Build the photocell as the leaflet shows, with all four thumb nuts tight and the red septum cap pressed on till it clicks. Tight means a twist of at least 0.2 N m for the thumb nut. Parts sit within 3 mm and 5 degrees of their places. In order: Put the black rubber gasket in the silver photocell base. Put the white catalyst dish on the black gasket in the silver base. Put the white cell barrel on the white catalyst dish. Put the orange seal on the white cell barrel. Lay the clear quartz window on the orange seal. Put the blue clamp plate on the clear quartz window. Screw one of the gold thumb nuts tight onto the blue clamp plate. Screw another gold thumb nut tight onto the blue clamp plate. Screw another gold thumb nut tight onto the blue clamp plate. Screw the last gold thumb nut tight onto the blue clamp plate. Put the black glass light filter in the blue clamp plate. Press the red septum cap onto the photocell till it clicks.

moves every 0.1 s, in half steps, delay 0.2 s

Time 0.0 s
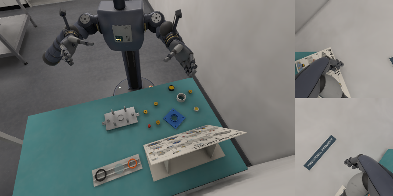C557 R430596374585496447447490416096t515488623i521606624m504606625r487607622l472604602e344655431 L532601353467502406409473531096t515512623i521394624m504394625r487393622l472396602e562661426

hold
R500494500 L500496500
R500482500e500484500 L500482500e500484500
R500468500e499466502 L500466500e501466503
R499454502e499454502 L501454503e500454500
R499446502e502450494 L501446503e498450495
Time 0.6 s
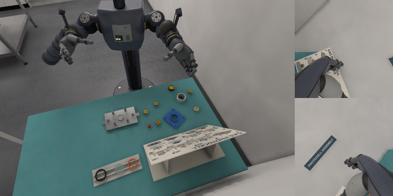C557 R430592374585496447447490416096t515488623i521606624m504606625r487607622l472604602e344651431 L532597353467502406409473531096t515512623i521394624m504394625r487393622l472396602e562658426

R500448500e502452494 L500448500e498450495
R500454500e501456498 L499454497e499454497
R500458500e500458500 L500458500e500458500
R500460500e500460500 L499458502e500460500
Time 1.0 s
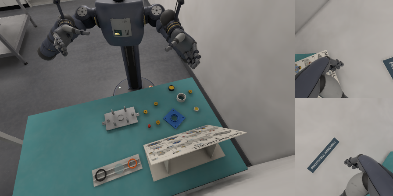C557 R430581374585496447447490416096t515488623i521606624m504606625r487607622l472604602e344641430 L532587353467502406409473531096t515512623i521394624m504394625r487393622l472396602e562647425

R500462500e499460502 L499462502e501462503
R500468500e498464506 L500468500e502466505
R500480500e497476507 L500480500e503478508
hold
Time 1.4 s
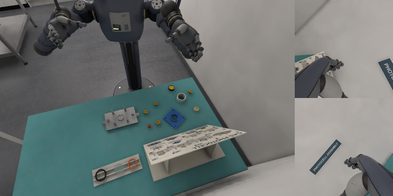C557 R430573374585496447447490416096t515488623i521606624m504606625r487607622l472604602e344632430 L531578353467502406409473531096t515512623i521394624m504394625r487393622l472396602e562639425

hold
R500500500
hold
hold
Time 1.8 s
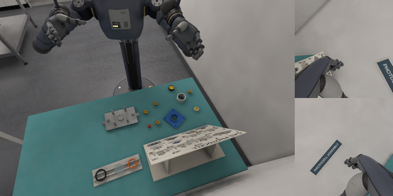C557 R430573374585496447447490416096t515488623i521606624m504606625r487607622l472604602e344631431 L531578353467502406409473531096t515512623i521394624m504394625r487393622l472396602e562638426

hold
Ri501500500r500492501l500499501
Ri502500500m501500500r500462496l502480507
Rm502500500r502437471l505448498
Rr502448450l507438471
Ri501500500r502475452l505460452
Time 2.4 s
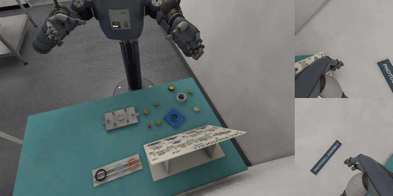C557 R430573374585496447447490416096t515488623i523605624m505606625r487579621l473591608e344631431 L531577353467502406409473531096t515512623i521394624m504394625r487393622l472396602e562638426

Rr501496474l502488464
Rl500501483
hold
Rr500500499 B503500504
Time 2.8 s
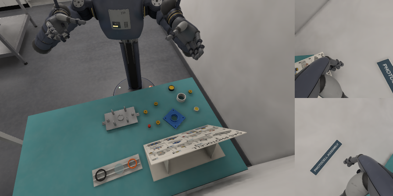C557 R430573374585496447447490416096t515488623i524605624m506606625r490540568l479538563e344631431 L531577353467502406409473531096t515512623i521394624m504394625r487393622l472396602e562638426

Rl500500499 B512500516
R501500498 B525501534
L506506492 B536502550
R510504485 L511508487 B544502560
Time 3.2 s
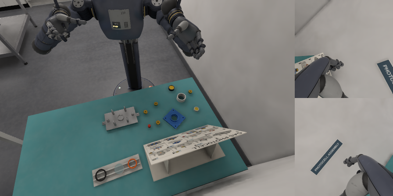C557 R433572371586495450449489414096t515488623i524605624m506606625r490540567l478539560e348631420 L535577354470502405408473529096t515512623i521394624m504394625r487393622l472396602e566638426

B549503564
R504500500 B550503566
L501498506 B546503561
B538502550
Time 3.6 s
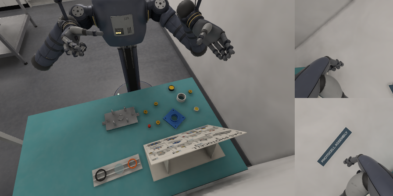C557 R460573348594496466466490407096t515488623i524605624m506606625r490540567l478539560e367631381 L564578350488502401404473511096t515512623i521394624m504394625r487393622l472396602e580638428

B527501536
L493496505 B514501519
R490496507
hold
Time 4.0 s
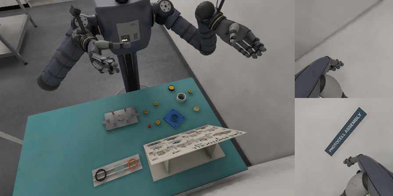C557 R483573335598496479479490403096t515488623i524605624m506606625r490540567l478539560e383631359 L586578351501502400404473498096t515512623i521394624m504394625r487393622l472396602e589638430

R492496506 L493494504
R500500500
hold
hold
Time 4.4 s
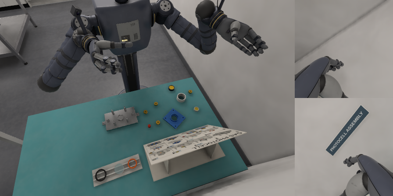C557 R482572336598495479479490403096t515488623i524605624m506606625r490540567l478539560e382631359 L584577352501502400404473498096t515512623i521394624m504394625r487393622l472396602e588638430

hold
hold
hold
R503504494500500503500t500501500i500499500m500499500 L500502497501502499500 B500500500
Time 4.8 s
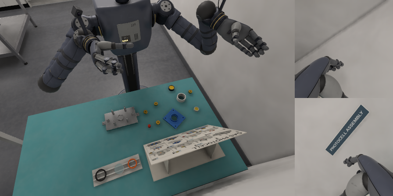C557 R482572336598496479479490403096t515488623i524605624m506606625r490540567l478539560e382631359 L585577352501502400404473498096t515512623i521394624m504394625r487393622l472396602e588638430

R509518476500502511500t500509501i500488501m500491500 L491510486508506488500
R516534457501502520500t500511501i500485501m500488500 L480516478516512477500
R518552440501502528500t500514501i500488500m500488500 L475520474520516472500
R518566429502502535500t500505500m500495500 L475524474520516473500
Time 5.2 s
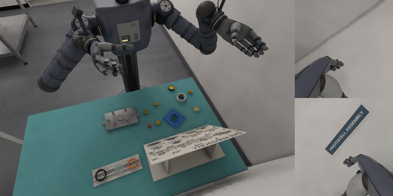C557 R484576331598503479479488403086t515496624i524594625m506598625r490540567l478539560e382631359 L582579349497508400402481501096t515512623i521394624m504394625r487393622l472396602e589637430

R516572427501502537500t500505500m500495500e493486499 L475528474520516473500
R515574429501502537500t500506500i500497500r500501499l501500499e498482496 L477528475519516471500
R509578432501500537500t500502500i500500501 L477530478519518471500
R505580433501498537500i500501500 L478532479520518472500
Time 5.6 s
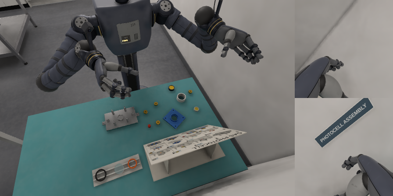C557 R487590317594526478481485403072t515503624i524589625m506591625r490540567l478539560e381628359 L578585344490523403401499510096t515512623i521394624m504394625r487393622l472396602e591636432

R499584436502498535500 L480536481520516472500e512490514
R497584439502496535500 L480536481519516471500
R493586441501496534500 L480538484519518471500
R487586444501496534500 L481538485520518472500
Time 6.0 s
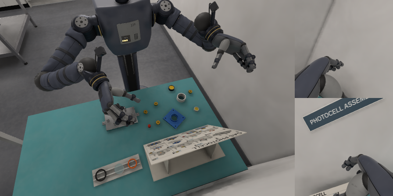C557 R488609303584550480487482402070t515505624i524589625m506590625r490541566l479539559e382627358 L573593340485539409404517524096t515512623i521394624m504394625r487393622l472396602e593635435

R483588448501494534500e503494497 L483542486520518472500
R479586450501494534500e504492496 L484544488520518472500
R473588450502494532500e506498497 L486546489519520474500
R470588453502492532500e508502497 L487546490518520473500
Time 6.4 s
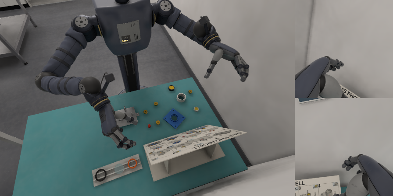C557 R484629291570570484497480402070t515505624i524589625m506590625r490541566l479539559e383626358 L569602337483556419414532540096t515512623i521394624m504394625r487393622l472396602e594633437

R465588456501492531500e507504498 L488548492518520473500
R459588459501492531500e504500498 L490550493519520474500
R454586462502492530500 L490550496519520474500
R449582463502492530500 L491552497518520473500
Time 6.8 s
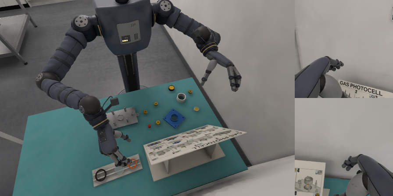C557 R475651280550586489509483402070t515505624i524589625m506590625r490541566l479539559e384627357 L566615335485571432431542559096t515512623i521394624m504394625r487393622l472396602e596633440

R445584465502490530500 L493554499518520473500
R442580468501490528500 L496556502519522474500
R438576469501490528500 L497556503518522475500
R435572472501490528500 L497556506516522474500
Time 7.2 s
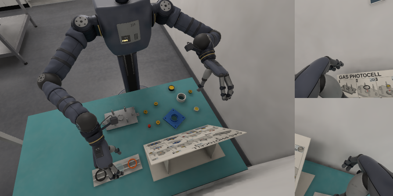C557 R465667274533594493518487402070t515505624i524589625m506590625r490541566l479539559e386628357 L564625335491581442447545572096t515512623i521394624m504394625r487393622l472396602e597632443

R436564478501492525500 L500558508516522474500e509492520
R439556481501492523500 L502560510518524475500
R446546485499494521500 L505560513516524477500
R454538487501494517500 L506562514515524475500
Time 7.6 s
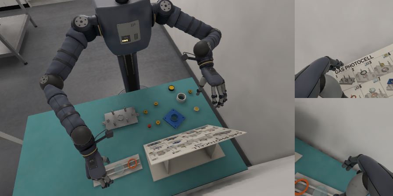C557 R450682268514599496527492404070t515505624i524589625m506590625r490541566l479539559e387630357 L565638337499589454469543585096t515512623i521394624m504394625r487393622l472396602e598631446

R463528490500496514500 L509562517515526475500
R471520492499496510500 L509564520516526477500
R484512496500498506500 L512566522516526477500
L513566524513526477500
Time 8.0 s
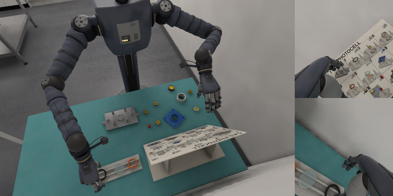C557 R440690265502600497532496405070t515505624i524589625m506590625r490541566l479539559e388631357 L567654341509594466497534594096t515512623i521394624m504394625r487393622l472396602e600630451

L515566528513528477500
L519566532515528478500
L522568535514528480500
L522568538511528480500
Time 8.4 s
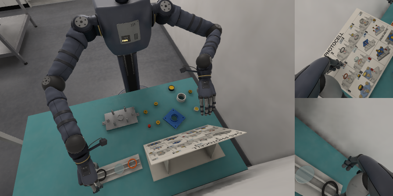C557 R439691265501600497532497405070t515505624i524589625m506590625r490541566l479539559e388631357 L570666346518594472518524595096t515512623i521394624m504394625r487393622l472396602e601630456

L525568540511528480500
L527566542511528480500
L525558540508526483500e506486525
L524548536505522486500
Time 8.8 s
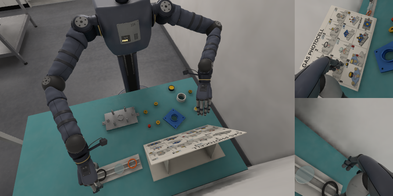C557 R439691265501600497532497405070t515505624i524589625m506590625r490541566l479539559e388631357 L576681354527593476541512591096t515512623i521394624m504394625r487393622l472396602e602629462

L519536529505516489500
L513530524505512491500
L507516513
hold
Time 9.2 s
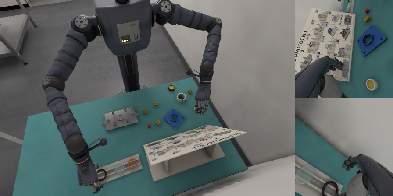C557 R439691265501600497532497405070t515505624i524589625m506590625r490541566l479539559e388631357 L581691362533591476555502583096t515512623i521394624m504394625r487393622l472396602e603627466

L500500500500500500500
hold
R499502501
R496514504
R492530509e493504504
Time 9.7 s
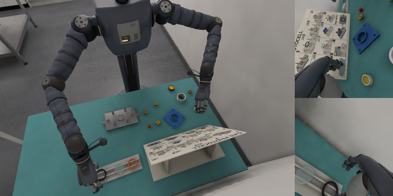C557 R439691265501600497532497405070t515505624i524589625m506590625r490541566l479539559e388631357 L581692362533591476556502583096t515512623i521394624m504394625r487393622l472396602e603627466

R489540512
R489542512
R490542510
R492538506
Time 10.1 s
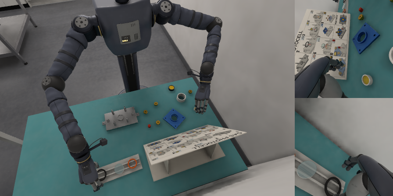C557 R437700268501600497532497405070t515505624i524589625m506590625r490541566l479539559e387633358 L581692362533591476556502583096t515512623i521394624m504394625r487393622l472396602e603627466

R497534503
R499528501
R499522501
R499516501
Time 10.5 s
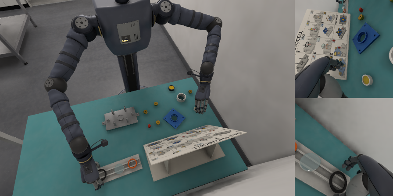C557 R436706268501600497532497405070t515505624i524589625m506590625r490541566l479539559e388636359 L581692362533591476556502583096t515512623i521394624m504394625r487393622l472396602e603627466

R500508500
hold
hold
hold
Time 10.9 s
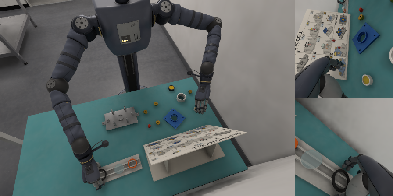C557 R436708268501600497532497405070t515505624i524589625m506590625r490541566l479539559e389637359 L581692362533591476556502583096t515512623i521394624m504394625r487393622l472396602e603627466

R500500500 Li499500500m500507500r500502500
Li497500500m500533494r500520501l501508504
Li495500500m501555473r501551487l503537506
Li495500500m502550457r502562457l507561486
Lm502526461r502541448l506552460
Lm501508479l504525456
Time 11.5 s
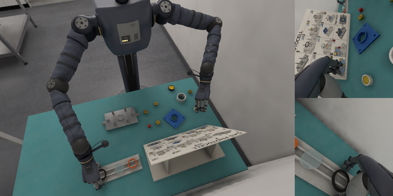C557 R436708268501600497532497405070t515505624i524589625m506590625r490541566l479539559e389637359 L581692362533591476556502583075t515512623i516395624m505449599r488447606l475436607e603627466

Lm500502493l500503475
Lm500501495l501500492
Lm500500496r500500498l501500498
Lr500500498l500500498
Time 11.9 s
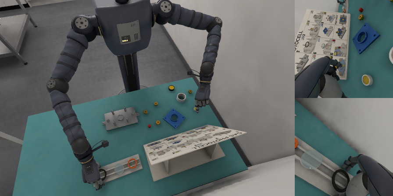C557 R436708268501600497532497405070t515505624i524589625m506590625r490541566l479539559e389637359 L581692362533591476556502583071t515512623i515395624m506457577r490460569l479461564e603627466

Lr500500498l500500498
Lr500500498l500500498
Ll500500498
hold
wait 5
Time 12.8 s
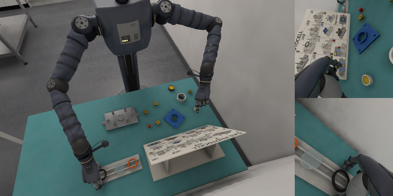C557 R436708268501600497532497405070t515505624i524589625m506590625r490541566l479539559e389637359 L581692362533591476556502583072t515512623i515395624m506457574r490460566l478461560e603627466

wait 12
Rt500503500i500497500m501498500 Lt500498501i500506502
Rt500511500i500488500m501489500 Lt500490502i500516502
Rt500512500i500487500m500488500 Lt500488501i500516501
Rt500511500i500489500m500488500 Lt500487501i500511500
Rt500502500i499500500m500501500 Li500510499
Rt501507499i499499500m500501499r500500497l500500498 Li500511500
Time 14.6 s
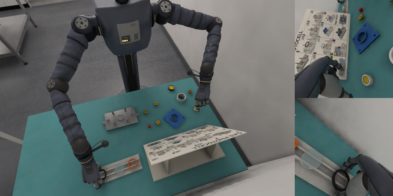C557 R436708268501600497532497405053t515512625i524579625m506579626r490541566l479539559e389637359 L581692362533591476556502583051t515501626i515412625m506457574r490460566l478461560e603627466

Lt500497498i500505500
Rt500508499i500495499m500496499r500500497l501500497 Lt500493499i500504500
Rr500500497 Lt500490500
Rt500506500i500494500l501501498 Lt500499500i500501500
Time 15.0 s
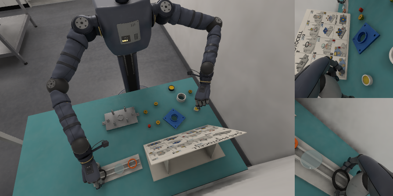C557 R436708268501600497532497405053t515513624i524581625m506581625r490540562l479539557e389637359 L581692362533591476556502583037t515491624i515421625m506457574r490460566l478461560e603627466

Rt500507500i500495500r500500497l500500498 Lt500497500i500506500m500500499r500499499l501500499
Lt500497500i500501500m501500500r500499500
Rr500501498l500501498 Lm501500500
Lt499500500m500500501r500500501
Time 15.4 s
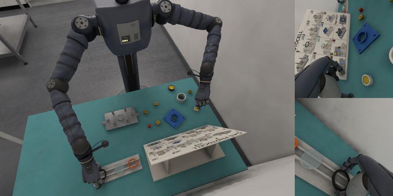C557 R436708268501600497532497405053t515512624i524580625m507580625r490540560l479539554e389637359 L581692362533591476556502583032t515488625i515425625m506457574r490460565l479461559e603627466

Lt500497500i500504500m499500499r500500499
Rr499501499l500501499 Lt500498500i500499500m499500500r500501500
R500498500 Lt500496500i500502500
R500482500500498500500 Lt500498500i500498500r500500501
R500458500500496500500 Lt500499500
R500430503500488500500
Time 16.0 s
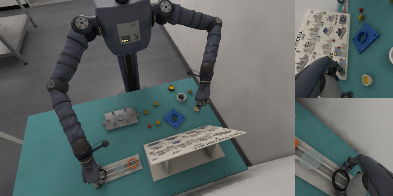C557 R436708268501600497532497405053t515512624i524580625m507580625r490542558l478541552e388637359 L581692362533591476556502583028t515484625i515425625m506457574r490460566l479461559e603627466

R500410506500478500500
R505404524500470500500e458454504
R510412551500466500500
R517440579500464500500
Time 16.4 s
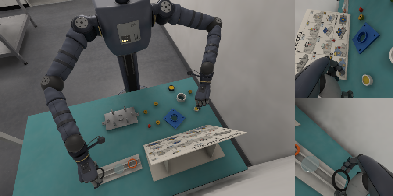C557 R436692269501600497543496410053t515512624i524580625m507580625r490542558l478541552e381629359 L581692362533591476556502583028t515483625i515423625m506457574r490460566l479461559e603626466

R521470597501462499500
R522492605503460500500
R522498605503460500500t502508500i499496500m500498500r500501499
R523502604501460499500
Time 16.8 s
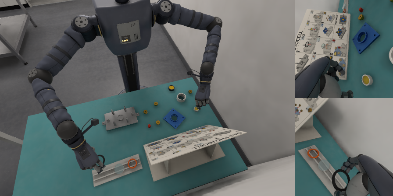C557 R441681289502600497568496427053t515512624i524580625m507580625r490542558l478541552e369625366 L581692362533591476556502583028t515483625i515423625m506457574r490460566l479461559e603626466

R524502603501460499500
R524502603501460499500
R523502604503460500500
R523502604503460500500
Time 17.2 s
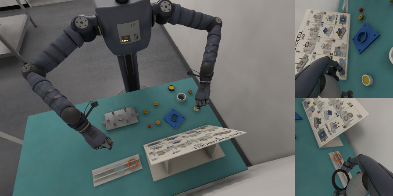C557 R445681308503600497585496447053t516513625i524581626m507581625r490543557l478541552e361624372 L581692362533591476556502583028t515483625i515423625m506457574r490460566l479461559e603626466

R523502607503460500500t499507499e482490516
R523506607501462499500e485488513
R523510601500466500500e489498512
R520526587501470501500e497510506
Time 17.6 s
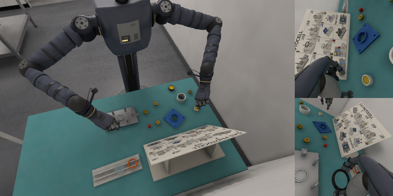C557 R450681331503600499596497474053t515513625i524581626m507581625r490543557l478541552e357622376 L581692362533591476556502583028t515483625i515423625m506457574r490460566l479461559e603626466

R516542567503474500500
R511554544501478499500
R505556524501484499500
R502550510500490500500
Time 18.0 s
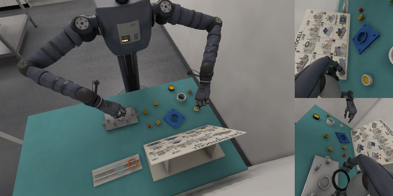C557 R454689349503600499600497497053t515513624i524581626m507581625r490543557l478541552e357625377 L581692362533591476556502583028t515483625i515423625m506457574r490460566l479461559e603627466

R502538504500496500500
R500522500
R499510501
hold
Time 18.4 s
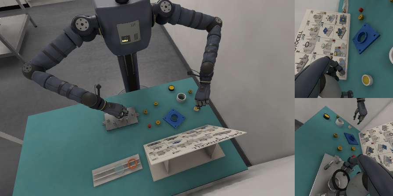C557 R454698350503600500600497501053t515513624i524581626m507581625r490543557l478541552e358629376 L581692362533591476556502583028t515483625i515423625m506457574r490460566l479461559e603627466

hold
R499502499
R500506497
R499510499
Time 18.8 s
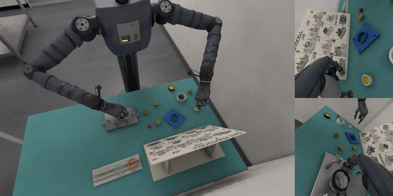C557 R454698350504600500600497501053t515513624i524581626m507581625r490543557l478541552e358629376 L581692362533591476556502583028t515483625i515423625m506457574r490460566l479461559e603627466

R500514500
R500520500
R500522500
R499522501
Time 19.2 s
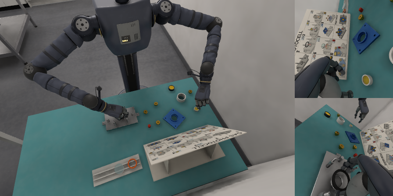C557 R454702350504600500600496501053t515513624i524581626m507581625r490543557l478541552e359630376 L581692362533591476556502583028t515483625i515423625m506457574r490460566l479461559e603627466

R500518500
R500516500
R500512500t502507499
hold
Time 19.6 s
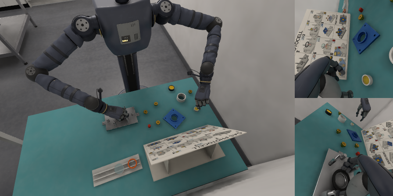C557 R454706350504600500600496501053t515513624i524581626m507581625r490543557l478541552e360632376 L581692362533591476556502583028t515483625i515423625m506457574r490460566l479461559e603627466

R500504500
hold
hold
R500500500
hold
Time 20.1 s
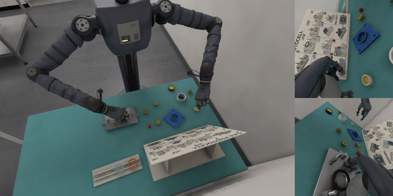C557 R454706350503600500600497501053t516513624i524580626m507581625r490543557l478541552e360632376 L581692362533591476556502583028t515483625i515423625m506457574r490460566l479461559e603627466

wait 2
Rt500505500i500497500m500498500
Rt500501500i500499500m500499500
Rt500499500i500501500m500501500
Rt500497500i500503500m500503500
Rt500496500i500504500m500504500
Rt500495500i500504500m500504500
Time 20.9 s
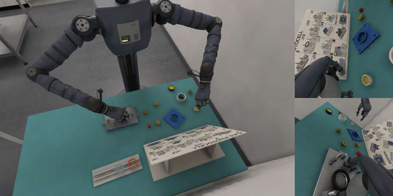C557 R454706350503600500600497501056t516511624i524582626m507582625r490543557l478541552e360632376 L581692362533591476556502583028t515483625i515423625m506457574r490460566l479461559e603627466

Rm500503500
Rt500497500
Rt500498500
hold
hold
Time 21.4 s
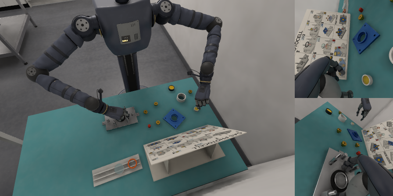C557 R454706350503600500600497501065t516506624i524586626m507586625r490543557l478541552e360632376 L581692362533591476556502583028t515483625i515423625m506457574r490460566l479461559e603627466

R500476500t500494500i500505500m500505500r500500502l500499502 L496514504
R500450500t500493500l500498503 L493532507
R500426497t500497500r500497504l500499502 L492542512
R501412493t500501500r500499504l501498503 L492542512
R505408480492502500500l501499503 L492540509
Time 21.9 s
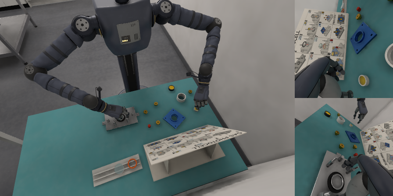C557 R454697349504600500600496501075t516501624i524590626m507591625r490542560l478540555e358629377 L580698364533591476556502583028t515483625i515423625m506457574r490460566l479461559e602629466

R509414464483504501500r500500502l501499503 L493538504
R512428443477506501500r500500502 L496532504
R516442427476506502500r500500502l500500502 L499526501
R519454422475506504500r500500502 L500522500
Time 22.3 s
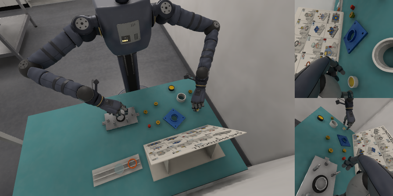C557 R456679341503599489600497499073t516502624i524591626m507591625r490541564l479538558e357624375 L578706365533591476556502583028t515483625i515423625m506457574r490460566l479461559e601632466

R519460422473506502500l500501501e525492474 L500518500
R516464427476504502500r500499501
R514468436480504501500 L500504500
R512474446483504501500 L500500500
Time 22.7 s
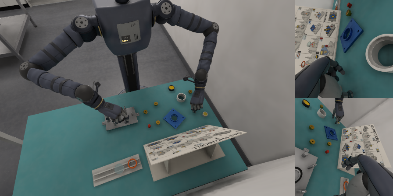C557 R459669324500596471600498495073t516502624i524591626m507591625r490541566l478539559e363622370 L578709365533591476556502583028t515483625i515423625m506457574r490460566l479461559e600634465

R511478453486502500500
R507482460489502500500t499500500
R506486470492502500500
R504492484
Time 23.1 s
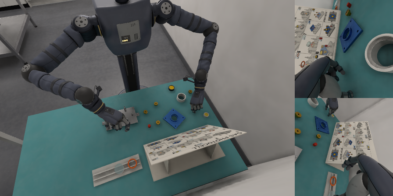C557 R462664313499592461600498493073t515502624i524591626m507591625r490540566l478539559e367622366 L578709365533591476556502583028t515483625i515423625m506457574r490460566l479461559e600634465

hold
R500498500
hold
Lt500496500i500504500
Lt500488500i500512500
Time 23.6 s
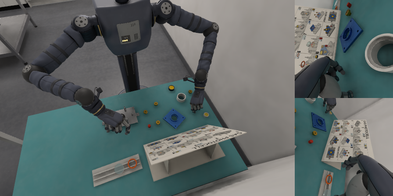C557 R462663311499591459600498493073t515502624i524591626m507591625r490540566l478539559e368622366 L578709365533591476556502583028t515483625i515423625m506457574r490460566l479461559e600634465

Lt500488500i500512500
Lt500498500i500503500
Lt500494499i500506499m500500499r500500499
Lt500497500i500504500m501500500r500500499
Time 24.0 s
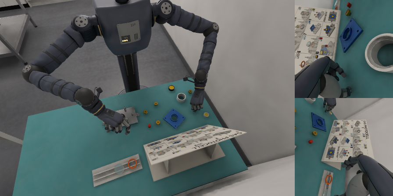C557 R462663311499591459600498493073t515502624i524591626m507591625r490540566l478539559e368622366 L578709365533591476556502583012t515473625i515434626m506457574r490460566l479461559e600634465

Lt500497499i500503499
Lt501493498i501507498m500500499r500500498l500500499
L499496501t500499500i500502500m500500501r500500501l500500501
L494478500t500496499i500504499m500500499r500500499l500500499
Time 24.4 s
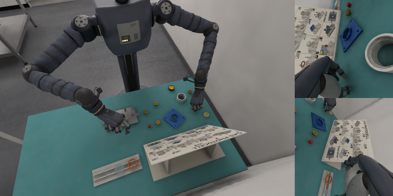C557 R462663311499591459600498493073t515502624i524591626m507591625r490540566l478539559e368622366 L578709365533591476556502583006t515469624i516439624m507457574r490460565l479461559e600634465

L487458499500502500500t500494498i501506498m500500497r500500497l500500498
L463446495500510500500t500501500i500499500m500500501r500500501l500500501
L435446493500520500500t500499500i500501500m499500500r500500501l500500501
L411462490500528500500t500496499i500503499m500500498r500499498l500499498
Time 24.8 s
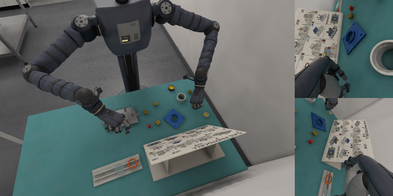C557 R462663311499591459600498493073t515502624i524591626m507591625r490540566l478539559e368622366 L575702365533591474559502581000t516464622i517444623m507457572r490460564l479461558e601632466

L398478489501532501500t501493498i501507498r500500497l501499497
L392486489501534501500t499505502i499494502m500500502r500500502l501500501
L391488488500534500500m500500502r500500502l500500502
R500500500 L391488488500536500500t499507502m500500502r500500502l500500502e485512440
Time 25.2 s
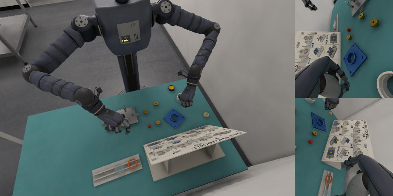C557 R462663311499591459600498493073t515502624i524591626m507591625r490540566l478539559e368622366 L554696362526591468575501566000t516462622i517445623m507457571r490460563l479460557e600633458

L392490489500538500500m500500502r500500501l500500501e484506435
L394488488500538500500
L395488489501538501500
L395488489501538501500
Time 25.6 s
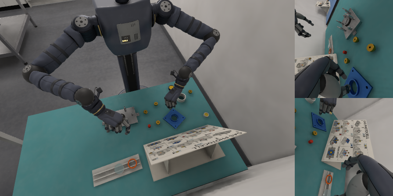C557 R462663311499591459600498493073t515502624i524591626m507591625r490540566l478539559e368623366 L527693359515591462592501540006t515468624i515438625m506457575r490460566l479461559e596636445

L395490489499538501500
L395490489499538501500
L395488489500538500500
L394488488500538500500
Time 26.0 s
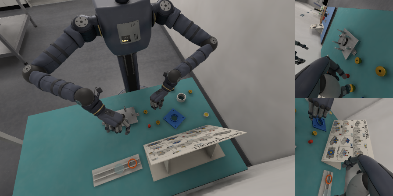C557 R462663311499591459600498493073t515502624i524591626m507591625r490540566l478539559e368623366 L507691357505591459599502516006t515468624i515438625m506457575r490460566l479461559e588637429

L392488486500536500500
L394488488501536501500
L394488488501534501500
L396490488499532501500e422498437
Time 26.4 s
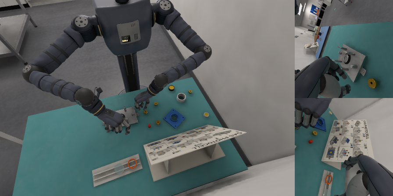C557 R462663311499591459600498493073t515502624i524591626m507591625r490540566l478539559e368623366 L483689354494591460599501488006t515468624i515438625m506457575r490460566l479461559e575638413

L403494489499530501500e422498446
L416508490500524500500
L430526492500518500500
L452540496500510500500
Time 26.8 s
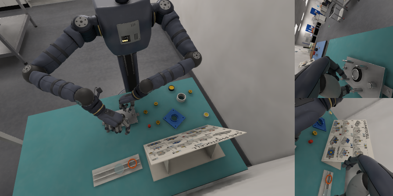C557 R462663311499591459600498493073t515502624i524591626m507591625r490540566l478539559e368623366 L462688352485591462594502467006t515468624i515438625m506457575r490460566l479461559e558639401

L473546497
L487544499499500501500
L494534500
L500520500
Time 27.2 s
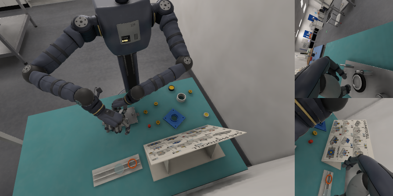C557 R462663311499591459600498493073t515502624i524591626m507591625r490540566l478539559e368623366 L455697351483591463593502462006t515468624i515438625m506457575r490460566l479461559e549644400

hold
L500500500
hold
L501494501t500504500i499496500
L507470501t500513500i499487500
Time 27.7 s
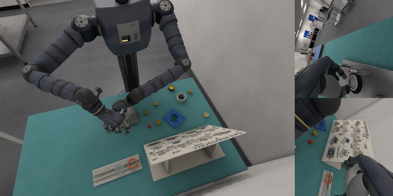C557 R462663311499591459600498493073t515502624i524591626m507591625r490540566l478539559e368623366 L454700351483591463593502462006t515468624i515438625m506457575r490460566l479461559e549645401

L517446502t500514500i500486500
L544438506500494500500e550464503
L574446509500488500500e574462518
L597468511500482500500
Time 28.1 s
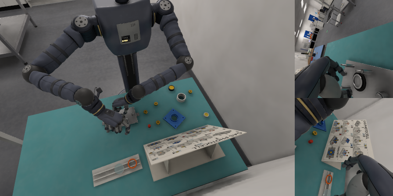C557 R462663311499591460600498493073t515502624i524591626m507591625r490540566l478539559e368623366 L461689352484591462594502465027t515482624i515424625m506457575r490460566l479461559e555641400

L608492514500478500500
L611504514503476500500
L609506512501476499500
L608506514500476500500
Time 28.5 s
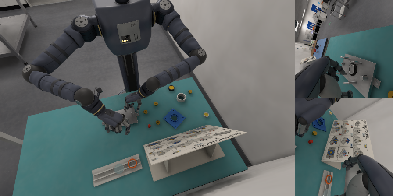C557 R462663311499591459600498493073t515502624i524591626m507591625r490540566l478539559e368623366 L481687354490591460598502479028t515483624i515423625m506457575r490460566l479461559e573637411

L609506515500474500500e569486573
L611506514500474500500e563480573
R500498500499500501500 L609506512500474500500
L608506514500472500500
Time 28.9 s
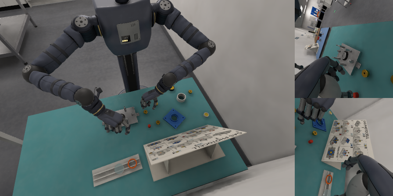C557 R462663311499591460600498493073t515502624i524591626m507591625r490540566l478539559e368623366 L505688357497591459600502498028t515483624i515423625m506457575r490460566l479461559e588634427

R500500500 L608506514501472499500
L609506512501472499500
L609506512500474500500
L609506512500474500500
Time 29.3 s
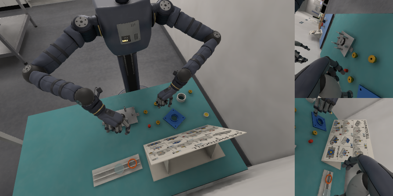C557 R462663311499591459600498493073t515502624i524591626m507591625r490540566l478539559e368623365 L532690360507591459598502521028t515483624i515423625m506457575r490460566l479461559e597631443

L609506512500474500500
L609506512500474500500e517474557
L606506512501476499500
L599506511501478499500
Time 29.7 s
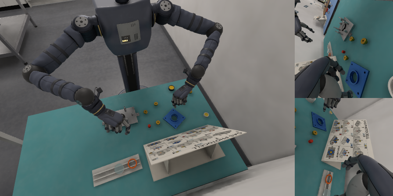C557 R462663311499591459600498493073t515502624i524591626m507591625r490540566l478539559e368623365 L553691362513591461593502537028t515483624i515423625m506457575r490460566l479461559e602627457

L589510510500480500500
L575518508500484500500
L560524507499488499500
L540530504499490499500
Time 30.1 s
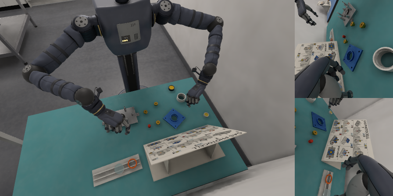C557 R462663311499591459600498493073t515502624i524591626m507591625r490540566l478539559e368622365 L573693365519591464587502550028t515483624i515423625m506457575r490460566l479461559e603625465

L523532502500492500500
L507520501
L501506501
hold
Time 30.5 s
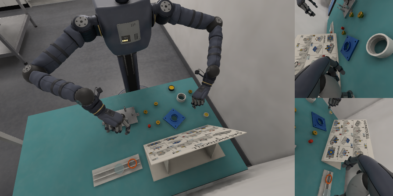C557 R462663311499591459600498493073t515502624i524591626m507591625r490540566l478539559e368622365 L579699365521591465584502555028t515483624i515423625m506457575r490460566l479461559e603626466

hold
L521498484
L543496466499500499500
L550496459
L547500462499500499500
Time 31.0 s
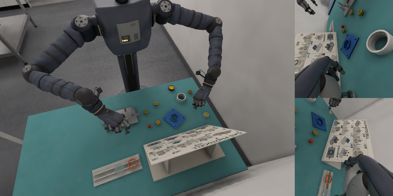C557 R462663311499591459600498493073t515502624i524591626m507591625r490540566l478539559e368622365 L584698361521591464584502555028t515483624i515423625m506457575r490460566l479461559e602627464

L539502468
L530504476e496502477
L517502488e500498486
L505500494
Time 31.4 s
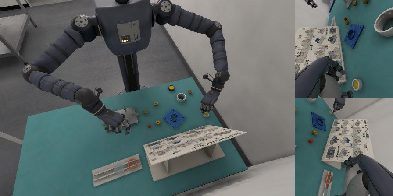C557 R462663311499591459600498493073t515502624i524591626m507591625r490540566l478539559e368623365 L591699355521591464584502555028t515483624i515423625m506457575r490460566l479461559e601630458

hold
hold
L499516501
L499534501
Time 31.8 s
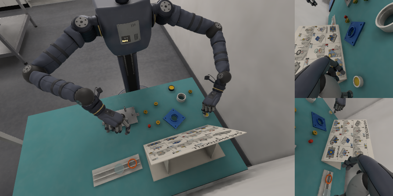C557 R462663311499591459600498493073t515502624i524591626m507591625r490540566l478539559e368623365 L592699354522591464584502555028t515483624i515423625m506457575r490460566l479461559e601630457

L500540500
L500536500
L499528501
L500520500
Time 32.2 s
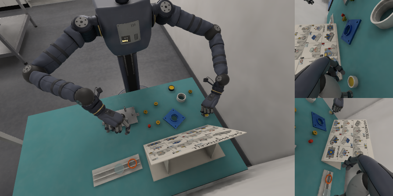C557 R462663311499591459600498493073t515502624i524591626m507591625r490540566l478539559e368623365 L592707354522591464584502555028t515483624i515423625m506457575r490460566l479461559e600633456

L500510500
hold
L500500500
hold
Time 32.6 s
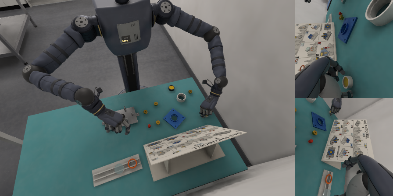C557 R462663311499591459600498493073t515502624i524591626m507591625r490540566l478539559e368623365 L592709354522591464584502555028t515483624i515423625m506457575r490460566l479461559e599635455

Lt501495500i500504500
Lt500487500i500512500
Li500512500
Lt500499500i500503500
Lt501497499i501504499m500500498r500500499l500500499
Lt501492498i501508498m500500497r500500497l500500497
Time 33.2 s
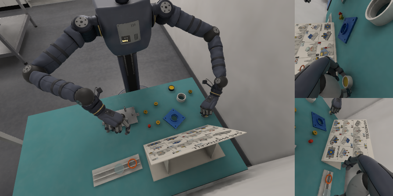C557 R462663311499591459600498493073t515502624i524591626m507591625r490540566l478539559e368623365 L592709354522591464584502555016t515476624i515431626m506457574r490460566l479461559e599635455

L500496500t501489497i501510497m500500497l501500497
L496478502m500500497r500500497
L486458500t500489497i501511497m500500497r500500497l501499498
L462446500500506500500m500500497l500500498
L435448499500514500500m500500497r500500497l500500498
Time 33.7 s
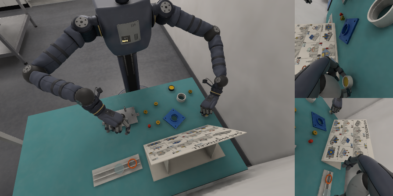C557 R462663311498591459600498493073t515502624i524591626m507591625r490540566l478539559e368623365 L591705354522591464584502555014t515474624i515433625m507457570r490460562l479460556e600633456

L411462498500518500500t501489498m500500497r500500497l500500498e504480490
L397478499500520500500
L391486496500522500500m500500497r500499498l500499498
L390490498500522500500
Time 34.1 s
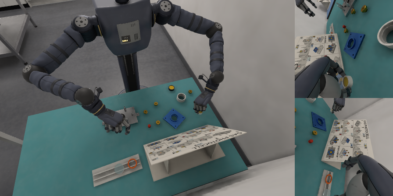C557 R462663311499591459600498493073t515502624i524591626m507591625r490540566l478539559e368622365 L570696354517590461591502542014t515474624i515433625m507457566r490460558l479460553e601629455

L390490498500522500500
L391490499501524501500m500499498r499499499l500499499e487506458
L391490499501524501500e484506452
L391488496500524500500e480508448
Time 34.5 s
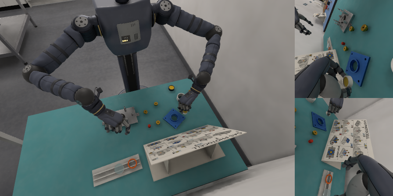C557 R462663311498591459600498493073t515502624i524591626m507591625r490540566l478539559e368623365 L549695354511591459596502528014t515474624i515433625m507456564r490459557l478459552e599631447

L390490498500526500500m500499499r500499499e476512444
L391488496499526501500e471512443
L392490498499526501500e467514442
L392488498500526500500e461510436
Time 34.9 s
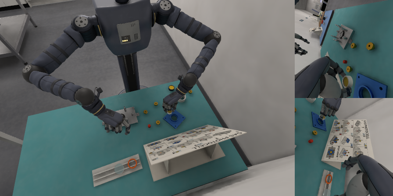C557 R462663311498591459600498493073t515502624i524591626m507591625r490540566l478539559e368623365 L525692353503590457599502510015t515474624i515433625m507455562r490458556l478458551e594633436

L391490499500524500500e456510433
L390490498500524500500
L390490498501524501500
L392488498500524500500
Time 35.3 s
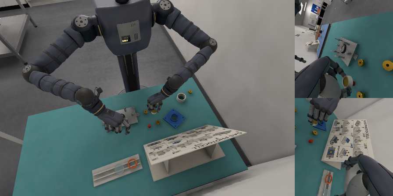C557 R462663311498591459600498493073t515502624i524591626m507591625r490540566l478539559e368623365 L498690352494590458599501489015t515474624i515433625m507455562r490458556l478458551e584635422

L392488498499524501500
L392490498499522501500e430502440
L395492498500520500500
L401496497500518500500
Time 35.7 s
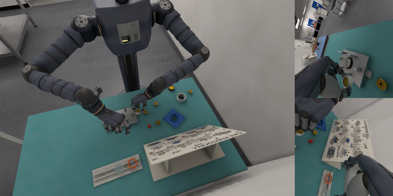C557 R462663311498591459600498493073t515502624i524591626m507591625r490540566l478539559e368623365 L478688352487590459597502474015t515474624i515433625m507455562r490458556l478458551e570637408

L414510498500514500500
L429524499499512501500
L452538499
L472546501
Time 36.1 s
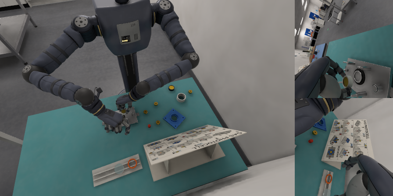C557 R462663311499591459600498493073t515502624i524591626m507591625r490540566l478539559e368623365 L457691351483590461593502463015t515474624i515433625m507455562r490458556l478458551e555639400

L486542500500500500500
L494534500
L500520500
hold
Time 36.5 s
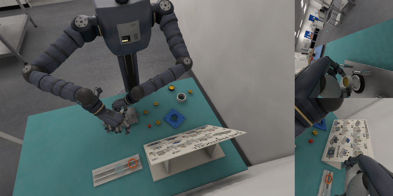C557 R462663311499591459600498493073t515502624i524591626m507591625r490540566l478539559e368623365 L454699351483591461593502462015t515474624i515433625m507455562r490458556l478458551e550644400

hold
hold
L500502497t500489497r500499500
L500504494
L501508496e497498497
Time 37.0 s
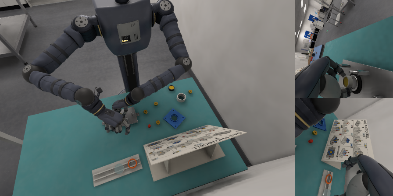C557 R462663311499591459600498493073t515502624i524591626m507591625r490540566l478539559e368623365 L455700351483590461593502462015t515474624i515433625m507455562r490458556l478458551e549645400

L501510499
L500512500
L499512501
L500510500
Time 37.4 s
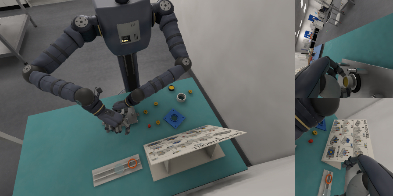C557 R462663311499591459600498493073t515502624i524591626m507591625r490540566l478539559e368623365 L455702350483590461593502462015t515474624i515433625m507455562r490457556l478458551e549645400

L500508500
hold
L500502503
hold
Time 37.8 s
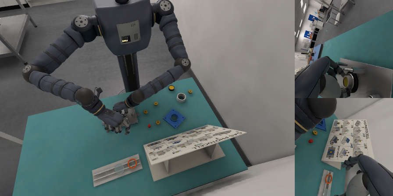C557 R462663311499591459600498493073t515502624i524591626m507591625r490540566l478539559e368623365 L455704350483591461593502463015t515474624i515433625m507455562r490457556l478458551e548646401

hold
Rt500505500i500497500m500496500 Lt500492498i501508498
Rt500506500m500495500 Lt500497500i500503500
Ri500496500m500495500 Lt500501500i500499500
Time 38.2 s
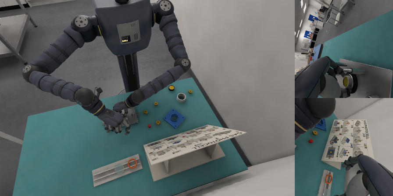C557 R462663311499591459600498493073t515502624i524591626m507591625r490540566l478539559e368623365 L455704350483590461593502462015t515474624i515433625m507455562r490457556l478458551e548646401

Ri500501500m500499500 Lt500502500i500498500
Rt500506501i500498500m500497500r500500499l500500499 Lt500503500i500497500
Rt500500501m500499500r500500501l501500500 Lt500504500i500496500
Rt500503500i500499500m500498500r500501500 Lt500512500i500488500m500501505r500501502l501502502
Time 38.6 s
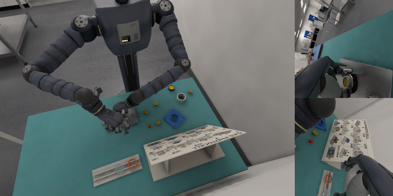C557 R462663311499591459600498493061t515510625i524587626m507585625r490540565l478539559e368623365 L455704350483590461593502463020t514477624i515429625m507455562r490457556l478458551e548646401

Rt500498500i500499500m500501500r500500501 Lt500519500i500481500m500502507r500502506l501503503
Lt501517500m500501508r500501504l500502505
Lm500500506
Li501495500m500500505r500500502l500500503
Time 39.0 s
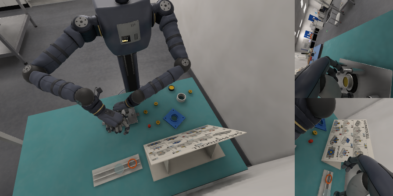C557 R462663311499591459600498493061t515510625i524586626m507585625r490540566l479539559e368623365 L455704350483590461593502463043t514494624i514414626m507457569r490459561l479461554e548646401

Li500495500
Lt500503500i501494500r500500502l501500502
Lt500504500i501494499r500500502
Li501493499r500500502l500500502
Lt500505500r500500502
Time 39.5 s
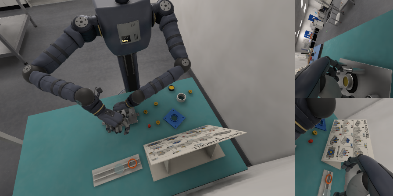C557 R462663311499591459600498493062t515509625i524586626m507585625r490540566l479539559e368623365 L455704350483590461593502463045t515495625i515412626m507457574r490459564l478461559e548646401

Li501492499l500500501
L499498501i500492498r500501501
R501502499501502499500 L500494500t499506499i500491498
R509518481507512498500 L506472503500498500500t499507499
R519536463513522498500 L516446509500496500500i500490499
R525546453516528498500 L544436517500490500500t498507499
R527546451517532497500 L574446526500484500500t499502499i500498500e583462523
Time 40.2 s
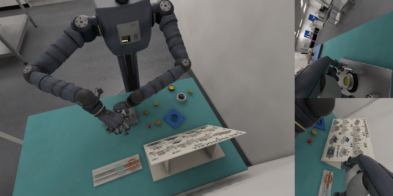C557 R463666308497593463599498487062t515509625i524586626m507585625r490540566l479539559e372625363 L456700351483591461593502464050t516497625i515408625m507457574r490460566l478461560e552643401

R525546453517534494500 L594464534501480499500t500497500i500505501
R524544454515534492500 L602478538503480500500i500506501
R521542454515534492500 L603486539503478500500
R521542454514534491500e548516484 L603490539503476500500t500498500
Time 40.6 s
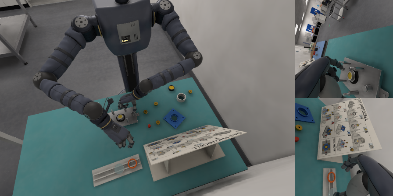C557 R469677297493597478592498461062t515509625i524586626m507585625r490540566l479539559e383630358 L475690358489591459597502477052t515499624i515407625m507457574r490460566l478461560e571637409

R521546454512534490500 L603490539503476500500
R520546456514534488500 L603490539501476499500
R519548460512532490500 L603490539501476499500
R514550464510528490500 L602490538503476500500e559470592
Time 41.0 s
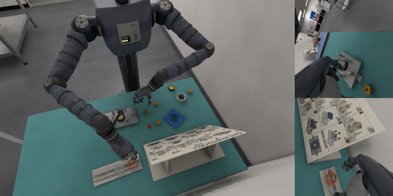C557 R473686289495599489581497441062t515509625i524586626m507586625r490540566l479539559e394634356 L495688365495591459600502492049t515497624i515408626m507457574r490460566l478461560e588634426

R509546476507524490500 L602488538503476500500e552466596
R504538487504518493500 L603488539503476500500e546464600
R501522496 L602490541503476500500e537464604
R501506499499502499500 L602490538501476499500e529462601
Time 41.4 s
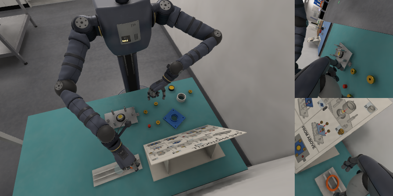C557 R476696282501600497568497426062t515509625i524586626m507586625r490540566l479539559e401638355 L517685373502592460599502511049t515497624i515409626m507457574r490460566l478461560e600627448

L602490538501476499500
L600494537501478499500
L590506533501480501500
L577524529501482501500
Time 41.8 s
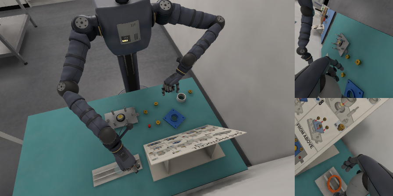C557 R477698282502600497566496425062t515509625i524586626m507586625r490540566l479539559e402639356 L540683382510592462596502528049t515497624i515409626m507457574r490460566l478461560e604619469

L556542520501486499500
L534552510501488499500
L514550505500492500500
L506542503500494500500
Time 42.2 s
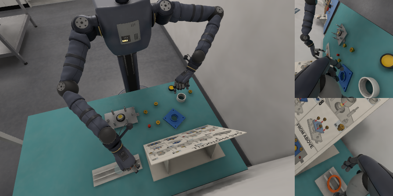C557 R477698282502600497566496425062t515509625i524586626m507586625r490540566l479539559e402639356 L554689387514592464592502540049t515497624i515409626m507457574r490460566l478461560e604617478

L501524501500496500500
hold
hold
hold
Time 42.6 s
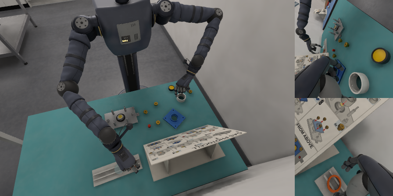C557 R477698282502600497566496425062t515509625i524586626m507586625r490540566l479539559e402639356 L556697388515592465590502543049t515497624i515409626m507457574r490460566l478461560e604619477

L501516499
L501534499
L501540499
L503536500
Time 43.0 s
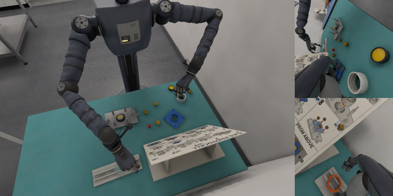C557 R476698282502600497566496425062t515509625i524586626m507586625r490540566l479539559e402639356 L556700388515592465590502543049t515497624i515409626m507457574r490460566l478461560e604621476

L501528501
L499522501
hold
L500504500
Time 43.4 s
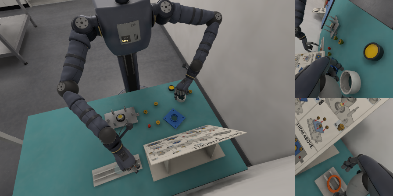C557 R477698282502600497566496425062t515509625i524586626m507586625r490540566l479539559e402639356 L556706388515592465590502543049t515497624i515409626m507457574r490460566l478461560e603623474

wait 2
Lt500494500i499504500
Lt500486500i499512500
hold
Lt500495500i500510500
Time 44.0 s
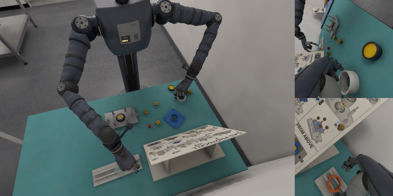C557 R476698282502600497566496425062t515509625i524586626m507586625r490540566l479539559e402639356 L556707388515592465590502543041t515491624i515414626m507457574r490460566l478461560e603624474

Lt501500500i501501500
Lt501495500i501505500m500500499r500500499l501500499
Lt501489499i501509499m500500497r500500497l501500497
Lt501488499i501510499
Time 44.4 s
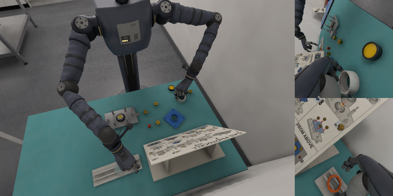C557 R476698282502600497566496425062t515509625i524586626m507586625r490540566l479539559e402639356 L556707388515592465590502543035t515488624i515418626m507457573r490460565l479461559e603624474

L500496500t500487499i501512499m500500497r500500497l501500497
L497478500m500500497r500500497l501499497
L491454497m500500497
L476436491500502500500i501512499m500500497r500500497l500500498
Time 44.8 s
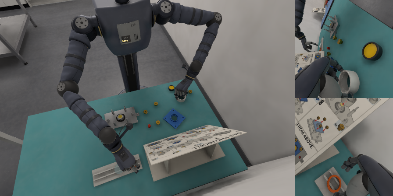C557 R477698282502600497566496425062t515509625i524586626m507586625r490540566l479539559e402639356 L556705388515592465590502543034t515487624i515418625m507457570r490460562l479461556e603623475

L454430484500504500500t501488499m500500497l500500498e504486484
L428444474500504500500m500500497r500499497l500500498
R499500499 L410464467500504500500
L400480463500504500500m500499498l500499499
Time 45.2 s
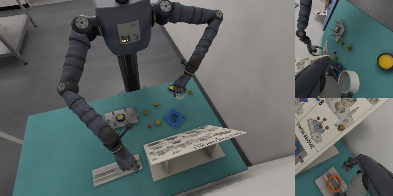C557 R477698282502600497566496425062t515509625i524586626m507586625r490540566l479539559e402639356 L547692384514592464591502542034t515487624i515418625m507456566r491460558l479460553e604621471

L398486462500506500500m500499498r499499499
L396488462500506500500
L397488464500506500500
L397488464m500499499r500499499l500499499
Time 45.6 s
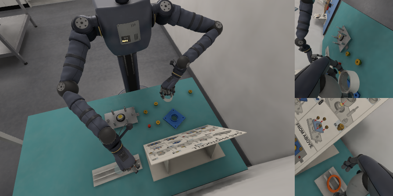C557 R476698282502600497566496425062t515509625i524586626m507586625r490540566l479539559e402639356 L525689376513592464593501538035t515487624i515418625m507456563r490458557l479460552e600631453

L397488464500504500500
L397488464500506500500e442530404
L397488464499506501500e436520407
L397488464499506501500e429520414
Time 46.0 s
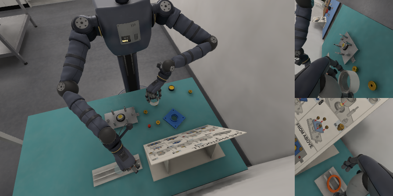C557 R476698282502600497566496425062t515509625i524586626m507586625r490540566l479539559e402639356 L503686368512593464594501535035t515487624i515418625m507455563r490458556l478459551e589639432

L398488465500506500500
L398488465500506500500
L398488465499506501500
L401490465
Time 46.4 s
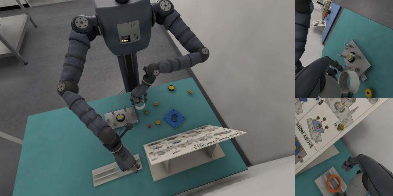C557 R476698282502600497566496425062t515509625i524586626m507586625r490540566l479539559e402639356 L478684359510593464595501530035t515487624i515418625m507455562r490458556l478459551e572643414

L407496467499504499500
L421510473
L436528478499504501500
L459542486
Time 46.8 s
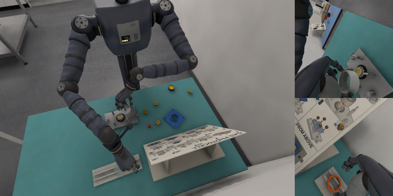C557 R476698282502600497566496425062t515509625i524586626m507586625r490540566l479539559e402639356 L461684353510592463596501528035t515487624i515418625m507455562r490458556l478459551e554645403

L477546492
L490542496
L494534500
L499518501
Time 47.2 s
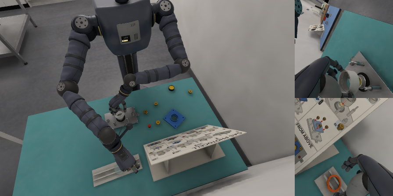C557 R476698282502600497566496425062t515509625i524586626m507586625r490540566l479539559e402639356 L454693350509592463596502527035t515487624i515418625m507455562r490458556l478459551e548649403

hold
hold
hold
L501502499
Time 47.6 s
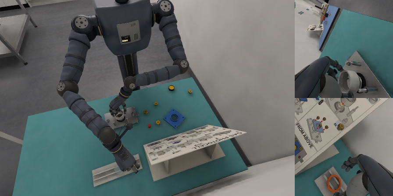C557 R476698282502600497566496425062t515509625i524586626m507586625r490540566l479539559e402639356 L454696351508592463596502527035t515487624i515418625m507455562r490458556l478459551e547650403

L504506498
L504512498
L503516500
L500518500
L500518500
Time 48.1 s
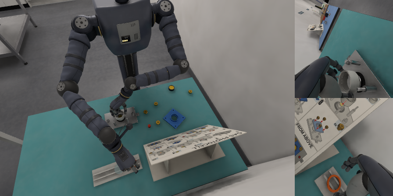C557 R476698282502600497566496425062t515509625i524586626m507586625r490540566l479539559e402639356 L455698350508592463596502527035t515487624i515418625m507455562r490458556l478459551e547651404

L499516501
L499512501
L500506500
hold
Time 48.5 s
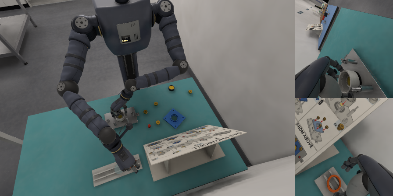C557 R476698282502600497566496425062t515509625i524586626m507586625r490540566l479539559e402639356 L455701350508592463596502527035t515487624i515418625m507455562r490458556l478459551e547653405

hold
Lt501491499i500509499
Lt500497500i500503500
Lt500501500i500499500
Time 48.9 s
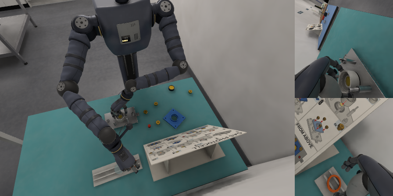C557 R476698282502600497566496425062t515509625i524586626m507586625r490540566l479539559e402639356 L455702350508592463596502527035t515487624i515418625m507455562r490458556l478459551e547653405

Lt500502500i501498500
Lt500503500i500497500
Lt500504500i500496500
Lt500505500m500501505r500500503l500500503
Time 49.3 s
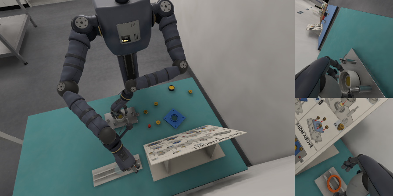C557 R476698282502600497566496425062t515509625i524586626m507586625r490540566l479539559e402639356 L455702350508592463596502527040t515490624i515415625m507455562r490458556l478459551e547653405

Lm500502507r500501504l500501503
Lt500502500m500502507r500500505l501502506
Lm500500506r500500504l500501503
Lm500500505r500500503l500500503
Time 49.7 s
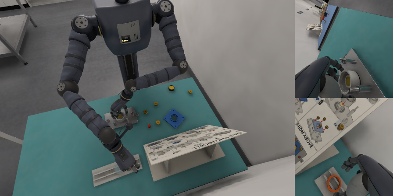C557 R476698282502600497566496425062t515509625i524586626m507586625r490540566l479539559e402639356 L455702350508592463596502527044t515494624i515413625m507457570r490458561l479460556e547653405

R500498500 Lr500500502l500500502
R500502500 L501494501r500500502
R500516500 L500472503e505482489
R501534501 L503444503r500501501l501500501
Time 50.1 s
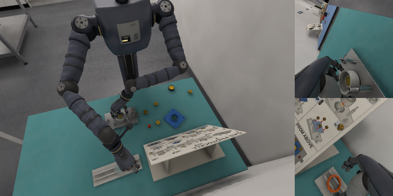C557 R476698282502600497566496425062t515509625i524586626m507586625r490540566l479539559e402639356 L455701350508592463596502527044t515494624i515413625m507457574r490458564l478460558e547653405

R501540501 L519422507501498499500r500501501
R500536500 L539416514503496500500
R500528500 L565440528501494501500r500501501l500501501
R501520501 L587470538501492501500
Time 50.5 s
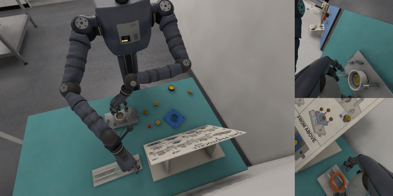C557 R476706282502600497566496425062t515509625i524586626m507586625r490540566l479539559e404642357 L460685353509593463596502528044t515494624i515412625m507457574r490459565l479460559e552646402

R501510501 L600494542503490500500
L603506542503490500500
L602510544503490500500
L602510544503488500500
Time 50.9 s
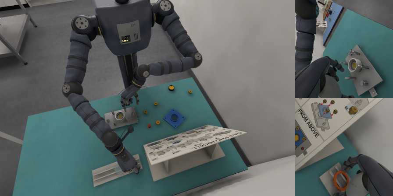C557 R477708282502600497566496425062t515509625i524586626m507586625r490540566l479539559e405643357 L479683360511593465594502534044t515494624i515412625m507457574r490460566l479461560e570645413

L602510544504488501500e577480581
L602510544504488501500e573472585
R500500500 L600510542503488500500
L600510542503490500500
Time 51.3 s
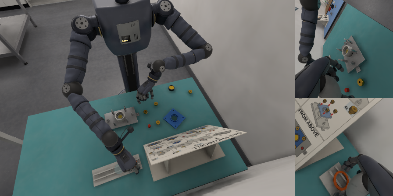C557 R476708282502600497566496425062t515509625i524586626m507586625r490540566l479539559e405643357 L501685370513594468591502542044t515494624i515412625m507457574r490460566l479461560e588641431

L600510542504490501500
L602510541504488501500
L602510544503488500500
L602510544503488500500
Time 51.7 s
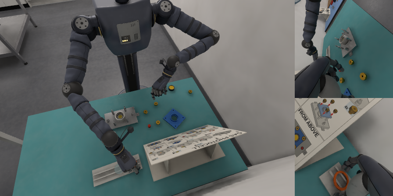C557 R476708282502600497566496425062t515509625i524586626m507586625r490540566l479539559e405643357 L523687379514595471587502550044t515494624i515412625m507457574r490460566l479461560e599633453

L600510542504488501500
L600510542503488503500
L600510542501490501500
L599510541503490500500
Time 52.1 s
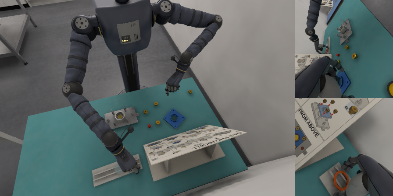C557 R476708282502600497566496425062t515509625i524586626m507586625r490540566l479539559e405643357 L547690390516595474581502558044t515494624i515412625m507457574r490460566l479461560e604622474

L592510537503490500500
L582510533501492501500
L570516528501494501500
L557522524503496500500
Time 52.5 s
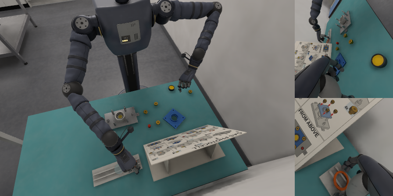C557 R476708282502600497566496425062t515509625i524586626m507586625r490540566l479539559e405643357 L564692397517596476578502563044t515494624i515412625m507457574r490460566l479461560e603612488

L537528516503496500500
L522530509500496500500
L510520504
hold
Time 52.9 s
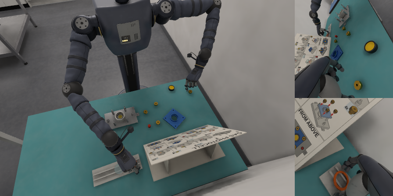C557 R476708282502600497566496425062t515509625i524586626m507586625r490540566l479539559e405643357 L573697400517596478576502565044t515494624i515412625m507457574r490460566l479461560e602611491

hold
hold
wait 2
Lt500502500i501497500m499500504
Lt500507501i503491501m499498521
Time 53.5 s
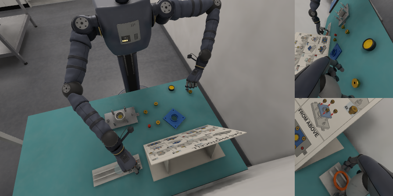C557 R476708282502600497566496425062t515509625i524586626m507586625r490540566l479539559e405643357 L574698401517596477576502566044t515494624i515412625m507457574r490460566l479461560e602611491

Lt500514500i506489501m498478542
Lt500515498i506489499m500445544
Lt500510498i505491498m501447527
Lm502464508
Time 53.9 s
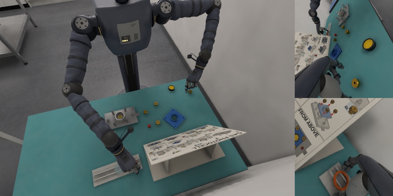C557 R476708282502600497566496425062t515509625i524586626m507586625r490540566l479539559e405643357 L574698401517596477576502566075t515507624i521400626m504434618r490460566l479461560e602611491

Lm501483500
hold
Rt500502500i500497500m500496500 Lt500497501i500505501m500504499
Rt500510500i500489500m500488500 Lt500489501i500512501m500511499
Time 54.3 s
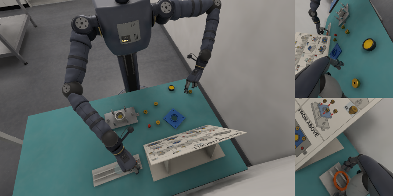C557 R476708282502600497566496425062t515509625i524585626m507585625r490540566l479539559e405643357 L574698401517596477576502566096t515512623i523395624m506395626r490460566l479461560e602611491

Ri500489500m500488500 Li500513501m500512500
Rt500510500i500489500m500493500 Lt500488500i501511500m500513500
Rt500499499i500499499m500499499 Lt500489500i501509500m500505501
Rt500504499i500498499m500498499r500500499 Lt500495500i500503500m500505500
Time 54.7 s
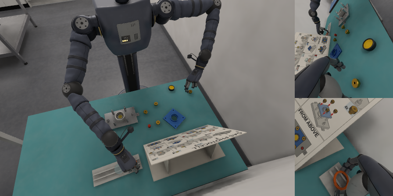C557 R476708282502600497566496425045t515515625i524576626m507576626r490540566l479539559e405643357 L574698401517596477576502566076t515500624i523409626m506409625r490460566l479461560e602611491

Rt501508499i499497499m500496499r500500497l500500497 Li500499500m500501500
Rm500497499 Lt500496500i500501500m500504500r500500499l500500499
Ri500496500m500496499r500500497 Lt500497500r500500501l500499500
Ri500496500r500500497l500500498 Lt500497500i500501500m500502500r499500500
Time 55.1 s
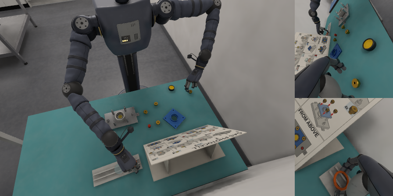C557 R476708282502600497566496425045t515516625i524576625m507575625r490540564l479539557e405643357 L574698401517596477576502566066t515494624i524412626m506413625r490460566l479461560e602611491

Rr500500497l501501498 Lt500493500i500503500m500504499r500499498l501499498
Rr500500497l501501498 Lt499500500i500501500m500500499r500500501l501500500
R500496500r500501497l500501498 L497498497t500501500m500499500r500500501
R499478501 L488482483503496503500t500503500
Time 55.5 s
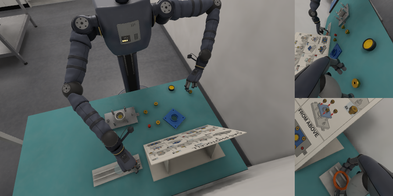C557 R476708282502600497566496425045t515516625i524575626m507575625r490540560l479540554e405643357 L574698401517596478575502566058t515489625i524415626m506416625r490460566l479460559e602611491

R497454506500498500500 L476470464506492505500
R493434519500490500500r500501499l500501499 L460476438507486507500
R487428537500480500500 L447492417509482508500
R479438563501472499500e427470508 L439504407510480510500e507550399
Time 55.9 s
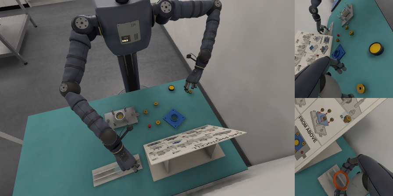C557 R476700284502600497568496427045t515516625i524575626m507575625r490541559l478541553e400640357 L569694393515597482572502570060t515491625i524415626m506415625r490460566l479461560e603614486

R471454586503466500500r499501499 L441508406512478511500
R466470600501464501500 L441508406509478511500
R465480604503464500500 L442508410509478511500
R466484606503462500500 L447508417509480511500
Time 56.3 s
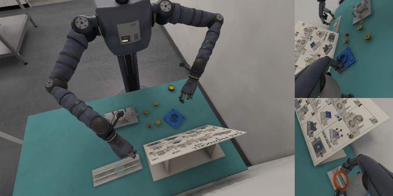C557 R470689300503600497583496444045t515516625i524575626m507575625r490542558l478542553e384635360 L556695373509599492560501580060t515491625i524415626m506415625r490460566l479461560e603626463

R466486606503460500500 L451508424506482511500
R466486606503462500500 L458506433503486508500
R465486604503462500500 L464506444503488506500
R468486601500464500500 L470504456502492504500
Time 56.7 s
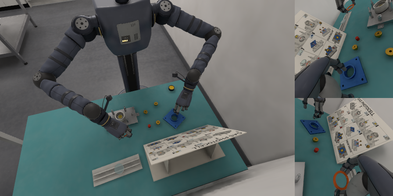C557 R462685325503600498596496472045t515516625i524575626m507575625r490542558l478542553e369632368 L544697355502600498548501588060t515491625i524415626m506415625r490460566l479461560e597634445

R470492593500468500500e454474531 L476502467502494504500
R474506583503474500500 L490502482
R479522569503478500500 L497502494
R486538550503482500500
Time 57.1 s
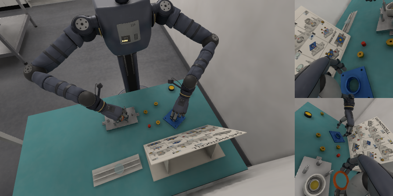C557 R457684342504600498600496492045t515516625i524575626m507575625r490542558l478542553e359628375 L540698349499600500544500590060t515491625i524415626m506415625r490460566l479461560e593636438

R491544530503488500500
R495544514
R497536506
R499520501
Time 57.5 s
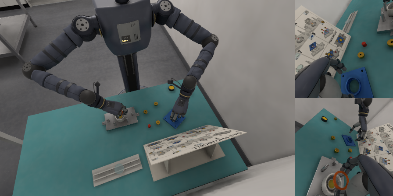C557 R454693350504600500600496501045t515516625i524575626m507575625r490542558l478542553e357629377 L540698349500600499544501590060t515491625i524415626m506415625r490460566l479461560e593637438

hold
hold
hold
R501502499
R501506499
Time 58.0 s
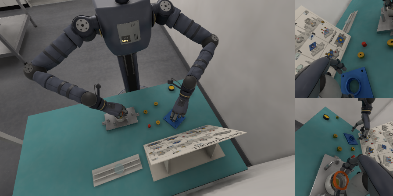C557 R454695350504600500600496501045t515516625i524575626m507575625r490542558l478542553e358630378 L540698349499600499544501590060t515491625i524415626m506415625r490460566l479461560e593637438

R500510500
R500510500
R500510500
R500508500
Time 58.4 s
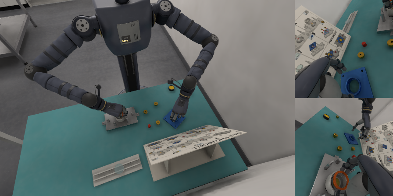C557 R455697350504600500600496501045t515516625i524575626m507575625r490542558l478542553e358631377 L540698349499600499544501590060t515491625i524415626m506415625r490460566l479461560e593637438

R499506501
hold
hold
hold
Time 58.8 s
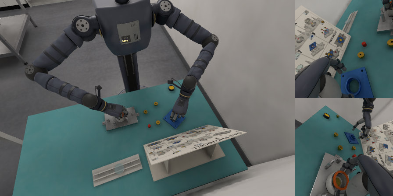C557 R454698350504600500600496501045t515516625i524575626m507575625r490542558l478542553e358632377 L540698349500600499544501590060t515491625i524415626m506415625r490460566l479461560e593637438

Rt500505500m500498500
Rt500502500i500499500m500499500
Rt500499500i500501500m500501500
Rt500498500i500502500m500502500
Rt500497500i500504500m500504500
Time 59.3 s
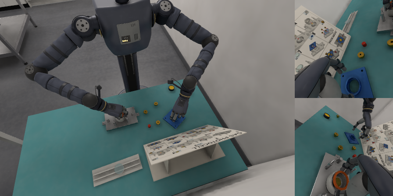C557 R454698350504600500600496501046t515515625i524576626m507576625r490542558l478542553e358632377 L540698349499600499544501590060t515491625i524415626m506415625r490460566l479461560e593637438

Rt500496500i500505500m500505500
Rt500495500i500505500m500505500r500498503l500499502
Rt500497500r501497504l501497503
Rt500500499r500499506l501498504
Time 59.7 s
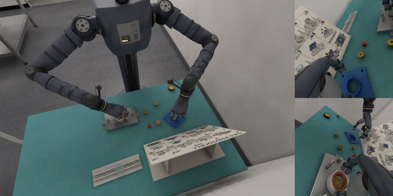C557 R454698350504600500600496501057t515510625i524582626m507581625r490541559l478541554e358632378 L540698349499600499544501590060t515491625i524415626m506415625r490460566l479461560e593637438

Rt500502500r500500504l500500502
Rr500501503l500500502
Rr500500502l500500502
Rr500500502
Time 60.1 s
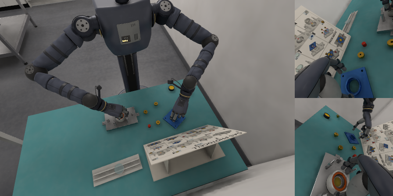C557 R454698350504600500600496501056t515511625i524582626m507582625r490540565l478539558e358632378 L540698349499600499544501590060t515491625i524415626m506415625r490460566l479461560e593637438

R500494497t500497500i500503500m500503500l500500502
R500472492500504500500
R502448480500508500500l501500501
R504446449500520500500
R506458418500530500500
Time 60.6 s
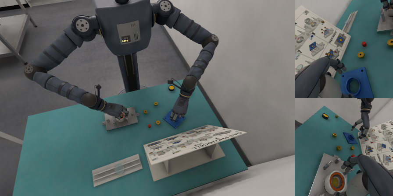C557 R454692348504600500600496498061t515509625i524585626m507585625r490540566l478539559e358630377 L540698349500600499544501590060t515491625i524415626m506415625r490460566l479461560e593637438

R507480399500536500500
R507500397499538501500
R508508398499540501500e535508472
R508508401499540499500
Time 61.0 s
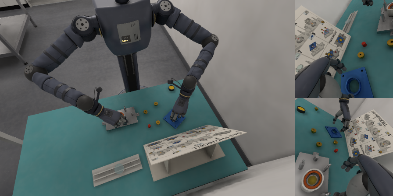C557 R456688328503600500596497473061t515509625i524585626m507585625r490540566l479539560e363631373 L540698349500600499544501590060t515491625i524415626m506415625r490460566l479461560e593637438

R508506404499538499500
R507508405499538501500
R507508402499540501500
R507510402497540500500
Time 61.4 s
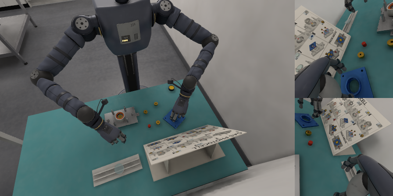C557 R457689307503600499585497447061t515509625i524585626m507585625r490540566l479539560e371633366 L540698350500600499544501590060t515491625i524415626m506415625r490460566l479461560e593636438

R507510405497536500500
R507512411497534500500
R506514421499528501500
R504518435499522501500
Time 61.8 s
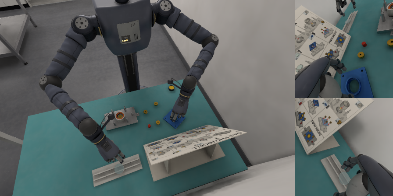C557 R459691287503600498567497426061t515509625i524585626m507585625r490540566l479539560e384636360 L540698349500600499544501590060t515491625i524415626m506415625r490460566l479461560e593636438

R503524453497518500500
R502528472497514500500e527504492
R501520487
hold
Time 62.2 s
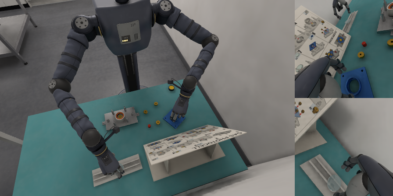C557 R459697276502600498556497417061t515509625i524585626m507585625r490540566l479539560e393637357 L540698349500600499544501590060t515491625i524415626m506415625r490460566l479461560e593636438

hold
hold
R499518501
R500536500
R500540500
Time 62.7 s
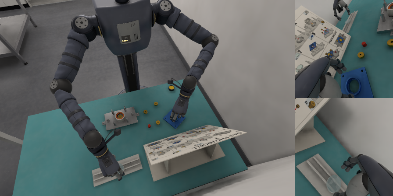C557 R459698276502600497556497417061t515509625i524585626m507585625r490540566l479539560e394638357 L540698349499600499544501590060t515491625i524415626m506415625r490460566l479461560e593636438

R500534500
R500528500
R501522501
R500510500
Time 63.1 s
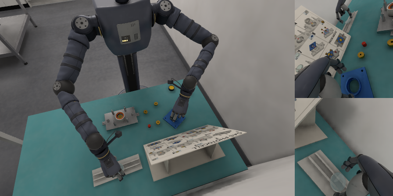C557 R459705276502600497556497417061t515509625i524585626m507585625r490540566l479539560e396641358 L540698349500600499544501590060t515491625i524415626m506415625r490460566l479461560e593636438

hold
hold
R499500501
Rt500504500i500496500m500496500
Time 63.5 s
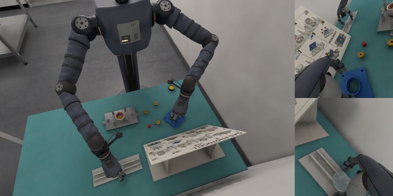C557 R459707276502600497556497417061t515509625i524585626m507585625r490540566l479539560e397642358 L540698349500600499544501590060t515491625i524415626m506415625r490460566l479461560e593636438

Rt500511500i500489500m500488500
R500500500t500511500i500489500m500488500
Rt500510500m500493500
Rt500500499i499499500m499499500
Rt501505499i499497499m499498499r500500499l500500499
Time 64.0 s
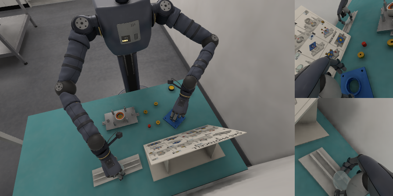C557 R459707276502600497556497417045t515516625i524576626m507576626r490540566l479539560e397642358 L540698349499600499544501590060t515491625i524415626m506415625r490460566l479461560e593636438

R500496500t501508499i499495499m500496499r500500497l500500497
R500476500i500496499
R500452500500496500500t500510499i500495500m500496499r500500497l501500497
R500426508500488500500r500500497
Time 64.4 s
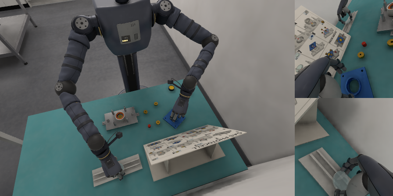C557 R459706276502600497556497417045t515516625i524575625m506575625r490540564l479539557e396641358 L540698349499600500544501590060t515491625i524415626m506415625r490460566l479461560e593636438

R499414524500478500500m500495499l501501498
R495424555500472500500i499495499r500500497l500500498
R494444585500468500500e426474521
R492470605501466499500r500501497l500500498e423480529
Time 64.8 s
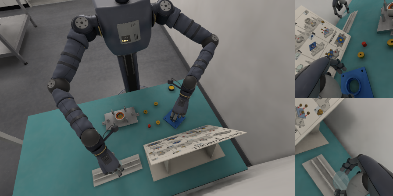C557 R459690281502600497567496426044t515516625i524575626m507575625r490540560l479540555e387635358 L540698349499600500544501590060t515491625i524415626m506415625r490460566l479461560e593636438

R492488613503464500500
R492502616503462500500
R494502615503462500500r500501498l500501499
R494502615503464500500
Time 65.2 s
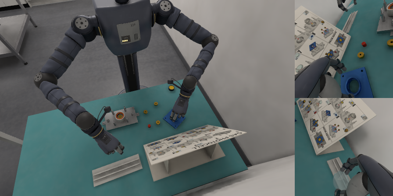C557 R457686304503600497584496445044t515516625i524575626m507575625r490541558l479540553e372632366 L540698349499600499544501590060t515491625i524415626m506415625r490460566l479461560e593636438

R494502615501464499500
R494502612501466499500r499501499l500501499
R493502606503468500500
R493508595501472501500
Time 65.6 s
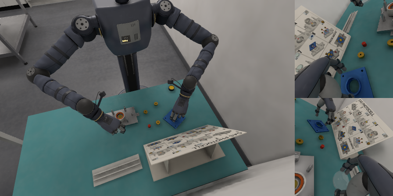C557 R456686328504600498595496469044t515516625i524575626m507575625r490542556l478541552e362630373 L540698349499600499544501590060t515491625i524415626m506415625r490460566l479461560e593636438

R493516584501478501500e479488519
R496526565503484500500
R499532548501488499500
R498536528
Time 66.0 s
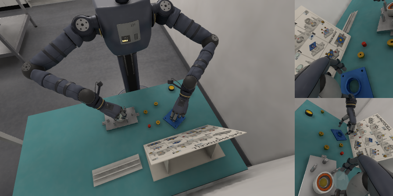C557 R455689346503600499599497485044t515516625i524575626m507575625r490542556l478542551e357628378 L540698350499600499544501590060t515491625i524415626m506415625r490460566l479461560e593636438

R499534513
R500520506
R500506503
hold
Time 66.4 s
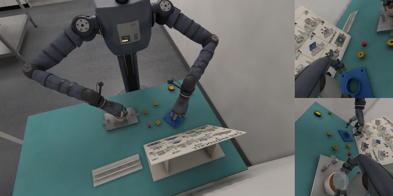C557 R455695350504600499599496488044t515516625i524575626m507575625r490542556l478542551e356630379 L540698349500600499544501590060t515491625i524415626m506415625r490460566l479461560e593636438

hold
R499502499
R497506497
R499510499
R500510500
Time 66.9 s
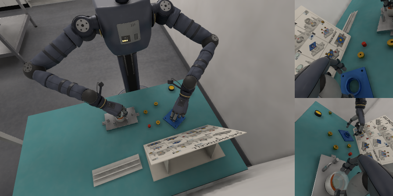C557 R454696350504600499599496488044t515516625i524575626m507575625r490542556l478542551e356630379 L540698349499600499544501590060t515491625i524415626m506415625r490460566l479461560e593636438

R500510500
R500508500
R500506500
hold
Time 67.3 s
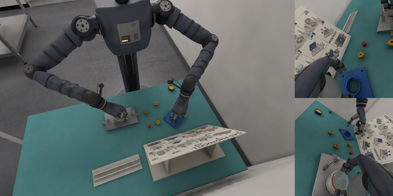C557 R454698350504600499599496487044t515516625i524575626m507575625r490542556l478542551e357631379 L540698349499600499544501590060t515491625i524415626m506415625r490460566l479461560e593636438

hold
Rt500507499i500497499m500497499r500501500
Rt500502500i500499500m500499500
Rt500499500i500501500m500501500r500499500
Rt500498500i500502500m500502500r500499500
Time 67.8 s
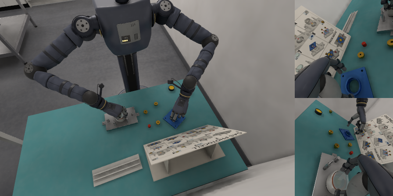C557 R454698350504600499599496487044t515516624i524575625m507575625r490543556l478542551e357631379 L540698349499600499544501590060t515491625i524415626m506415625r490460566l479461560e593636438

Rt500497500i500503500m500504500
Rt500496500i500505500m500505500
Ri500505500m500507500r500500503l500498504
Rt500499500m500507501r500499504l500499503
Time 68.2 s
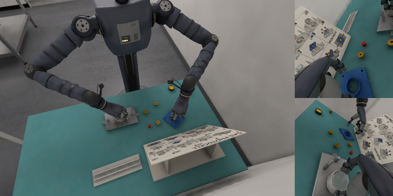C557 R454698350504600499599496487050t515513625i524578625m507577625r490542556l478542551e357631379 L540698349500600499544501590060t515491625i524415626m506415625r490460566l479461560e593636438

Rm500503500r500499507l501498505
Rm500499500r500500504l501500503
Rr500500502l500500503
Rm500499500r500500502l500500502
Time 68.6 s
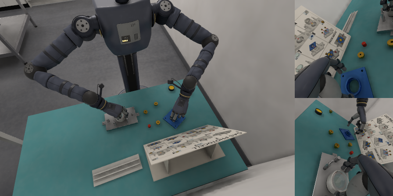C557 R454698350504600499599496487057t514511625i524582625m507584625r490541562l478540556e357631379 L540698349499600499544501590060t515491625i524415626m506415625r490460566l479461560e593636438

Rr500499503
R500494500t501504500i500496500m500496500l501499502 L500502500
R501474499t501510500i500495500m500495500r500500502 L503514500
R501448496t500504500i500495500m500495500 L503526500
R505426483493500502500t500504500i500495500m500495500 L503532500
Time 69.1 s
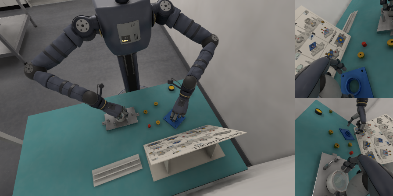C557 R454697350504600499599496488052t515513625i524580625m507580625r490540565l479539559e357630379 L540698349499600499544501590060t515491625i524415626m506415625r490460566l479461560e593637438

R508416469486498503500t500499500i500498500m500498500 L503530500
R511422447480498503500t500505500i500498500m500499500r500500499 L500528500
R515436432476498505500t500503500i500498500m500498500r500499500 L500526500
R517448420473496505500r500500499 L500520500
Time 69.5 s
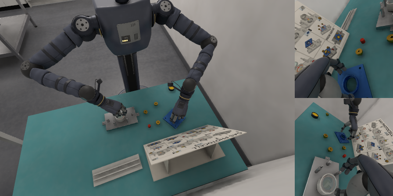C557 R455681345502600492599497488043t515517625i524575625m506575625r490540566l479539559e357626377 L541705349499600500544501590060t515491625i524415626m506415625r490460566l479461560e592640438

R517456417473496502500t500507498i500495499m500495499r500501498l500501498e527494471 L501516499
R516464425476498502500t500501500i500499500m500499500r500501500l500500501
R515468432477498504500t500499500r500500501l500500501 L500506503
R512472440482498502500
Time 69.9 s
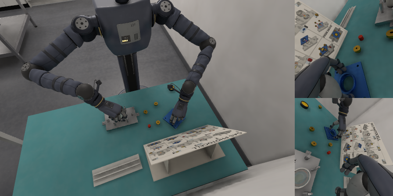C557 R459671327500596474600497491033t515524624i524571625m506572625r490541565l479539558e363625371 L540708349499600499544501590062t515492624i524415626m506415625r490460566l479461560e591641437

R511476447486500500500i500501500
R509482459489500500500
R506486467490500502500
R504492481
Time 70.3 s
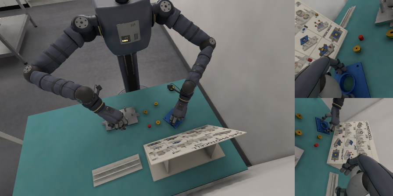C557 R461665314499593462600498492036t515521624i524573625m506573625r490540566l479539560e367625367 L540708349500600500544501590061t515492624i524415626m506415625r490460566l479461560e591641437

L501506501
Lm501500500
hold
Lt500495500i500503500m500504500
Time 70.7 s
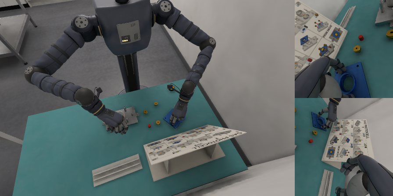C557 R462663311498591459600498492037t515521624i524573625m506573625r490540566l479539560e368625366 L540708349500600500544501590061t515492624i524415626m507415625r490460566l479461560e591641437

Lt500488500i500511500m500512500
L501504501i500511500
Lt500488500i500512500m500511500
Lt500500499i500502500m500501500
Lt500495499i499503499m499502499r500500499l500500499
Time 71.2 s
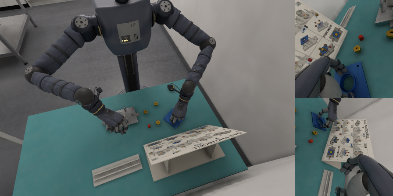C557 R462663311498591459600498492037t515521624i524573625m506573625r490540566l479539560e368625366 L541708349500600500544501590049t515487625i524423626m507423626r490460566l479461560e591641437

Lt501489499i499504499m499504499r500500497l500500497
Lt501487499i499505499m500505499
Lt501486499i499507499m500506499r500500497l501500497
Lm500507499r500500497
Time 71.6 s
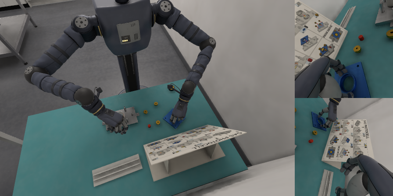C557 R462663311498591459600498492037t515521624i524573625m506573625r490540566l479539560e368625366 L540708349500600499545501590048t515487624i524423626m506424625r490460564l479461557e591641438

L500504503l501499498
L500502503r500500497l500500498
L500500503e503492497
L501490501m500507498r500499497l500500498
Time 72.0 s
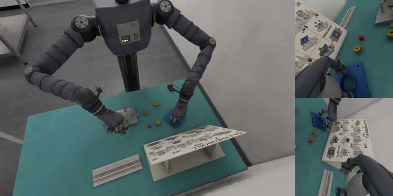C557 R462663311498591459600498492037t515521624i524573625m506573625r490540566l479539560e368625366 L540708349500600499545501590047t515486624i524423626m506424626r490460560l479460554e591641438

L499474501
L493452499499502501500
L484440499500506500500r500499498l500499498
L462434500500508500500
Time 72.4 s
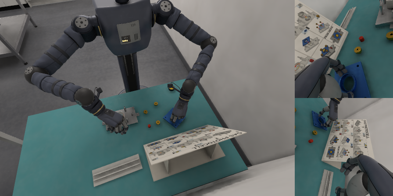C557 R462663311498591459600498492037t515521624i524573625m506573625r490540566l479539560e368625366 L540703349499600499545501589047t515486625i524424626m506424625r490459558l479460553e592638438

R500500500 L436436501500512500500
L412452500500516500500r499498499l500499500
L398468500500518500500
L390480501500518500500
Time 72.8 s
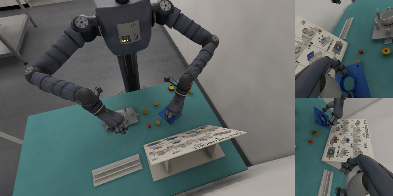C557 R462663311498591459600498492037t515521624i524573625m506573625r490540566l479539560e368625366 L528691349499600499553501585047t515486625i524424626m506424625r490458556l478459551e591635432

L387484501500520500500e456506439
L387484501500520500500e450504436
L388484502500520500500e446504438
L391486502500520500500e442504442
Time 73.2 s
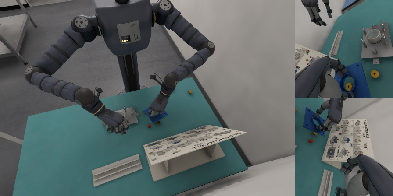C557 R462663311498591459600498492037t515521624i524573625m506573625r490540566l479539560e368625366 L504687349500600499564501577047t515486625i524424626m506424625r489457556l478458551e581637419

L395486500499518501500e439502445
L402486502499516501500
L411486501500516500500
L417486501500514500500
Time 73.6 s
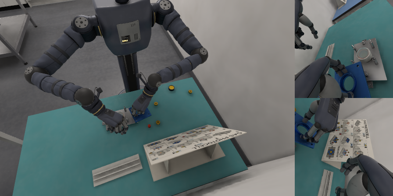C557 R462663311498591459600498492037t515521624i524573625m506573625r490540566l479539560e368625366 L481685350499600499574501567047t515486625i524424626m506424625r489457556l478458551e568638407

L424490502500512500500
L432494502500510500500
L439496500499508501500
L446502502499508501500
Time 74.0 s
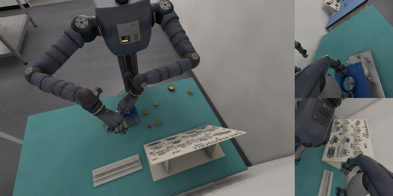C557 R462663311498591459600498492037t515521624i524573625m506573625r490540566l479539560e368625366 L464683350500600500580500560047t515486625i524424626m506424625r489457556l478458551e556638400

L456510503500506500500
L469516501500506500500
L483520501t500487498
L494514500
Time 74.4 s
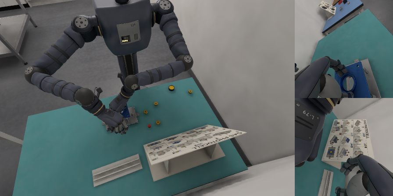C557 R462663311498591459600498492037t515521624i524573625m506573625r490540566l479539560e368625366 L455685350500600500583500556047t515486625i524424626m506424625r489457556l478458551e548639397

hold
hold
hold
L500500500500502500500
L501504499500504500500
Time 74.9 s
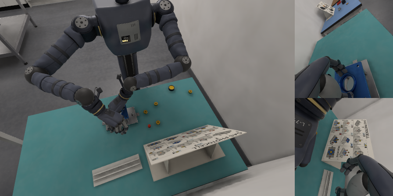C557 R462663311498591459600498492037t515521624i524573625m506573625r490540566l479539560e368625366 L454687350499600500583501555047t515486624i524424626m506424625r489457556l478458551e547640397

L501510499
L501512501
L500514503
L500516500
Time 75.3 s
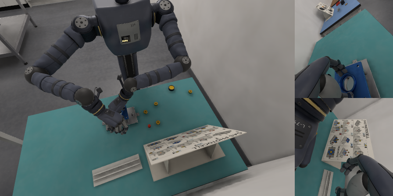C557 R462663311498591459600498492037t515521624i524573625m506573625r490540566l479539560e368625366 L454689349499600500584501554047t515486624i524424626m506424625r489457556l478458551e547641397

L500516500
L500516500
L500514500e500500500
L500510500
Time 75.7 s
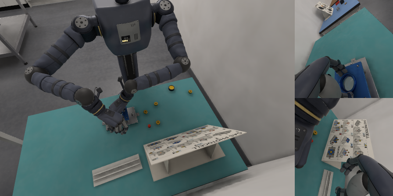C557 R462663311498591459600498492037t515521624i524573625m506573625r490540566l479539560e368625366 L454693349499600500584501554047t515486624i524424626m506424625r489457556l478458551e546643398

L500504500
hold
hold
Lt500491499i500505499m500505499
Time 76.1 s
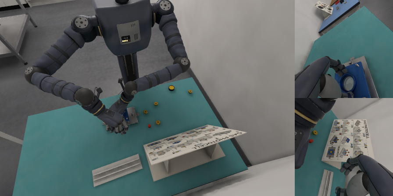C557 R462663311498591459600498492037t515521624i524573625m506573625r490540566l479539560e368625366 L454695349499600500584501554047t515486624i524424626m506424625r489457556l478458551e546643398

Lt500497500i500502500m500502500
Lt500501500i500499500m500499500
Lt500502500i500497500m500498500
Lt500503500i500496500m500497500
Lt500504500i500496500m500496500
Li500494500m500493500r500502503l501502503
Lt500501500i500496500r501503504l500501503
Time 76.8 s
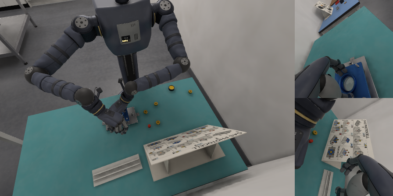C557 R462663311498591459600498492037t515521624i524573625m506573625r490540566l479539560e368625366 L454694349499600500584501554054t514490624i524420626m506421626r489457556l478458551e546643398

Lr500501504l501502505
Lt501499500m500499500r500501507l500501503
hold
Ll500500502
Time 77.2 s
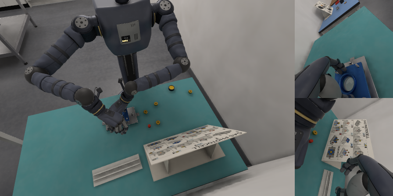C557 R462663311498591459600498492037t515521624i524573625m506573625r490540566l479539560e368625366 L454694349499600500584501554061t514492624i524416626m506415626r490459560l478460555e546643398

hold
Lr500500501
R500498500 Ll501500502
hold
L503494503
L513476507
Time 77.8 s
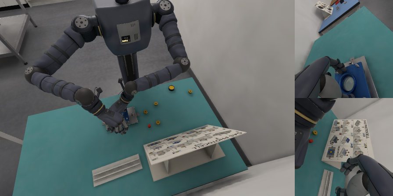C557 R462663311498591459600498492037t515521624i524573625m506573625r490540566l479539560e368625366 L454694349499600500584501554060t515491624i524416626m506415626r490460566l479461559e546643398

R501500501 L529458513
R501500501 L559460525496498499500
L586476537494496497500
R501500501 L602492544496496496500
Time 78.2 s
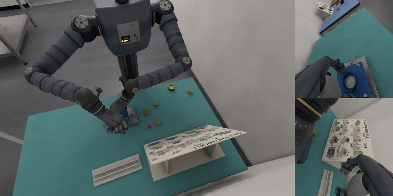C557 R462663311499591459600498492037t515521624i524573625m506573625r490540566l479539560e368625366 L458688351499600499584501554060t515491624i524416626m506415626r490460566l479461559e554640400

R504502504500498500500 L605502546497498497500
R513512521500494500500 L603506545496498496500e590488565
R524524542503490500500 L602508546496496496500e586484572
R536534561504486501500 L602506546496496496500
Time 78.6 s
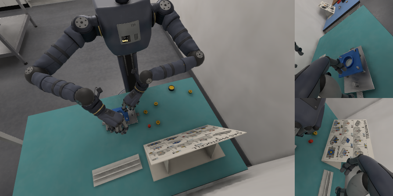C557 R463664311499591459600498493037t515521624i524573625m506573625r490540566l479539560e368626366 L480687360502600495583502556060t515491624i524416626m506415626r490460566l479461559e574639412

R545540572504480501500 L602506546496496496500
R549542576506476500500 L603506545494496495500
R548546578506476500500 L603506545494496495500
R549546579506476500500 L603506545494496495500
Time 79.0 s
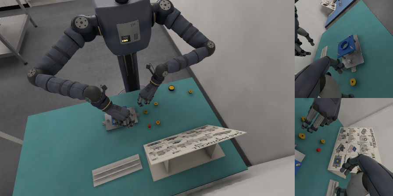C557 R471671325503592462600499506037t515521624i524573625m506573625r490540566l479539560e371630366 L502688370505599490581502559060t515491624i524416626m506415626r490460566l479461559e590635431

R549544579506474500500 L600506545496496496500
R548544578506474500500e531524491 L600506545496496496500
R548542575504476501500 L603506545494496495500
R543542568504478501500 L603506545494496495500
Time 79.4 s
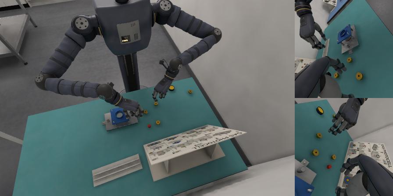C557 R482681342510594467597498524037t515521624i524573625m506573625r490540566l479539560e377636364 L524689380508599486579502561060t515491624i524416626m506415626r490460566l479461559e601628454

R537540560504482501500 L600506545496496496500
R530540547504486501500 L600506545496496496500
R522538535503488500500 L600506542496496496500
R513538524503490500500 L593508538496498496500
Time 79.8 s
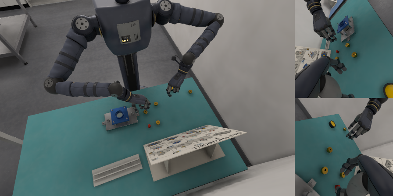C557 R491690356513595472592498538037t515521624i524573625m506573625r490540566l479539560e385642363 L546690389512598482577502563060t515491624i524416626m506415626r490460566l479461559e604618476

R509532514501492501500 L585510536496498496500
R503520506 L570514530497498497500
L557520524497498497500
L539526517
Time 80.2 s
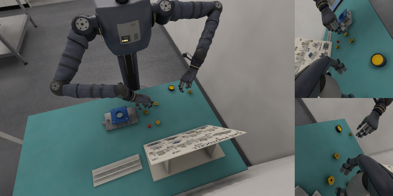C557 R494698361514595474589499545037t515521624i524573625m506573625r490540566l479539560e387645363 L568693398515596479576502565060t515491624i524416626m506415626r490460566l479461559e602611489

L524530512500500497500
L510520504
hold
hold
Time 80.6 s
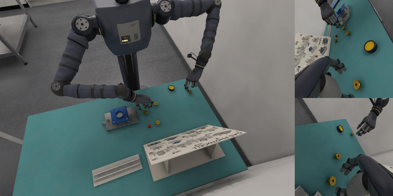C557 R494698361515595474590499545037t515521624i524573625m506573625r490540566l479539560e387645363 L574698401517596478576502565060t515491624i524416626m506415626r490460566l479461559e602611491

R500500500
hold
hold
R500518500 Lt500491500i500508500m500509500
R501536501 Lt500498500i499500500m500501500
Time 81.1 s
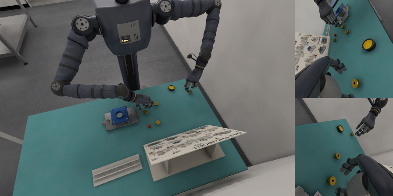C557 R494698361515595474590499545037t515521624i524573625m506573625r490540566l479539560e387645363 L573698401517596478576502565060t515491624i524416626m506415626r490460566l479461559e602611491

R501540501 Lt500493500i499502500m500503499r500500499l500500499
R501534499 Li500505500m500506500r500499500l500501500
R500530500 Li500505500m500505500r500499500
R499522501 Lt500496500i500505500m500505500r500500501l500500501
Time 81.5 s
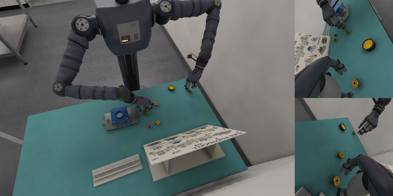C557 R494705361515595474590499545037t515521624i524573625m506573625r490540566l479539560e388649365 L573698401517596478576502565051t515485624i523419626m506420625r490460566l479461559e602611491

R500512500 Lt499500500i500501500m500501500
Lt500496499i500503499m500503499r500500499l500500499
Lt500498500i500503500m500502500r500500499l501500500
Lt500497500m500502500
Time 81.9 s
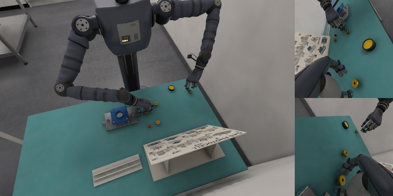C557 R494709361515595474590499545037t515521624i524573625m506573625r490540566l479539560e389650366 L573698401517596478576502565042t515482624i523424626m506425625r490460567l478461560e602611491

Rt500504500i500496500m500496500 Lt500501500i500499500m500499500
Rt500512500i500488500m500488500 Lt499500500i500501500m500500501
Ri500488500m500488500 Lm500500501
Rt500502500i500499500m500499500 Lt500499500i500501500m500501500
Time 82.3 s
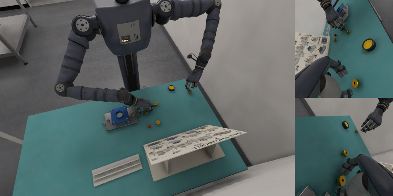C557 R494709361515595474590499545032t515523624i524571625m506570625r490540566l479539560e389650366 L573698401517596478576502565038t515480624i523426625m506427625r490460566l479461560e602611491

Rt500505498i499499499m500498498r500500499l500500498
Rt501510497i499497499m499496498r500500497l501500497
R499496499
R496478499i499495499r500500497l501501497
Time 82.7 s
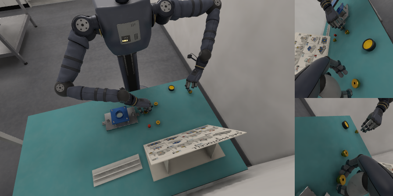C557 R494709361515595474590499545021t515529624i524565625m507565625r490540565l478539559e389650366 L573698401517596478576502565037t515479624i523427625m506428625r490460566l479461560e602611491

R489454495m500495498r500500497
R474438484500502500500i499495498l500500498
R455430472500504500500t500506499i500496499m500496499r500500497l500500498
R439434462500504500500l500500498
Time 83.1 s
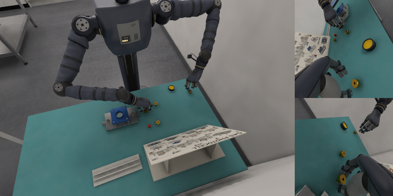C557 R492702360515595474590499544019t515530624i523564625m506564625r490540561l479540555e385646365 L574698401517596478576502565037t515479624i523427625m506428625r490460566l479461560e602611491

R431444457500504500500r500501497l500501498
R432456455500504500500t500508498l500501498
R438466461500504500500t500507498
R447478466i499497499r499501499l500501499
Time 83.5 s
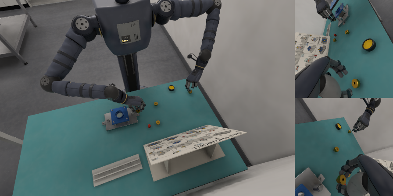C557 R479689351514595473591498542019t515529624i524563625m506564625r490541558l479540553e373636367 L573698401517596478576502565037t515479624i523427625m506428625r490460566l479461560e602611491

R454490470500502500500
R467506477501502501500r500501500
R480518486501502501500e490492505
R491516495
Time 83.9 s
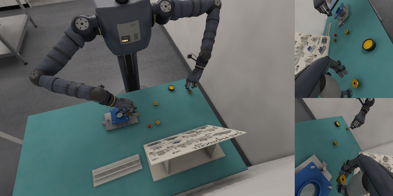C557 R467686344513595473592498540019t515529624i523564625m506564625r490542557l478542552e366631370 L573698401517596478576502565037t515479624i523427625m506428625r490460566l479461560e602611491

R499506499
hold
hold
R499502501t499506498l500500501
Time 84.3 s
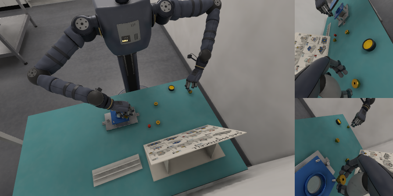C557 R466688343513595473592499539019t515529624i523564625m506564625r490542557l478542552e365631370 L573698401517596478576502565037t515479624i523427625m506428625r490460566l479461560e602611491

R499506501
R499510501
R499512501
R500512500
R500512500
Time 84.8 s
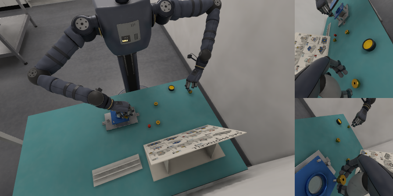C557 R466689344513595473592499539019t514529624i523563625m506564625r490542557l478542552e365632371 L573698401517596478576502565037t515479624i523427625m506428625r490460566l479461560e602611491

R500510500
R500510500
hold
hold
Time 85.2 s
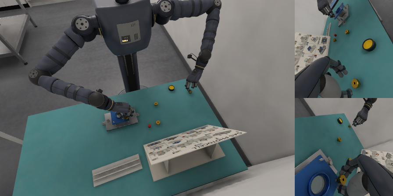C557 R466692343513595473592498539019t514529624i523563625m506564625r490542557l478542552e366633371 L573698401517596478576502565037t515479624i523427625m506428625r490460566l479461560e602611491

hold
R494498497504500501500t500505499i500498500m500498499
R490496490510500504500t500502500i500499500m500499500
R493496469513500507500t500499500i500501500m500500499
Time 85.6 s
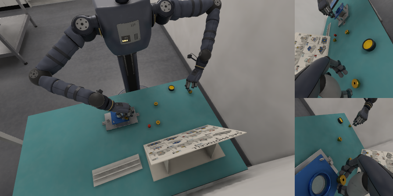C557 R466692343513596474592498539020t514529624i523564625m506564625r490542557l478542552e366632371 L573698401517596478576502565037t515479624i523427625m506428625r490460566l479461560e602611491

R501498452513500507500t500496500i499500499m500500499
R524500465511502505500i499498499m500501500
R541500503511502505500
R519500553511500505500i500499499m500503500r500499502l500499501
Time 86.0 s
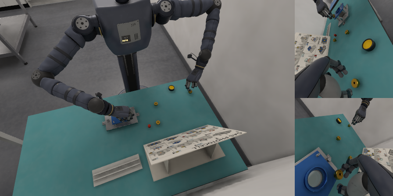C557 R468692338509598483592498539024t514527624i523568626m506565625r490542557l478542552e372634366 L573698401517596478576502565037t515479624i523427625m506428625r490460566l479461560e602611491

R480498580511500505500i500501500r500498503l500500503
R449498554514502505500t505501500r500498503l501498504
R446498507516502504500t510509500r500499503
R480500443513502504500t503503500l501499503e518494484
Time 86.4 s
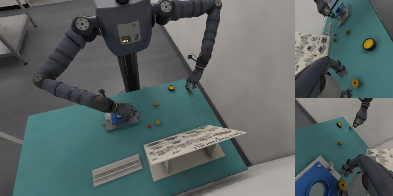C557 R465692349505600492592499538030t513523624i523567625m506568625r490540560l478541555e369633368 L573698400517596478576502565037t515479624i523427625m506428625r490460566l479461560e602611491

R524502416511500505500r500500502
R552500436506502505500m499494499r500500502l500500502
R552502489t499499500m500494499r500500502
R517502552500502500500m500499500r500500502
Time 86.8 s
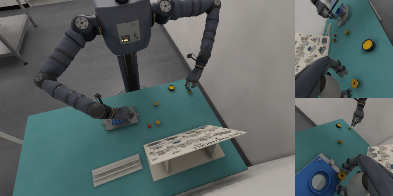C557 R469692338501600501593498538028t515526624i524569626m506569625r490540564l479540558e377634363 L574698400517596478576502565037t515479624i523427625m506428625r490460566l479461560e602611491

R476498584
R448498558r500500501l500500501
R448500509501502499500t510508500
R481500444t503503500e503490494
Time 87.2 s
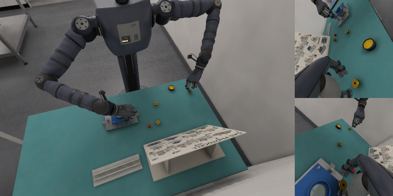C557 R465692349501600500593498537030t513523624i523568625m506568625r490540565l478539559e371634367 L573698401517596478576502565037t515479624i523427625m506428625r490460566l479461560e602611491

R523502417t501501500
R549500436
R551502490499504501500t499500500m500495499
R519500553r500500501
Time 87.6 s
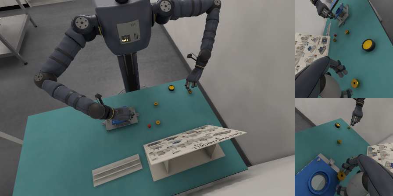C557 R468692338502600501593498536029t516525624i524570626m506569626r490540565l478539560e377634363 L574698401517596478576502565037t515479624i523427625m506428625r490460566l479461560e602611491

R477498586m500500499
R449498560t504501500m500501500
R449500510t510508500
R480500445t503503500
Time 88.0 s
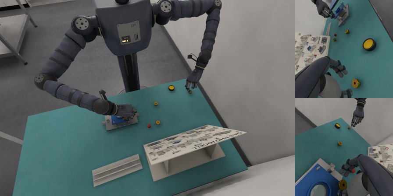C557 R464692349502600500594498535029t514524624i523568625m506568625r490540566l478539560e371633367 L573698401517596478576502565037t515479624i523427625m506428625r490460566l479461560e602611491

R520502414t500501500e544504470
R549500436m499495499
R551502487499504501500m499494499
R519502553m500498499
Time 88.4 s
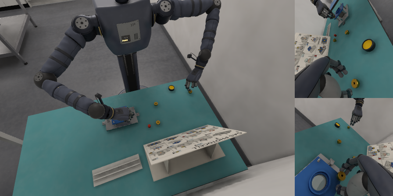C557 R467692338502600501594498535029t515526624i524570626m507570626r490540566l478539560e377634363 L574698401517596478576502565037t515479624i523427625m506428625r490460566l479461560e602611491

R480498585
R451498561m500501500
R448498512501502499500t510508500
R478500444t504502500
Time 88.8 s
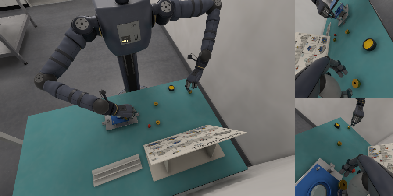C557 R465692349501600500594499534029t512524624i523568625m506568625r490540566l478539560e371633367 L573698401517596478576502565037t515479624i523427625m506428625r490460566l479461560e602611491

R520502414t501501500e544504470
R548502435t499500500m499494499e556504464
R551502487m499494499
R521502553500502500500m500499500
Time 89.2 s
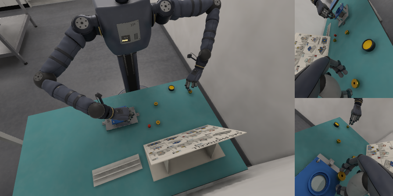C557 R467692338502600501594498533029t516526624i524570626m507569625r490540566l478539560e376633363 L574698401517596478576502565037t515479624i523427625m506428625r490460566l479461560e602611491

R481496584
R451498561500502500500
R448498512t510508500
R477500448t503503500
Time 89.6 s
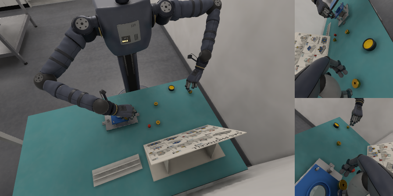C557 R466692349502600500595498532030t513523625i523568625m506568625r490540566l478539560e371633367 L573698401517596478576502565037t515479624i523427625m506428625r490460566l479461560e602611491

R517502415t500501500
R546502434t499500500m498495499e554506466
R552504486499504501500m499494498
R523502552
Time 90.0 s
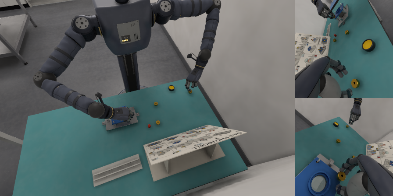C557 R469692338502600501595498532028t515526625i524569626m506569625r490540566l478539560e376633364 L574698401517596478576502565037t515479624i523427625m506428625r490460566l479461560e602611491

R483496585m501500500
R451498561m500501501
R448500514501502499500t510508500
R477500448
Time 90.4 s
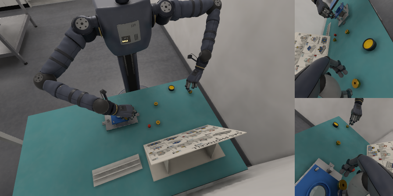C557 R466692349502600500595498531029t511524624i523568625m507568625r490540566l478539560e371633367 L573698401517596478576502565037t515479624i523427625m506428625r490460566l479461560e602611491

R516502416t501500500
R546500434m499495498e554506466
R550502484m499494498
R521500550t499500500m500499500
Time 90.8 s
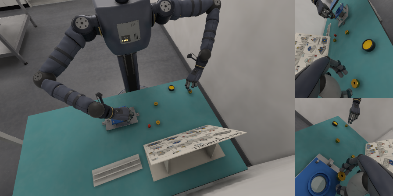C557 R467692338502600501595498530030t516525625i524570626m506569626r490540566l478539560e375633364 L574698401517596478576502565037t515479624i523427625m506428625r490460566l479461560e602611491

R483498585497502500500
R452498562
R448498514501502499500t509508500
R477502448t505502500
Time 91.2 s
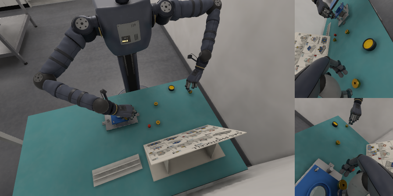C557 R466692349502600500596498529029t511524624i523568625m506569626r490540566l478539560e370632367 L573698401517596478576502565037t515479624i523427625m506428625r490460566l479461560e602611491

R517504415t501500500
R545502432e554506466
R546502483m499495498
R520500549499502501500
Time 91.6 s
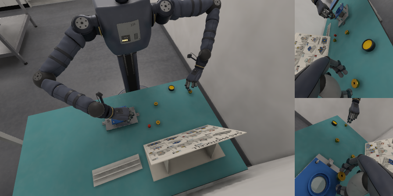C557 R467693338502600501596498529029t516526625i524570626m507569626r490540566l478539560e375633364 L574698401517596478576502565037t515479624i523427625m506428625r490460566l479461560e602611491

R483498585
R457498564
R454498514501502499500t507507499
R479500450
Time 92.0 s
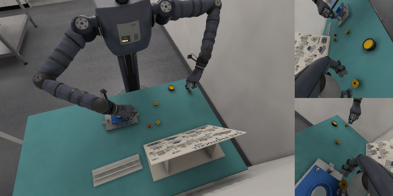C557 R466692349502600500596499528028t511525624i523568625m506568625r490540566l478539560e370632367 L573698401517596478576502565037t515479624i523427625m506428625r490460566l479461560e602611491

R513502413t501500500
R540502431
R549502474e540504475
R533500503
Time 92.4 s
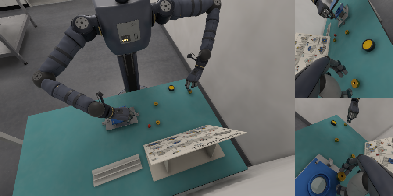C557 R467693338502600501596498527029t515526624i524570626m506569625r490540566l478539560e375633364 L574698401517596478576502565037t515479624i523427625m506428625r490460566l479461560e602611491

R511496505
R502496504499502499500
hold
hold
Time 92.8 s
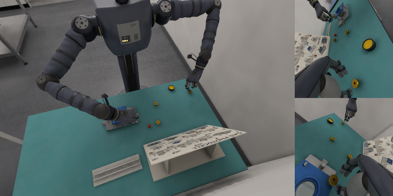C557 R471692338502600501596498527028t515525624i523568625m506568625r490540566l478539560e378633362 L573698401517596478576502565037t515479624i523427625m506428625r490460566l479461560e602611491

hold
R500500500
R494500524
R482500568
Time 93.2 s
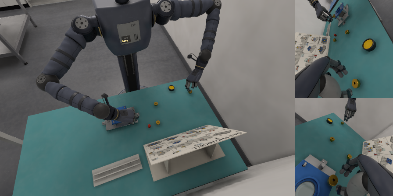C557 R471693338502600500596498526028t515525624i523568625m506568625r490540566l478539560e378633362 L574698401517596478576502565037t515479624i523427625m506428625r490460566l479461560e602611491

R464500573
R449502545t511503501
R463498484t508506500
R492502429
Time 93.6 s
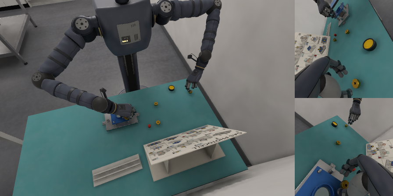C557 R465692348502600500596498527026t511527624i523568625m506568625r490540566l478539560e369632368 L573698400517596478576502565037t515479624i523427625m506428625r490460566l479461560e602611491

R529502420t501500500m500499500e550506467
R547504453t499499500
R536502515
R502500576t499499500
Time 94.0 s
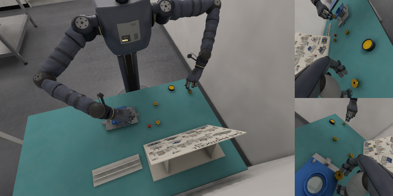C557 R469693337502600501596498527028t516526625i524569625m506568625r490540566l478539560e376633363 L574698400517596478576502565037t515479624i523427625m506428625r490460566l479461560e602611491

R470496579
R450498544t508505500
R464498477
R495504424t502500500
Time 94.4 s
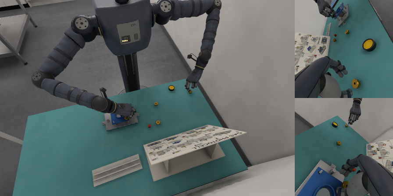C557 R463692349502600500596498526027t515526624i523568625m506568625r490540566l478539560e369631368 L573698401517596478576502565037t515479624i523427625m506428625r490460566l479461560e602611491

R529502420e550508467
R547504456e549504469
R533502503
R494500536
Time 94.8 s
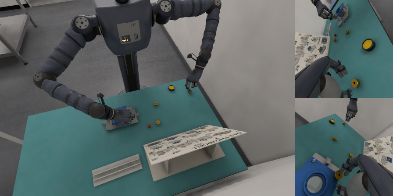C557 R468693337502600501596498527028t516526624i524569625m506568625r490540566l478539560e376632363 L574698401517596478576502565037t515479624i523427625m506428625r490460566l479461560e602611491

R471496536t499499500
R481498520
hold
hold
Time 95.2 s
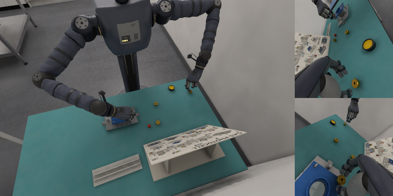C557 R466693343502600500596498526028t515525624i523568625m506568625r490540566l478539560e372632366 L573698401517596478576502565037t515479624i523427625m506428625r490460566l479461560e602611491

hold
hold
hold
R499498501
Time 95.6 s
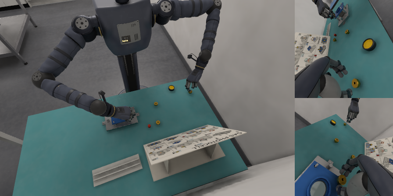C557 R466693343502600500596498526028t515525624i523568625m506568625r490540566l478539560e372632365 L573698401517596478576502565037t515479624i523427625m506428625r490460566l479461560e602611491

hold
R500500500
hold
hold
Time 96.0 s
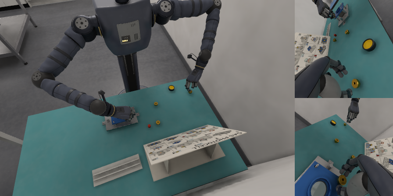C557 R466693343502600500596498526028t515525624i523568625m506568625r490540566l478539560e372632366 L574698401517596478576502565037t515479624i523427625m506428625r490460566l479461560e602611491

R500504500t500505500i500495500m500495500
R500508500
Rt500505500i500495500m500495500
R500500500t500499500i500495500m500501500
Rt500501500i500499500m500499500
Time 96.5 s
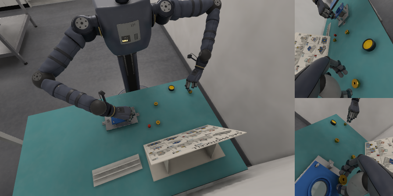C557 R466694343502600500596498526021t515528625i524563626m506565626r490540566l478539560e372632366 L574698401517596478576502565037t515479624i523427625m506428625r490460566l479461560e602611491

Rt501514496i499495498m500493497r500501498l501500499
Rt502524492i498490496m499488495r500500497l501500497
R499500499500504500500t502524491i498489496m499488495
R500498500500514500500t502523492r500500497l500500497
R500498500500524500500m500488495r500500497
R501498499500528500500r500500497l500500498
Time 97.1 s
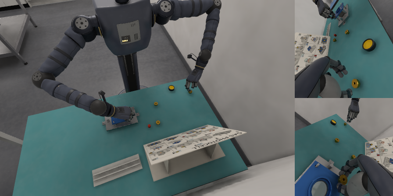C557 R466694343502600501597498524017t515531624i523562625m506564625r490540563l479540557e371632366 L573698401517596478576502565037t515479624i523427625m506428625r490460566l479461560e602611491

R500498497500528500500t503525490i498488496m499486494r500500497l501501498
R500498497499518499500t505529488i498487495m499484493r500500497l501501498
Rt506532486i498486494m499482492l500501498
Rt507531487i498486495r499501498l500500498
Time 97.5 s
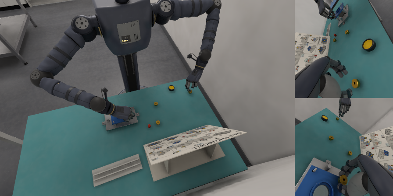C557 R466694344502600501600498505017t513531624i523560625m506564625r491540560l479540554e369631368 L573698401517596478576502565037t515479624i523427625m506428625r490460566l479461560e602611491

Rl500500498
R500498497500502500500i497487495l500501498
R500498497500512500500r500501499
R500498497500522500500
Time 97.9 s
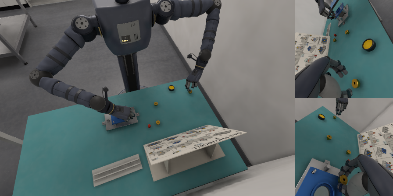C557 R466694344502600500600498504016t514531624i524560625m506564625r490541557l479541551e369631368 L573698401517596478576502565037t515479624i523427625m506428625r490460566l479461560e602611491

R500498497500528500500 L500500500
R498498496500528500500r500502499
R498498496500518500500
Rt509531487
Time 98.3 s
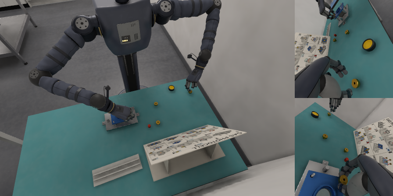C557 R466694344502600500599498489016t512531624i523560625m506565625r490541557l478542551e367631369 L573698401517596478576502565037t515479624i523427625m506428625r490460566l479461560e602611491

hold
hold
R497500494499510501500
R498500496499518501500
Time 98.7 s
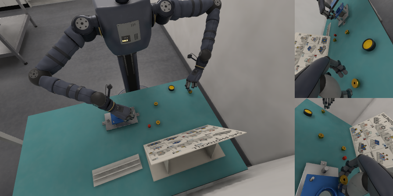C557 R466694344502600500599498484016t512531624i523559625m507565625r490543556l478542551e367631369 L574698401517596478576502565037t515479624i523427625m506428625r490460566l479461560e602611491

R497498494499522501500
R497498494500520500500t509532486m499481491
R497500494500514500500
hold
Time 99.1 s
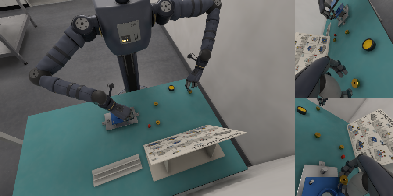C557 R467694344502600500596498473016t513531624i523559625m507565625r490543556l478542551e366632370 L574698401517596478576502565037t515479624i523427625m506428625r490460566l479461560e602611491

hold
R497500494499506501500
R496498493500512500500t510531486
R496498493500514500500
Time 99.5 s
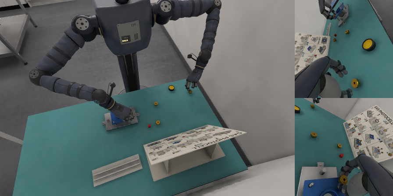C557 R467694344502600500595498469016t513531624i524560625m507565625r490543556l478542551e366632370 L574698401517596478576502565037t515479624i523427625m506428625r490460566l479461560e602611491

R496500493499512501500
R496500493499508501500
hold
hold
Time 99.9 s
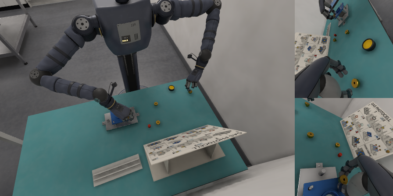C557 R467694344502600499593498462016t514531624i524560625m508565625r490543556l478542551e366633371 L574698401517596478576502565037t515479624i523427625m506428625r490460566l479461560e602611491

R499500499500500500500
hold
hold
hold
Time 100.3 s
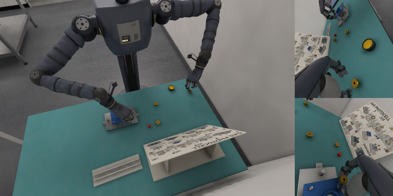C557 R467694344502600500593498462016t515531624i524559625m508565625r490543556l478542551e366633371 L574698401517596478576502565037t515479624i523427625m506428625r490460566l479461560e602611491

R500500500500500500500
Rm498480490
hold
hold
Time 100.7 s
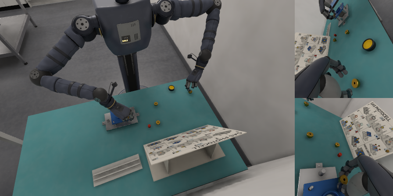C557 R467694344502600499593498463016t515531624i523559625m507565625r490543556l478542551e366633371 L574698401517596478576502565037t515479624i523427625m506428625r490460566l479461560e602611491

Rt508529488i498488495m498481491
R499500499500502500500t504515495i499494498m498491496
R496498496499504501500t499500500i500501500m499500500
R494498495t500499500i500502500m500502500
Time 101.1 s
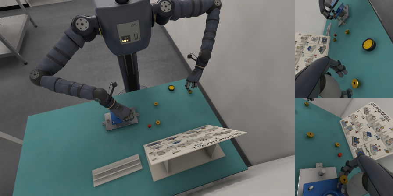C557 R467694344502600500593498462017t515531624i524560625m507565625r490543556l478542551e366633371 L574698401517596478576502565037t515479624i523427625m506428625r490460566l479461560e602611491

Rt500497500i499502500m501502500
R497500494500502500500t500497500i499503500m501503500
Rt500491500i500508500m500507500r500498502l500499502
Ri500509500m499506500r500499504l500499503
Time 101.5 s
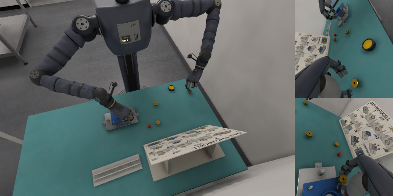C557 R466693343502600499592498461023t515528624i524565625m508568626r490543556l478542551e366633371 L574698401517596478576502565037t515479624i523427625m506428625r490460566l479461560e602611491

Ri500508500m499503500r500497505l501498506
Ri500503500m499500500r500499506l500499504
Rt500496501
Ri500499500r500501503l500500502
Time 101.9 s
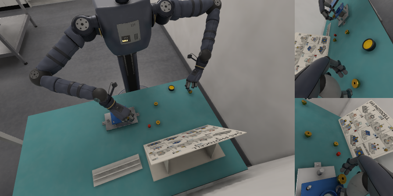C557 R466693343502600499592498461036t515523624i524574625m507574626r490540562l479540556e366633371 L574698401517596478576502565037t515479624i523427625m506428625r490460566l479461560e602611491

Rt500496501r500500502
Rt500495501r500500502 L500498500
R499500501l500500502
Rt501494501
hold
R497484500499498501500 L500510500
R497460494496496502500t501494501 L503528500
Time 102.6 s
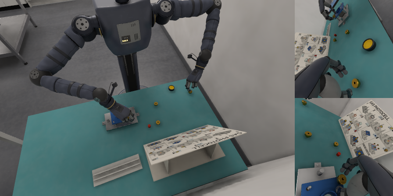C557 R466693343502600499592498461036t514523624i524573625m507573626r490541566l478540559e366633371 L574698401517596478576502565037t515479624i523427625m506428625r490460566l479461560e602611491

R497438480489492503500 L503540500
R497426462480486506500t500502500 L503538500
R494428445475480509500t500503499 L500532500
R491440434475478509500t500503499 L500524500
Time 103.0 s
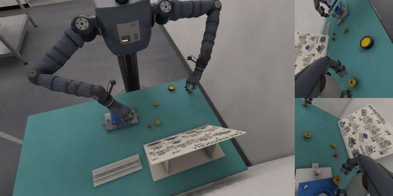C557 R465684340500600493594498465041t515517625i524573625m507573626r490541566l478540560e365628369 L574704400517596478576502565037t515479624i523427625m506428625r490460566l479461560e603614488

R491450431475478506500 L500516500
R491458431473480505500
R491464437477484504500
R493468446480486503500
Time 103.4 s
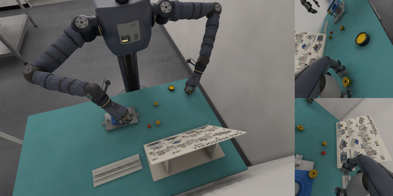C557 R464671325497597474598498481038t516520624i524573625m507573626r490541566l478540560e367624367 L574709400517596478576502565037t515479624i523427625m506428625r490460566l479461560e603615486

R494472456484488502500
R496480463489492500500
R496486475493496499500
R498494490497498500500
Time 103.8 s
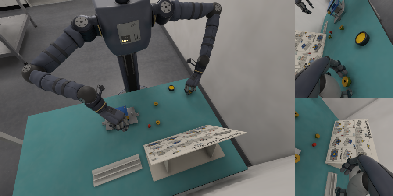C557 R462665314498592461600498491038t515520624i524573625m507573626r490541566l478540560e368622366 L574708400517596478576502565037t515479624i523427625m506428625r490460566l479461560e603615486

hold
hold
hold
hold
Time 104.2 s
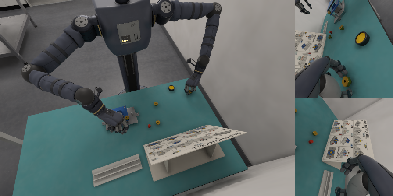C557 R462663311499591459600498493038t515520624i524573625m507573626r490541566l478540560e368622365 L574708400517596478576502565037t515479624i523427625m506428625r490460566l479461560e603615486

hold
R500502500
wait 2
Li500501500m500501500
Lt500492500i500509500m500509500
Lt500489500i500512500m500512500
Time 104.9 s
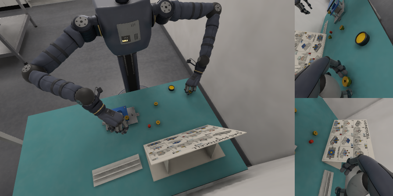C557 R462664311499591459600498493038t516520624i524573625m507573626r490541566l478540560e368622365 L574708400517596478576502565036t515479624i523428625m506428625r490460566l479461560e603615486

Lt500489500i500511500m500511500
Lt500497500
Li500502499m500501499
Lt501492497i499503498m500502497r500500498l500500498
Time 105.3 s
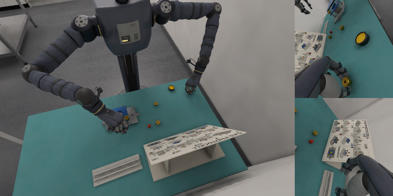C557 R462664311499591459600498493038t516520624i524573625m507573626r490541566l478540560e368622365 L574708400517596478576502565020t515472625i524437626m506438626r490460566l479461560e603615486

Lt501489496i499503498m500503497r500500497
Lt501490497r500500497l501500497
L496486499t501490498i499507499m500506499r500500497
L490466496r500500497l501499497
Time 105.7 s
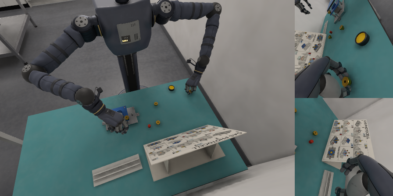C557 R462664311499591459600498493038t516520624i524573625m507573626r490541566l478540560e368622365 L574708401517596478576502565019t515471624i524437625m506437625r490460563l479461557e603615486

L473450491500504500500r500500497
L444446483500508500500
L421454476500512500500i499505498r500499497l500500498
L406470469500516500500
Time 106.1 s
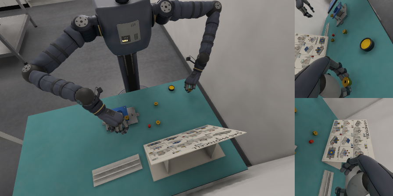C557 R462664311499591459600498493038t516520624i524573625m507573626r490541566l478540560e368622365 L568699399516596477578502563019t515472624i524438626m507438626r490460560l479460554e603613487

L398480465500518500500
L397482464499518501500t501489497r500499498l500499498
L396484465499518501500e499538419
L396484465500520500500
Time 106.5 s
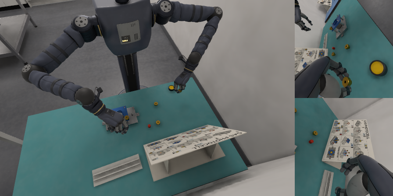C557 R462664311498591459600498493038t515520624i524573625m507573626r490541566l478540560e368622365 L547694391513596475585502553019t515472624i524438626m507438626r490459558l479460552e604621476

L394482466500520500500r499499499l500499499
L396484468500520500500
L397484466500520500500
R500500500 L398482465499520501500
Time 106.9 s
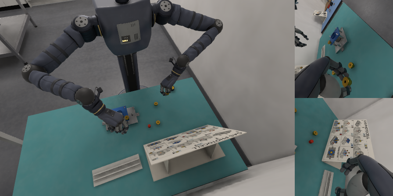C557 R462664311498591459600498493038t515520624i524573625m507573626r490541566l478540560e368622365 L521690383509596474592501538019t515471624i524437626m507438626r490458556l478458551e601629456

L397482466499520501500
L397484466500520500500e447518395
L396484465500520500500
L396484465500520500500
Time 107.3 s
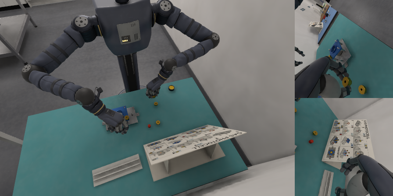C557 R462664311498591459600498493038t516520624i524573625m507573626r490541566l478540560e368622365 L502687376506596473597502526019t515471624i524437626m507438626r490458556l478458551e591636433

L399484468499520501500
L406484469499518501500
L413486473499514501500
L420490474500512500500
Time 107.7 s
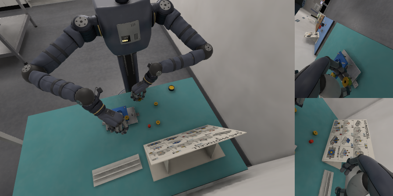C557 R462664311498591459600498493038t515520624i524573625m507573626r490541566l478540560e368622365 L480684369501596472599502511019t515471624i524437626m507438626r490458556l478458551e576637414

L431498477500510500500
L443506482499510501500
L460516487499508501500
L477524492
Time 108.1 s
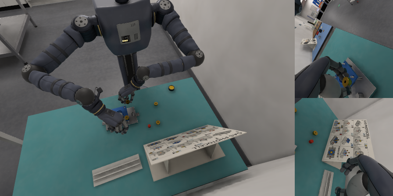C557 R462664311499591459600498493038t515520624i524573625m507573626r490541566l478540560e368622365 L464684363499596472600502502019t515471624i524437626m507438626r490458556l478458551e563638404

L490520496500502500500
L497508500
hold
hold
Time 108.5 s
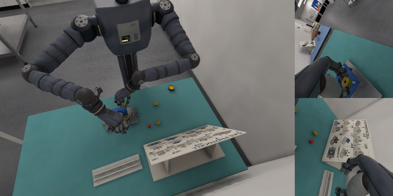C557 R462664311499591459600498493038t515520624i524573625m507573626r490541566l478540560e368622365 L461687363499596472600502501019t515471624i524437626m507438626r490458556l478458551e560640403

L500500500
L500502500
L500506500
L500508500
L499510501
L499512501
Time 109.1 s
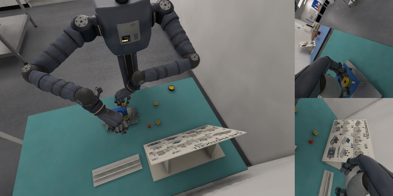C557 R462664311499591459600498493038t516520624i524573625m507573626r490541566l478540560e368622365 L461688363498596472600502501019t515471624i524437626m507438626r490458556l478458551e560641403

L500512500
L501512499
L500510500
hold
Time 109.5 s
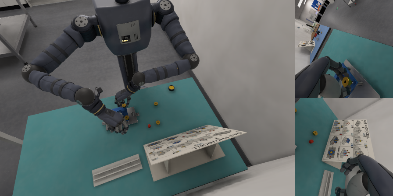C557 R462664311499591459600498493038t515520624i524573625m507573626r490541566l478540560e368622365 L461691363498596472600502501019t515471624i524437626m507438626r490458556l478458551e559642404

hold
hold
L510500501506500500500t501495499i500503499m500503499
L517498505511502500500t501500500i500501500m500501500e511484497
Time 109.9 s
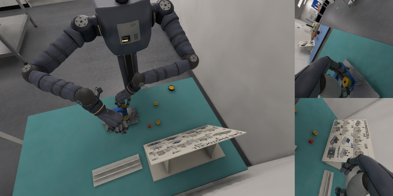C557 R462664311499591459600498493038t516520624i524573625m507573626r490541566l478540560e368622365 L461692362498596472600502501019t515471624i523438626m507438626r490458556l478458551e559642404

L522498523513502498500t500502500i500499500m500499500
L521500539513500498500t500505501i499499500m500500499
L491502533514494500500t500506500i499497499m500503497
L461502504513490501500t500503500i500497500m500504498
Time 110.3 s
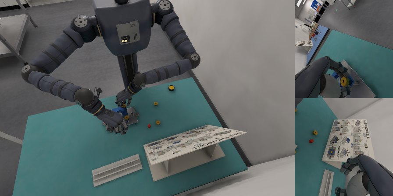C557 R462664311499591460600498492038t515520624i524573625m507573626r490541566l478540560e368622366 L463691367498598480600502500025t515472624i524436626m507429628r490458556l478458551e562640404

L462500450513492501500i500497500m500499499r500501502l500501501
L490500411514496500500t500499500r500503503
L531498433513494501500i500499500r500501506l501502505
L552500480511492502500t494492499r500500505
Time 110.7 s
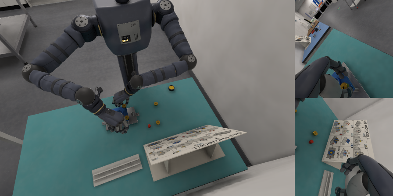C557 R462663312499591459600498493038t516520624i524573625m507573626r490541566l478540560e368622365 L459692360499600490600501506035t520482625i523432626m507432625r490459558l478459551e553640400

L541500544511494502500r500500504
L505498585511496502500t500499500r500500502l500500502
L467502573508496500500i501509498r500500502l500500502
L450502524504494498500i500508498m501509498r500500502e467500483
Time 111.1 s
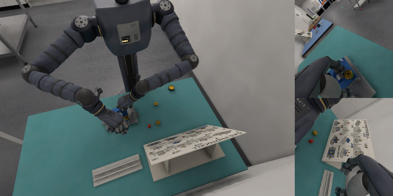C557 R462664311499591460600498493038t515520624i524573625m507573626r490541566l478540560e368622365 L464691364497600498599503511035t515474624i523426626m506424627r490460563l479461556e559641403

L466498454500494500500i500502500l500500502
L500502415i500500501m500501500r500500501
L538502437500494500500r500500501
L553498484499492501500t492492499i500499500l501500501
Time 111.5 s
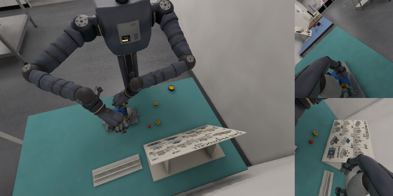C557 R462663312499591459600498493038t516520624i524573625m507573626r490541566l478540560e368622365 L459692360499600500599501515034t523482625i523432626m507432625r490460565l478461558e553641400

L534500551500494500500t498498500
L496498586
L460502572501496499500i501508499
L448504523501492499500i501509499m501508498
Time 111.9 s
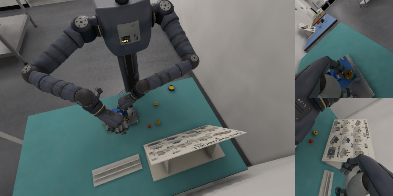C557 R462664311499591460600498493038t515520624i524573625m507573626r490541566l478540560e368622365 L464691364498600499598503520035t515475625i523425626m506424627r490460566l479461559e560641404

L472500454i500502500e461492477
L507502416e475484480
Re499494499 L543500439500494500500i500499500e516486501
L555498488499490501500t492492499
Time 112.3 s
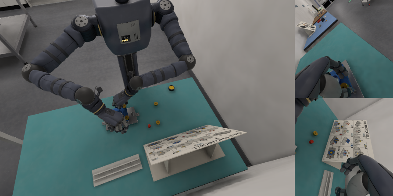C557 R462664312499591459600498493038t516520624i524573625m507573626r490541566l478540560e368622365 L460692357499600500597501525031t518479625i523432626m507432625r490460566l479461559e554641400

L527498553t498498499
L487498587t500499500m500499500
L453502568503496500500t501500500
L447504519503494500500i500508498m501508498
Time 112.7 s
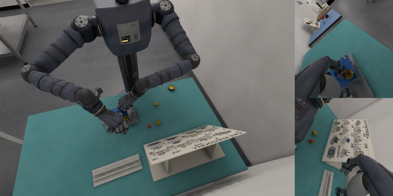C557 R462664311499591460600498493038t516520624i524573625m507573626r490541566l478540560e368621365 L464692364498600498596503529034t514474624i524425626m505425627r490460566l479461559e561642404

L476498453500494500500i500502500
L517500417m500501500
L548500443500494500500i500499500
L556500493499492501500t492493499
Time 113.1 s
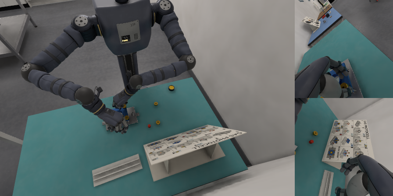C557 R462664312499591459600498493038t516520624i524573625m507573626r490541566l478540560e368621365 L461692357498600500594502534032t519479625i524432626m506432625r490460566l479461559e554642401

L523502554500494500500
L480498583e515510514
L447502565501496499500i501509499e477514495
L444502516501494499500i500509499e457510482
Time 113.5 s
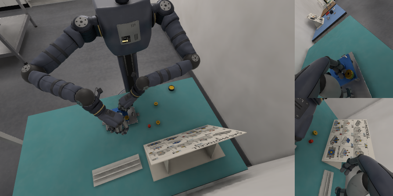C557 R462664311499591460600498493038t515520624i524573625m507573626r490541566l478540560e368621365 L462692366498600499592502538033t515475625i524429625m506424627r490460566l479461559e561643405

L481498450500494500500i500502500m500504499e467494480
L524500416e493482487
L555502447499494501500i500499500e527486506
L557500498499492501500t492492499e549498524
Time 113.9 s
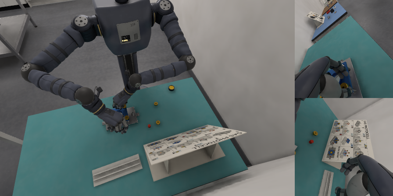C557 R462663312499591459600498493038t515520624i524573625m507573626r490541566l478540560e368621365 L460692359499600500591501541034t522482626i524433625m506432625r490460566l479461559e555642402

L517500557500494500500t499498499
L473498581
L441502560503496500500t501500500
L442502512503494500500i500510498
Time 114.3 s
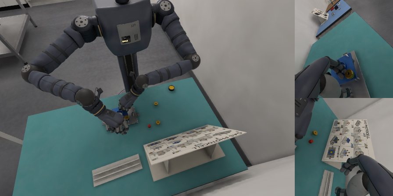C557 R462664311499591460600498493038t515520624i524573625m507573626r490541566l478540560e368621365 L462692366498600499589502546033t515475624i524428626m505424627r490460566l479461559e561644406

L484500450500494500500i500502500
L532502423
L558500453500494500500i500499501
L559498498497490500500
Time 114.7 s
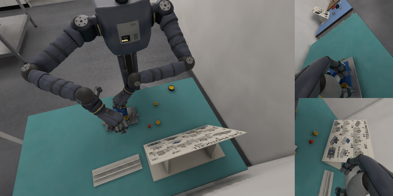C557 R462663312499591459600498493038t516520624i524573625m507573626r490541566l478540560e368621365 L462692358499600499586501550032t519479625i524432625m506432625r490460566l479461559e555644403

L513502556t497497499
L464500579500498500500t499499500e496518510
L437502556503496500500
L442502506503494500500i500510498
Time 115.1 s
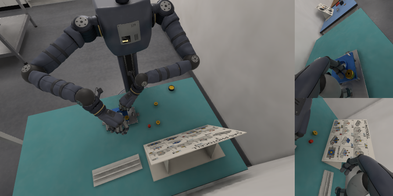C557 R462664311498591460600498493038t515520624i524573625m507573626r490541566l478540560e368621365 L464692364498600498584503555034t515474624i524424627m505426627r490460566l479461559e560646406

L491500448i500502499
L540500425500498500500
L564500458500494500500
L558500505499490501500i500499500
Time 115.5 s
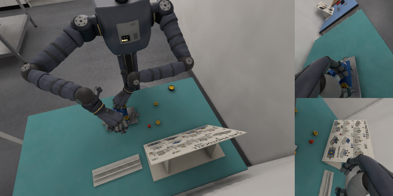C557 R462663312499591459600498493038t516520624i524573625m507573626r490541566l478540560e368621365 L460692360499600500582501557033t522481625i524433625m506432625r490460566l479461559e555646404

L506502558
L457498575499498499500
L431500550501496499500e454518484
L442502503503494500500i500510499
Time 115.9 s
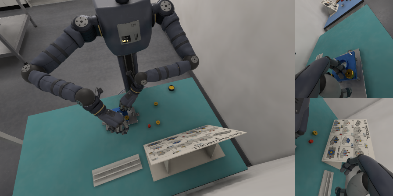C557 R463664311498591460600498493038t515520624i524573625m507573626r490541566l478540560e368621365 L464692364498600498578503562034t515475625i524424626m505426627r490460566l479461559e559648408

L497498448500494500500i500502500
L547498429
L565500463500494500500
L553500508499490501500t493494499i500499500
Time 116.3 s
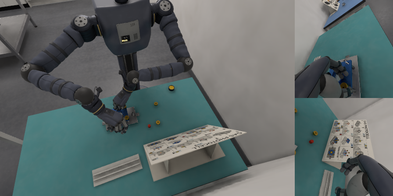C557 R462663312499591459600498492038t515520624i524573625m507573626r490541566l478540560e368621365 L461692359499600499576501565033t521480625i524433625m506432625r490460566l479461559e555647405

L498502558t499498499
L450500571499498499500
L429500543503498500500i501507499
L445502497503494500500i500508499e450504477
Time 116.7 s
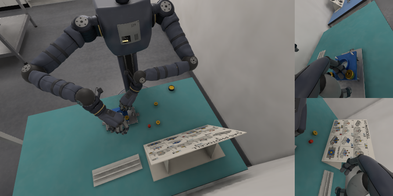C557 R463664311498591460600498493038t516520624i524573625m507573626r490541566l478540560e368621365 L463692364498600497572503569033t515474624i524425626m505426627r490460566l479461559e558650408

L504500449i500502500e488484483
L550500432500498500500e524476495
L551500449i500499500
L529500469t492495500m500499500
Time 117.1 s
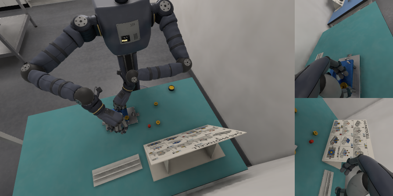C557 R462663312499591459600498492038t515520624i524573625m507573626r490541566l478540560e368621365 L460693360498600499570502571032t525480625i524432625m506433625r490460566l479461559e554649405

Lt497497500
hold
Lt499500500
hold
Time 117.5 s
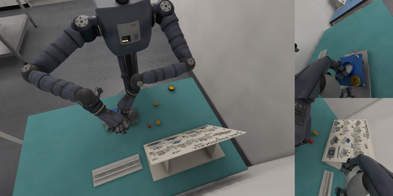C557 R462664311499591459600498493038t515520624i524573625m507573626r490541566l478540560e368621365 L464693356498600499570502571028t515475624i524432625m506432625r490460566l479461559e556648405

L503500500
L503500500
hold
hold
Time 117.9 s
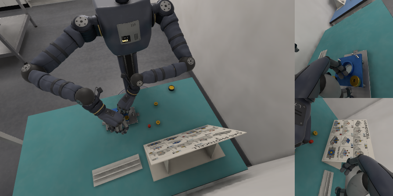C557 R462664311499591459600498493038t516520624i524573625m507573626r490541566l478540560e368621365 L464693356498600499570502571028t515475624i524432625m506432625r490460566l479461559e556648405

hold
hold
L518500519
L528500540
L493500562
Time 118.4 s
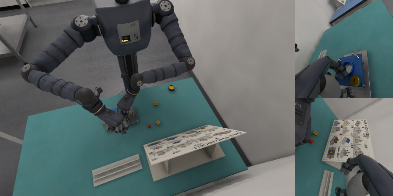C557 R462664311499591459600498493038t516520624i524573625m507573626r490541566l478540560e368621365 L465692357498600499570502571028t515475624i524432625m506432625r490460566l479461559e557648406

L448500567
L426502540i501508499
L436500503i500512499m501501500
L495500459i500504500m502505499
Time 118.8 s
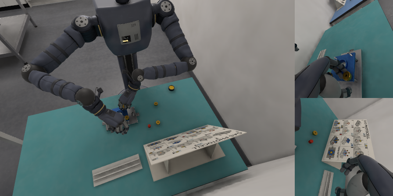C557 R463664310498591460600499493038t515520624i524573625m507573626r490541566l478540560e368621365 L460693366498600498569503572031t515475624i524429626m505427626r490460566l479461559e555652407

L552498436i500501500e531472496
L571500468i500499500e550478511
L557500507t492495499
L496502554i500499500
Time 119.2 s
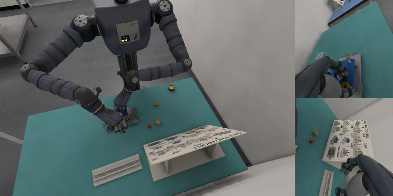C557 R461663312499591459600498492038t516520624i524573625m507573626r490541566l478540560e367621366 L463692358499600499570502571031t519478625i524433625m506432625r490460566l479461559e557648407

L444500568t500499500m500499500
L422500545i501505499
L438500507i501511498
L495498479i500503500m500505499
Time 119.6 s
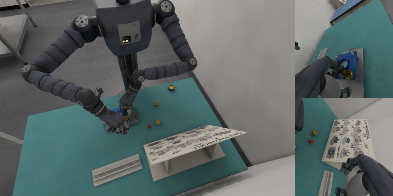C557 R462664311498591460600498493038t515520624i524573625m507573626r490541566l478540560e368621365 L459693366498600499570502572031t515474624i524430626m506428626r490460566l479461559e554652407

L539500476i501500500m500501500
L539502485i500499500
L515500495i500499500
hold
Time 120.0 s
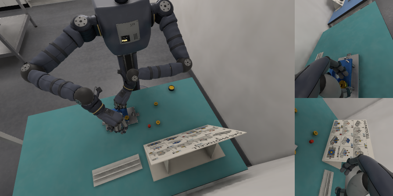C557 R462664311499591459600498492038t515520624i524573625m507573626r490541566l478540560e368621365 L461693363499600499570502571027t515474625i524432625m506432625r490460566l479461559e556651407

hold
hold
hold
L504500498
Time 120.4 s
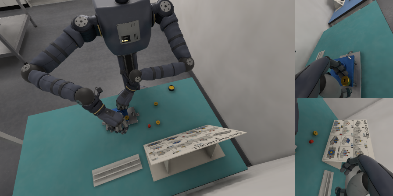C557 R462664311499591459600498493038t515520624i524573625m507573626r490541566l478540560e368621365 L462693363499600499570502571028t515474625i524431625m506431625r490460566l479461559e556651407

L501500499
hold
hold
hold
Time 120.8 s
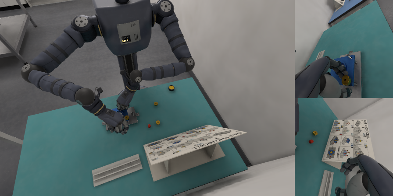C557 R462664311499591459600498493038t515520624i524573625m507573626r490541566l478540560e368621365 L462693362498600499570502571028t515474625i524431625m506431625r490460566l479461559e556651407

L501504499t500495500i500504500m500504500
L500506500i500505500m500505500
Lt500495500i500502500m500505500
L500502500t500495500i500499500m500501500
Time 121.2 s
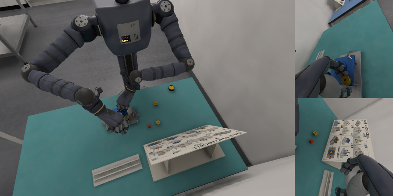C557 R462664311499591459600498493038t515520624i524573625m507573626r490541566l478540560e368621365 L462693362498600499570502571022t515471625i524433626m506434625r490460566l479461559e556651407

Lt500494498i499504499m500503499
Lt502482494i498511497m499509496r500500498l500500498
L500500500t503471488i498517495m499514494r500500497
L500500500500504500500t504469486i498518494m499516493l501500497
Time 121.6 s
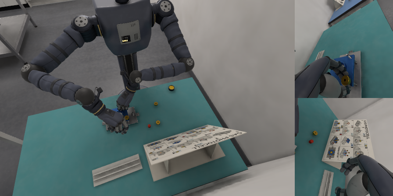C557 R462664311499591459600498493038t515520624i524573625m507573626r490541566l478540560e368621365 L462694362498600499570502571018t515468624i524434625m506436625r490460565l479461559e556651407

L500498500500514500500t504469486r500500497
L500498500500524500500i497517494r500500497l501499498
L500498500500528500500t503469486l500500498e511474488
L499498501500528500500r500500497l500500498
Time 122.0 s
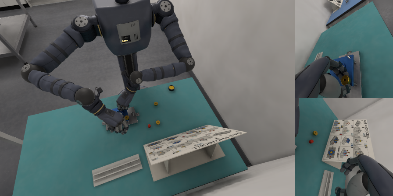C557 R462664311499591459600498493038t515520624i524573625m507573626r490541566l478540560e368621365 L462694362499600499577502564016t517467624i525435625m505437625r490460562l479460556e557649407

L499498501500518500500
Lt499469486i497518494r500499497l500499498
hold
hold
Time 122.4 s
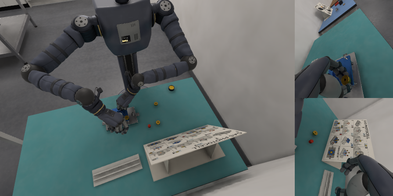C557 R462664311499591459600498493038t515520624i524573625m507573626r490541566l478540560e368621365 L462694362498600499584502554016t519467624i524435625m505438624r490460559l479460553e558646405

L497500503500516500500t498469486r500499498l500499498
L499500504500534500500
L499498504500542500500
L499498504500538500500t496469486i498519493m501512494r499498499
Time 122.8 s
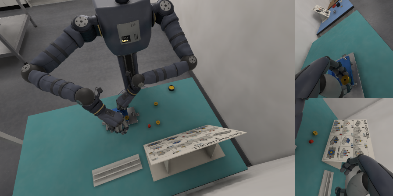C557 R462664311499591459600498493038t515520624i524573625m507573626r490541566l478540560e368621365 L462694362498600499591502541015t520467624i524434626m505439624r490458556l478459551e558644404

L499498504500524500500
Lt494469486i497520493m501511495
L497498509501504501500
hold
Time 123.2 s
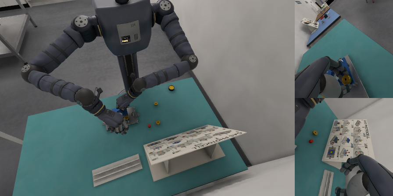C557 R462664311499591460600498493038t515520624i524573625m507573626r490541566l478540560e368621365 L462694361498600499596502528015t517467624i524433626m506440624r490457556l478459551e558642403

hold
L497500509500510500500
L497500509500520500500
L497498509500522500500
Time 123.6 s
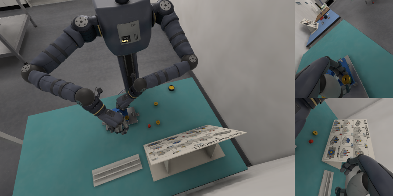C557 R462664311499591460600498493038t515520624i524573625m507573626r490541566l478540560e368621365 L462694361498600499597502526015t516467624i523433626m506440624r490457556l478459551e557642403

L497498509501522499500t497470487m500509496
hold
hold
L498500511500504500500t505473488i498524491m500510496
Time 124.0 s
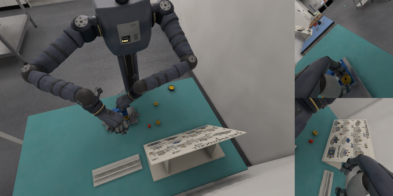C557 R462664311499591460600498493038t515520624i524573625m507573626r490541566l478540560e368621365 L462694361498600500599502514009t507462622i523433626m506441624r490457556l478459551e556641401

Lt511480492i498525491m500510496
Lt514483493i498520494m499511495
L508498515t513486494m499510495
L512494511t510496499i497509497m499506497r500501502l500501501
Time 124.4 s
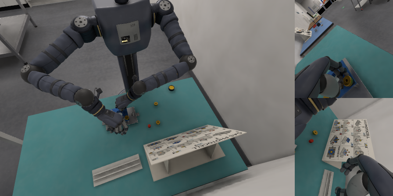C557 R461664311499591460600498492038t515520624i524573625m507573626r490541566l478540560e368621365 L460693361497600499599503512000t505447617i525441625m506443624r490457556l478459551e555641401

L512486511t506513505i499499499m500497500r500502506l501501503
L510482510t504524507i500492500m500490501r500501506l501502507
L510480510t505527507i500492500m501489501r500502508l501501505
L506488508t508525505i499493500
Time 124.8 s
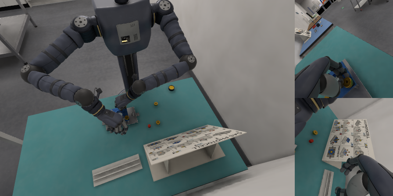C557 R462664311499591460600498493038t515520624i524573625m507573626r490541566l478540560e368621365 L461691361498600499599502512003t504455619i524437625m506439625r490459561l479460554e556640401

Lt509512502i500497500l500500502
Lt506502501i499500500
Lt503497500i500501500l500500502
Lm500501500
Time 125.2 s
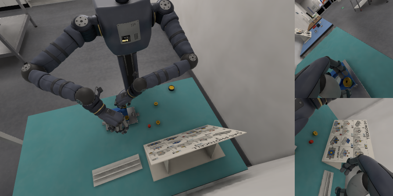C557 R462664311499591459600498493038t515520624i524573625m507573626r490541566l478540560e368621365 L462690362498600500599502512032t515478624i524431625m507431625r490460566l478461558e556640401

hold
hold
L499498501
hold
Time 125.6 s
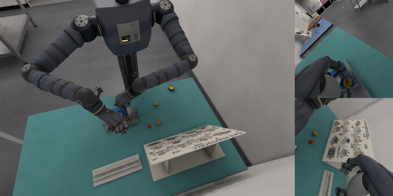C557 R462664311499591459600498493038t515520624i524573625m507573626r490541566l478540560e368621365 L462690362498600500599502512028t515475624i524431625m507432625r490460566l478461559e556640401

hold
hold
L501502501500484500500
L501506501500470500500
L501506501500464500500e511500505
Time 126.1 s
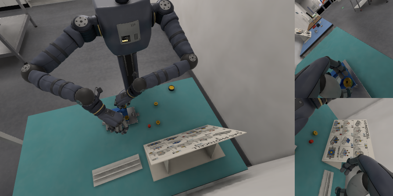C557 R462664311499591459600498493038t516520624i524573625m507573626r490541566l478540560e368621365 L462690362498600500599502513028t515475624i524431625m507432625r490460566l478461559e557640401

L501506501500464500500
L500504500500464500500
L499504501500464500500
L499504501500464500500
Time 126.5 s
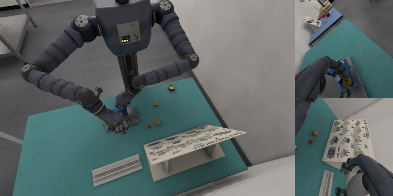C557 R462664311499591459600498493038t515520624i524573625m507573626r490541566l478540560e368621365 L462691363498600499592502539028t515475624i524431625m507432625r490460566l478461559e559641403

L500506500500464500500
L500506500500464500500
L500506503500468500500
L500504503500480500500
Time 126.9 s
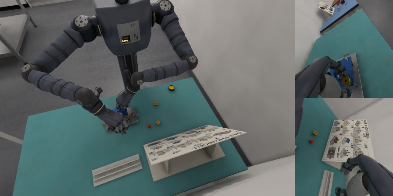C557 R462664311499591459600498493038t515520624i524573625m507573626r490541566l478540560e368621365 L462692362498600499578502562028t515475624i524431625m507432625r490460566l478461559e558646405

hold
L500500500
Lm499500500
hold
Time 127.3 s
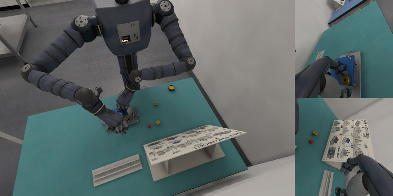C557 R462664311499591459600498493038t515520624i524573625m507573626r490541566l478540560e368621365 L462693363498600499570502571028t515475624i524431625m506432625r490460566l478461559e557648406

hold
L500504500t500496500i500505500m500505500
L500506497
Lt500496500i500502500m500503500
Lt500496500i500498500m500499499
L501500501
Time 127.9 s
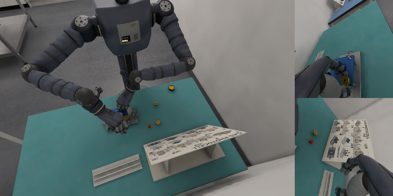C557 R462664311499591459600498493038t515520624i524573625m507573626r490541566l478540560e368621365 L462693362498600499570502571021t515471624i524434625m506435626r490460566l478461559e556648406

Lt500496499i500504499m500504499
Lt501485495i499511498m500511497r500499498l501500498
L500500500500502500500t503474489i498517495m500517494r500500497
L500500500500514500500t503470487i497517494m499517492l501500497
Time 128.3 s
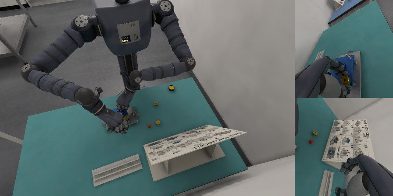C557 R462664311499591459600498493038t516520624i524573625m507573626r490541566l478540560e368621365 L462693362498600499570502571019t516469624i524435625m506435625r490460566l479461559e556648406

L501498501500524500500t503469486m499517492r500500497
L501498501500528500500t503470487m499517493r500500497l501500498
L500498500500526500500i498517494r500500497l500500498
L499498501500518500500m500516493r500500497l500500498
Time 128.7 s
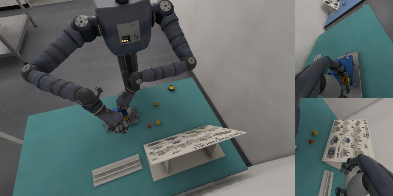C557 R462664311499591459600498493038t515520624i524573625m507573626r490541566l478540560e368621365 L462694362498600499580502560016t517467624i523435625m505437625r490460562l479460556e558646405

hold
Lt499470486m501514493r500499497l500499498
hold
L499498504499502501500
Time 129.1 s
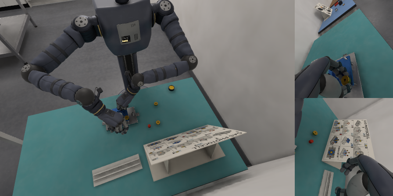C557 R462664311499591459600498493038t515520624i524573625m507573626r490541566l478540560e368621365 L462693362499600499584502554016t519467624i524436625m505438625r490460559l479460553e558644404

L499498504500512500500t498471487r500499499l500499499e503486494
L499498504500522500500
L499498504500528500500
L499498504500528500500t496471487r500499499l500499499
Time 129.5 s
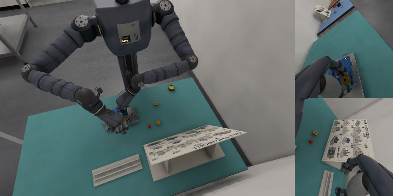C557 R462664311499591459600498493038t515520624i524573625m507573626r490541566l478540560e368621365 L462693362498600499588502547016t520467624i525435625m506438625r490459557l478459552e558642403

L497498506500518500500
hold
Lt493471487m500513495r499499499
hold
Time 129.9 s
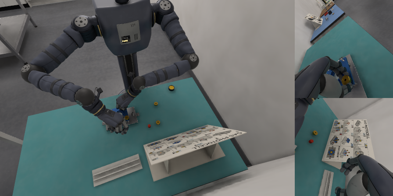C557 R462664311499591459600498493038t515520624i524573625m507573626r490541566l478540560e368621365 L462693362498600499593502536015t521467624i524435625m506439625r490458556l478458551e558640402

L499498507501504501500
L497500509501512501500t492470487
L497500509500518500500
L497498509500522500500t491471487
L497500509501522499500
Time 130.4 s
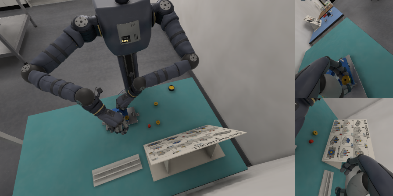C557 R462664311499591459600498493038t515520624i524573625m507573626r490541566l478540560e368621365 L462693362498600499595502531015t521467624i524435625m506439625r489457556l478458551e558640402

L499500510501516499500t490470487
hold
Lt489470486
hold
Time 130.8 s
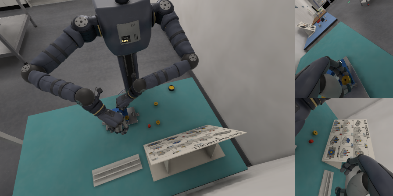C557 R462664311499591460600498493038t515520624i524573625m507573626r490541566l478540560e368621365 L462693362498600499598502522015t521468624i524435625m506439625r489457556l478458551e557639401

hold
L499500510501510501500t488470486
L499498510501516501500
L499498510500520500500
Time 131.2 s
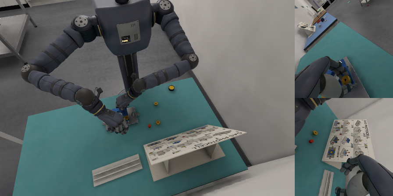C557 R462664311499591460600498493038t516520624i524573625m507573626r490541566l478540560e368621365 L462693362498600499598502520016t521468624i524435625m506439625r489457556l478458551e557639401

L499500510501520499500t487471486
L499500510501514499500
hold
hold
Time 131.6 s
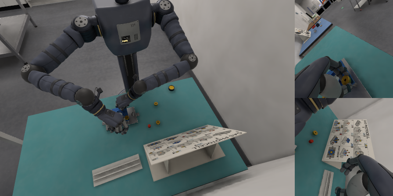C557 R462664311499591460600498493038t515520624i524573625m507573626r490541566l478540560e368621365 L462693362498600499599502510015t520468624i525435625m506439625r489457556l478458551e556639400

L500498503500500500500
Lt498474488
Lt516486495m499511494
Lt514491498i497517494m498513493
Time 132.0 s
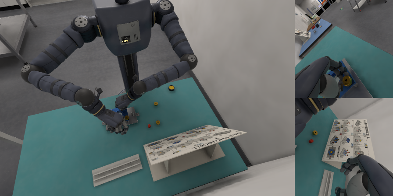C557 R462664311499591460600498492038t515520624i524573625m507573626r490541566l478540560e368621365 L461693361497600499599503510000t503447614i524439625m507443624r489457556l478458551e556639400

hold
Lt513490497i496517494m499514493
Lt514489496i495517494m500516493
Li496518494m500516492
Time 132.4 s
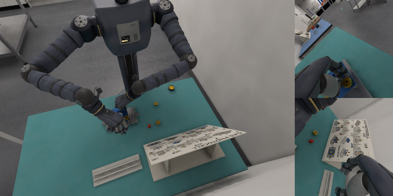C557 R462664311499591459600498492038t515520624i524573625m507573626r490541566l478540560e368621365 L461693361497600499599503510000t504446615i525440625m505442625r489457556l478458551e555639400

Lt511490496i497517494
L512504508501502499500t512500501i499510496m502508495r500501502l501502502
L512504511501504499500t509516506i499497499m502498498r501502506l502504504
Lt507527508i500491500m501490500r501502509l501502506
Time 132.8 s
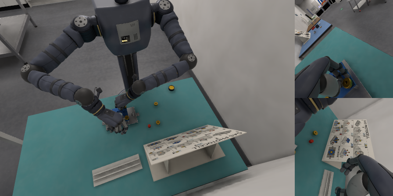C557 R462664311499591459600498493038t515520624i524573625m507573626r490541566l478540560e368621365 L460693362497600499600503509000t503447616i524441626m504442625r489458556l478458551e555639400

Lt508531509i500491500m501491500r500501507l500501504
Lt510534509l500501503
Lt513532507i500498500r500500502l500500502
Lt516524504m500499500
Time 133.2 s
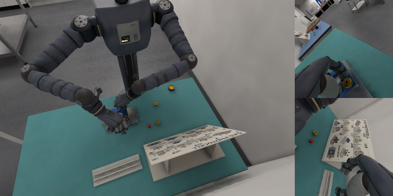C557 R462664311499591459600498493038t515520624i524573625m507573626r490541566l478540560e368621365 L462692363498600499600502508027t509474623i524431625m506432625r490460565l479462557e556639400

Lt506501501i500501500r500500501l500500502
Lt500491500
Lt496488499
hold
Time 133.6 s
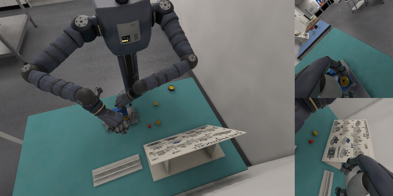C557 R462664311499591459600498493038t515520624i524573625m507573626r490541566l478540560e368621365 L462693363498600500600502508035t518482625i524432625m506431625r490460566l478461559e556639401

R500498500
hold
L500490500
L501466501
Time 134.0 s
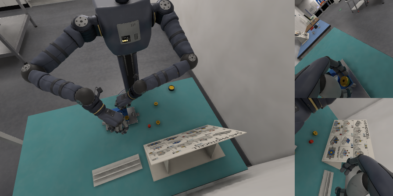C557 R462664311499591459600498493038t515520624i524573625m507573626r490541566l478540560e368621365 L462693363498600500600502508029t515475624i524432625m506431625r490460566l478462560e556639401

R509502505500498500500 L510442507497500500500
R529510519500494500500 L529426519496502499500
R552520532501488501500 L550428531493504499500
R574526544503484500500 L574452544490504499500e579468539
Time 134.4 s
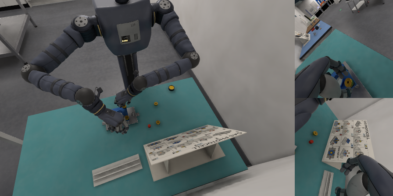C557 R466665314500591460600498496038t515520624i524573625m507573626r490541566l478540560e369622365 L466680365498600497600502507028t515475624i524432625m506431625r490460566l478462560e560634401

R586528551503480500500 L588478555490504499500e588480558
R591530555503478500500 L595492559492504500500e590488574
R589532554504476501500 L595500559492504500500
R589532554506474500500 L594502558490504499500
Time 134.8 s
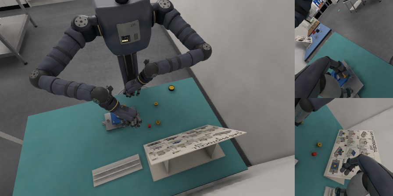C557 R484672325505592462599499511038t515520624i524573625m507573626r490541566l478540560e380627359 L485675376498599489600502504028t515475624i524432625m506431625r490460566l478462560e578629412

R588530553504474498500 L594502558490506499500
R585534553503476500500 L594502558490506499500
R581542548504476501500 L594502558490504499500
R566552540503478500500e562522492 L594500558490504499500
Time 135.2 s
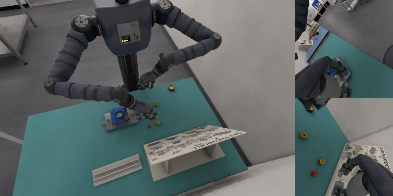C557 R503679336512594467596498529038t515520624i524573625m507573626r490541566l478540560e395632355 L505676389498598481600502500028t515475624i524432625m506431625r490460566l478462560e595627434

R548560528503482500500 L594502558490504499500
R527562518501486501500 L594502558490504499500
R513558510500488500500 L591504558489506500500
R504550504501492499500 L588516555492506500500
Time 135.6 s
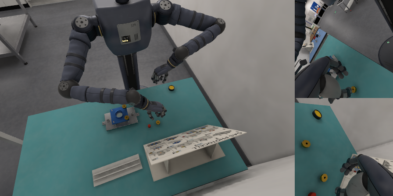C557 R513690341514594470592499540038t515520624i524573625m507573626r490541566l478540560e406638354 L523676399498596474600502498028t515475624i524432625m506431625r490460566l478462560e604621463

R501536501501494499500 L579534547492504500500
R500520500 L559556534492504500500
L536568523493504499500
L517570511496502499500
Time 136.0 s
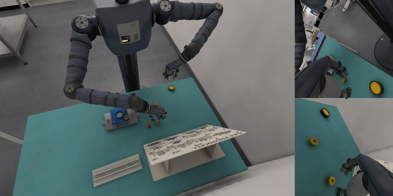C557 R513698342516594471589498545038t515520624i524573625m507573626r490541566l478540560e408642356 L539683409496594467600502494028t515475624i524432625m506432625r490460566l478462560e603614485

L506562503496502499500
L500550500
L499538501497502500500
L500520500497500500500
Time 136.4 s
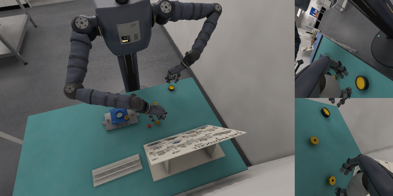C557 R513698342516594471590498545038t515520624i524573625m507573626r490541566l478540560e408642356 L541697411496593464600502493028t515475624i524432625m506432625r490460566l478462560e603617484

hold
hold
hold
hold
hold
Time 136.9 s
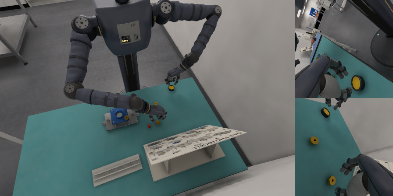C557 R513698342516594471590498545038t515520624i524573625m507573626r490541566l478540560e408642356 L541698411496593463600502493028t515475624i524432625m506432625r490460566l478462560e603618484

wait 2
R500518500
R501534501 L499500499
R501540501
R503534500
R501528501
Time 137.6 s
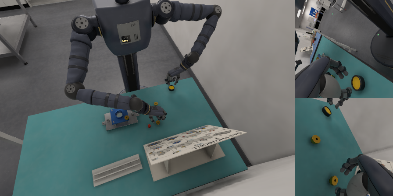C557 R513703342516594471590498544038t515520624i524573625m507573626r490541566l478540560e409644357 L541698410496593463600502493028t515475624i524432625m506432625r490460566l478462560e603618484

R499522501
R499512499
hold
R500500500
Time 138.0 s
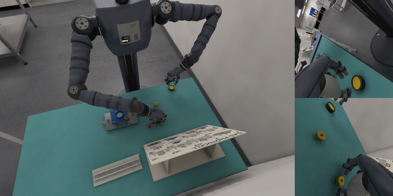C557 R514708342516594471589498545038t515520624i524573625m507573626r490541566l478540560e410647358 L541698410496593463600502493028t515475624i524432625m506432625r490460566l478462560e603618484

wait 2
Lt500504501i499494501m500504498
Lt500515502i497482502m499516486
Lt500527501i495474501m499523469
Lt500528499i495472498m500518459
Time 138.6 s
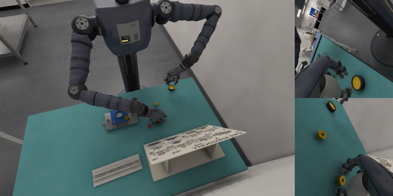C557 R514709342516594471590498545038t515520624i524573625m507573626r490541566l478540560e410647358 L541698410496593463600502493034t515480625i523424627m506438621r490460566l478462560e603618484

Lt500522497i494480496m501508467
Lt500512497i496490497m501502485
Lm500501494
Lm500500497
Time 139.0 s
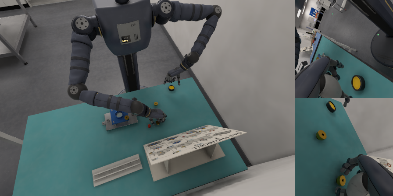C557 R514709342516594471590498545038t515520624i524573625m507573626r490541566l478540560e410647358 L541698410496593463600502493069t515510624i516395624m506457578r490460566l478462560e603618484

Rt500504500i500496500m500495500 Lt500492501i499504501
Rt500511500i500488500m500487500 Lt500484501i499511501
Rt499511500i500488500m500487500 Lt500485501i500512501m500500499
Rt499510500i500495500m500494499 Lt500488500i500513500
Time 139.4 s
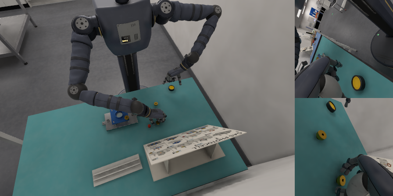C557 R514709342516594471590498545033t516522624i524570625m507570626r490541566l478540560e410647358 L541698410496593463600502493065t515507624i515397625m506457575r490460566l478462560e603618484

Rt500500499 Lt500494500i500512500
Rt501505498i499498499m499496498r500500499l501500499 Lt500494500i500506500
Rt501509497i499495498m499493497r500500497l501500497 Lt500497500
Lt500493500i500505500m500500499r500500499l501499499
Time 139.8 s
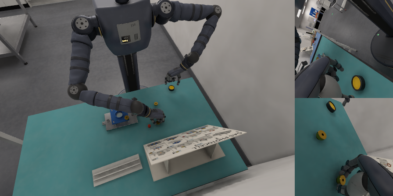C557 R514709342516594471590498545021t515528625i524563626m507564626r490541566l478540559e410647358 L541698410496593463600502493041t515492624i515415625m506457574r490460566l478462560e603618484

R500496500t500510498m500494498r500500497l501500497 Lt500499500i500502500m501500500r500500499l501499500
R500478500r500500497 Lt500497500i500505500m500500499
R500454500l500500498 Lt500502500i500499500m500500501r500500501
R499428501500504500500m500495498r500500497l500500498
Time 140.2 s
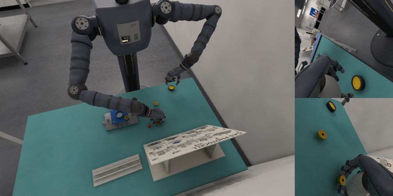C557 R514708342516594471590498545019t515528624i524562625m506562625r490540562l479540556e409646358 L541698410496593463600502493035t515488624i515418625m506457574r490460566l479461559e603618484

R494412500500508500500e484456482
R476408499500510500500r500501497l500501498
R450416497501510501500
R422442495501512501500
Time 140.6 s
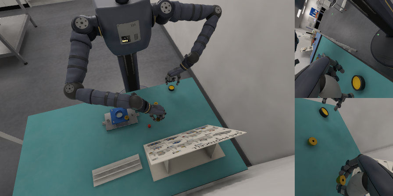C557 R512690342515594470592498540019t515528624i524562625m506563625r491540559l479540553e405638355 L541698410496593463600502493037t515489624i515417625m506457575r490460566l479461560e603617484

R404468494500512500500r499501498l500501498
R392490495500512500500
R391498493500514500500
R391500493501514501500
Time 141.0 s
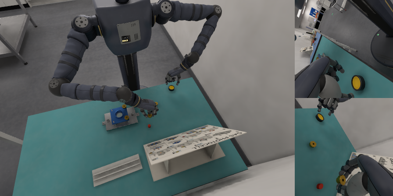C557 R495681341513594469594498533019t515528624i524562625m506563625r490542557l478541552e386633358 L541698410496593463600502493037t515489624i515417625m506457575r490460566l479461560e603617484

R394500493501512501500
R398500495500512500500
R404500494500512500500
R412504494501510501500
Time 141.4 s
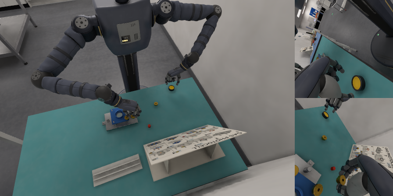C557 R472681339509594468597498523019t515528624i524562625m506563625r490542556l478542551e366628369 L541698410496593463600502493037t515489624i515417625m506457575r490460566l479461560e603617484

R422508495501508501500
R438514496500506500500
R450520497500504500500
R467524497500504500500
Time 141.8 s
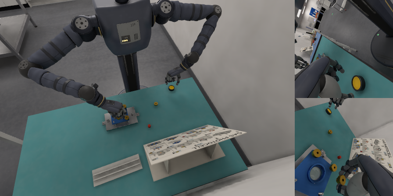C557 R453682338507594468599498516019t515528624i524562625m506563625r490542556l478542551e354622379 L541698410496593463600502493037t515489624i515417625m506457575r490460566l479461560e603617484

R482526499
R492518500
hold
hold
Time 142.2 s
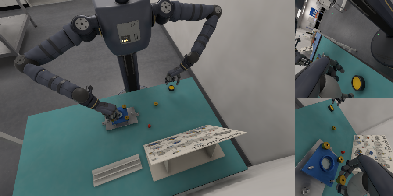C557 R447688338507594468599498514019t515528624i524562625m506563625r490542556l478542551e352622381 L541698410496593463600502493037t515489624i515417625m506457575r490460566l479461560e603617484

hold
hold
hold
R501498499
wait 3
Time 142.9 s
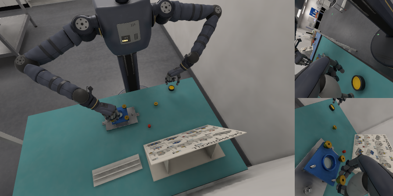C557 R447688338507594468599498514019t515528624i524562625m506563625r490542556l478542551e352622381 L541698410496593463600502493037t515489624i515417625m506457575r490460566l479461560e603617484

R500502503
R500506503
R500510503e501494496
R500512500e501496496
R500510500500502500500
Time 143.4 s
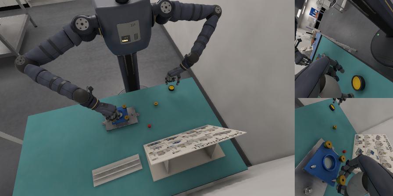C557 R447689338507594468599498514019t515528624i524562625m506563625r490542556l478542551e352622381 L541698410496593463600502493037t515489624i515417625m506457575r490460566l479461560e603618484

R500512500
R500512500
R500510500
hold
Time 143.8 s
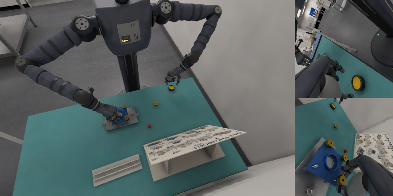C557 R447692338506595468599498514019t515528624i524562625m506563625r490542556l478542551e353622380 L541698410496593463600502493037t515489624i515417625m506457575r490460566l479461560e603618484

hold
R493500499506498503500t500508498i500498500m500496499r500501500
R487498493511498502500t500503500i500499500m500499500
R484498471514500502500t500498500i500500499m500500499r500499500
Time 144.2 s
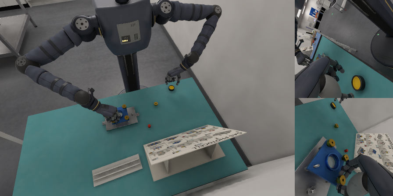C557 R447692338506595469599498514019t515529624i524563625m506564626r490542556l478542551e353622380 L541698410496593463600502493037t515489624i515417625m506457575r490460566l479461560e603618484

R487498452514500502500t500496500i499500499m500500499r500499500
R514498461514502502500t500494500i499498499m500502499
R541500492516502501500
R531500546516500501500t500498500m500504500r500500501l500499501
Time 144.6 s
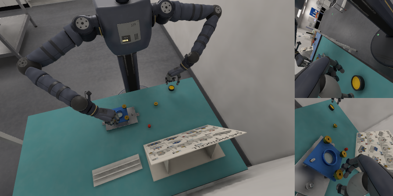C557 R448692332504598481599498514026t515526624i524567625m507566625r490541556l478542551e357624376 L541698410496593463600502493037t515489624i515417625m506457575r490460566l479461560e603618484

R500498582514500502500i500501500m500502500r500499504l501497503
R465498566516502504500t503502500r500499503l500498505
R450498519516502501500t508509500
R466500449514502502500t502503500r500500502l500500503
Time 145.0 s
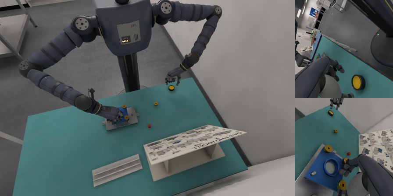C557 R446691344503600492599498513029t514523624i524567625m507568625r490540559l478539555e355624378 L541698410496593463600502493037t515489624i515417625m506457575r490460566l479461560e603618483

R499504411514500502500t500501500l501501503e544516456
R533502424509502503500m498494499r500500502l501500502
R547502473i498495499m499493498r500500502l501500502
R533502547500502500500m500499500r500500502
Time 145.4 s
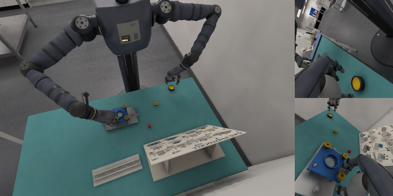C557 R447692332502600500599498512029t515525624i525570626m507569626r490540561l479540558e361625372 L542699411496593463600502493037t515489624i515417625m506457575r490460566l479461560e603618484

R500498588r500500502l500500501
R464498570r500500502l500500501
R451498523501502499500t510508500r500500502
R467500453500502500500t503503500r500500502
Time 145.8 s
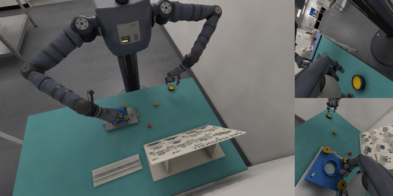C557 R448692344502600500599498512030t513523625i524568625m507568626r490540564l479539559e357624376 L541698410496593463600502493037t515489624i515417625m506457575r490460566l479461560e603618483

R499502414t500501500e533510468
R532502425e544514459
R546502475499504501500m499494498e533510471
R533502547m500499499
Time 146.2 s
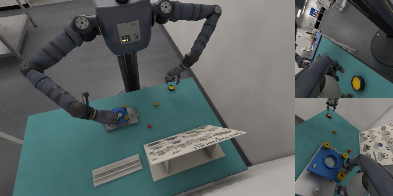C557 R447692332502600500599498511029t515526625i525571625m507569626r490540566l479539559e361625372 L542698410496593463600502493037t515489624i515417625m506457575r490460566l479461560e603617484

R501498586
R467498570t504501500
R451498523501502499500t510508499
R466500452t503503499
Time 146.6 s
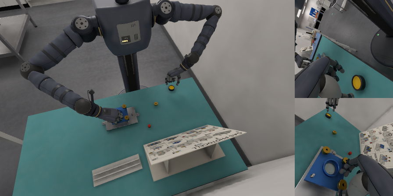C557 R448692344501600500599499510030t513523625i524568625m507568625r490540566l479539559e357624376 L541698410496593463600502493037t515489624i515417625m506457575r490460566l479461560e603618483

R499502414t500501500
R530502424m498494499
R546504475e534508469
R532500544i499497500
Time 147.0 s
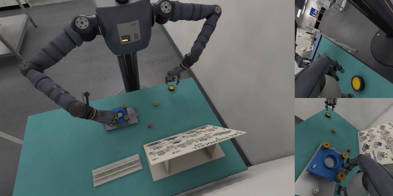C557 R447692332502600500600498509029t515526624i525570625m507569625r490540566l479539559e361626373 L541699410496593463600502493037t515489624i515417625m506457575r490460566l479461560e603618484

R504496586
R468498572500502500500t504501500
R451500526t510508500i500501500m500501500
R465500453500502500500t503503500
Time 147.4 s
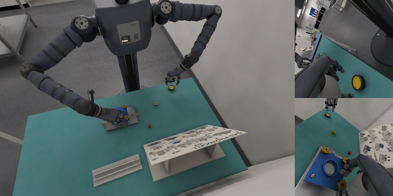C557 R448692344502600500600498509030t513523625i524568625m506568625r490540566l479539559e357624376 L541698410496593463600502493037t515489624i515417625m506457575r490460566l479461560e603617483

R496502414t500501500
R530502424t499500500m498494499
R547504473500504500500i498494499m499494499e536510468
R534500546
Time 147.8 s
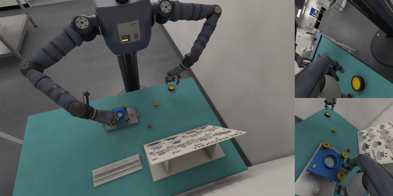C557 R447692332502600500600498508029t516526625i524571626m506570625r490540566l479539559e360625373 L541699410496593463600502493037t515489624i515417625m506457575r490460566l479461560e603617484

R503496588i500499500
R468498572t504501500m500501500
R451498526500502500500t510508499
R465500453t502503499
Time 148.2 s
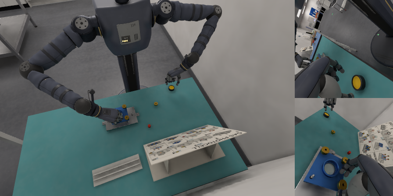C557 R448692344502600500600498507030t513523625i524568625m506568625r490540566l479539559e357623376 L541698410496593463600502493037t515489624i515417625m506457575r490460566l479461560e603617483

R496504414
R527504424t499499500m499494499
R546502472m500494499e533506468
R535500544500502500500m500498500
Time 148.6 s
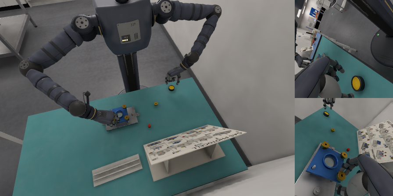C557 R446692332502600500600498506029t515526624i524571626m506570625r490540566l479539559e360625373 L542699410496593463600502493037t515489624i515417625m506457575r490460566l479461560e603617484

R505496588
R468498572
R453500527t509508500m500501500
R463500454500502500500t502503500
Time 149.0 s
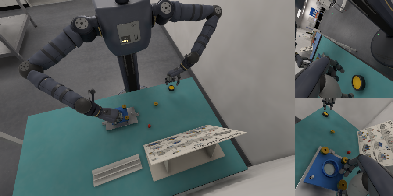C557 R448692344502600500600498505030t513523624i524568625m506568625r490540566l479539559e357623376 L541698410496593463600502493037t515489624i515417625m506457575r490460566l479461560e603618483

R494502412
R527502421m499494499
R546504472
R535502544500502500500
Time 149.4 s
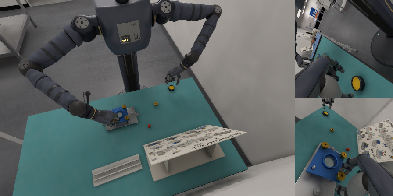C557 R446692332502600500600498505030t515526624i524571626m506570626r490540566l479539559e360625373 L542699411496593463600502493037t515489624i515417625m506457575r490460566l479461560e603618484

R505496588e472484523
R470496573500502500500e459472535
R454498525t509508500m500501500e467482532
R466500454t502502500e496498504
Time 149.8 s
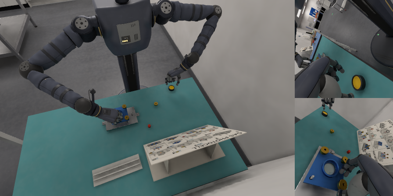C557 R448692344502600500600498504030t513523624i524568625m507568625r490540566l479539559e357622376 L541698410496593463600502493037t515489624i515417625m506457575r490460566l479461560e603618483

R495504415
R525502424m498495499
R540502472499504501500m499494499
R532500541m500498500
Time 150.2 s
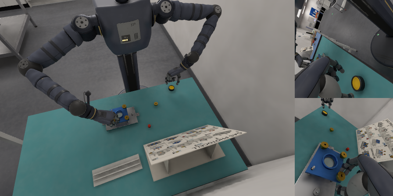C557 R446692332502600500600498504030t516525624i524570626m507570626r490540566l479539559e360624373 L541699410496593463600502493037t515489624i515417625m506457575r490460566l479461560e603617484

R507498586
R475498573m500501500
R458498527501502499500t507507500
R466500454t501502500
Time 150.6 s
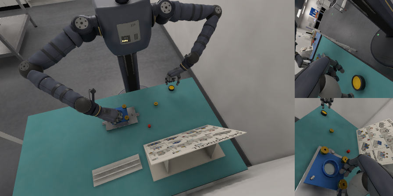C557 R448692344501600499600499502030t514523625i524568625m507568625r490540566l479539559e356623376 L541698410496593463600502493037t515489624i515417625m506457575r490460566l479461560e603617483

R492502413
R523502423m499495499e540512461
R540502463m499495499 L500500497
R532500495500502500500
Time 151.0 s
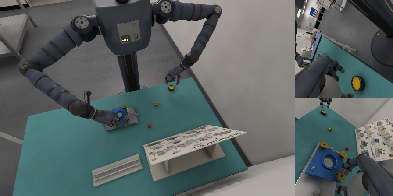C557 R448693332502600500600498502029t515526625i524569626m507569625r490540566l479539559e359624373 L541699410496593463600502493037t515489624i515417625m506457575r490460566l479461560e603617484

R513498504
hold
hold
Rm500501500
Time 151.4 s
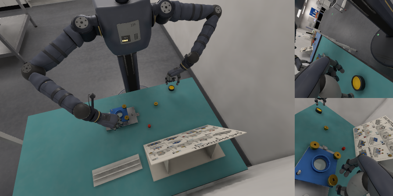C557 R450692332502600500600498501028t515525625i524568625m506568625r490540566l479539559e362625371 L541698411496593463600502493037t515489624i515417625m506457575r490460566l479461560e603617484

hold
R500500500
R500500500
hold
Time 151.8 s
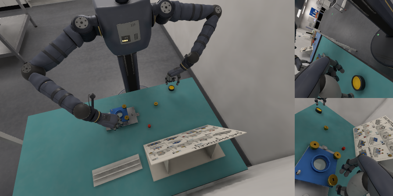C557 R450693332502600500600498501028t515525625i524568625m506569625r490540566l479539559e362625371 L541698410496593463600502493037t515489624i515417625m506457575r490460566l479461560e603617484

hold
R499502548
R494500588
R472500573
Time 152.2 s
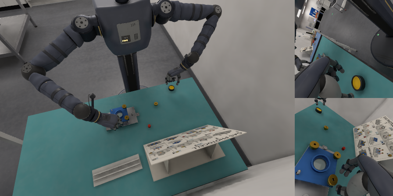C557 R450693337502600499600498501031t507522624i524568625m506569625r490540566l479539559e361624372 L541699410496593463600502493037t515489624i515417625m506457575r490460566l479461560e603617484

R458500530t511506500
R466500463t503503500
R492500415t500501500
R522502422t499500500m499494499
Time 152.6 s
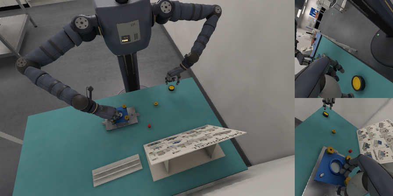C557 R444693342502600500600498501031t516525625i524569626m507574626r490540566l479539559e355622378 L541698411496593462600502493037t515489624i515417625m506457575r490460566l479461560e603617484

R540502466m499493498e533506468
R534500540m500498500
R510496586
R475496573m500501500
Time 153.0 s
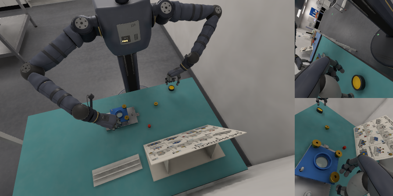C557 R450693334502600500600498501028t512525625i524568626m506567625r490540566l479539559e361624372 L541699410496593463600502493037t515489624i515417625m506457575r490460566l479461560e603617484

R458498527t508507500m500501500
R466500460
R492502415t500501500
R520502423
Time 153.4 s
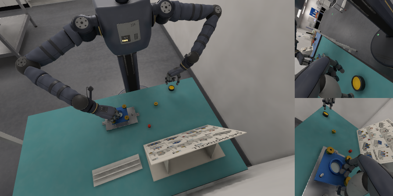C557 R444693341502600501600498501030t516526625i524568625m507574627r490540566l479539559e355622377 L541698411496593462600502493037t515489624i515417625m506457575r490460566l479461560e603617484

R539502465m499494498
R520500516t500499500m500499500
R490498546
R483498536
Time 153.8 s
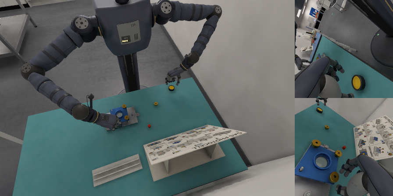C557 R449693333502600501600498501027t515526625i524568626m506568625r490540566l479539559e361625372 L541699410496593463600502493037t515489624i515417625m506457575r490460566l479461560e603617484

R493498513
R499502499
hold
Rt500505500i500495500m500495500
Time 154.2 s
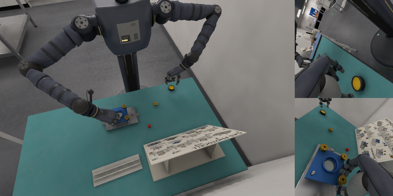C557 R447693338502600500600498501028t515525625i524568625m506569626r490540566l479539559e358624375 L541698410496593463600502493037t515489624i515417625m506457575r490460566l479461560e603617484

R499502501t500506500m500494500
R499506501t500506500i500494500m500494500
Rt500501499i500499499m500498499
Rt501513496i499494498m500493497r500500499l500500499
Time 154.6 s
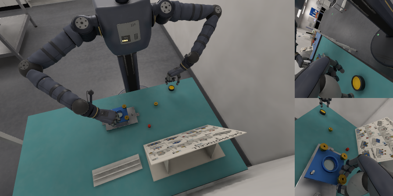C557 R447693338502600500600498501020t515529625i524564626m506564626r490540566l479539559e358624375 L541698411496593463600502493037t515489624i515417625m506457575r490460566l479461560e603617484

R499502499t503526490i498489496m499488494r500500497l500500497
Rt504534485i497484494m499484492l501500497e500492497
Rt504532486r500500497
R500500500500504500500m500484493r500500497l501501498
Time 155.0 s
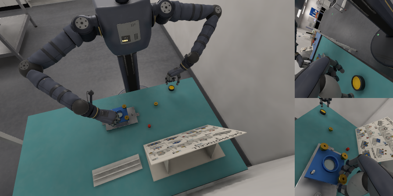C557 R447694338502600500600498501017t515531624i524563625m506564625r490540563l479539557e358623375 L541698410496593463600502493037t515489624i515417625m506457575r490460566l479461560e603617484

R501500499500514500500l500500498
R501500499500524500500t503531487r500500497l500500498
R500500497500530500500i498485495l500500498
R500500497500528500500r500501497l500501498
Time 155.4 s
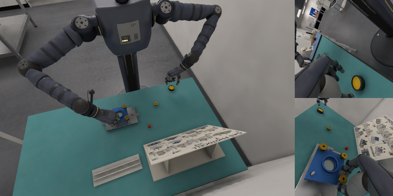C557 R447694338502600500600498492017t515531624i523562625m506564625r490540560l479539555e357622376 L541698411496593463600502493037t515489624i515417625m506457575r490460566l479461560e603617484

R500500497500518500500
hold
Rt507531486i497487495m499482492r499501499l500501498
hold
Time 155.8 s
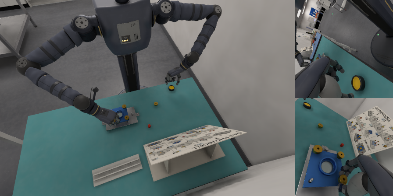C557 R447694338502600500598498479017t513531624i524561625m506565625r490541558l479540553e356622377 L541698411496593463600502493037t515489624i515417625m506457575r490460566l479461560e603617484

R498500496499504501500
R498500496499518501500r500501499
R498500496500532500500
R498500496500540500500
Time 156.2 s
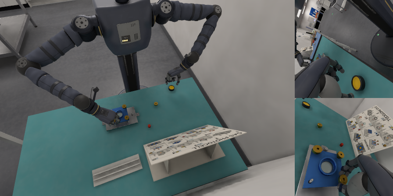C557 R447694338501600500596498474017t513531624i524561625m507564625r490542557l478541551e355622377 L541698411496593463600502493037t515489624i515417625m506457575r490460566l479461560e603617484

R498500496500538500500t509532486r500501499
R498500496500524500500
hold
hold
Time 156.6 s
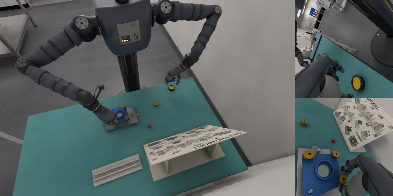C557 R447694338502600500588498452016t511532623i524561625m507564625r490543556l478541551e354622378 L541698411496593463600502493037t515489624i515417625m506457575r490460566l479461560e603617484

R498500496499502501500t512531487
hold
hold
R497500497500508500500
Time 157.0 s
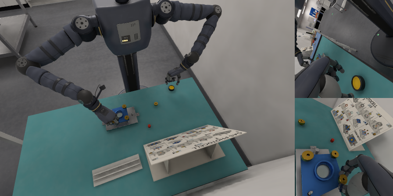C557 R447694338501600499587498451016t512531624i524561625m507564625r490543556l478541551e354622378 L541698411496593463600502493037t515489624i515417625m506457575r490460566l479461560e603617484

R497500497500518500500t512532486i497486495
R497500497500522500500
R497500497500520500500
R497500497500512500500
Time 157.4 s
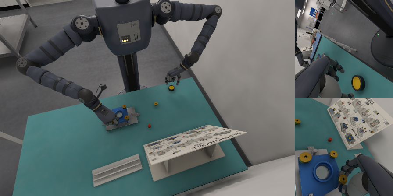C557 R447694338502600499582498443016t513531624i524562625m507564625r490543556l478541551e354623379 L541698411496593463600502493037t515489624i515417625m506457575r490460566l479461560e603617484

hold
hold
R497500497499508501500
R496500496499514501500
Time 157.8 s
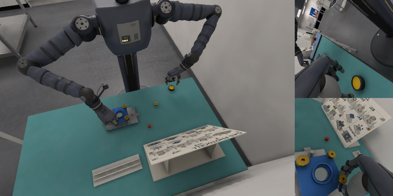C557 R447694338502600499579498439017t513531624i524562625m507564625r490543556l478541551e354623379 L541698410496593463600502493037t515489624i515417625m506457575r490460566l479461560e603617484

R496500496500516500500
R496500496500514500500t512532486i497485494
R496500496500510500500
hold
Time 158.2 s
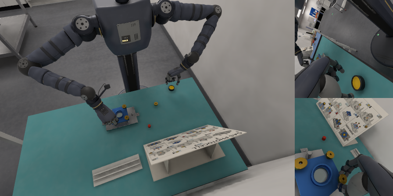C557 R447694338502600499573497432017t513531624i524562625m507564625r490543556l478541551e354624379 L541698411496593463600502493037t515489624i515417625m506457575r490460566l479461560e603617484

hold
R497500497500510503500
R497500497500518503500
R496500499500522500500
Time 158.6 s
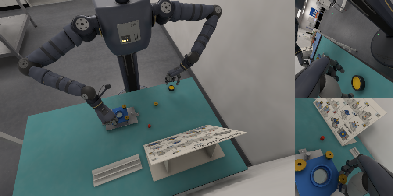C557 R447694338502600499571498429017t514531624i524562625m507564625r490543556l478541551e354625379 L541698411496593463600502493037t515489624i515417625m506457575r490460566l479461560e603617484

R496500499500520500500
R497500497500514503500
hold
Rt513532486i497484494
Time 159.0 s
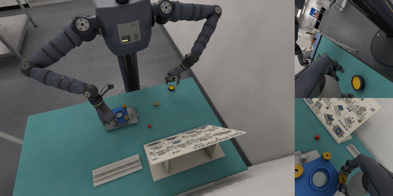C557 R447694338501600499562498421017t514531624i524562625m507564625r490543556l478541551e355626379 L541698411496593463600502493037t515489624i515417625m506457575r490460566l479461560e603617484

R494500497500502500500
hold
hold
R496500499500510500500
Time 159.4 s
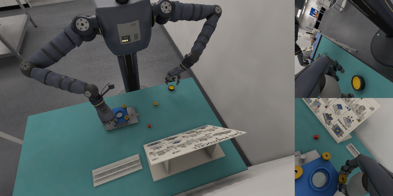C557 R447694338502600499562498421017t514531624i524562625m507564625r490543556l478541551e355626379 L541698410496593463600502493037t515489624i515417625m506457575r490460566l479461560e603617484

R496500499500518500500
R496500499500522503500
R496500499500522503500
R496500499500516500500
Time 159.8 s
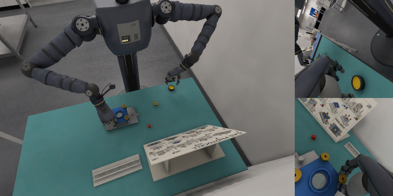C557 R447694338501600498553498415017t514531624i524562625m507564625r490543556l478541551e356628379 L541698410496593463600502493037t515489624i515417625m506457575r490460566l479461560e603617484

hold
hold
R496500499500508503500
R496500499500514503500e504500493
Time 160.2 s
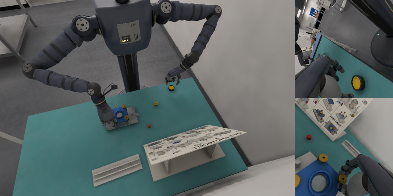C557 R447694338502600498549497413017t514531624i524562625m507564625r490543556l478541551e356629378 L541698410496593463600502493037t515489624i515417625m506457575r490460566l479461560e603617484

R496500499501516501500t514532485m498482491
R496500499501516501500
R496500499500512500500
Ri496483493m501486493
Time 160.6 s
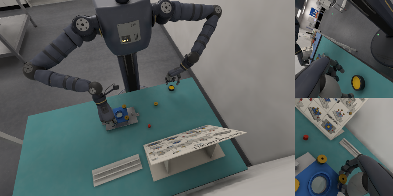C557 R447694338501600498541498409016t514532624i525563625m504562624r490543556l478541551e358629377 L541698410496593463600502493037t515489624i515417625m506457575r490460566l479461560e603617484

hold
hold
Rt508517495i497490497m500493497
Rt499500500i500499500m499500500
Rt498499500i501500500m499503501
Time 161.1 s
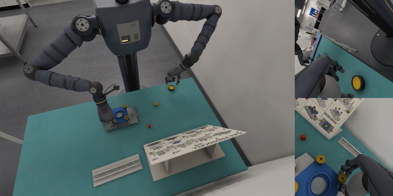C557 R446694338501600498540498408016t516532624i525564625m506561624r490543556l478541551e358630377 L541698410496593463600502493037t515489624i515417625m506457575r490460566l479461560e603617484

Rt499498500i500501500m499504501
Rt500497499i500503499m499504500
Rt501491499i500507499m500508500r500499502l500499501
Rt501491500i499508500m501507500r500497503l500498505
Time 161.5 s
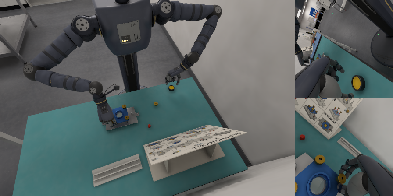C557 R447693338501600498539498408021t514529624i525566626m504564625r490543556l478541551e358630377 L541698410496593463600502493037t515489624i515417625m506457575r490460566l479461560e603617484

Rt501494501i499504501m502506501r500498506
Rr500499504
Ri499499500l501500502
Rr500500502l501500502
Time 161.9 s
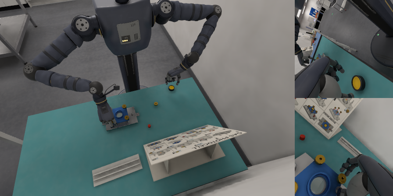C557 R447694338501600498539498408037t515520624i525573626m505572625r490540560l478539555e358630377 L541698410496593463600502493037t515489624i515417625m506457575r490460566l479461560e603617484

hold
Rr500500502l500500502
Rr500500502l500500502
Rr500500502
Rr500500502
R503484503500498503500
R510458507500494503500
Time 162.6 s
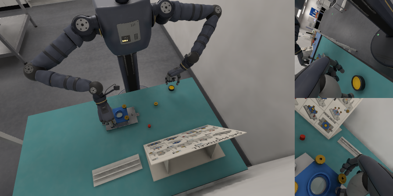C557 R447694338501600498539498408037t515520624i524572625m506573625r490540565l478539559e358630377 L541698410496593463600502493037t515489624i515417625m506457575r490460566l479461560e603617484

R532444519497486503500
R559448536497474506500
R581464548497466509500
R589482551495464509500e569522450
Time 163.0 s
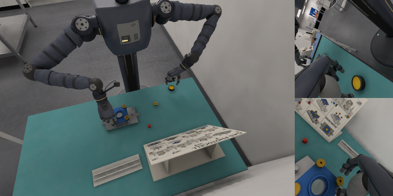C557 R453684342498600497549498413037t515520624i524572625m506573625r490540566l478539559e361629373 L541698410496593463600502493037t515489624i515417625m506457575r490460566l479461560e603617484

R589496551492464509500
R586500551492462509500
R584500551493462507500
R582500550492462506500
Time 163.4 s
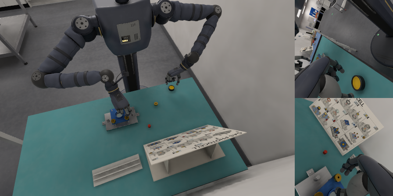C557 R472682353493599491571498429037t515520624i524572625m506573625r490540566l478539559e377635363 L541698410496593463600502493037t515489624i515417625m506457575r490460566l479461560e603617484

R582500550492462506500
R581500551493462504500e584510475
R582500550492464503500e584504478
R584504551490464505500
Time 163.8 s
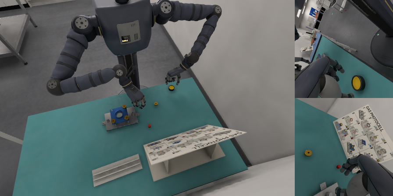C557 R488682362492598484586499449037t515520624i524572625m506573625r490540566l478539559e395639357 L541698410496593463600502493037t515489624i515417625m506457575r490460566l479461560e603618484

R579514550492464503500
R571532545492466500500
R553548534492470500500
R532556522494476500500
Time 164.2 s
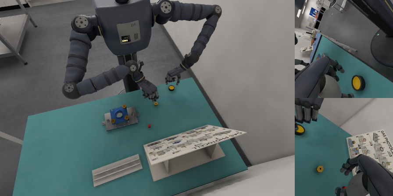C557 R505684372495597475597499474037t515520624i524572625m506573625r490540566l478539559e412642355 L541698410496593463600502493037t515489624i515417625m506457575r490460566l479461560e603617484

R513556510496480499500e502514507
R502550504496484499500
R500532500497490500500
R500514500
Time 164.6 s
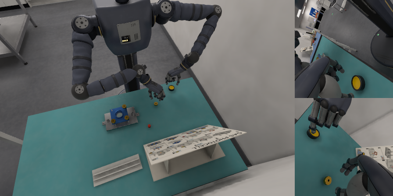C557 R512695376499595470600498491037t515520624i524572625m506573625r490540566l478539559e415645357 L541698410496593463600502493037t515489624i515417625m506457575r490460566l479461560e603617484

R500504500
hold
hold
R500516500
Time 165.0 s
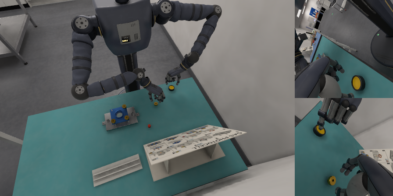C557 R512698376500595469600499494037t515520624i524572625m506573625r490540566l478539559e415646357 L541698410496593463600502493037t515489624i515417625m506457575r490460566l479461560e603617484

R501534501
R501540501
R500534500
R500528500
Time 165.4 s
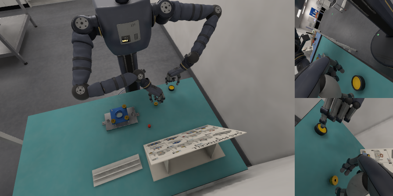C557 R512704376499595469600499494037t515520624i524572625m506573625r490540566l478539559e415649359 L541698410496593463600502493037t515489624i515417625m506457575r490460566l479461560e603617484

R500520500
R499512501
hold
hold
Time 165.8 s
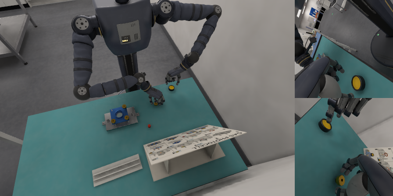C557 R512709376500595469600499494037t515520624i524572625m506573625r490540566l478539559e414651361 L541698410496593463600502493037t515489624i515417625m506457575r490460566l479461560e603617484

hold
hold
hold
R500498500
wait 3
Rt500509500i500492500m500491500
Rt500512500i500488500m500488500
Rt500512500i500489500m500489500
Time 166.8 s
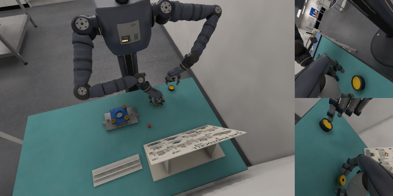C557 R512709376500595469600499494037t515521624i524572625m506572625r490540566l478539559e414651361 L541698410496593463600502493037t515489624i515417625m506457575r490460566l479461560e603617484

Rt500504499i500498499m500498499
R500500500t501507498i499499499m500498498r500500498l500500498
Rt501509496i499498498m500496497r500500497l501500497
R500488500t501508497r500500497
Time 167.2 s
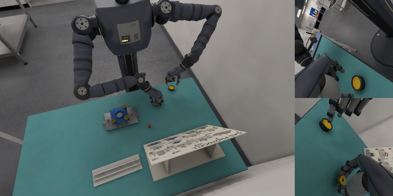C557 R512709376500595469600499494020t515529625i524564625m506565626r490540565l478539559e414651361 L541698410496593463600502493037t515489624i515417625m506457575r490460566l479461560e603617484

R500466500t500509498i500495499m500494498r500500497l501501497
R496440499500498500500r500500497e499466480
R490418499500494500500r500500497l500500498e493450472
R471414492500492500500i499496499r500500497l500500498e471444473
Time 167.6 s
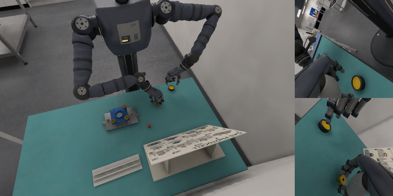C557 R512702376500595469600498495019t515529624i524563625m506564625r490540561l479540555e414648358 L541698410496593463600502493037t515489624i515417625m506457575r490460566l479461560e603617484

R443424485500490500500e438440478
R417444477500488500500r500501498l500501498
R402468473500488500500
R394486472501488501500
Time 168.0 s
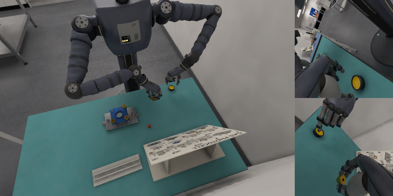C557 R503687374502595469600498501019t515529624i524563625m506564625r490540558l479540553e402635354 L541699410495593463600502493037t515489624i515417625m506457575r490460566l479461560e603618484

R392492472501486501500r499501499l500501499
R392492472500486500500
R392494472500486500500e380436560
R394494472501486501500r500501499
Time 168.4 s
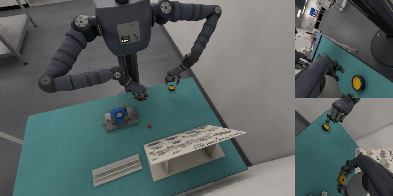C557 R478683367505595469599498512019t515529624i524563625m506564625r490542557l478542551e374625362 L541698410496593463600502493037t515489624i515417625m506457575r490460566l479461560e603618484

R400494472501488501500
R409496474500490500500
R419500476500492500500
R429504480500492500500
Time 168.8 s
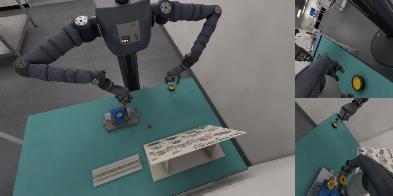C557 R459682362508595470598498520019t515529624i524563625m506564625r490542556l478542551e354614377 L541698410496593463600502493037t515489624i515417625m506457575r490460566l479461560e603618484

R441512483501494501500
R457522487500494503500
R474528492
R486522498500498500500
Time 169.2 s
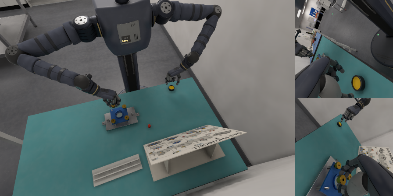C557 R444684358510595471597498525019t515529624i524563625m506564625r490542556l478542551e346611387 L541698410496593463600502493037t515489624i515417625m506457575r490460566l479461560e603618484

R494510500
hold
hold
hold
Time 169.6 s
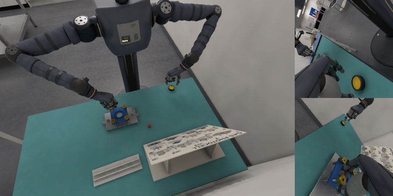C557 R442688357510595471596498526019t515529624i524563625m506564625r490542556l478542551e346611388 L541698410496593463600502493037t515489624i515417625m506457575r490460566l479461560e603618484

R500502500503500503500
R500506500507500504500
R500510500
R499512499
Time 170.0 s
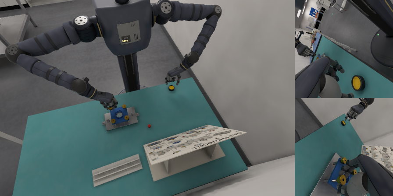C557 R442688358508596474596499526019t515529624i524563625m506564625r490542556l478542551e347612387 L541698410496593463600502493037t515489624i515417625m506457575r490460566l479461560e603618484

R500512500
R500512500
R500512500
R500510500
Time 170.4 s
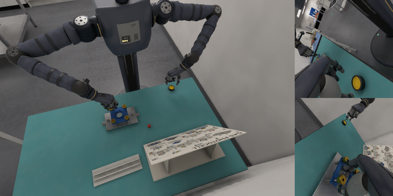C557 R442691358508596474596499526019t515529624i524563625m506564625r490542556l478542551e347612386 L541698410496593463600502493037t515489624i515417625m506457575r490460566l479461560e603618484

hold
hold
R494500497506498503500t501508498i500497499m500496499
R488498492511498502500t500503500i500499500m500499500
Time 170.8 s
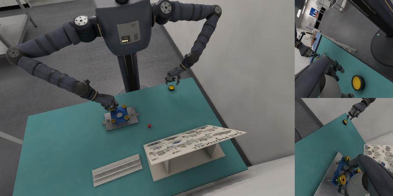C557 R442692358508596474596499526019t515529624i524563625m506564625r490542556l478542551e347613386 L541698410496593463600502493037t515489624i515417625m506457575r490460566l479461560e603618484

R488498469513500501500t500498500i500501500m500500499
R494498453511500502500t500496500i499500499m500500499
R520500464510500504500t500494500i499498499m500502499e528498458
R541502497511500502500
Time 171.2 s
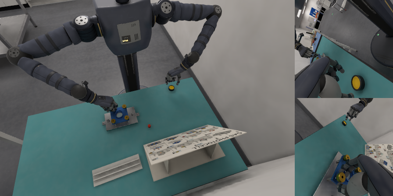C557 R441692353507598482596498527025t515529624i525572627m506565625r490542556l478542551e349613383 L541698411496593463600502493037t515489624i515417625m506457575r490460566l479461560e603618484

R524500547511500502500r500500501l500500501
R488498582511500505500i500501500r500500503l501498503
R457498561513500504500r500499504
R447498513511500502500t508509500r500500503l501498503
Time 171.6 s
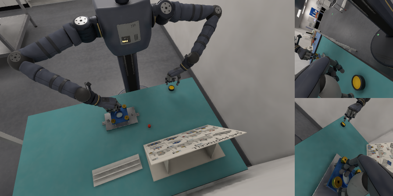C557 R444692360504599490596499527035t508518625i524567625m506568625r490542558l478541552e351613380 L542699410496593463600502493037t515489624i515417625m506457575r490460566l479461560e603618484

R474500446511500502500t502503500r500500503l500499503
R514502412513500504500r500500503l500499503
R546500428506502503500e550504438
R552502480i498495499m499492498r500500502l500500502
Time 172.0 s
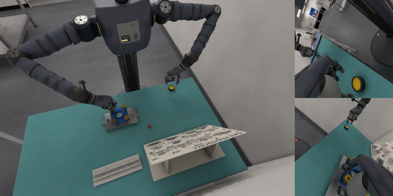C557 R439692356502600500596498528033t516526624i526573626m507575626r490542562l479539556e352613379 L541698411496593462600502493037t515489624i515417625m506457575r490460566l479461560e603618484

R524500550m500498500
R486498588r500500502
R455498565m500501500r500499501l501500501
R448498514t509508499m500501500r500499501
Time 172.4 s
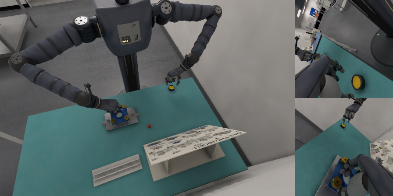C557 R444692360501600500596499527035t508518625i524568625m506568625r490542564l478539558e353613377 L541699410496593463600502493037t515489624i515417625m506457575r490460566l479461560e603618484

R476500447t502502499r500499501
R513504413l500500501
R543502431t499500500m499495499e546504445
R550502482m499493499e536498459
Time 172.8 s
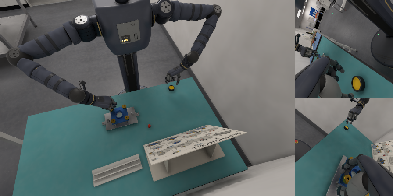C557 R441692353502600501596498527032t516525624i525574626m506571626r490540566l479539559e353613379 L541698411496593463600502493037t515489624i515417625m506457575r490460566l479461560e603618484

R524500550m500498500
R487498587
R455498565m500501500
R447498516t509508500
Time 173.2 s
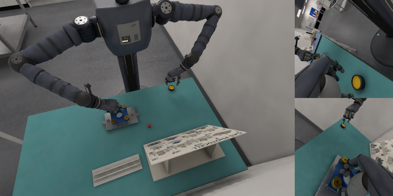C557 R444692359501600500596499527035t507518624i524568625m506568625r490540566l479539560e354612377 L541699410496593463600502493037t515489624i515417625m506457575r490460566l479461560e603617484

R474500448t502503500
R513502413t500501500
R545502429m499495499e544500445
R553502481t500499500m499492498e536498459 Le501496496
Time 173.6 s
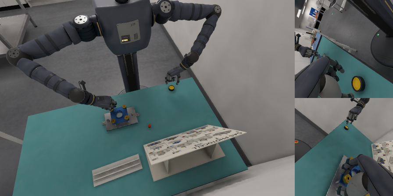C557 R439692356502600501596498527033t515526624i525573626m507575627r490540566l479539560e353613379 L541698411496593462600502493037t515489624i515417625m506457575r490460566l479461560e603617484

R524500550m500498499
R486498588
R455500565m500501500
R448500514t509509500
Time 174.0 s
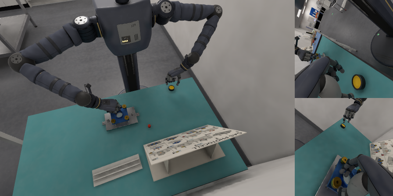C557 R444692360501600500596499527035t508518624i524568625m506567625r490540566l479539560e354612377 L541699410496593463600502493037t515489624i515417625m506457575r490460566l479461560e603617483

R473500447t502503500
R513502413t500501500
R546502431e544500445
R550502481m499492499
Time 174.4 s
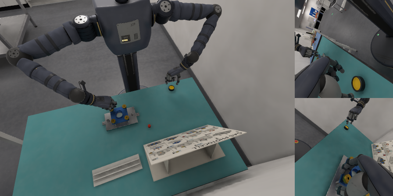C557 R439692355502600501596498527033t516526624i525573626m507574626r490540566l479539560e353612378 L541698411496593462600502493037t515489624i515417625m506457575r490460566l479461560e603617483

R524500550m500498500
R487498587
R455498565m500501500
R447498516t509509500
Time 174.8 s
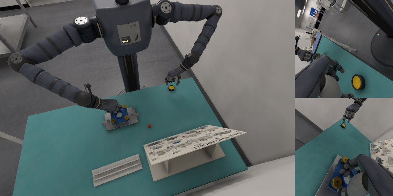C557 R444692359501600500596499527035t507518624i524568625m506567625r490540566l479539560e354612377 L541698410496593463600502493037t515489624i515417625m506457575r490460566l479461560e603617483

R474500448t502503500
R513504413
R545502429e548502443
R552502480t500499500m499492498e536498459
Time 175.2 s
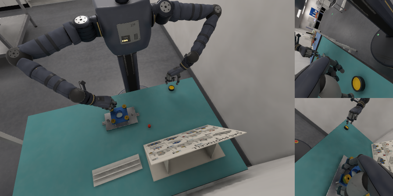C557 R441692353502600501596498527032t515526624i525574626m507571626r490540566l479539560e353612378 L541698411496593463600502493037t515489624i515417625m506457575r490460566l479461560e603617484

R524500550m500498500e501496499
R487498587e469498536
R455498565m500501500e458494551
R447500516t508509499i500501500
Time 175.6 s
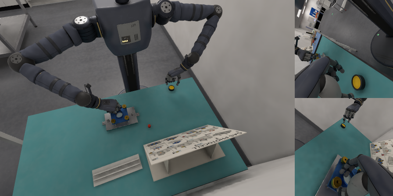C557 R443692362501600501596498527032t512520625i524568625m506568625r490540566l479539560e354612377 L541698410496593463600502493037t515489624i515417625m506457575r490460566l479461560e603617483

R476500447t502503500
R513502413t500501500
R543502431
R552502483i498495500m499493499
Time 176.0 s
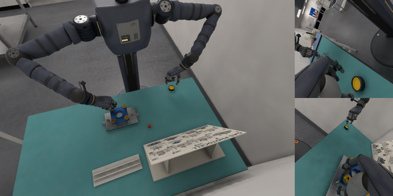C557 R439692355502600501596498527033t516526624i525573626m507574626r490540566l479539560e353612378 L541698411496593463600502493037t515489624i515417625m506457575r490460566l479461560e603617483

R524500550i499496500m500498500e504494496
R488498585i500502501
R457500564m500501500
R448500514t509508500
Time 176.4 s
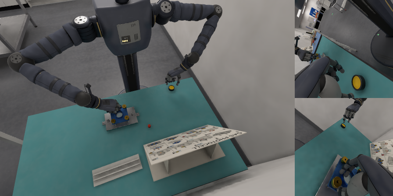C557 R443693362501600500596498527032t512521625i523568626m506568625r490540566l479539560e354611377 L541698410496593463600502493037t515489624i515417625m506457575r490460566l479461560e603617483

R474500448t502502500
R514502415
R545502432t499500500m499494499
R549502480m499493498e533498462
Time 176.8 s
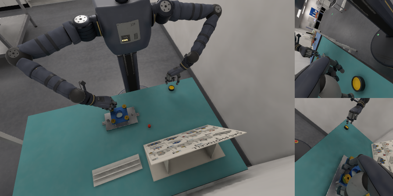C557 R439692355502600501596498527033t516525625i525573626m507574627r490540566l479539560e353611378 L541698411496593462600502493037t515489624i515417625m506457575r490460566l479461560e603617483

R521500550m500498500e501494499
R487498584e471496533
R459500563m500501500e459498549
R454498514t507507499e469496539
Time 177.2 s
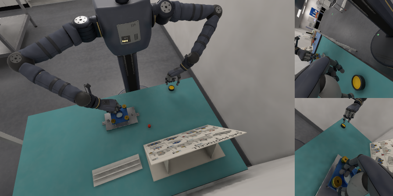C557 R443693360501600500596499527033t509519625i524568626m506568625r490540566l479539560e354611377 L541699410496593463600502493037t515489624i515417625m506457575r490460566l479461560e603617483

R479500450t502502500
R513502413
R542502432t499500500m499495499
R550502476m499494499
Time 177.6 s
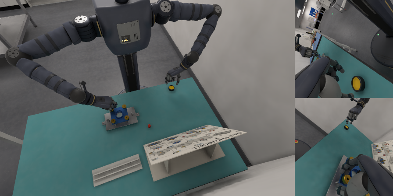C557 R440692355502600501596498527033t516526625i525573626m507573626r490540566l479539560e353611377 L541698411496593463600502493037t515489624i515417625m506457575r490460566l479461560e603617483

R534502505m500499500
hold
R504500501i500505501
hold
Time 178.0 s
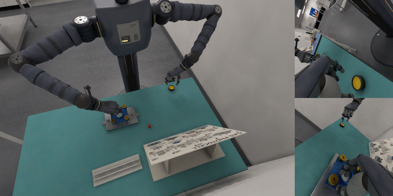C557 R446693352502600500596498527027t515526624i523567625m506568625r490540566l479539560e358612372 L541698411496593463600502493037t515489624i515417625m506457575r490460566l479461560e603617483

Ri500503500
hold
R492500526
R481502570
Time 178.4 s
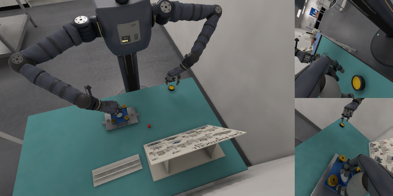C557 R446693352502600500596498527028t515526624i523569625m506568625r490540566l479539560e358612372 L541698410496593463600502493037t515489624i515417625m506457575r490460566l479461560e603617483

R465500575
R450500544t510504500i500499500
R463498481t506505500e488492516
R496500425t501501500i500498500
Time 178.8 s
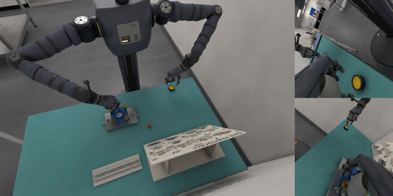C557 R438693363502600500596498526029t515525624i523570625m506568625r490540566l479539560e351611381 L541698411496593463600502493037t515489624i515417625m506457575r490460566l479461560e603617483

R532502420
R549502450m498491498
R534502516
R502500574
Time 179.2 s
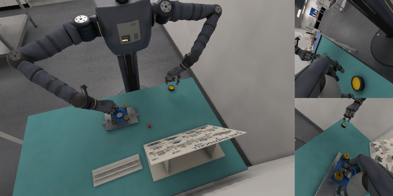C557 R444693351501600501596498527028t515525624i524568625m506568625r490540566l479539560e357611374 L542699410496593463600502493037t515489624i515417625m506457575r490460566l479461560e603617483

R473498579m500501500
R450500547t508504500i500501500
R464500480
R496502425e522494471
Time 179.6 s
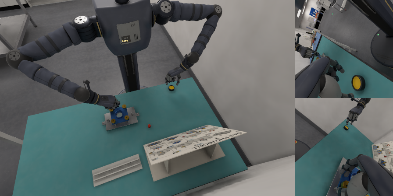C557 R440693363502600500596499527029t514524625i523568625m506568625r490540566l479539560e351611381 L541698411496593463600502493037t515489624i515417625m506457575r490460566l479461560e603617483

R530502421m500499500
R548500452m498491498
R533502503i499494499
R494500536i500500501
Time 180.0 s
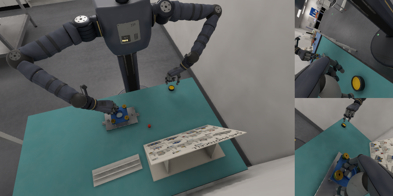C557 R444693351501600501596498527028t515525624i524568625m506568625r490540566l479539560e357610374 L542699410496593463600502493037t515489624i515417625m506457575r490460566l479461560e603617483

R476500538i500503501m500501501
R481502523
hold
hold
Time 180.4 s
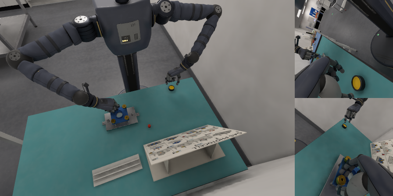C557 R441693358502600500596498526028t515525624i524568626m506569625r490540566l479539560e354611377 L541698411496593463600502493037t515489624i515417625m506457575r490460566l479461560e603617483

hold
hold
hold
R499500501
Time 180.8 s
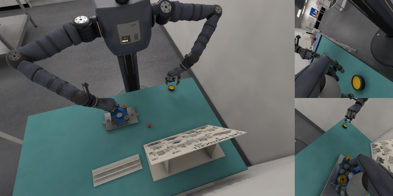C557 R442693357502600500596498527028t515526624i524568625m506569626r490540566l479539560e354611377 L541698410496593463600502493037t515489624i515417625m506457575r490460566l479461560e603617483

hold
hold
R500504500t500505500i500495500m500494500
R500506500
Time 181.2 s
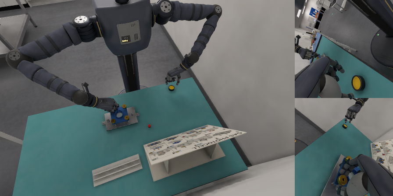C557 R441693357502600500596498527028t515526624i524568626m506569626r490540566l479539560e354611377 L541698410496593463600502493037t515489624i515417625m506457575r490460566l479461560e603617483

Rt500505500i500494500m500494500
R500500500t500499500i500494500m500500499
Ri500496500
Rt501513496i499495498m500492497r500500499l500501499
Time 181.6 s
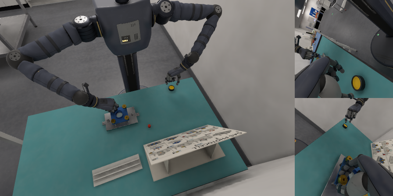C557 R442694357502600500596498527020t515528625i524562626m506565626r490540566l479539560e354611377 L541698410496593463600502493037t515489624i515417625m506457575r490460566l479461560e603617483

Rt502523493i498490496m500487496r500500497l501500497
R499500499500504500500t501521494l501500497
R500500500500514500500t502523492i498489496m499487495r500500497l501500497
R500500500500524500500m499486494r500500497l501500497
R500500500500530500500t503525490i498488495m499485493
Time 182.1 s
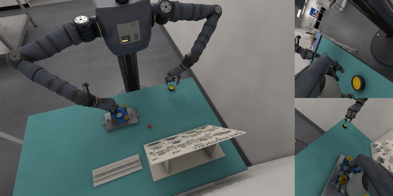C557 R442694358502600500597498524017t515531624i524561625m507564626r490540563l479539557e353611377 L541698410496593463600502493037t515489624i515417625m506457575r490460566l479461560e603617483

R500498497500528500500t504528489i498487495m499483492r500500497l500500498
R500498497500516500500t506532486i498486494m499481491l500500498
R500500497499506499500i497487495r500501497
Rl500501498
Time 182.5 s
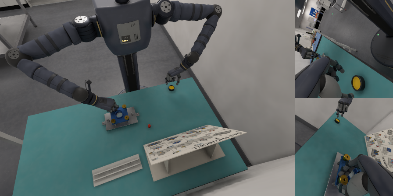C557 R442694358502600500600498505016t513531624i525559625m507565626r490540559l479539554e351610380 L541698411496593463600502493037t515489624i515417625m506457575r490460566l479461560e603617483

Rt507531487
R500498497500504500500t508531487m497480491r499501499
R500500497500518500500
R500500497500532500500m498480490r499501499l500501499
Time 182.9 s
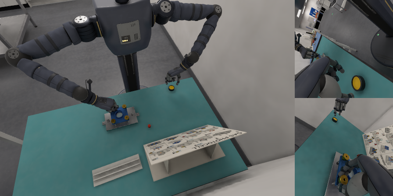C557 R442694358502600500600498504016t513531624i524559625m508565626r490541557l479540552e351610380 L541698411496593463600502493037t515489624i515417625m506457575r490460566l479461560e603617483

R500500497500538500500
R499500499500538500500
R499500499500526500500t510531487r500501499l500501500
hold
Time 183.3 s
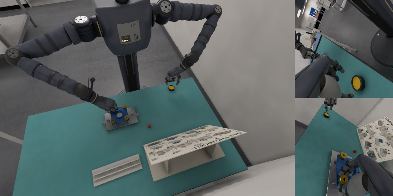C557 R442694358502600499598498479016t512531624i524560625m506565626r490542556l478541551e349611383 L541698411496593463600502493037t515489624i515417625m506457575r490460566l479461560e603617483

hold
hold
R497498494500508500500
R497498494500518500500t503529487m499480490
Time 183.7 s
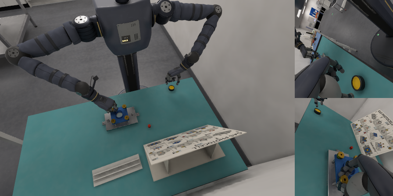C557 R442694358502600499597498475014t518533624i524558625m506565626r490543556l478542551e349611383 L541698411496593463600502493037t515489624i515417625m506457575r490460566l479461560e603617483

R497500494499522501500
R497500494499520501500
R497498494500512500500
Rt499525489i498490496m500478489
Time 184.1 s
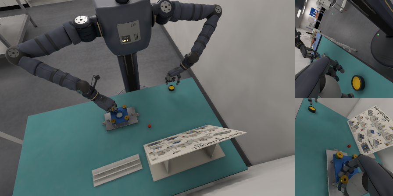C557 R442694358502600499593498465013t517533624i524558624m505565626r490543556l478542551e348612384 L541698411496593463600502493037t515489624i515417625m506457575r490460566l479461560e603617483

Rt496522490
R491500492499502501500t495518491i498488495m499481492
hold
hold
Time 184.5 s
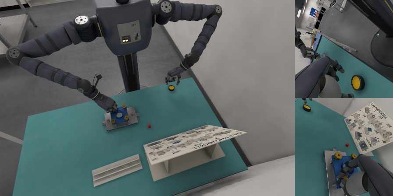C557 R443694358502600499592497461000t525545620i523555624m509563625r490543556l478542551e348612384 L542698411495593463600502493037t515489624i515417625m506457575r490460566l479461560e603617483

R490492493t497517492
R490486493t495509496i499494497m499486494r500499502l500499501
R490480493t492493502i500505500m499496497r500498507l501499503
R489482495t490479505i501511501m499505499r500498506l501497506
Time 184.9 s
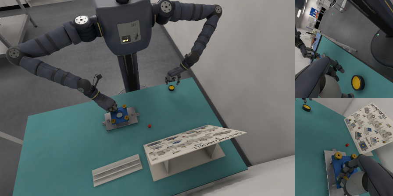C557 R443693358502600499592497461000t526547619i523556624m507563626r490543556l478542551e348612385 L542698410495593463600502493037t515489624i515417625m506457575r490460566l479461560e603617483

R490488496t489477505i501511501m499506499l501498507
R494498500501500501500t492483503r500500502
Rt497494501r500500502l500500502
Rr500500502l500500501
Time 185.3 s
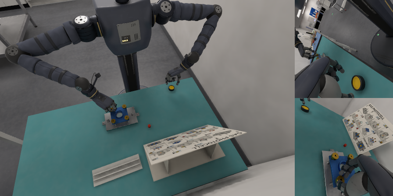C557 R441690358502600499592498461027t516526624i524567625m506568625r490540563l479539558e347611386 L541698410496593463600502493037t515489624i515417625m506457575r490460566l479461560e603617483

Rt500501500r500500502
Rm500499500r500500502
R499502499500492500500
R499504499500478500500e508492488
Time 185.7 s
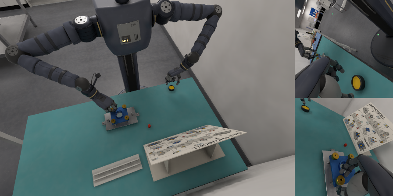C557 R441690358501600499592498461029t515525625i524568625m506569625r490540565l478539559e347611386 L541698410496593463600502493037t515489624i515417625m506457575r490460566l479461560e603617483

R500504500500468500500
R501504499500464500500
R500506500500464500500
R500506500500464500500
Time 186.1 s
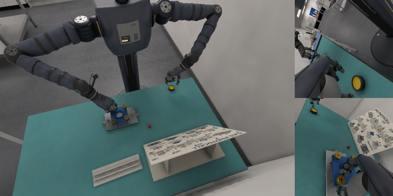C557 R441691358501600499597498477028t515525625i524568625m506568625r490540566l478539559e349609384 L541698410496593463600502493037t515489624i515417625m506457575r490460566l479461560e603617483

R499504499500464500500
R500504500500464500500
R500506500500464500500
R500506500500464500500
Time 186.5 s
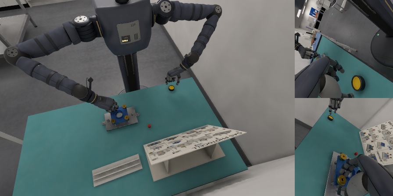C557 R441692357502600500600498504028t515525625i524568625m506568625r490540566l478539559e351609380 L541698410496593463600502493037t515489624i515417625m506457575r490460566l479461560e603617483

R500504500500470500500
R500502500
hold
hold
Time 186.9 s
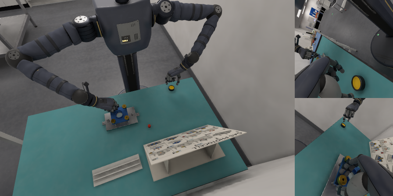C557 R441693357502600500596498526028t515525625i524568625m506568625r490540566l478539559e354610377 L541698410496593463600502493037t515489624i515417625m506457575r490460566l479461560e603617483

R500504500t500505500i499497501m500496501
R501506499t500506500
Ri500495500m500495500
R500500500t500500499i500494500m500499500
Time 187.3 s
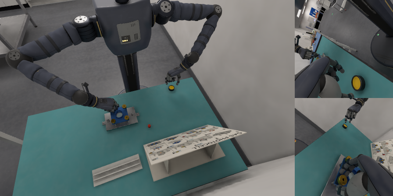C557 R442694357501600500596499526023t515528625i524566626m506566626r490540566l478539559e354611377 L541698410496593463600502493037t515489624i515417625m506457575r490460566l479461560e603617483

Ri500494499m500500499
Ri500496500
Rt501514497i499495498m500492497r500500499l501500499
R499500499500504500500t502524493i498491496m500487495r500500497l501500497
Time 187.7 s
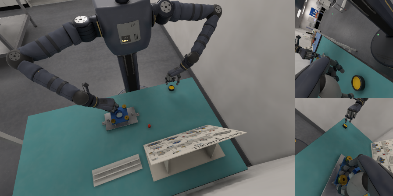C557 R442694357501600500596499526021t515527624i524562626m506566626r490540566l478539559e354611377 L541698410496593463600502493037t515489624i515417625m506457575r490460566l479461560e603617483

R499498499500514500500t503525492i498489496m500487495
R500498500500524500500t502523492i498489496r500500497l501500497
R500498500499528499500m499487495r500500497l501501497e488490513
R501498499499526499500t503524491i498489496m499486494
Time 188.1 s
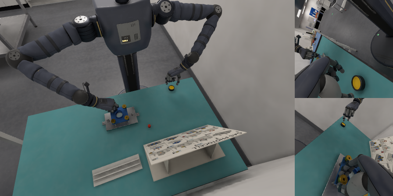C557 R441694358501600500599499515017t514531624i524560625m507565625r490540562l479539556e353610378 L541698410496593463600502493037t515489624i515417625m506457575r490460566l479461560e603617483

R500498497500518500500t505527489i498488495m499484493r500500497l500500498
Rt506530487i497487495m499482492l500500498
Rt507531487i497487495m498481492r500501497
Rl500501498
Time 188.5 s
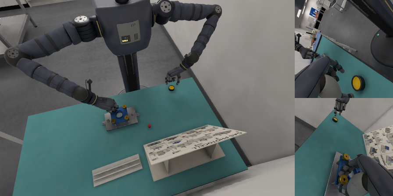C557 R441694358502600500600498504016t513531624i524559625m507565626r490540559l479540553e352609380 L541698411496593463600502493037t515489624i515417625m506457575r490460566l479461560e603617483

R501498496500502500500t508531487
R501498496500516500500
R498500496500532500500t508531486m500481491r500501499l500501499
R500500497500540500500
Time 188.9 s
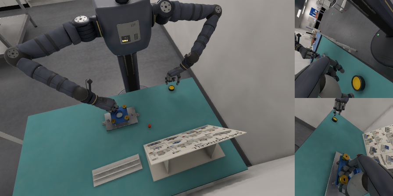C557 R442694358502600500600498497016t512531624i524559625m506565626r490541557l479541551e351609380 L541698410496593463600502493037t515489624i515417625m506457575r490460566l479461560e603617483

R498500496500540500500
R498498496499526499500t511531487m498479491r499501499
hold
hold
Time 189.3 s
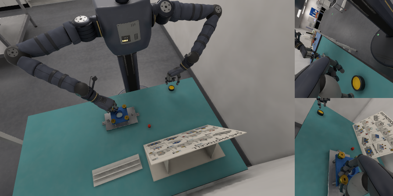C557 R442694358502600500597498476015t510532623i524558624m509566626r490542556l478541551e349610383 L541698411496593463600502493037t515489624i515417625m506457575r490460566l479461560e603617483

Rt514531486m496478489r500501500
R498500493499504501500
R498500493499510501500
R498498493500516500500
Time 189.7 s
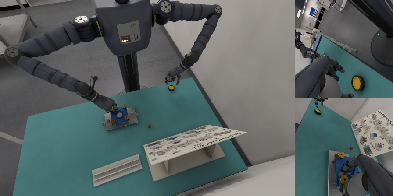C557 R442694358502600499597498474015t512532624i524558624m507566626r490543556l478541551e349610383 L541698411496593463600502493037t515489624i515417625m506457575r490460566l479461560e603617483

R498498493500520500500
R498498493500522500500t514532486m499479490
hold
R495500490499506501500t501525489i497487495m498476489
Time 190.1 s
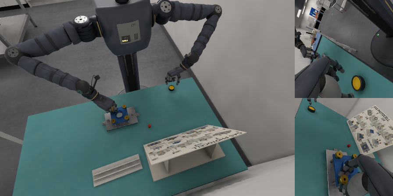C557 R442694358503600500593498464009t522537622i524557624m507566626r490543556l478541551e349611384 L541698411496593463600502493037t515489624i515417625m506457575r490460566l479461560e603617483

Rt493514493m497482492
R487500496i498487495
Rt495511494m500485493
R486494495t495503499i499493498m500490496r500499502l500499501
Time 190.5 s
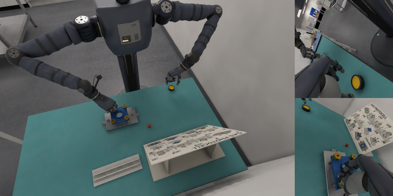C557 R443693358503600500592497462000t527551618i523555624m505560625r490543556l478541551e349611383 L542699410495593463600502493037t515489624i515417625m506457575r490460566l479461560e603617483

R484486496t492487505i500504500m501501499r500497504l501499503
R487482496t490475507i501512501m501507500r500498508l501498507
R489484498t489472507i501512501m501508500r500499505l501499505
R493492499t488474505i500508501m501507501
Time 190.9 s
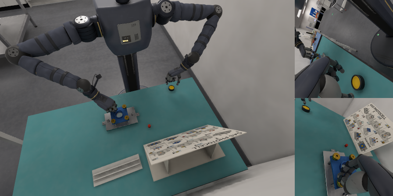C557 R442691357502600499592498461002t524545620i523561625m505562625r490540561l479540554e348610385 L542698410495593463600502493037t515489624i515417625m506457575r490460566l479461560e603617483

Rt494488501m501503500r500500502l500500502
R503500500t498499500
Rt501504500m500499500r500500502l500500502
R501500501500498500500r500500502
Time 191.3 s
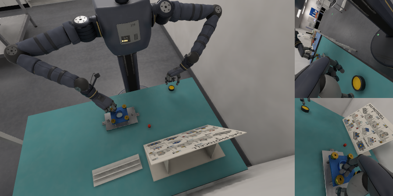C557 R442690357502600499592498461031t514522625i524568626m506569625r490541565l479539558e347610386 L541698410496593463600502493037t515489624i515417625m506457575r490460566l479461560e603617483

R499504501500486500500t501502500
R497506500501472501500
R499506499500464500500
R501506499500464500500
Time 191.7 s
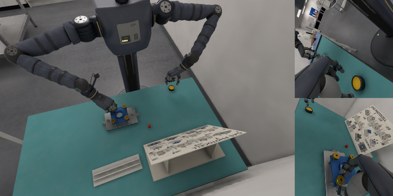C557 R441690357501600500596498471028t515525625i523568626m506568625r490541566l478539559e348610385 L541698410496593463600502493037t515489624i515417625m506457575r490460566l479461560e603617483

R500508500500464500500
R500506500500464500500e515494478
R500506500500464500500
R500506500500466500500
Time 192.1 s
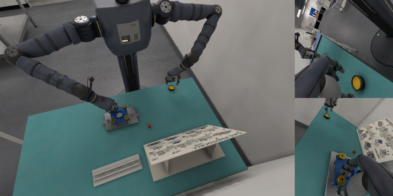C557 R441692357502600500600498497028t515525625i523568626m506568625r490541566l478539559e350609381 L541698410496593463600502493037t515489624i515417625m506457575r490460566l479461560e603617483

R501504501500478500500
hold
hold
hold
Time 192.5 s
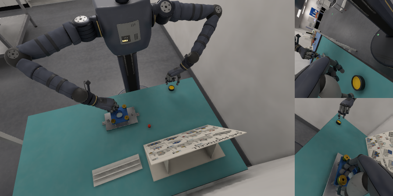C557 R442693357502600501599498514028t515525625i523568626m506568625r490541566l478539559e352609378 L541698410496593463600502493037t515489624i515417625m506457575r490460566l479461560e603617483

hold
hold
R500500497
hold
hold
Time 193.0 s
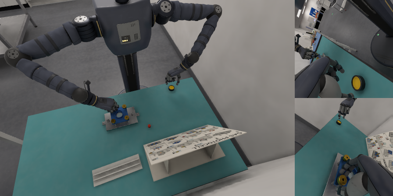C557 R442693357502600500599498513028t515525625i523568626m506568625r490541566l478539559e352609378 L541698410496593463600502493037t515489624i515417625m506457575r490460566l479461560e603617483

hold
R500504500t500506500i500495500m500495500
R500508500
Rt500506500i500494500m500494500
Rt500502499i500499499m500499499
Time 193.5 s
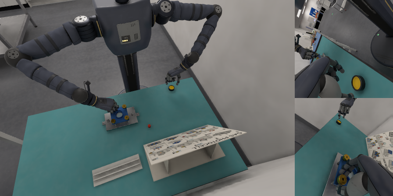C557 R442694357502600500599498513022t515529625i524565626m506565626r490541566l478539559e353609378 L541698410496593463600502493037t515489624i515417625m506457575r490460566l479461560e603617483

R499500501t501514496i499494498m500494497r500500498l500500499
Rt503527490i498488496m499488494r500500497l501500497
Rt504534485i498483494m499483492
R500500500500504500500t503530487i498486495m499484493r500500497l501501497
R500498500500514500500t502522492i498490497m500487495r500500497
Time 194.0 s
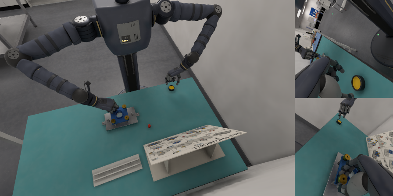C557 R441694357501600500599498513016t515532624i524562625m505565625r490540563l479539557e353609378 L541698410496593463600502493037t515489624i515417625m506457575r490460566l479461560e603617483

R501498499500524500500l500500498
R501500499500528500500t503524491i498489497r500500497l500500498
R501500499499528499500t504527489i498488496m500485494l500500498
R501498499499518499500t505530487i498486495m500483492r500501497l500501498
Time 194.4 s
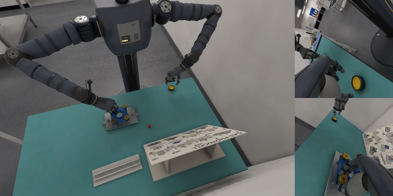C557 R441694357501600500600499499017t513531624i524562625m506565625r490540561l479540554e351609380 L541698411496593463600502493037t515489624i515417625m506457575r490460566l479461560e603617483

Rt506532486m499482492r500501497l500501498
Rt507532486
Rr500501498l500501499
R501500499500502500500
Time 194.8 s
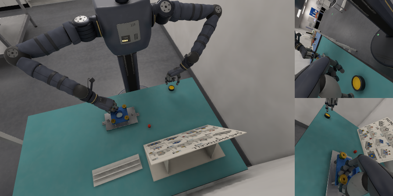C557 R441694357502600500600498491016t512532624i525561625m506565625r490541557l478541552e350609381 L541698410496593463600502493037t515489624i515417625m506457575r490460566l479461560e603617483

R501500499500512500500
R501498499500520500500
R501498499500526500500t509532486i496487495r499501500
R500500497500526500500
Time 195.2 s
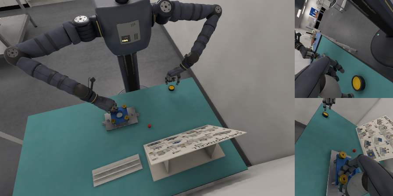C557 R441694358502600500599498484016t511532624i525561625m505565625r490542556l478542551e350609382 L541698410496593463600502493037t515489624i515417625m506457575r490460566l479461560e603617483

R500500497500516500500
R500498497499506501500t512532486
hold
hold
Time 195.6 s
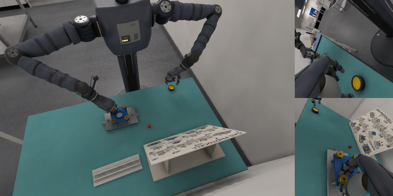C557 R442694358502600499596498472016t510532624i524561625m505564625r489543556l478542551e349610383 L541698411496593463600502493037t515489624i515417625m506457575r490460566l479461560e603617483

R498500496500510500500
R498500496500518500500
R498498496500520500500t514532485i497486494
R498498496500520500500
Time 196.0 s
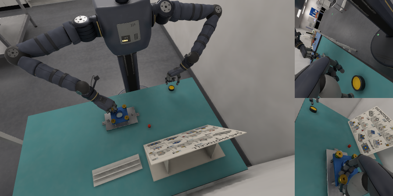C557 R442694357502600499594498466016t510532624i524561625m505564625r489543556l478542551e349611384 L541698411496593463600502493037t515489624i515417625m506457575r490460566l479461560e603617483

R498498496500514500500
hold
hold
R498500496499508501500t515532485i497485494
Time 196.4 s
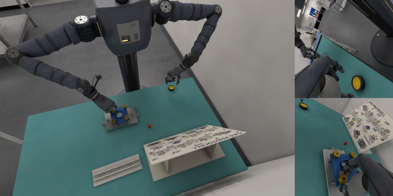C557 R442694357502600500591498458016t510532624i524561625m505564625r489543556l478542551e348611384 L541698410496593463600502493037t515489624i515417625m506457575r490460566l479461560e603617483

R498500496499516501500
R498500496499520501500
R498500496500520500500t516532485i496485494m500482491
hold
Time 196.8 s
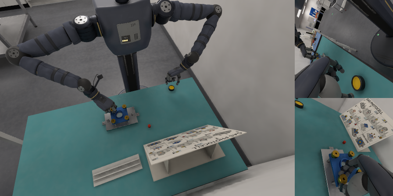C557 R442694357502600499586498450016t511532624i525561625m506564625r489543556l478542551e348612384 L541698411496593463600502493037t515489624i515417625m506457575r490460566l479461560e603617483

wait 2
R497498497t513525490i497488496m498486494
Rt505509498i499496499m499495498
Rt500499500i500501500m500501500
Rt500498500i500502500m501502500
R497500497t501497500i500503500m501503500
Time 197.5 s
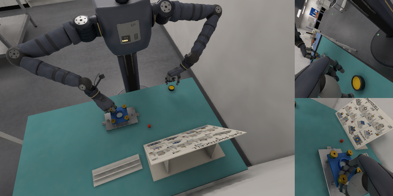C557 R442694357502600499585498447018t510531624i524562625m506565625r489543556l478542551e348612385 L541698410496593463600502493037t515489624i515417625m506457575r490460566l479461560e603617483

Rt501497500i500503500m500504500
Rt502495500i500504500m500503500r500499502l501498502
Rt503497500i499504500m499500500r500498506l500499503
Rt503499500i499501500r500500505l501498506
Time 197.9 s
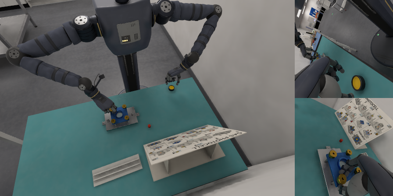C557 R441693357502600499584498446026t511527624i524566625m507569625r489543556l478542551e348612385 L541698410496593463600502493037t515489624i515417625m506457575r490460566l479461560e603617483

Rr500500503
Ri500499500r500500502l500500503
Rt501500500r500500502l500500502
Rr500500502 L500498500
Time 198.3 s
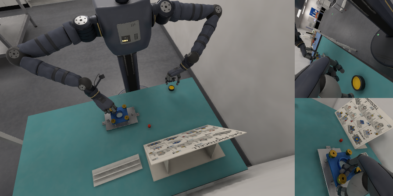C557 R441694357502600499584498446028t514525624i523568625m506568625r490541562l479539557e348612385 L541698410496593463600502493037t515489624i515417625m506457575r490460566l479461560e603617483

Rr500500502
R500494500l501500501 L500502500
R500474497497498503500 L501518499
R498450490493496504500r500499501 L503534500
R494434478487488507500 L503540500
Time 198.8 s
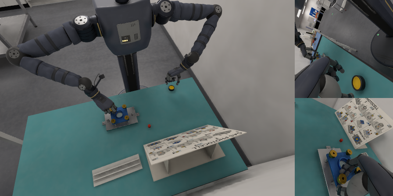C557 R441691357501600498585498447028t515525624i524568625m506568625r490541565l479539559e348612385 L541700410496593463600502493037t515489624i515417625m506457575r490460566l479461560e603617483

R489428465482480510500 L501536501
R487436455478478512500 L500528500
R486446448475478512500 L500520500
R484454441475478509500 L500512500
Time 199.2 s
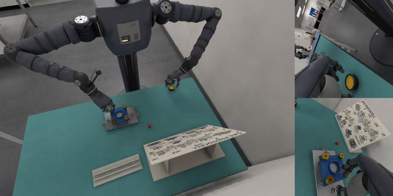C557 R440678351496599488590498456028t515525624i524568625m506568625r490540566l479539559e345608389 L542707410495593463600502493037t515489624i515417625m506457575r490460566l479461560e603621480

R483458443476478508500 L500504500
R484464447479482508500
R486470454483486506500
R489474462486488503500
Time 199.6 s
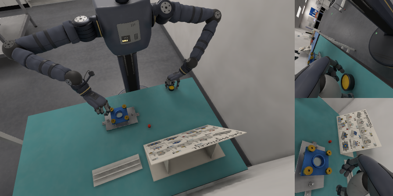C557 R436669338493595469596498471028t515525624i524568625m506568625r490540566l479539559e345607390 L542709410496593463600502493037t515489624i515417625m506457575r490460566l479461560e603622480

R492480471489492503500
R495488485493496502500
R498496496
hold
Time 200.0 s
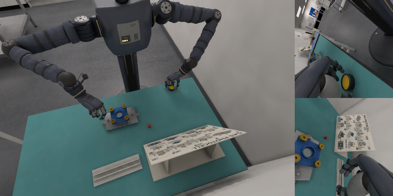C557 R434664330493591460598498479028t515525624i524568625m506568625r490540566l479539559e345607390 L542709410496593463600502493037t515489624i515417625m506457575r490460566l479461560e603622480

hold
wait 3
R500502503
hold
R500500500
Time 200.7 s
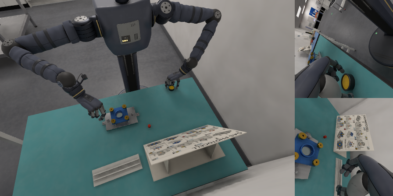C557 R434663330493591459598498479028t515525624i524568625m506568625r490540566l479539559e344607390 L542709410496593463600502493037t515489624i515417625m506457575r490460566l479461560e603622480

hold
Lt500496500i500505500
Lt500488500i500512500
Li500512500
Lt500490500i500505500
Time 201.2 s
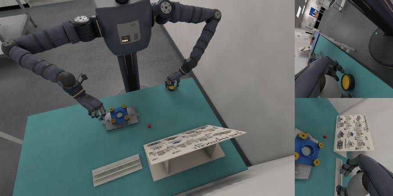C557 R434664330493591459598498479028t515525624i524568625m506568625r490540566l479539559e344607390 L542709410496593463600502493030t515485625i515423625m506457575r490460566l479461560e603622480

Lt500500499
Lt500497499i501507499m500500498r500500498l500500499
Lt501493498i502512498m500500497r500500497l500500497
Lt501490499m500500497r500500497
L499496499t501487498i501512498m500500497r500500497l501500497
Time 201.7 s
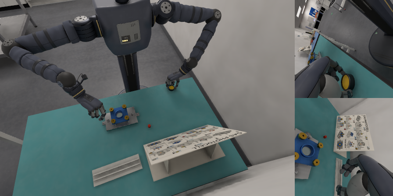C557 R434664330493591459598498479028t515525624i524568625m506568625r490540566l479539559e344607390 L542709410496593463600502493025t515482624i515427625m506457573r490460565l479460559e603622480

L496478496m500500497r500500497
L488458492t501488498m500500497r500500497l500500498
L468446478m500500497r500500497l500500498
L447446463500498500500
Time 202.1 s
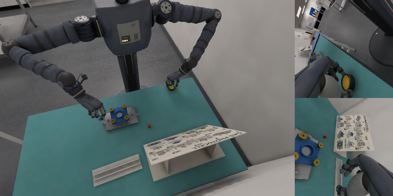C557 R434664330493591459598498479028t515525624i524568625m506568625r490540566l479539559e344607390 L541706410496593463600502493024t515481624i515427625m506457569r490460562l479460556e603620480

L426458450m500500497r500499497l500499498
L415472442500498500500e496536411
L409480439m500500497l500499498e488540396
L409480439500498500500m500499498r500499499e478542395
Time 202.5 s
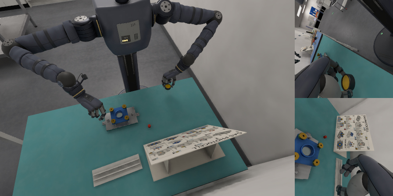C557 R434664330493591459598498479028t515525624i524568625m506568625r490540566l479539559e344607390 L529696401496593463600502493024t515481624i515427625m506457566r490460558l479460553e603625467

L409482439500496500500e470542395
L409482439499496501500
L409482439m500499499r499499499l500499499
L410480440500496500500
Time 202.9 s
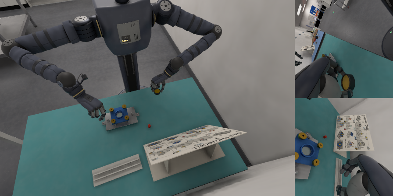C557 R434664330493591459598498479028t515525624i524568625m506568625r490540566l479539559e344607390 L509692388497593463600501495024t515481624i515427625m506456564r490459557l478459552e597634444

L410480440
L409482439499498501500
L409482439499498501500
L410482440
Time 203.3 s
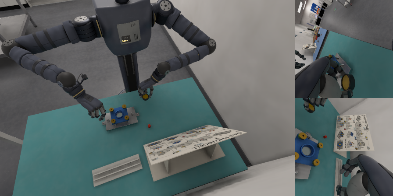C557 R434664330493591459598498479028t515525624i524568625m506568625r490540566l479539559e344607390 L490688375498593463600501497025t515481624i515427625m506455563r490458556l478458551e583640423

L415482442500498500500
L419484446
L426488450499498501500e429494447
L436494457
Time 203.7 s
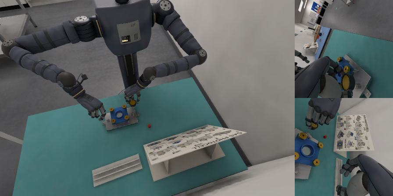C557 R434664330493591459598498479028t515525624i524568625m506568625r490540566l479539559e344607390 L471685362498593463600502499025t515481624i515427625m506455563r490458556l478458551e566641407

L447504463497498500500
L457514473
L473524482
L487526490
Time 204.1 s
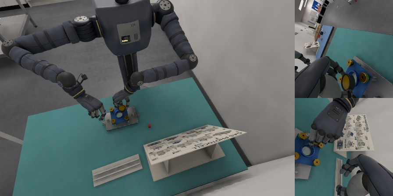C557 R434664330493591459598498479028t515525624i524568625m506568625r490540566l479539559e344607390 L456685352499593463600501500025t515481624i515427625m506455563r490458556l478458551e553641400

L497518497
hold
hold
L500500500500498500500
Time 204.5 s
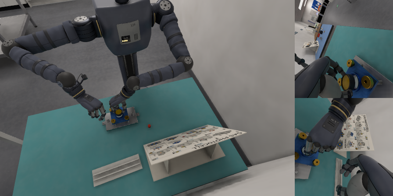C557 R434664330493591459598498479028t515525624i524568625m506568625r490540566l479539559e344607390 L455689351498593462600502500025t515481624i515427625m506455563r490458556l478458551e551643400

hold
hold
L497502500
L496504502
L497508500
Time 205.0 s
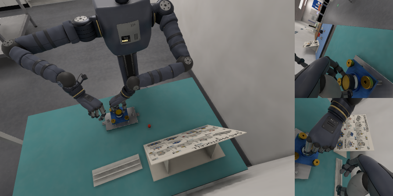C557 R434664330493591459598498479028t515525624i524568625m506568625r490540566l479539559e344607390 L454689351499593462600502501025t515481624i515427625m506455563r490458556l478458551e551643400

L500512500
L500514500
L501512501
L501510501
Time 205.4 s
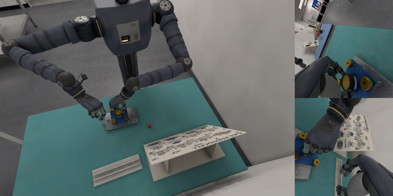C557 R434664330493591459598498479028t515525624i524568625m506568625r490540566l479539559e344607390 L454691351499593462600502501025t515481624i515427625m506455563r490458556l478458551e550645401

L500508500
L500506500
hold
hold
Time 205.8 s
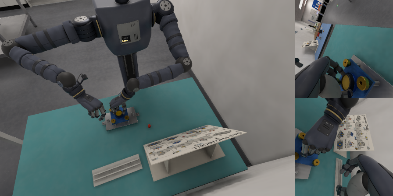C557 R434664330493591459598498479028t515525624i524568625m506568625r490540566l479539559e344607390 L454693351499593462600502501025t515481624i515428625m506455563r490458556l478458551e550645401

Rt500499501i500502501
Rt500491502i499511502m499491494
Rt500478502i497524502m499481478
Rt500470499i493530498m500477460
Rt500472497i493525496m500486460
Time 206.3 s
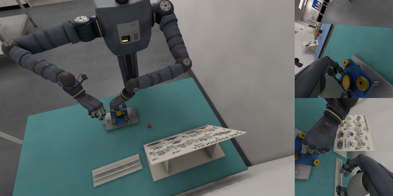C557 R434664330493591459598498479034t515520626i523576627m506562621r490540566l479539559e344607390 L454693351499593462600502501025t515481624i515428625m506455563r490458556l478458551e550645401

Rm501496474
Rm501500489
hold
hold
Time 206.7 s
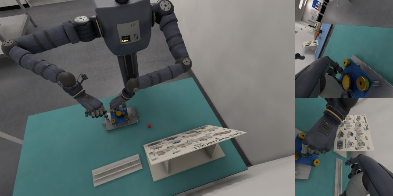C557 R434664330493591459598498479071t514489623i516606624m506544577r490540566l479539559e344607390 L454693351499593462600502501025t515481624i515427625m506455563r490458556l478458551e550645401

Rt500512502i499492502 Lt500494499i501506499
Rt500516502i499488502 Lt501500500i500501500
Rt501514501i500488501 Lt500501500i500498500
Rt500509500i500489500 Lt500503500i500497500
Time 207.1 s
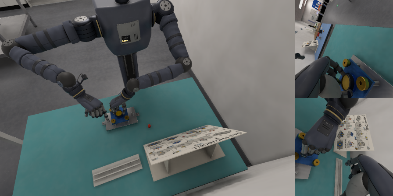C557 R434664330493591459598498479058t515498625i515598626m506544575r490540566l479539559e344607390 L454693351499593462600502501026t515482624i515427625m506455563r490458556l478458551e550645401

Rt500508500i500490500 Lt500504500i500496500
Rt500511500i500489500 L500500500t500505500i500494500m500501503r500501502l500501501
Rt500510500i500489500 Lt500504500m500501506r500503503l501503503
Rt500508500i500489500 Lt500501500i500498500r500501506l500501504
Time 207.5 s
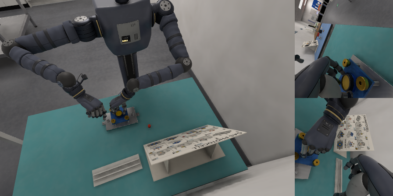C557 R434664330493591459598498479036t515512625i515582626m506544575r490540566l479539559e344607390 L454693351499593462600502501033t515486624i514421625m506456564r490459557l478459551e550646401

Rt500508500i500489500 Lm500500506r500500504l500501503
Rt500508500i500494500 Lm500500505r500501503l500499504
Rt500503500i500496500 Lm500501505r500500502l501501504
Rt500501499i500497499 Lr500500502l501501504
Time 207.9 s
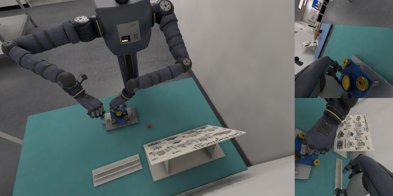C557 R434664330493591459598498479021t515521625i515571626m506544575r490540566l479539559e344607390 L454693351499593462600502501034t515487624i515420625m506456571r490460562l478460556e550646401

Rt500501500i500499500 Lr500500502
Rt500502500 Lr500500502
Lr500500502
hold
L504486501
L510460501500498500500
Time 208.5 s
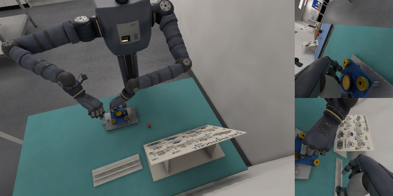C557 R434664330493591459598498479018t515524625i515570626m506544575r490540566l479539559e344607390 L454693351499593462600502501033t515487624i515420625m506457574r490460566l479461560e550645401

L530446506500492500500
L558446511500486500500
R516506504500496500500 L584462516500482500500
R541516506500488500500e520492464 L597480517500480500500e542494523
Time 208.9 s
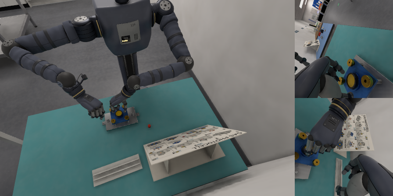C557 R434664330493591460598498479018t515524625i515570626m506544575r490540566l479539559e344607390 L458685352500593462600502505033t515487624i515420625m506457574r490460566l479461560e557642402

R568528506501480501500e536492441 L601496518499478499500e579494553
R587536507500474500500e554496428 L604500518497476500500
R597546511500468500500 L605500519499476501500
R599544511499466499500 L602502520500476500500
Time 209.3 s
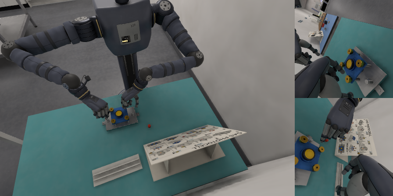C557 R444668331497591459599499489018t515524625i515570626m506544575r490540566l479539559e352606379 L479681355507592462598502520033t515487624i515420625m506457574r490460566l479461560e573640413

R601544512499464499500 L601500518499476499500
R599544511500462500500 L598500518499476499500
R599544511500462500500 L594500517499478499500
R599542511499464499500e599508442 L587500516499482499500
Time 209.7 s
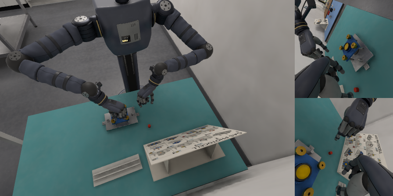C557 R466678334508591460599499516018t515524625i515570626m506544575r490540566l479539559e368608363 L501681359513592462593502538033t515487624i515420625m506457574r490460566l479461560e587639429

R592544510499466499500e595510452 L575500513501486499500
R585540506499468499500e582524465 L564498511501488499500
R571542506499474499500e571540477 L553498508500490500500
R557542507499480499500e558542486 L541500509500492500500
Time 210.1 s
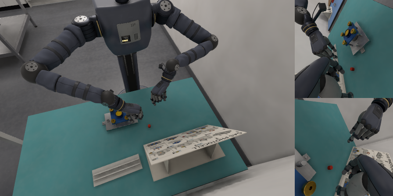C557 R487687336518591463591499541018t515524625i515570626m506544575r490540566l479539559e388611353 L519681363518592464587502549033t515487624i515420625m506457574r490460566l479461560e595636441

R538542506500484500500e542542493 L527500506
R523538502500486500500e525540499 L513500504499498499500
R510528501e511530502
R503514500e504512501
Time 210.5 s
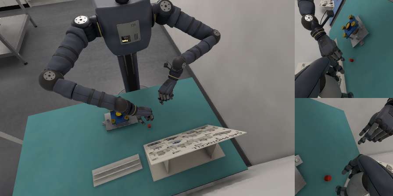C557 R499696337523591466584499554018t515524625i515570626m506544575r490540566l479539559e398620351 L528681364520591465585502553033t515487624i515420625m506457574r490460566l479461560e597634446

Re500500500
hold
R499500501500498500500 L500500500
hold
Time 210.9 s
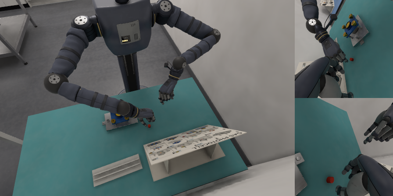C557 R500699337524591466583499556018t515524625i515570626m506544575r490540566l479539559e399621351 L527681364520591464584502554033t515487624i515420625m506457574r490460566l479461560e597634446

hold
hold
hold
hold
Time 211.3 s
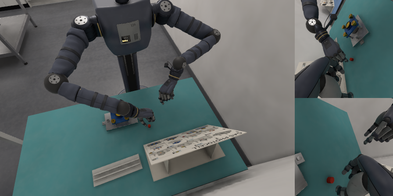C557 R499699337525591466583499556018t515524625i515570626m506544575r490540566l479539559e399622351 L528681364520591464584502554033t515487624i515420625m506457574r490460566l479461560e597634446

R501498499
hold
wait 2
R500516500
R503534500
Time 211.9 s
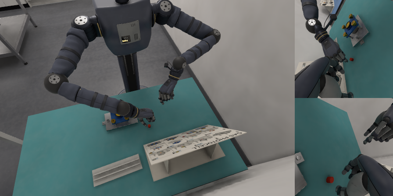C557 R499699337524591466583499556018t515524625i515570626m506544575r490540566l479539559e399622351 L527681364520591464584502553033t515487624i515420625m506457574r490460566l479461560e597634446

R501540501
R501536501
R500530500
R500520500e504506501
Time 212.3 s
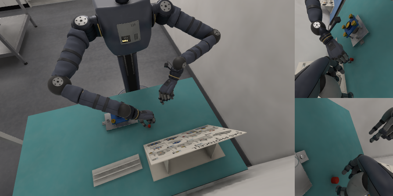C557 R500707337524591466583499556018t515524625i515570626m506544575r490540566l479539559e400627352 L528681364520591464584502553033t515487624i515420625m506457574r490460566l479461560e597634446

R500510500
R500504500
hold
hold
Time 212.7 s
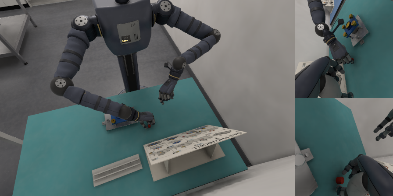C557 R500709337525591466583499556018t515524625i515570626m506544575r490540566l479539559e401628352 L528681364520591464584502553033t515487624i515420625m506457574r490460566l479461560e597634446

Rt500505500i500495500
Rt500506500i500494500
Rt500506500i500494500
Rt500506500i500493500
Rt500506500i501493500
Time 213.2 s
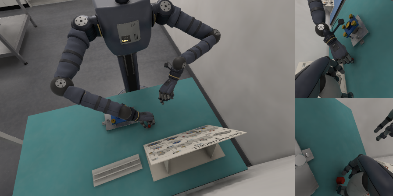C557 R500709337525591466583499556011t515529625i515566626m506544575r490540566l479539559e401628352 L527681364520591464584502554033t515487624i515420625m506457574r490460566l479461560e597634446

Rt500506500i501493500
Rt500504498i501495498m500500499
Rt501509496i501490496m500500497r500500498l500500498
R500500500t501514495i502486495r500500497
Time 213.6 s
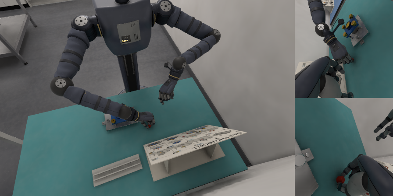C557 R500709337525591466583499556005t515532626i516561627m506544575r490540566l479539559e401628352 L527681364520591464584502553033t515487624i515420625m506457574r490460566l479461560e597634446

Rm500500497l501500497
R500496500m500500497r500500497
R500476500m500500497r500500497l501501498
R500452500m500500497l500500498
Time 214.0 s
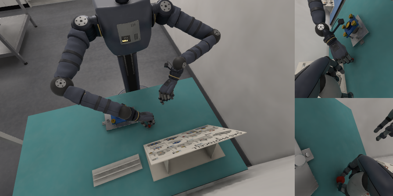C557 R500709337524591466583499556004t515533624i516560626m506544571r490540563l479539557e401628352 L528681364520591464584502553033t515487624i515420625m506457574r490460566l479461560e597634446

R494428500500494500500m500500497r500500497l500500498
R484412502500486500500e467460500
R456414506500480500500t502513496m500500497r500501497l500501498e445464509
R428428509501476499500e427474519
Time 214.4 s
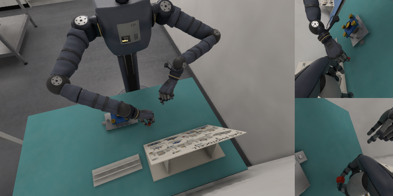C557 R499698337526591467581499559004t515533624i516560626m507544567r490540560l479540554e397621351 L528681364520591464584502553033t515487624i515420625m506457574r490460566l479461560e597634446

R404456511501474499500m500500497r500501498l500501498
R390478512500474500500
R386490513501474501500
R386494513501474501500m500501499r500501499l500501499e425494545
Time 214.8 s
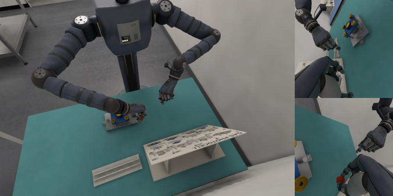C557 R483685339532590472569498572004t515533624i516560626m507544564r490541557l478541552e379618357 L527681364520591464584502553033t515487624i515420625m506457574r490460566l479461560e597634446

R387496512501472501500e433490544
R387496512501474501500e436488547
R390498512501476501500
R396506512501478501500
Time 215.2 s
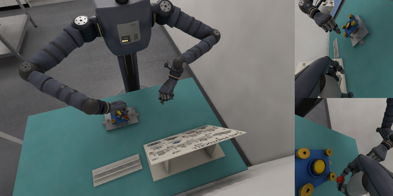C557 R456682342537591479552499585005t515533624i516560626m507545563r490542556l478542551e364616367 L528681364520591464584502553033t515487624i515420625m506457574r490460566l479461560e597634446

R414526510501480501500
R434544506501484501500
R458554504501490501500
R477554504
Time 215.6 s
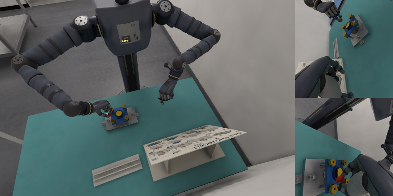C557 R439686344539591484541499591005t515533624i516560626m507545563r490542556l478542551e356616375 L527681364520591464584502553033t515487624i515420625m506457574r490460566l479461560e597634446

R490548502500498500500
R497538500
R500520500
R500506500e503496497
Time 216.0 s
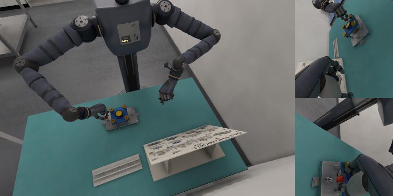C557 R434696345540591486537498593005t515533624i516560626m507545563r490542556l478542551e357619374 L527681364520591464584502554033t515487624i515420625m506457574r490460566l479461560e597634446

Re501494499
hold
hold
R499502499506500497500t502516495i503484494r500501500
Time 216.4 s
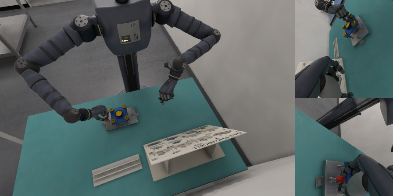C557 R435698345540591486537498593005t515533624i516560626m507545563r490542556l478542551e358619374 L528681364520591464584502554033t515487624i515420625m506457574r490460566l479461560e597633446

R497506497511500494500t503526490i505475489l501500501
R499510499508500494500t503530487i505471485
R500512500t504531486i506470485
R500512500l500500499
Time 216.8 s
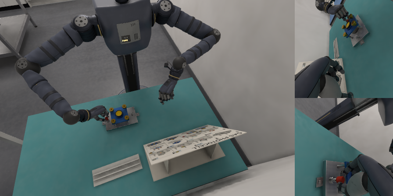C557 R434699345542590490537493592004t515533624i516559626m507545563r490543556l478542551e359620373 L527681364520591464584502553033t515487624i515420625m506457574r490460566l479461560e597634446

R500512500
R500512500
R500510500
R500512500
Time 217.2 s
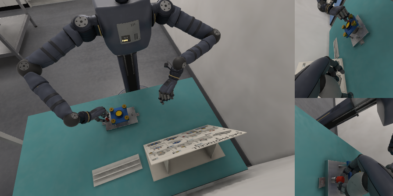C557 R434701345543590491537492592004t516533624i516559625m507545563r490543556l478542551e359622373 L527681364520591464584502553033t515487624i515420625m506457574r490460566l479461560e597634446

R499514501
R499516501
R500518500
R500516500
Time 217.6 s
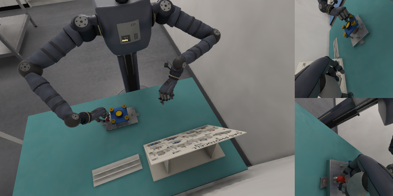C557 R434703345543590490537492592004t514534624i516559625m507545563r490543556l478542551e360622373 L528681364520591464584502553033t515487624i515420625m506457574r490460566l479461560e597633446

R500516500
hold
R500514500
R500508500t508530487
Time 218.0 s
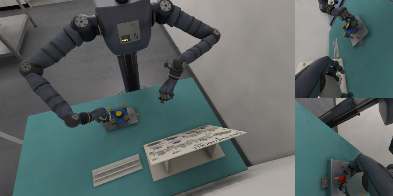C557 R434704345543590490537492592003t513534624i516559625m507545563r490543556l478542551e360623373 L527681364520591464584502553033t515487624i515420625m506457574r490460566l479461560e597634446

R500504500
R500504500
hold
hold
R500500500
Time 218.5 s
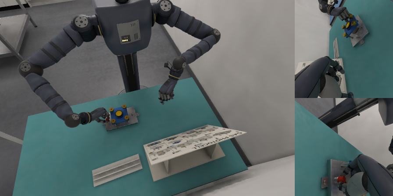C557 R434703345543590490537492592003t514534624i516559625m507545563r490543556l478542551e360623373 L528681364520591464584502554033t515487624i515420625m506457574r490460566l479461560e597634446

hold
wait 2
R500500500
hold
hold
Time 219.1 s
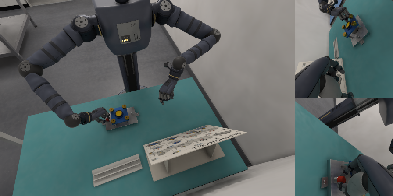C557 R434703345543590490537492592004t515533624i516559625m507545563r490543556l478542551e360622373 L528681364520591464584502554033t515487624i515420625m506457574r490460566l479461560e597634446

hold
Rt505522492i503478491
R500504500t502507498i501493498
R499506499t500499500i501501500
Rt500498500i500502500
R500504500t501497500i500502500
Rt501496500i500503500m500500501
Rt501488500i500513499m500501503r500498504l500499501
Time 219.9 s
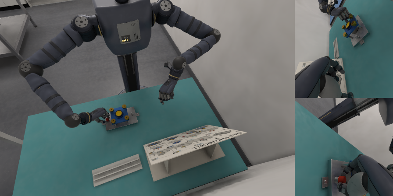C557 R434704345543590491537492592008t514531624i516563626m507545563r490543556l478542551e360623373 L528681364520591464584502553033t515487624i515420625m506457574r490460566l479461560e597634446

Rt500484500i499517499m500499506r500499504l501498505
Ri499513500m500500506r500498507l500498504
Rm499500505l501499506
Rt500498500i500501500m499499505r500499505
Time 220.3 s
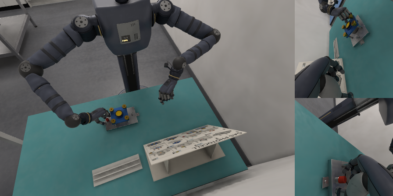C557 R434704345543590490537492592030t515516624i515578625m507545569r490541561l478540554e360623373 L527681364520591464584502553033t515487624i515420625m506457574r490460566l479461560e597634446

Rr500500502l500499504
Rr500500502l500500502
Rm500500501l500500501
hold
hold
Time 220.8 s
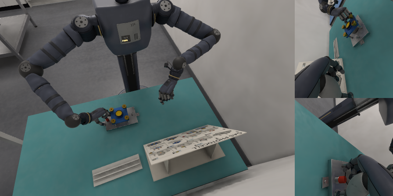C557 R434704345543590491537492592032t515514624i515579625m506544574r490540566l479539559e360623373 L527681364520591464584502553033t515487624i515420625m506457574r490460566l479461560e597634446

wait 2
R497492503
R493470513
R485448525
R473434543
R465428558
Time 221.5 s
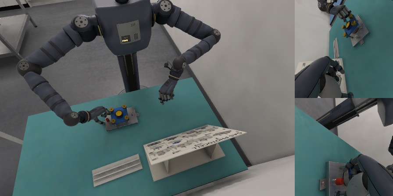C557 R433698347543590490537492592032t515514624i515579625m506544574r490540566l479539559e356620376 L528681364520591464584502553033t515487624i515420625m506457574r490460566l479461560e597634446

R462432563
R465442560
R470452552
R476458543
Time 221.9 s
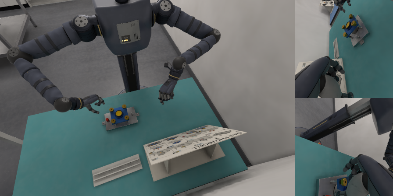C557 R425684360543590490538493592032t515514624i515579625m506544574r490540566l479539559e345612389 L527681364520591464584502553033t515487624i515420625m506457574r490460566l479461560e597634446

R480466533
R484476526
R492488514
R497496506
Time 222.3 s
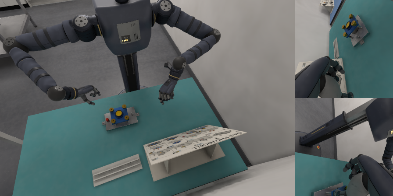C557 R420676368543590490537492592032t515514624i515579625m506544574r490540566l479539559e341607398 L527681364520591464584502553033t515487624i515420625m506457574r490460566l479461560e597634446

R500500500
hold
hold
hold
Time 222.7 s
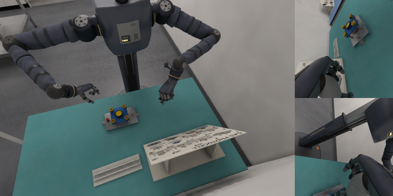C557 R420676368543590490537492592032t515514624i515579625m506544574r490540566l479539559e340607399 L528681364520591464584502554033t515487624i515420625m506457574r490460566l479461560e597634446

hold
hold
hold
hold
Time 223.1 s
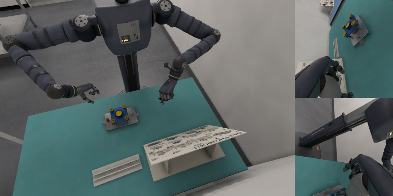C557 R420676368543590490537492592032t515514624i515579625m506544574r490540566l479539559e340607399 L527681364520591464584502553033t515487624i515420625m506457574r490460566l479461560e597634446

hold
hold
hold
hold
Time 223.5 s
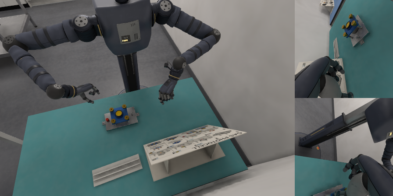C557 R420676368543590491537492592032t515514624i515579625m506544574r490540566l479539559e340607399 L527681364520591464584502553033t515487624i515420625m506457574r490460566l479461560e597634446

done
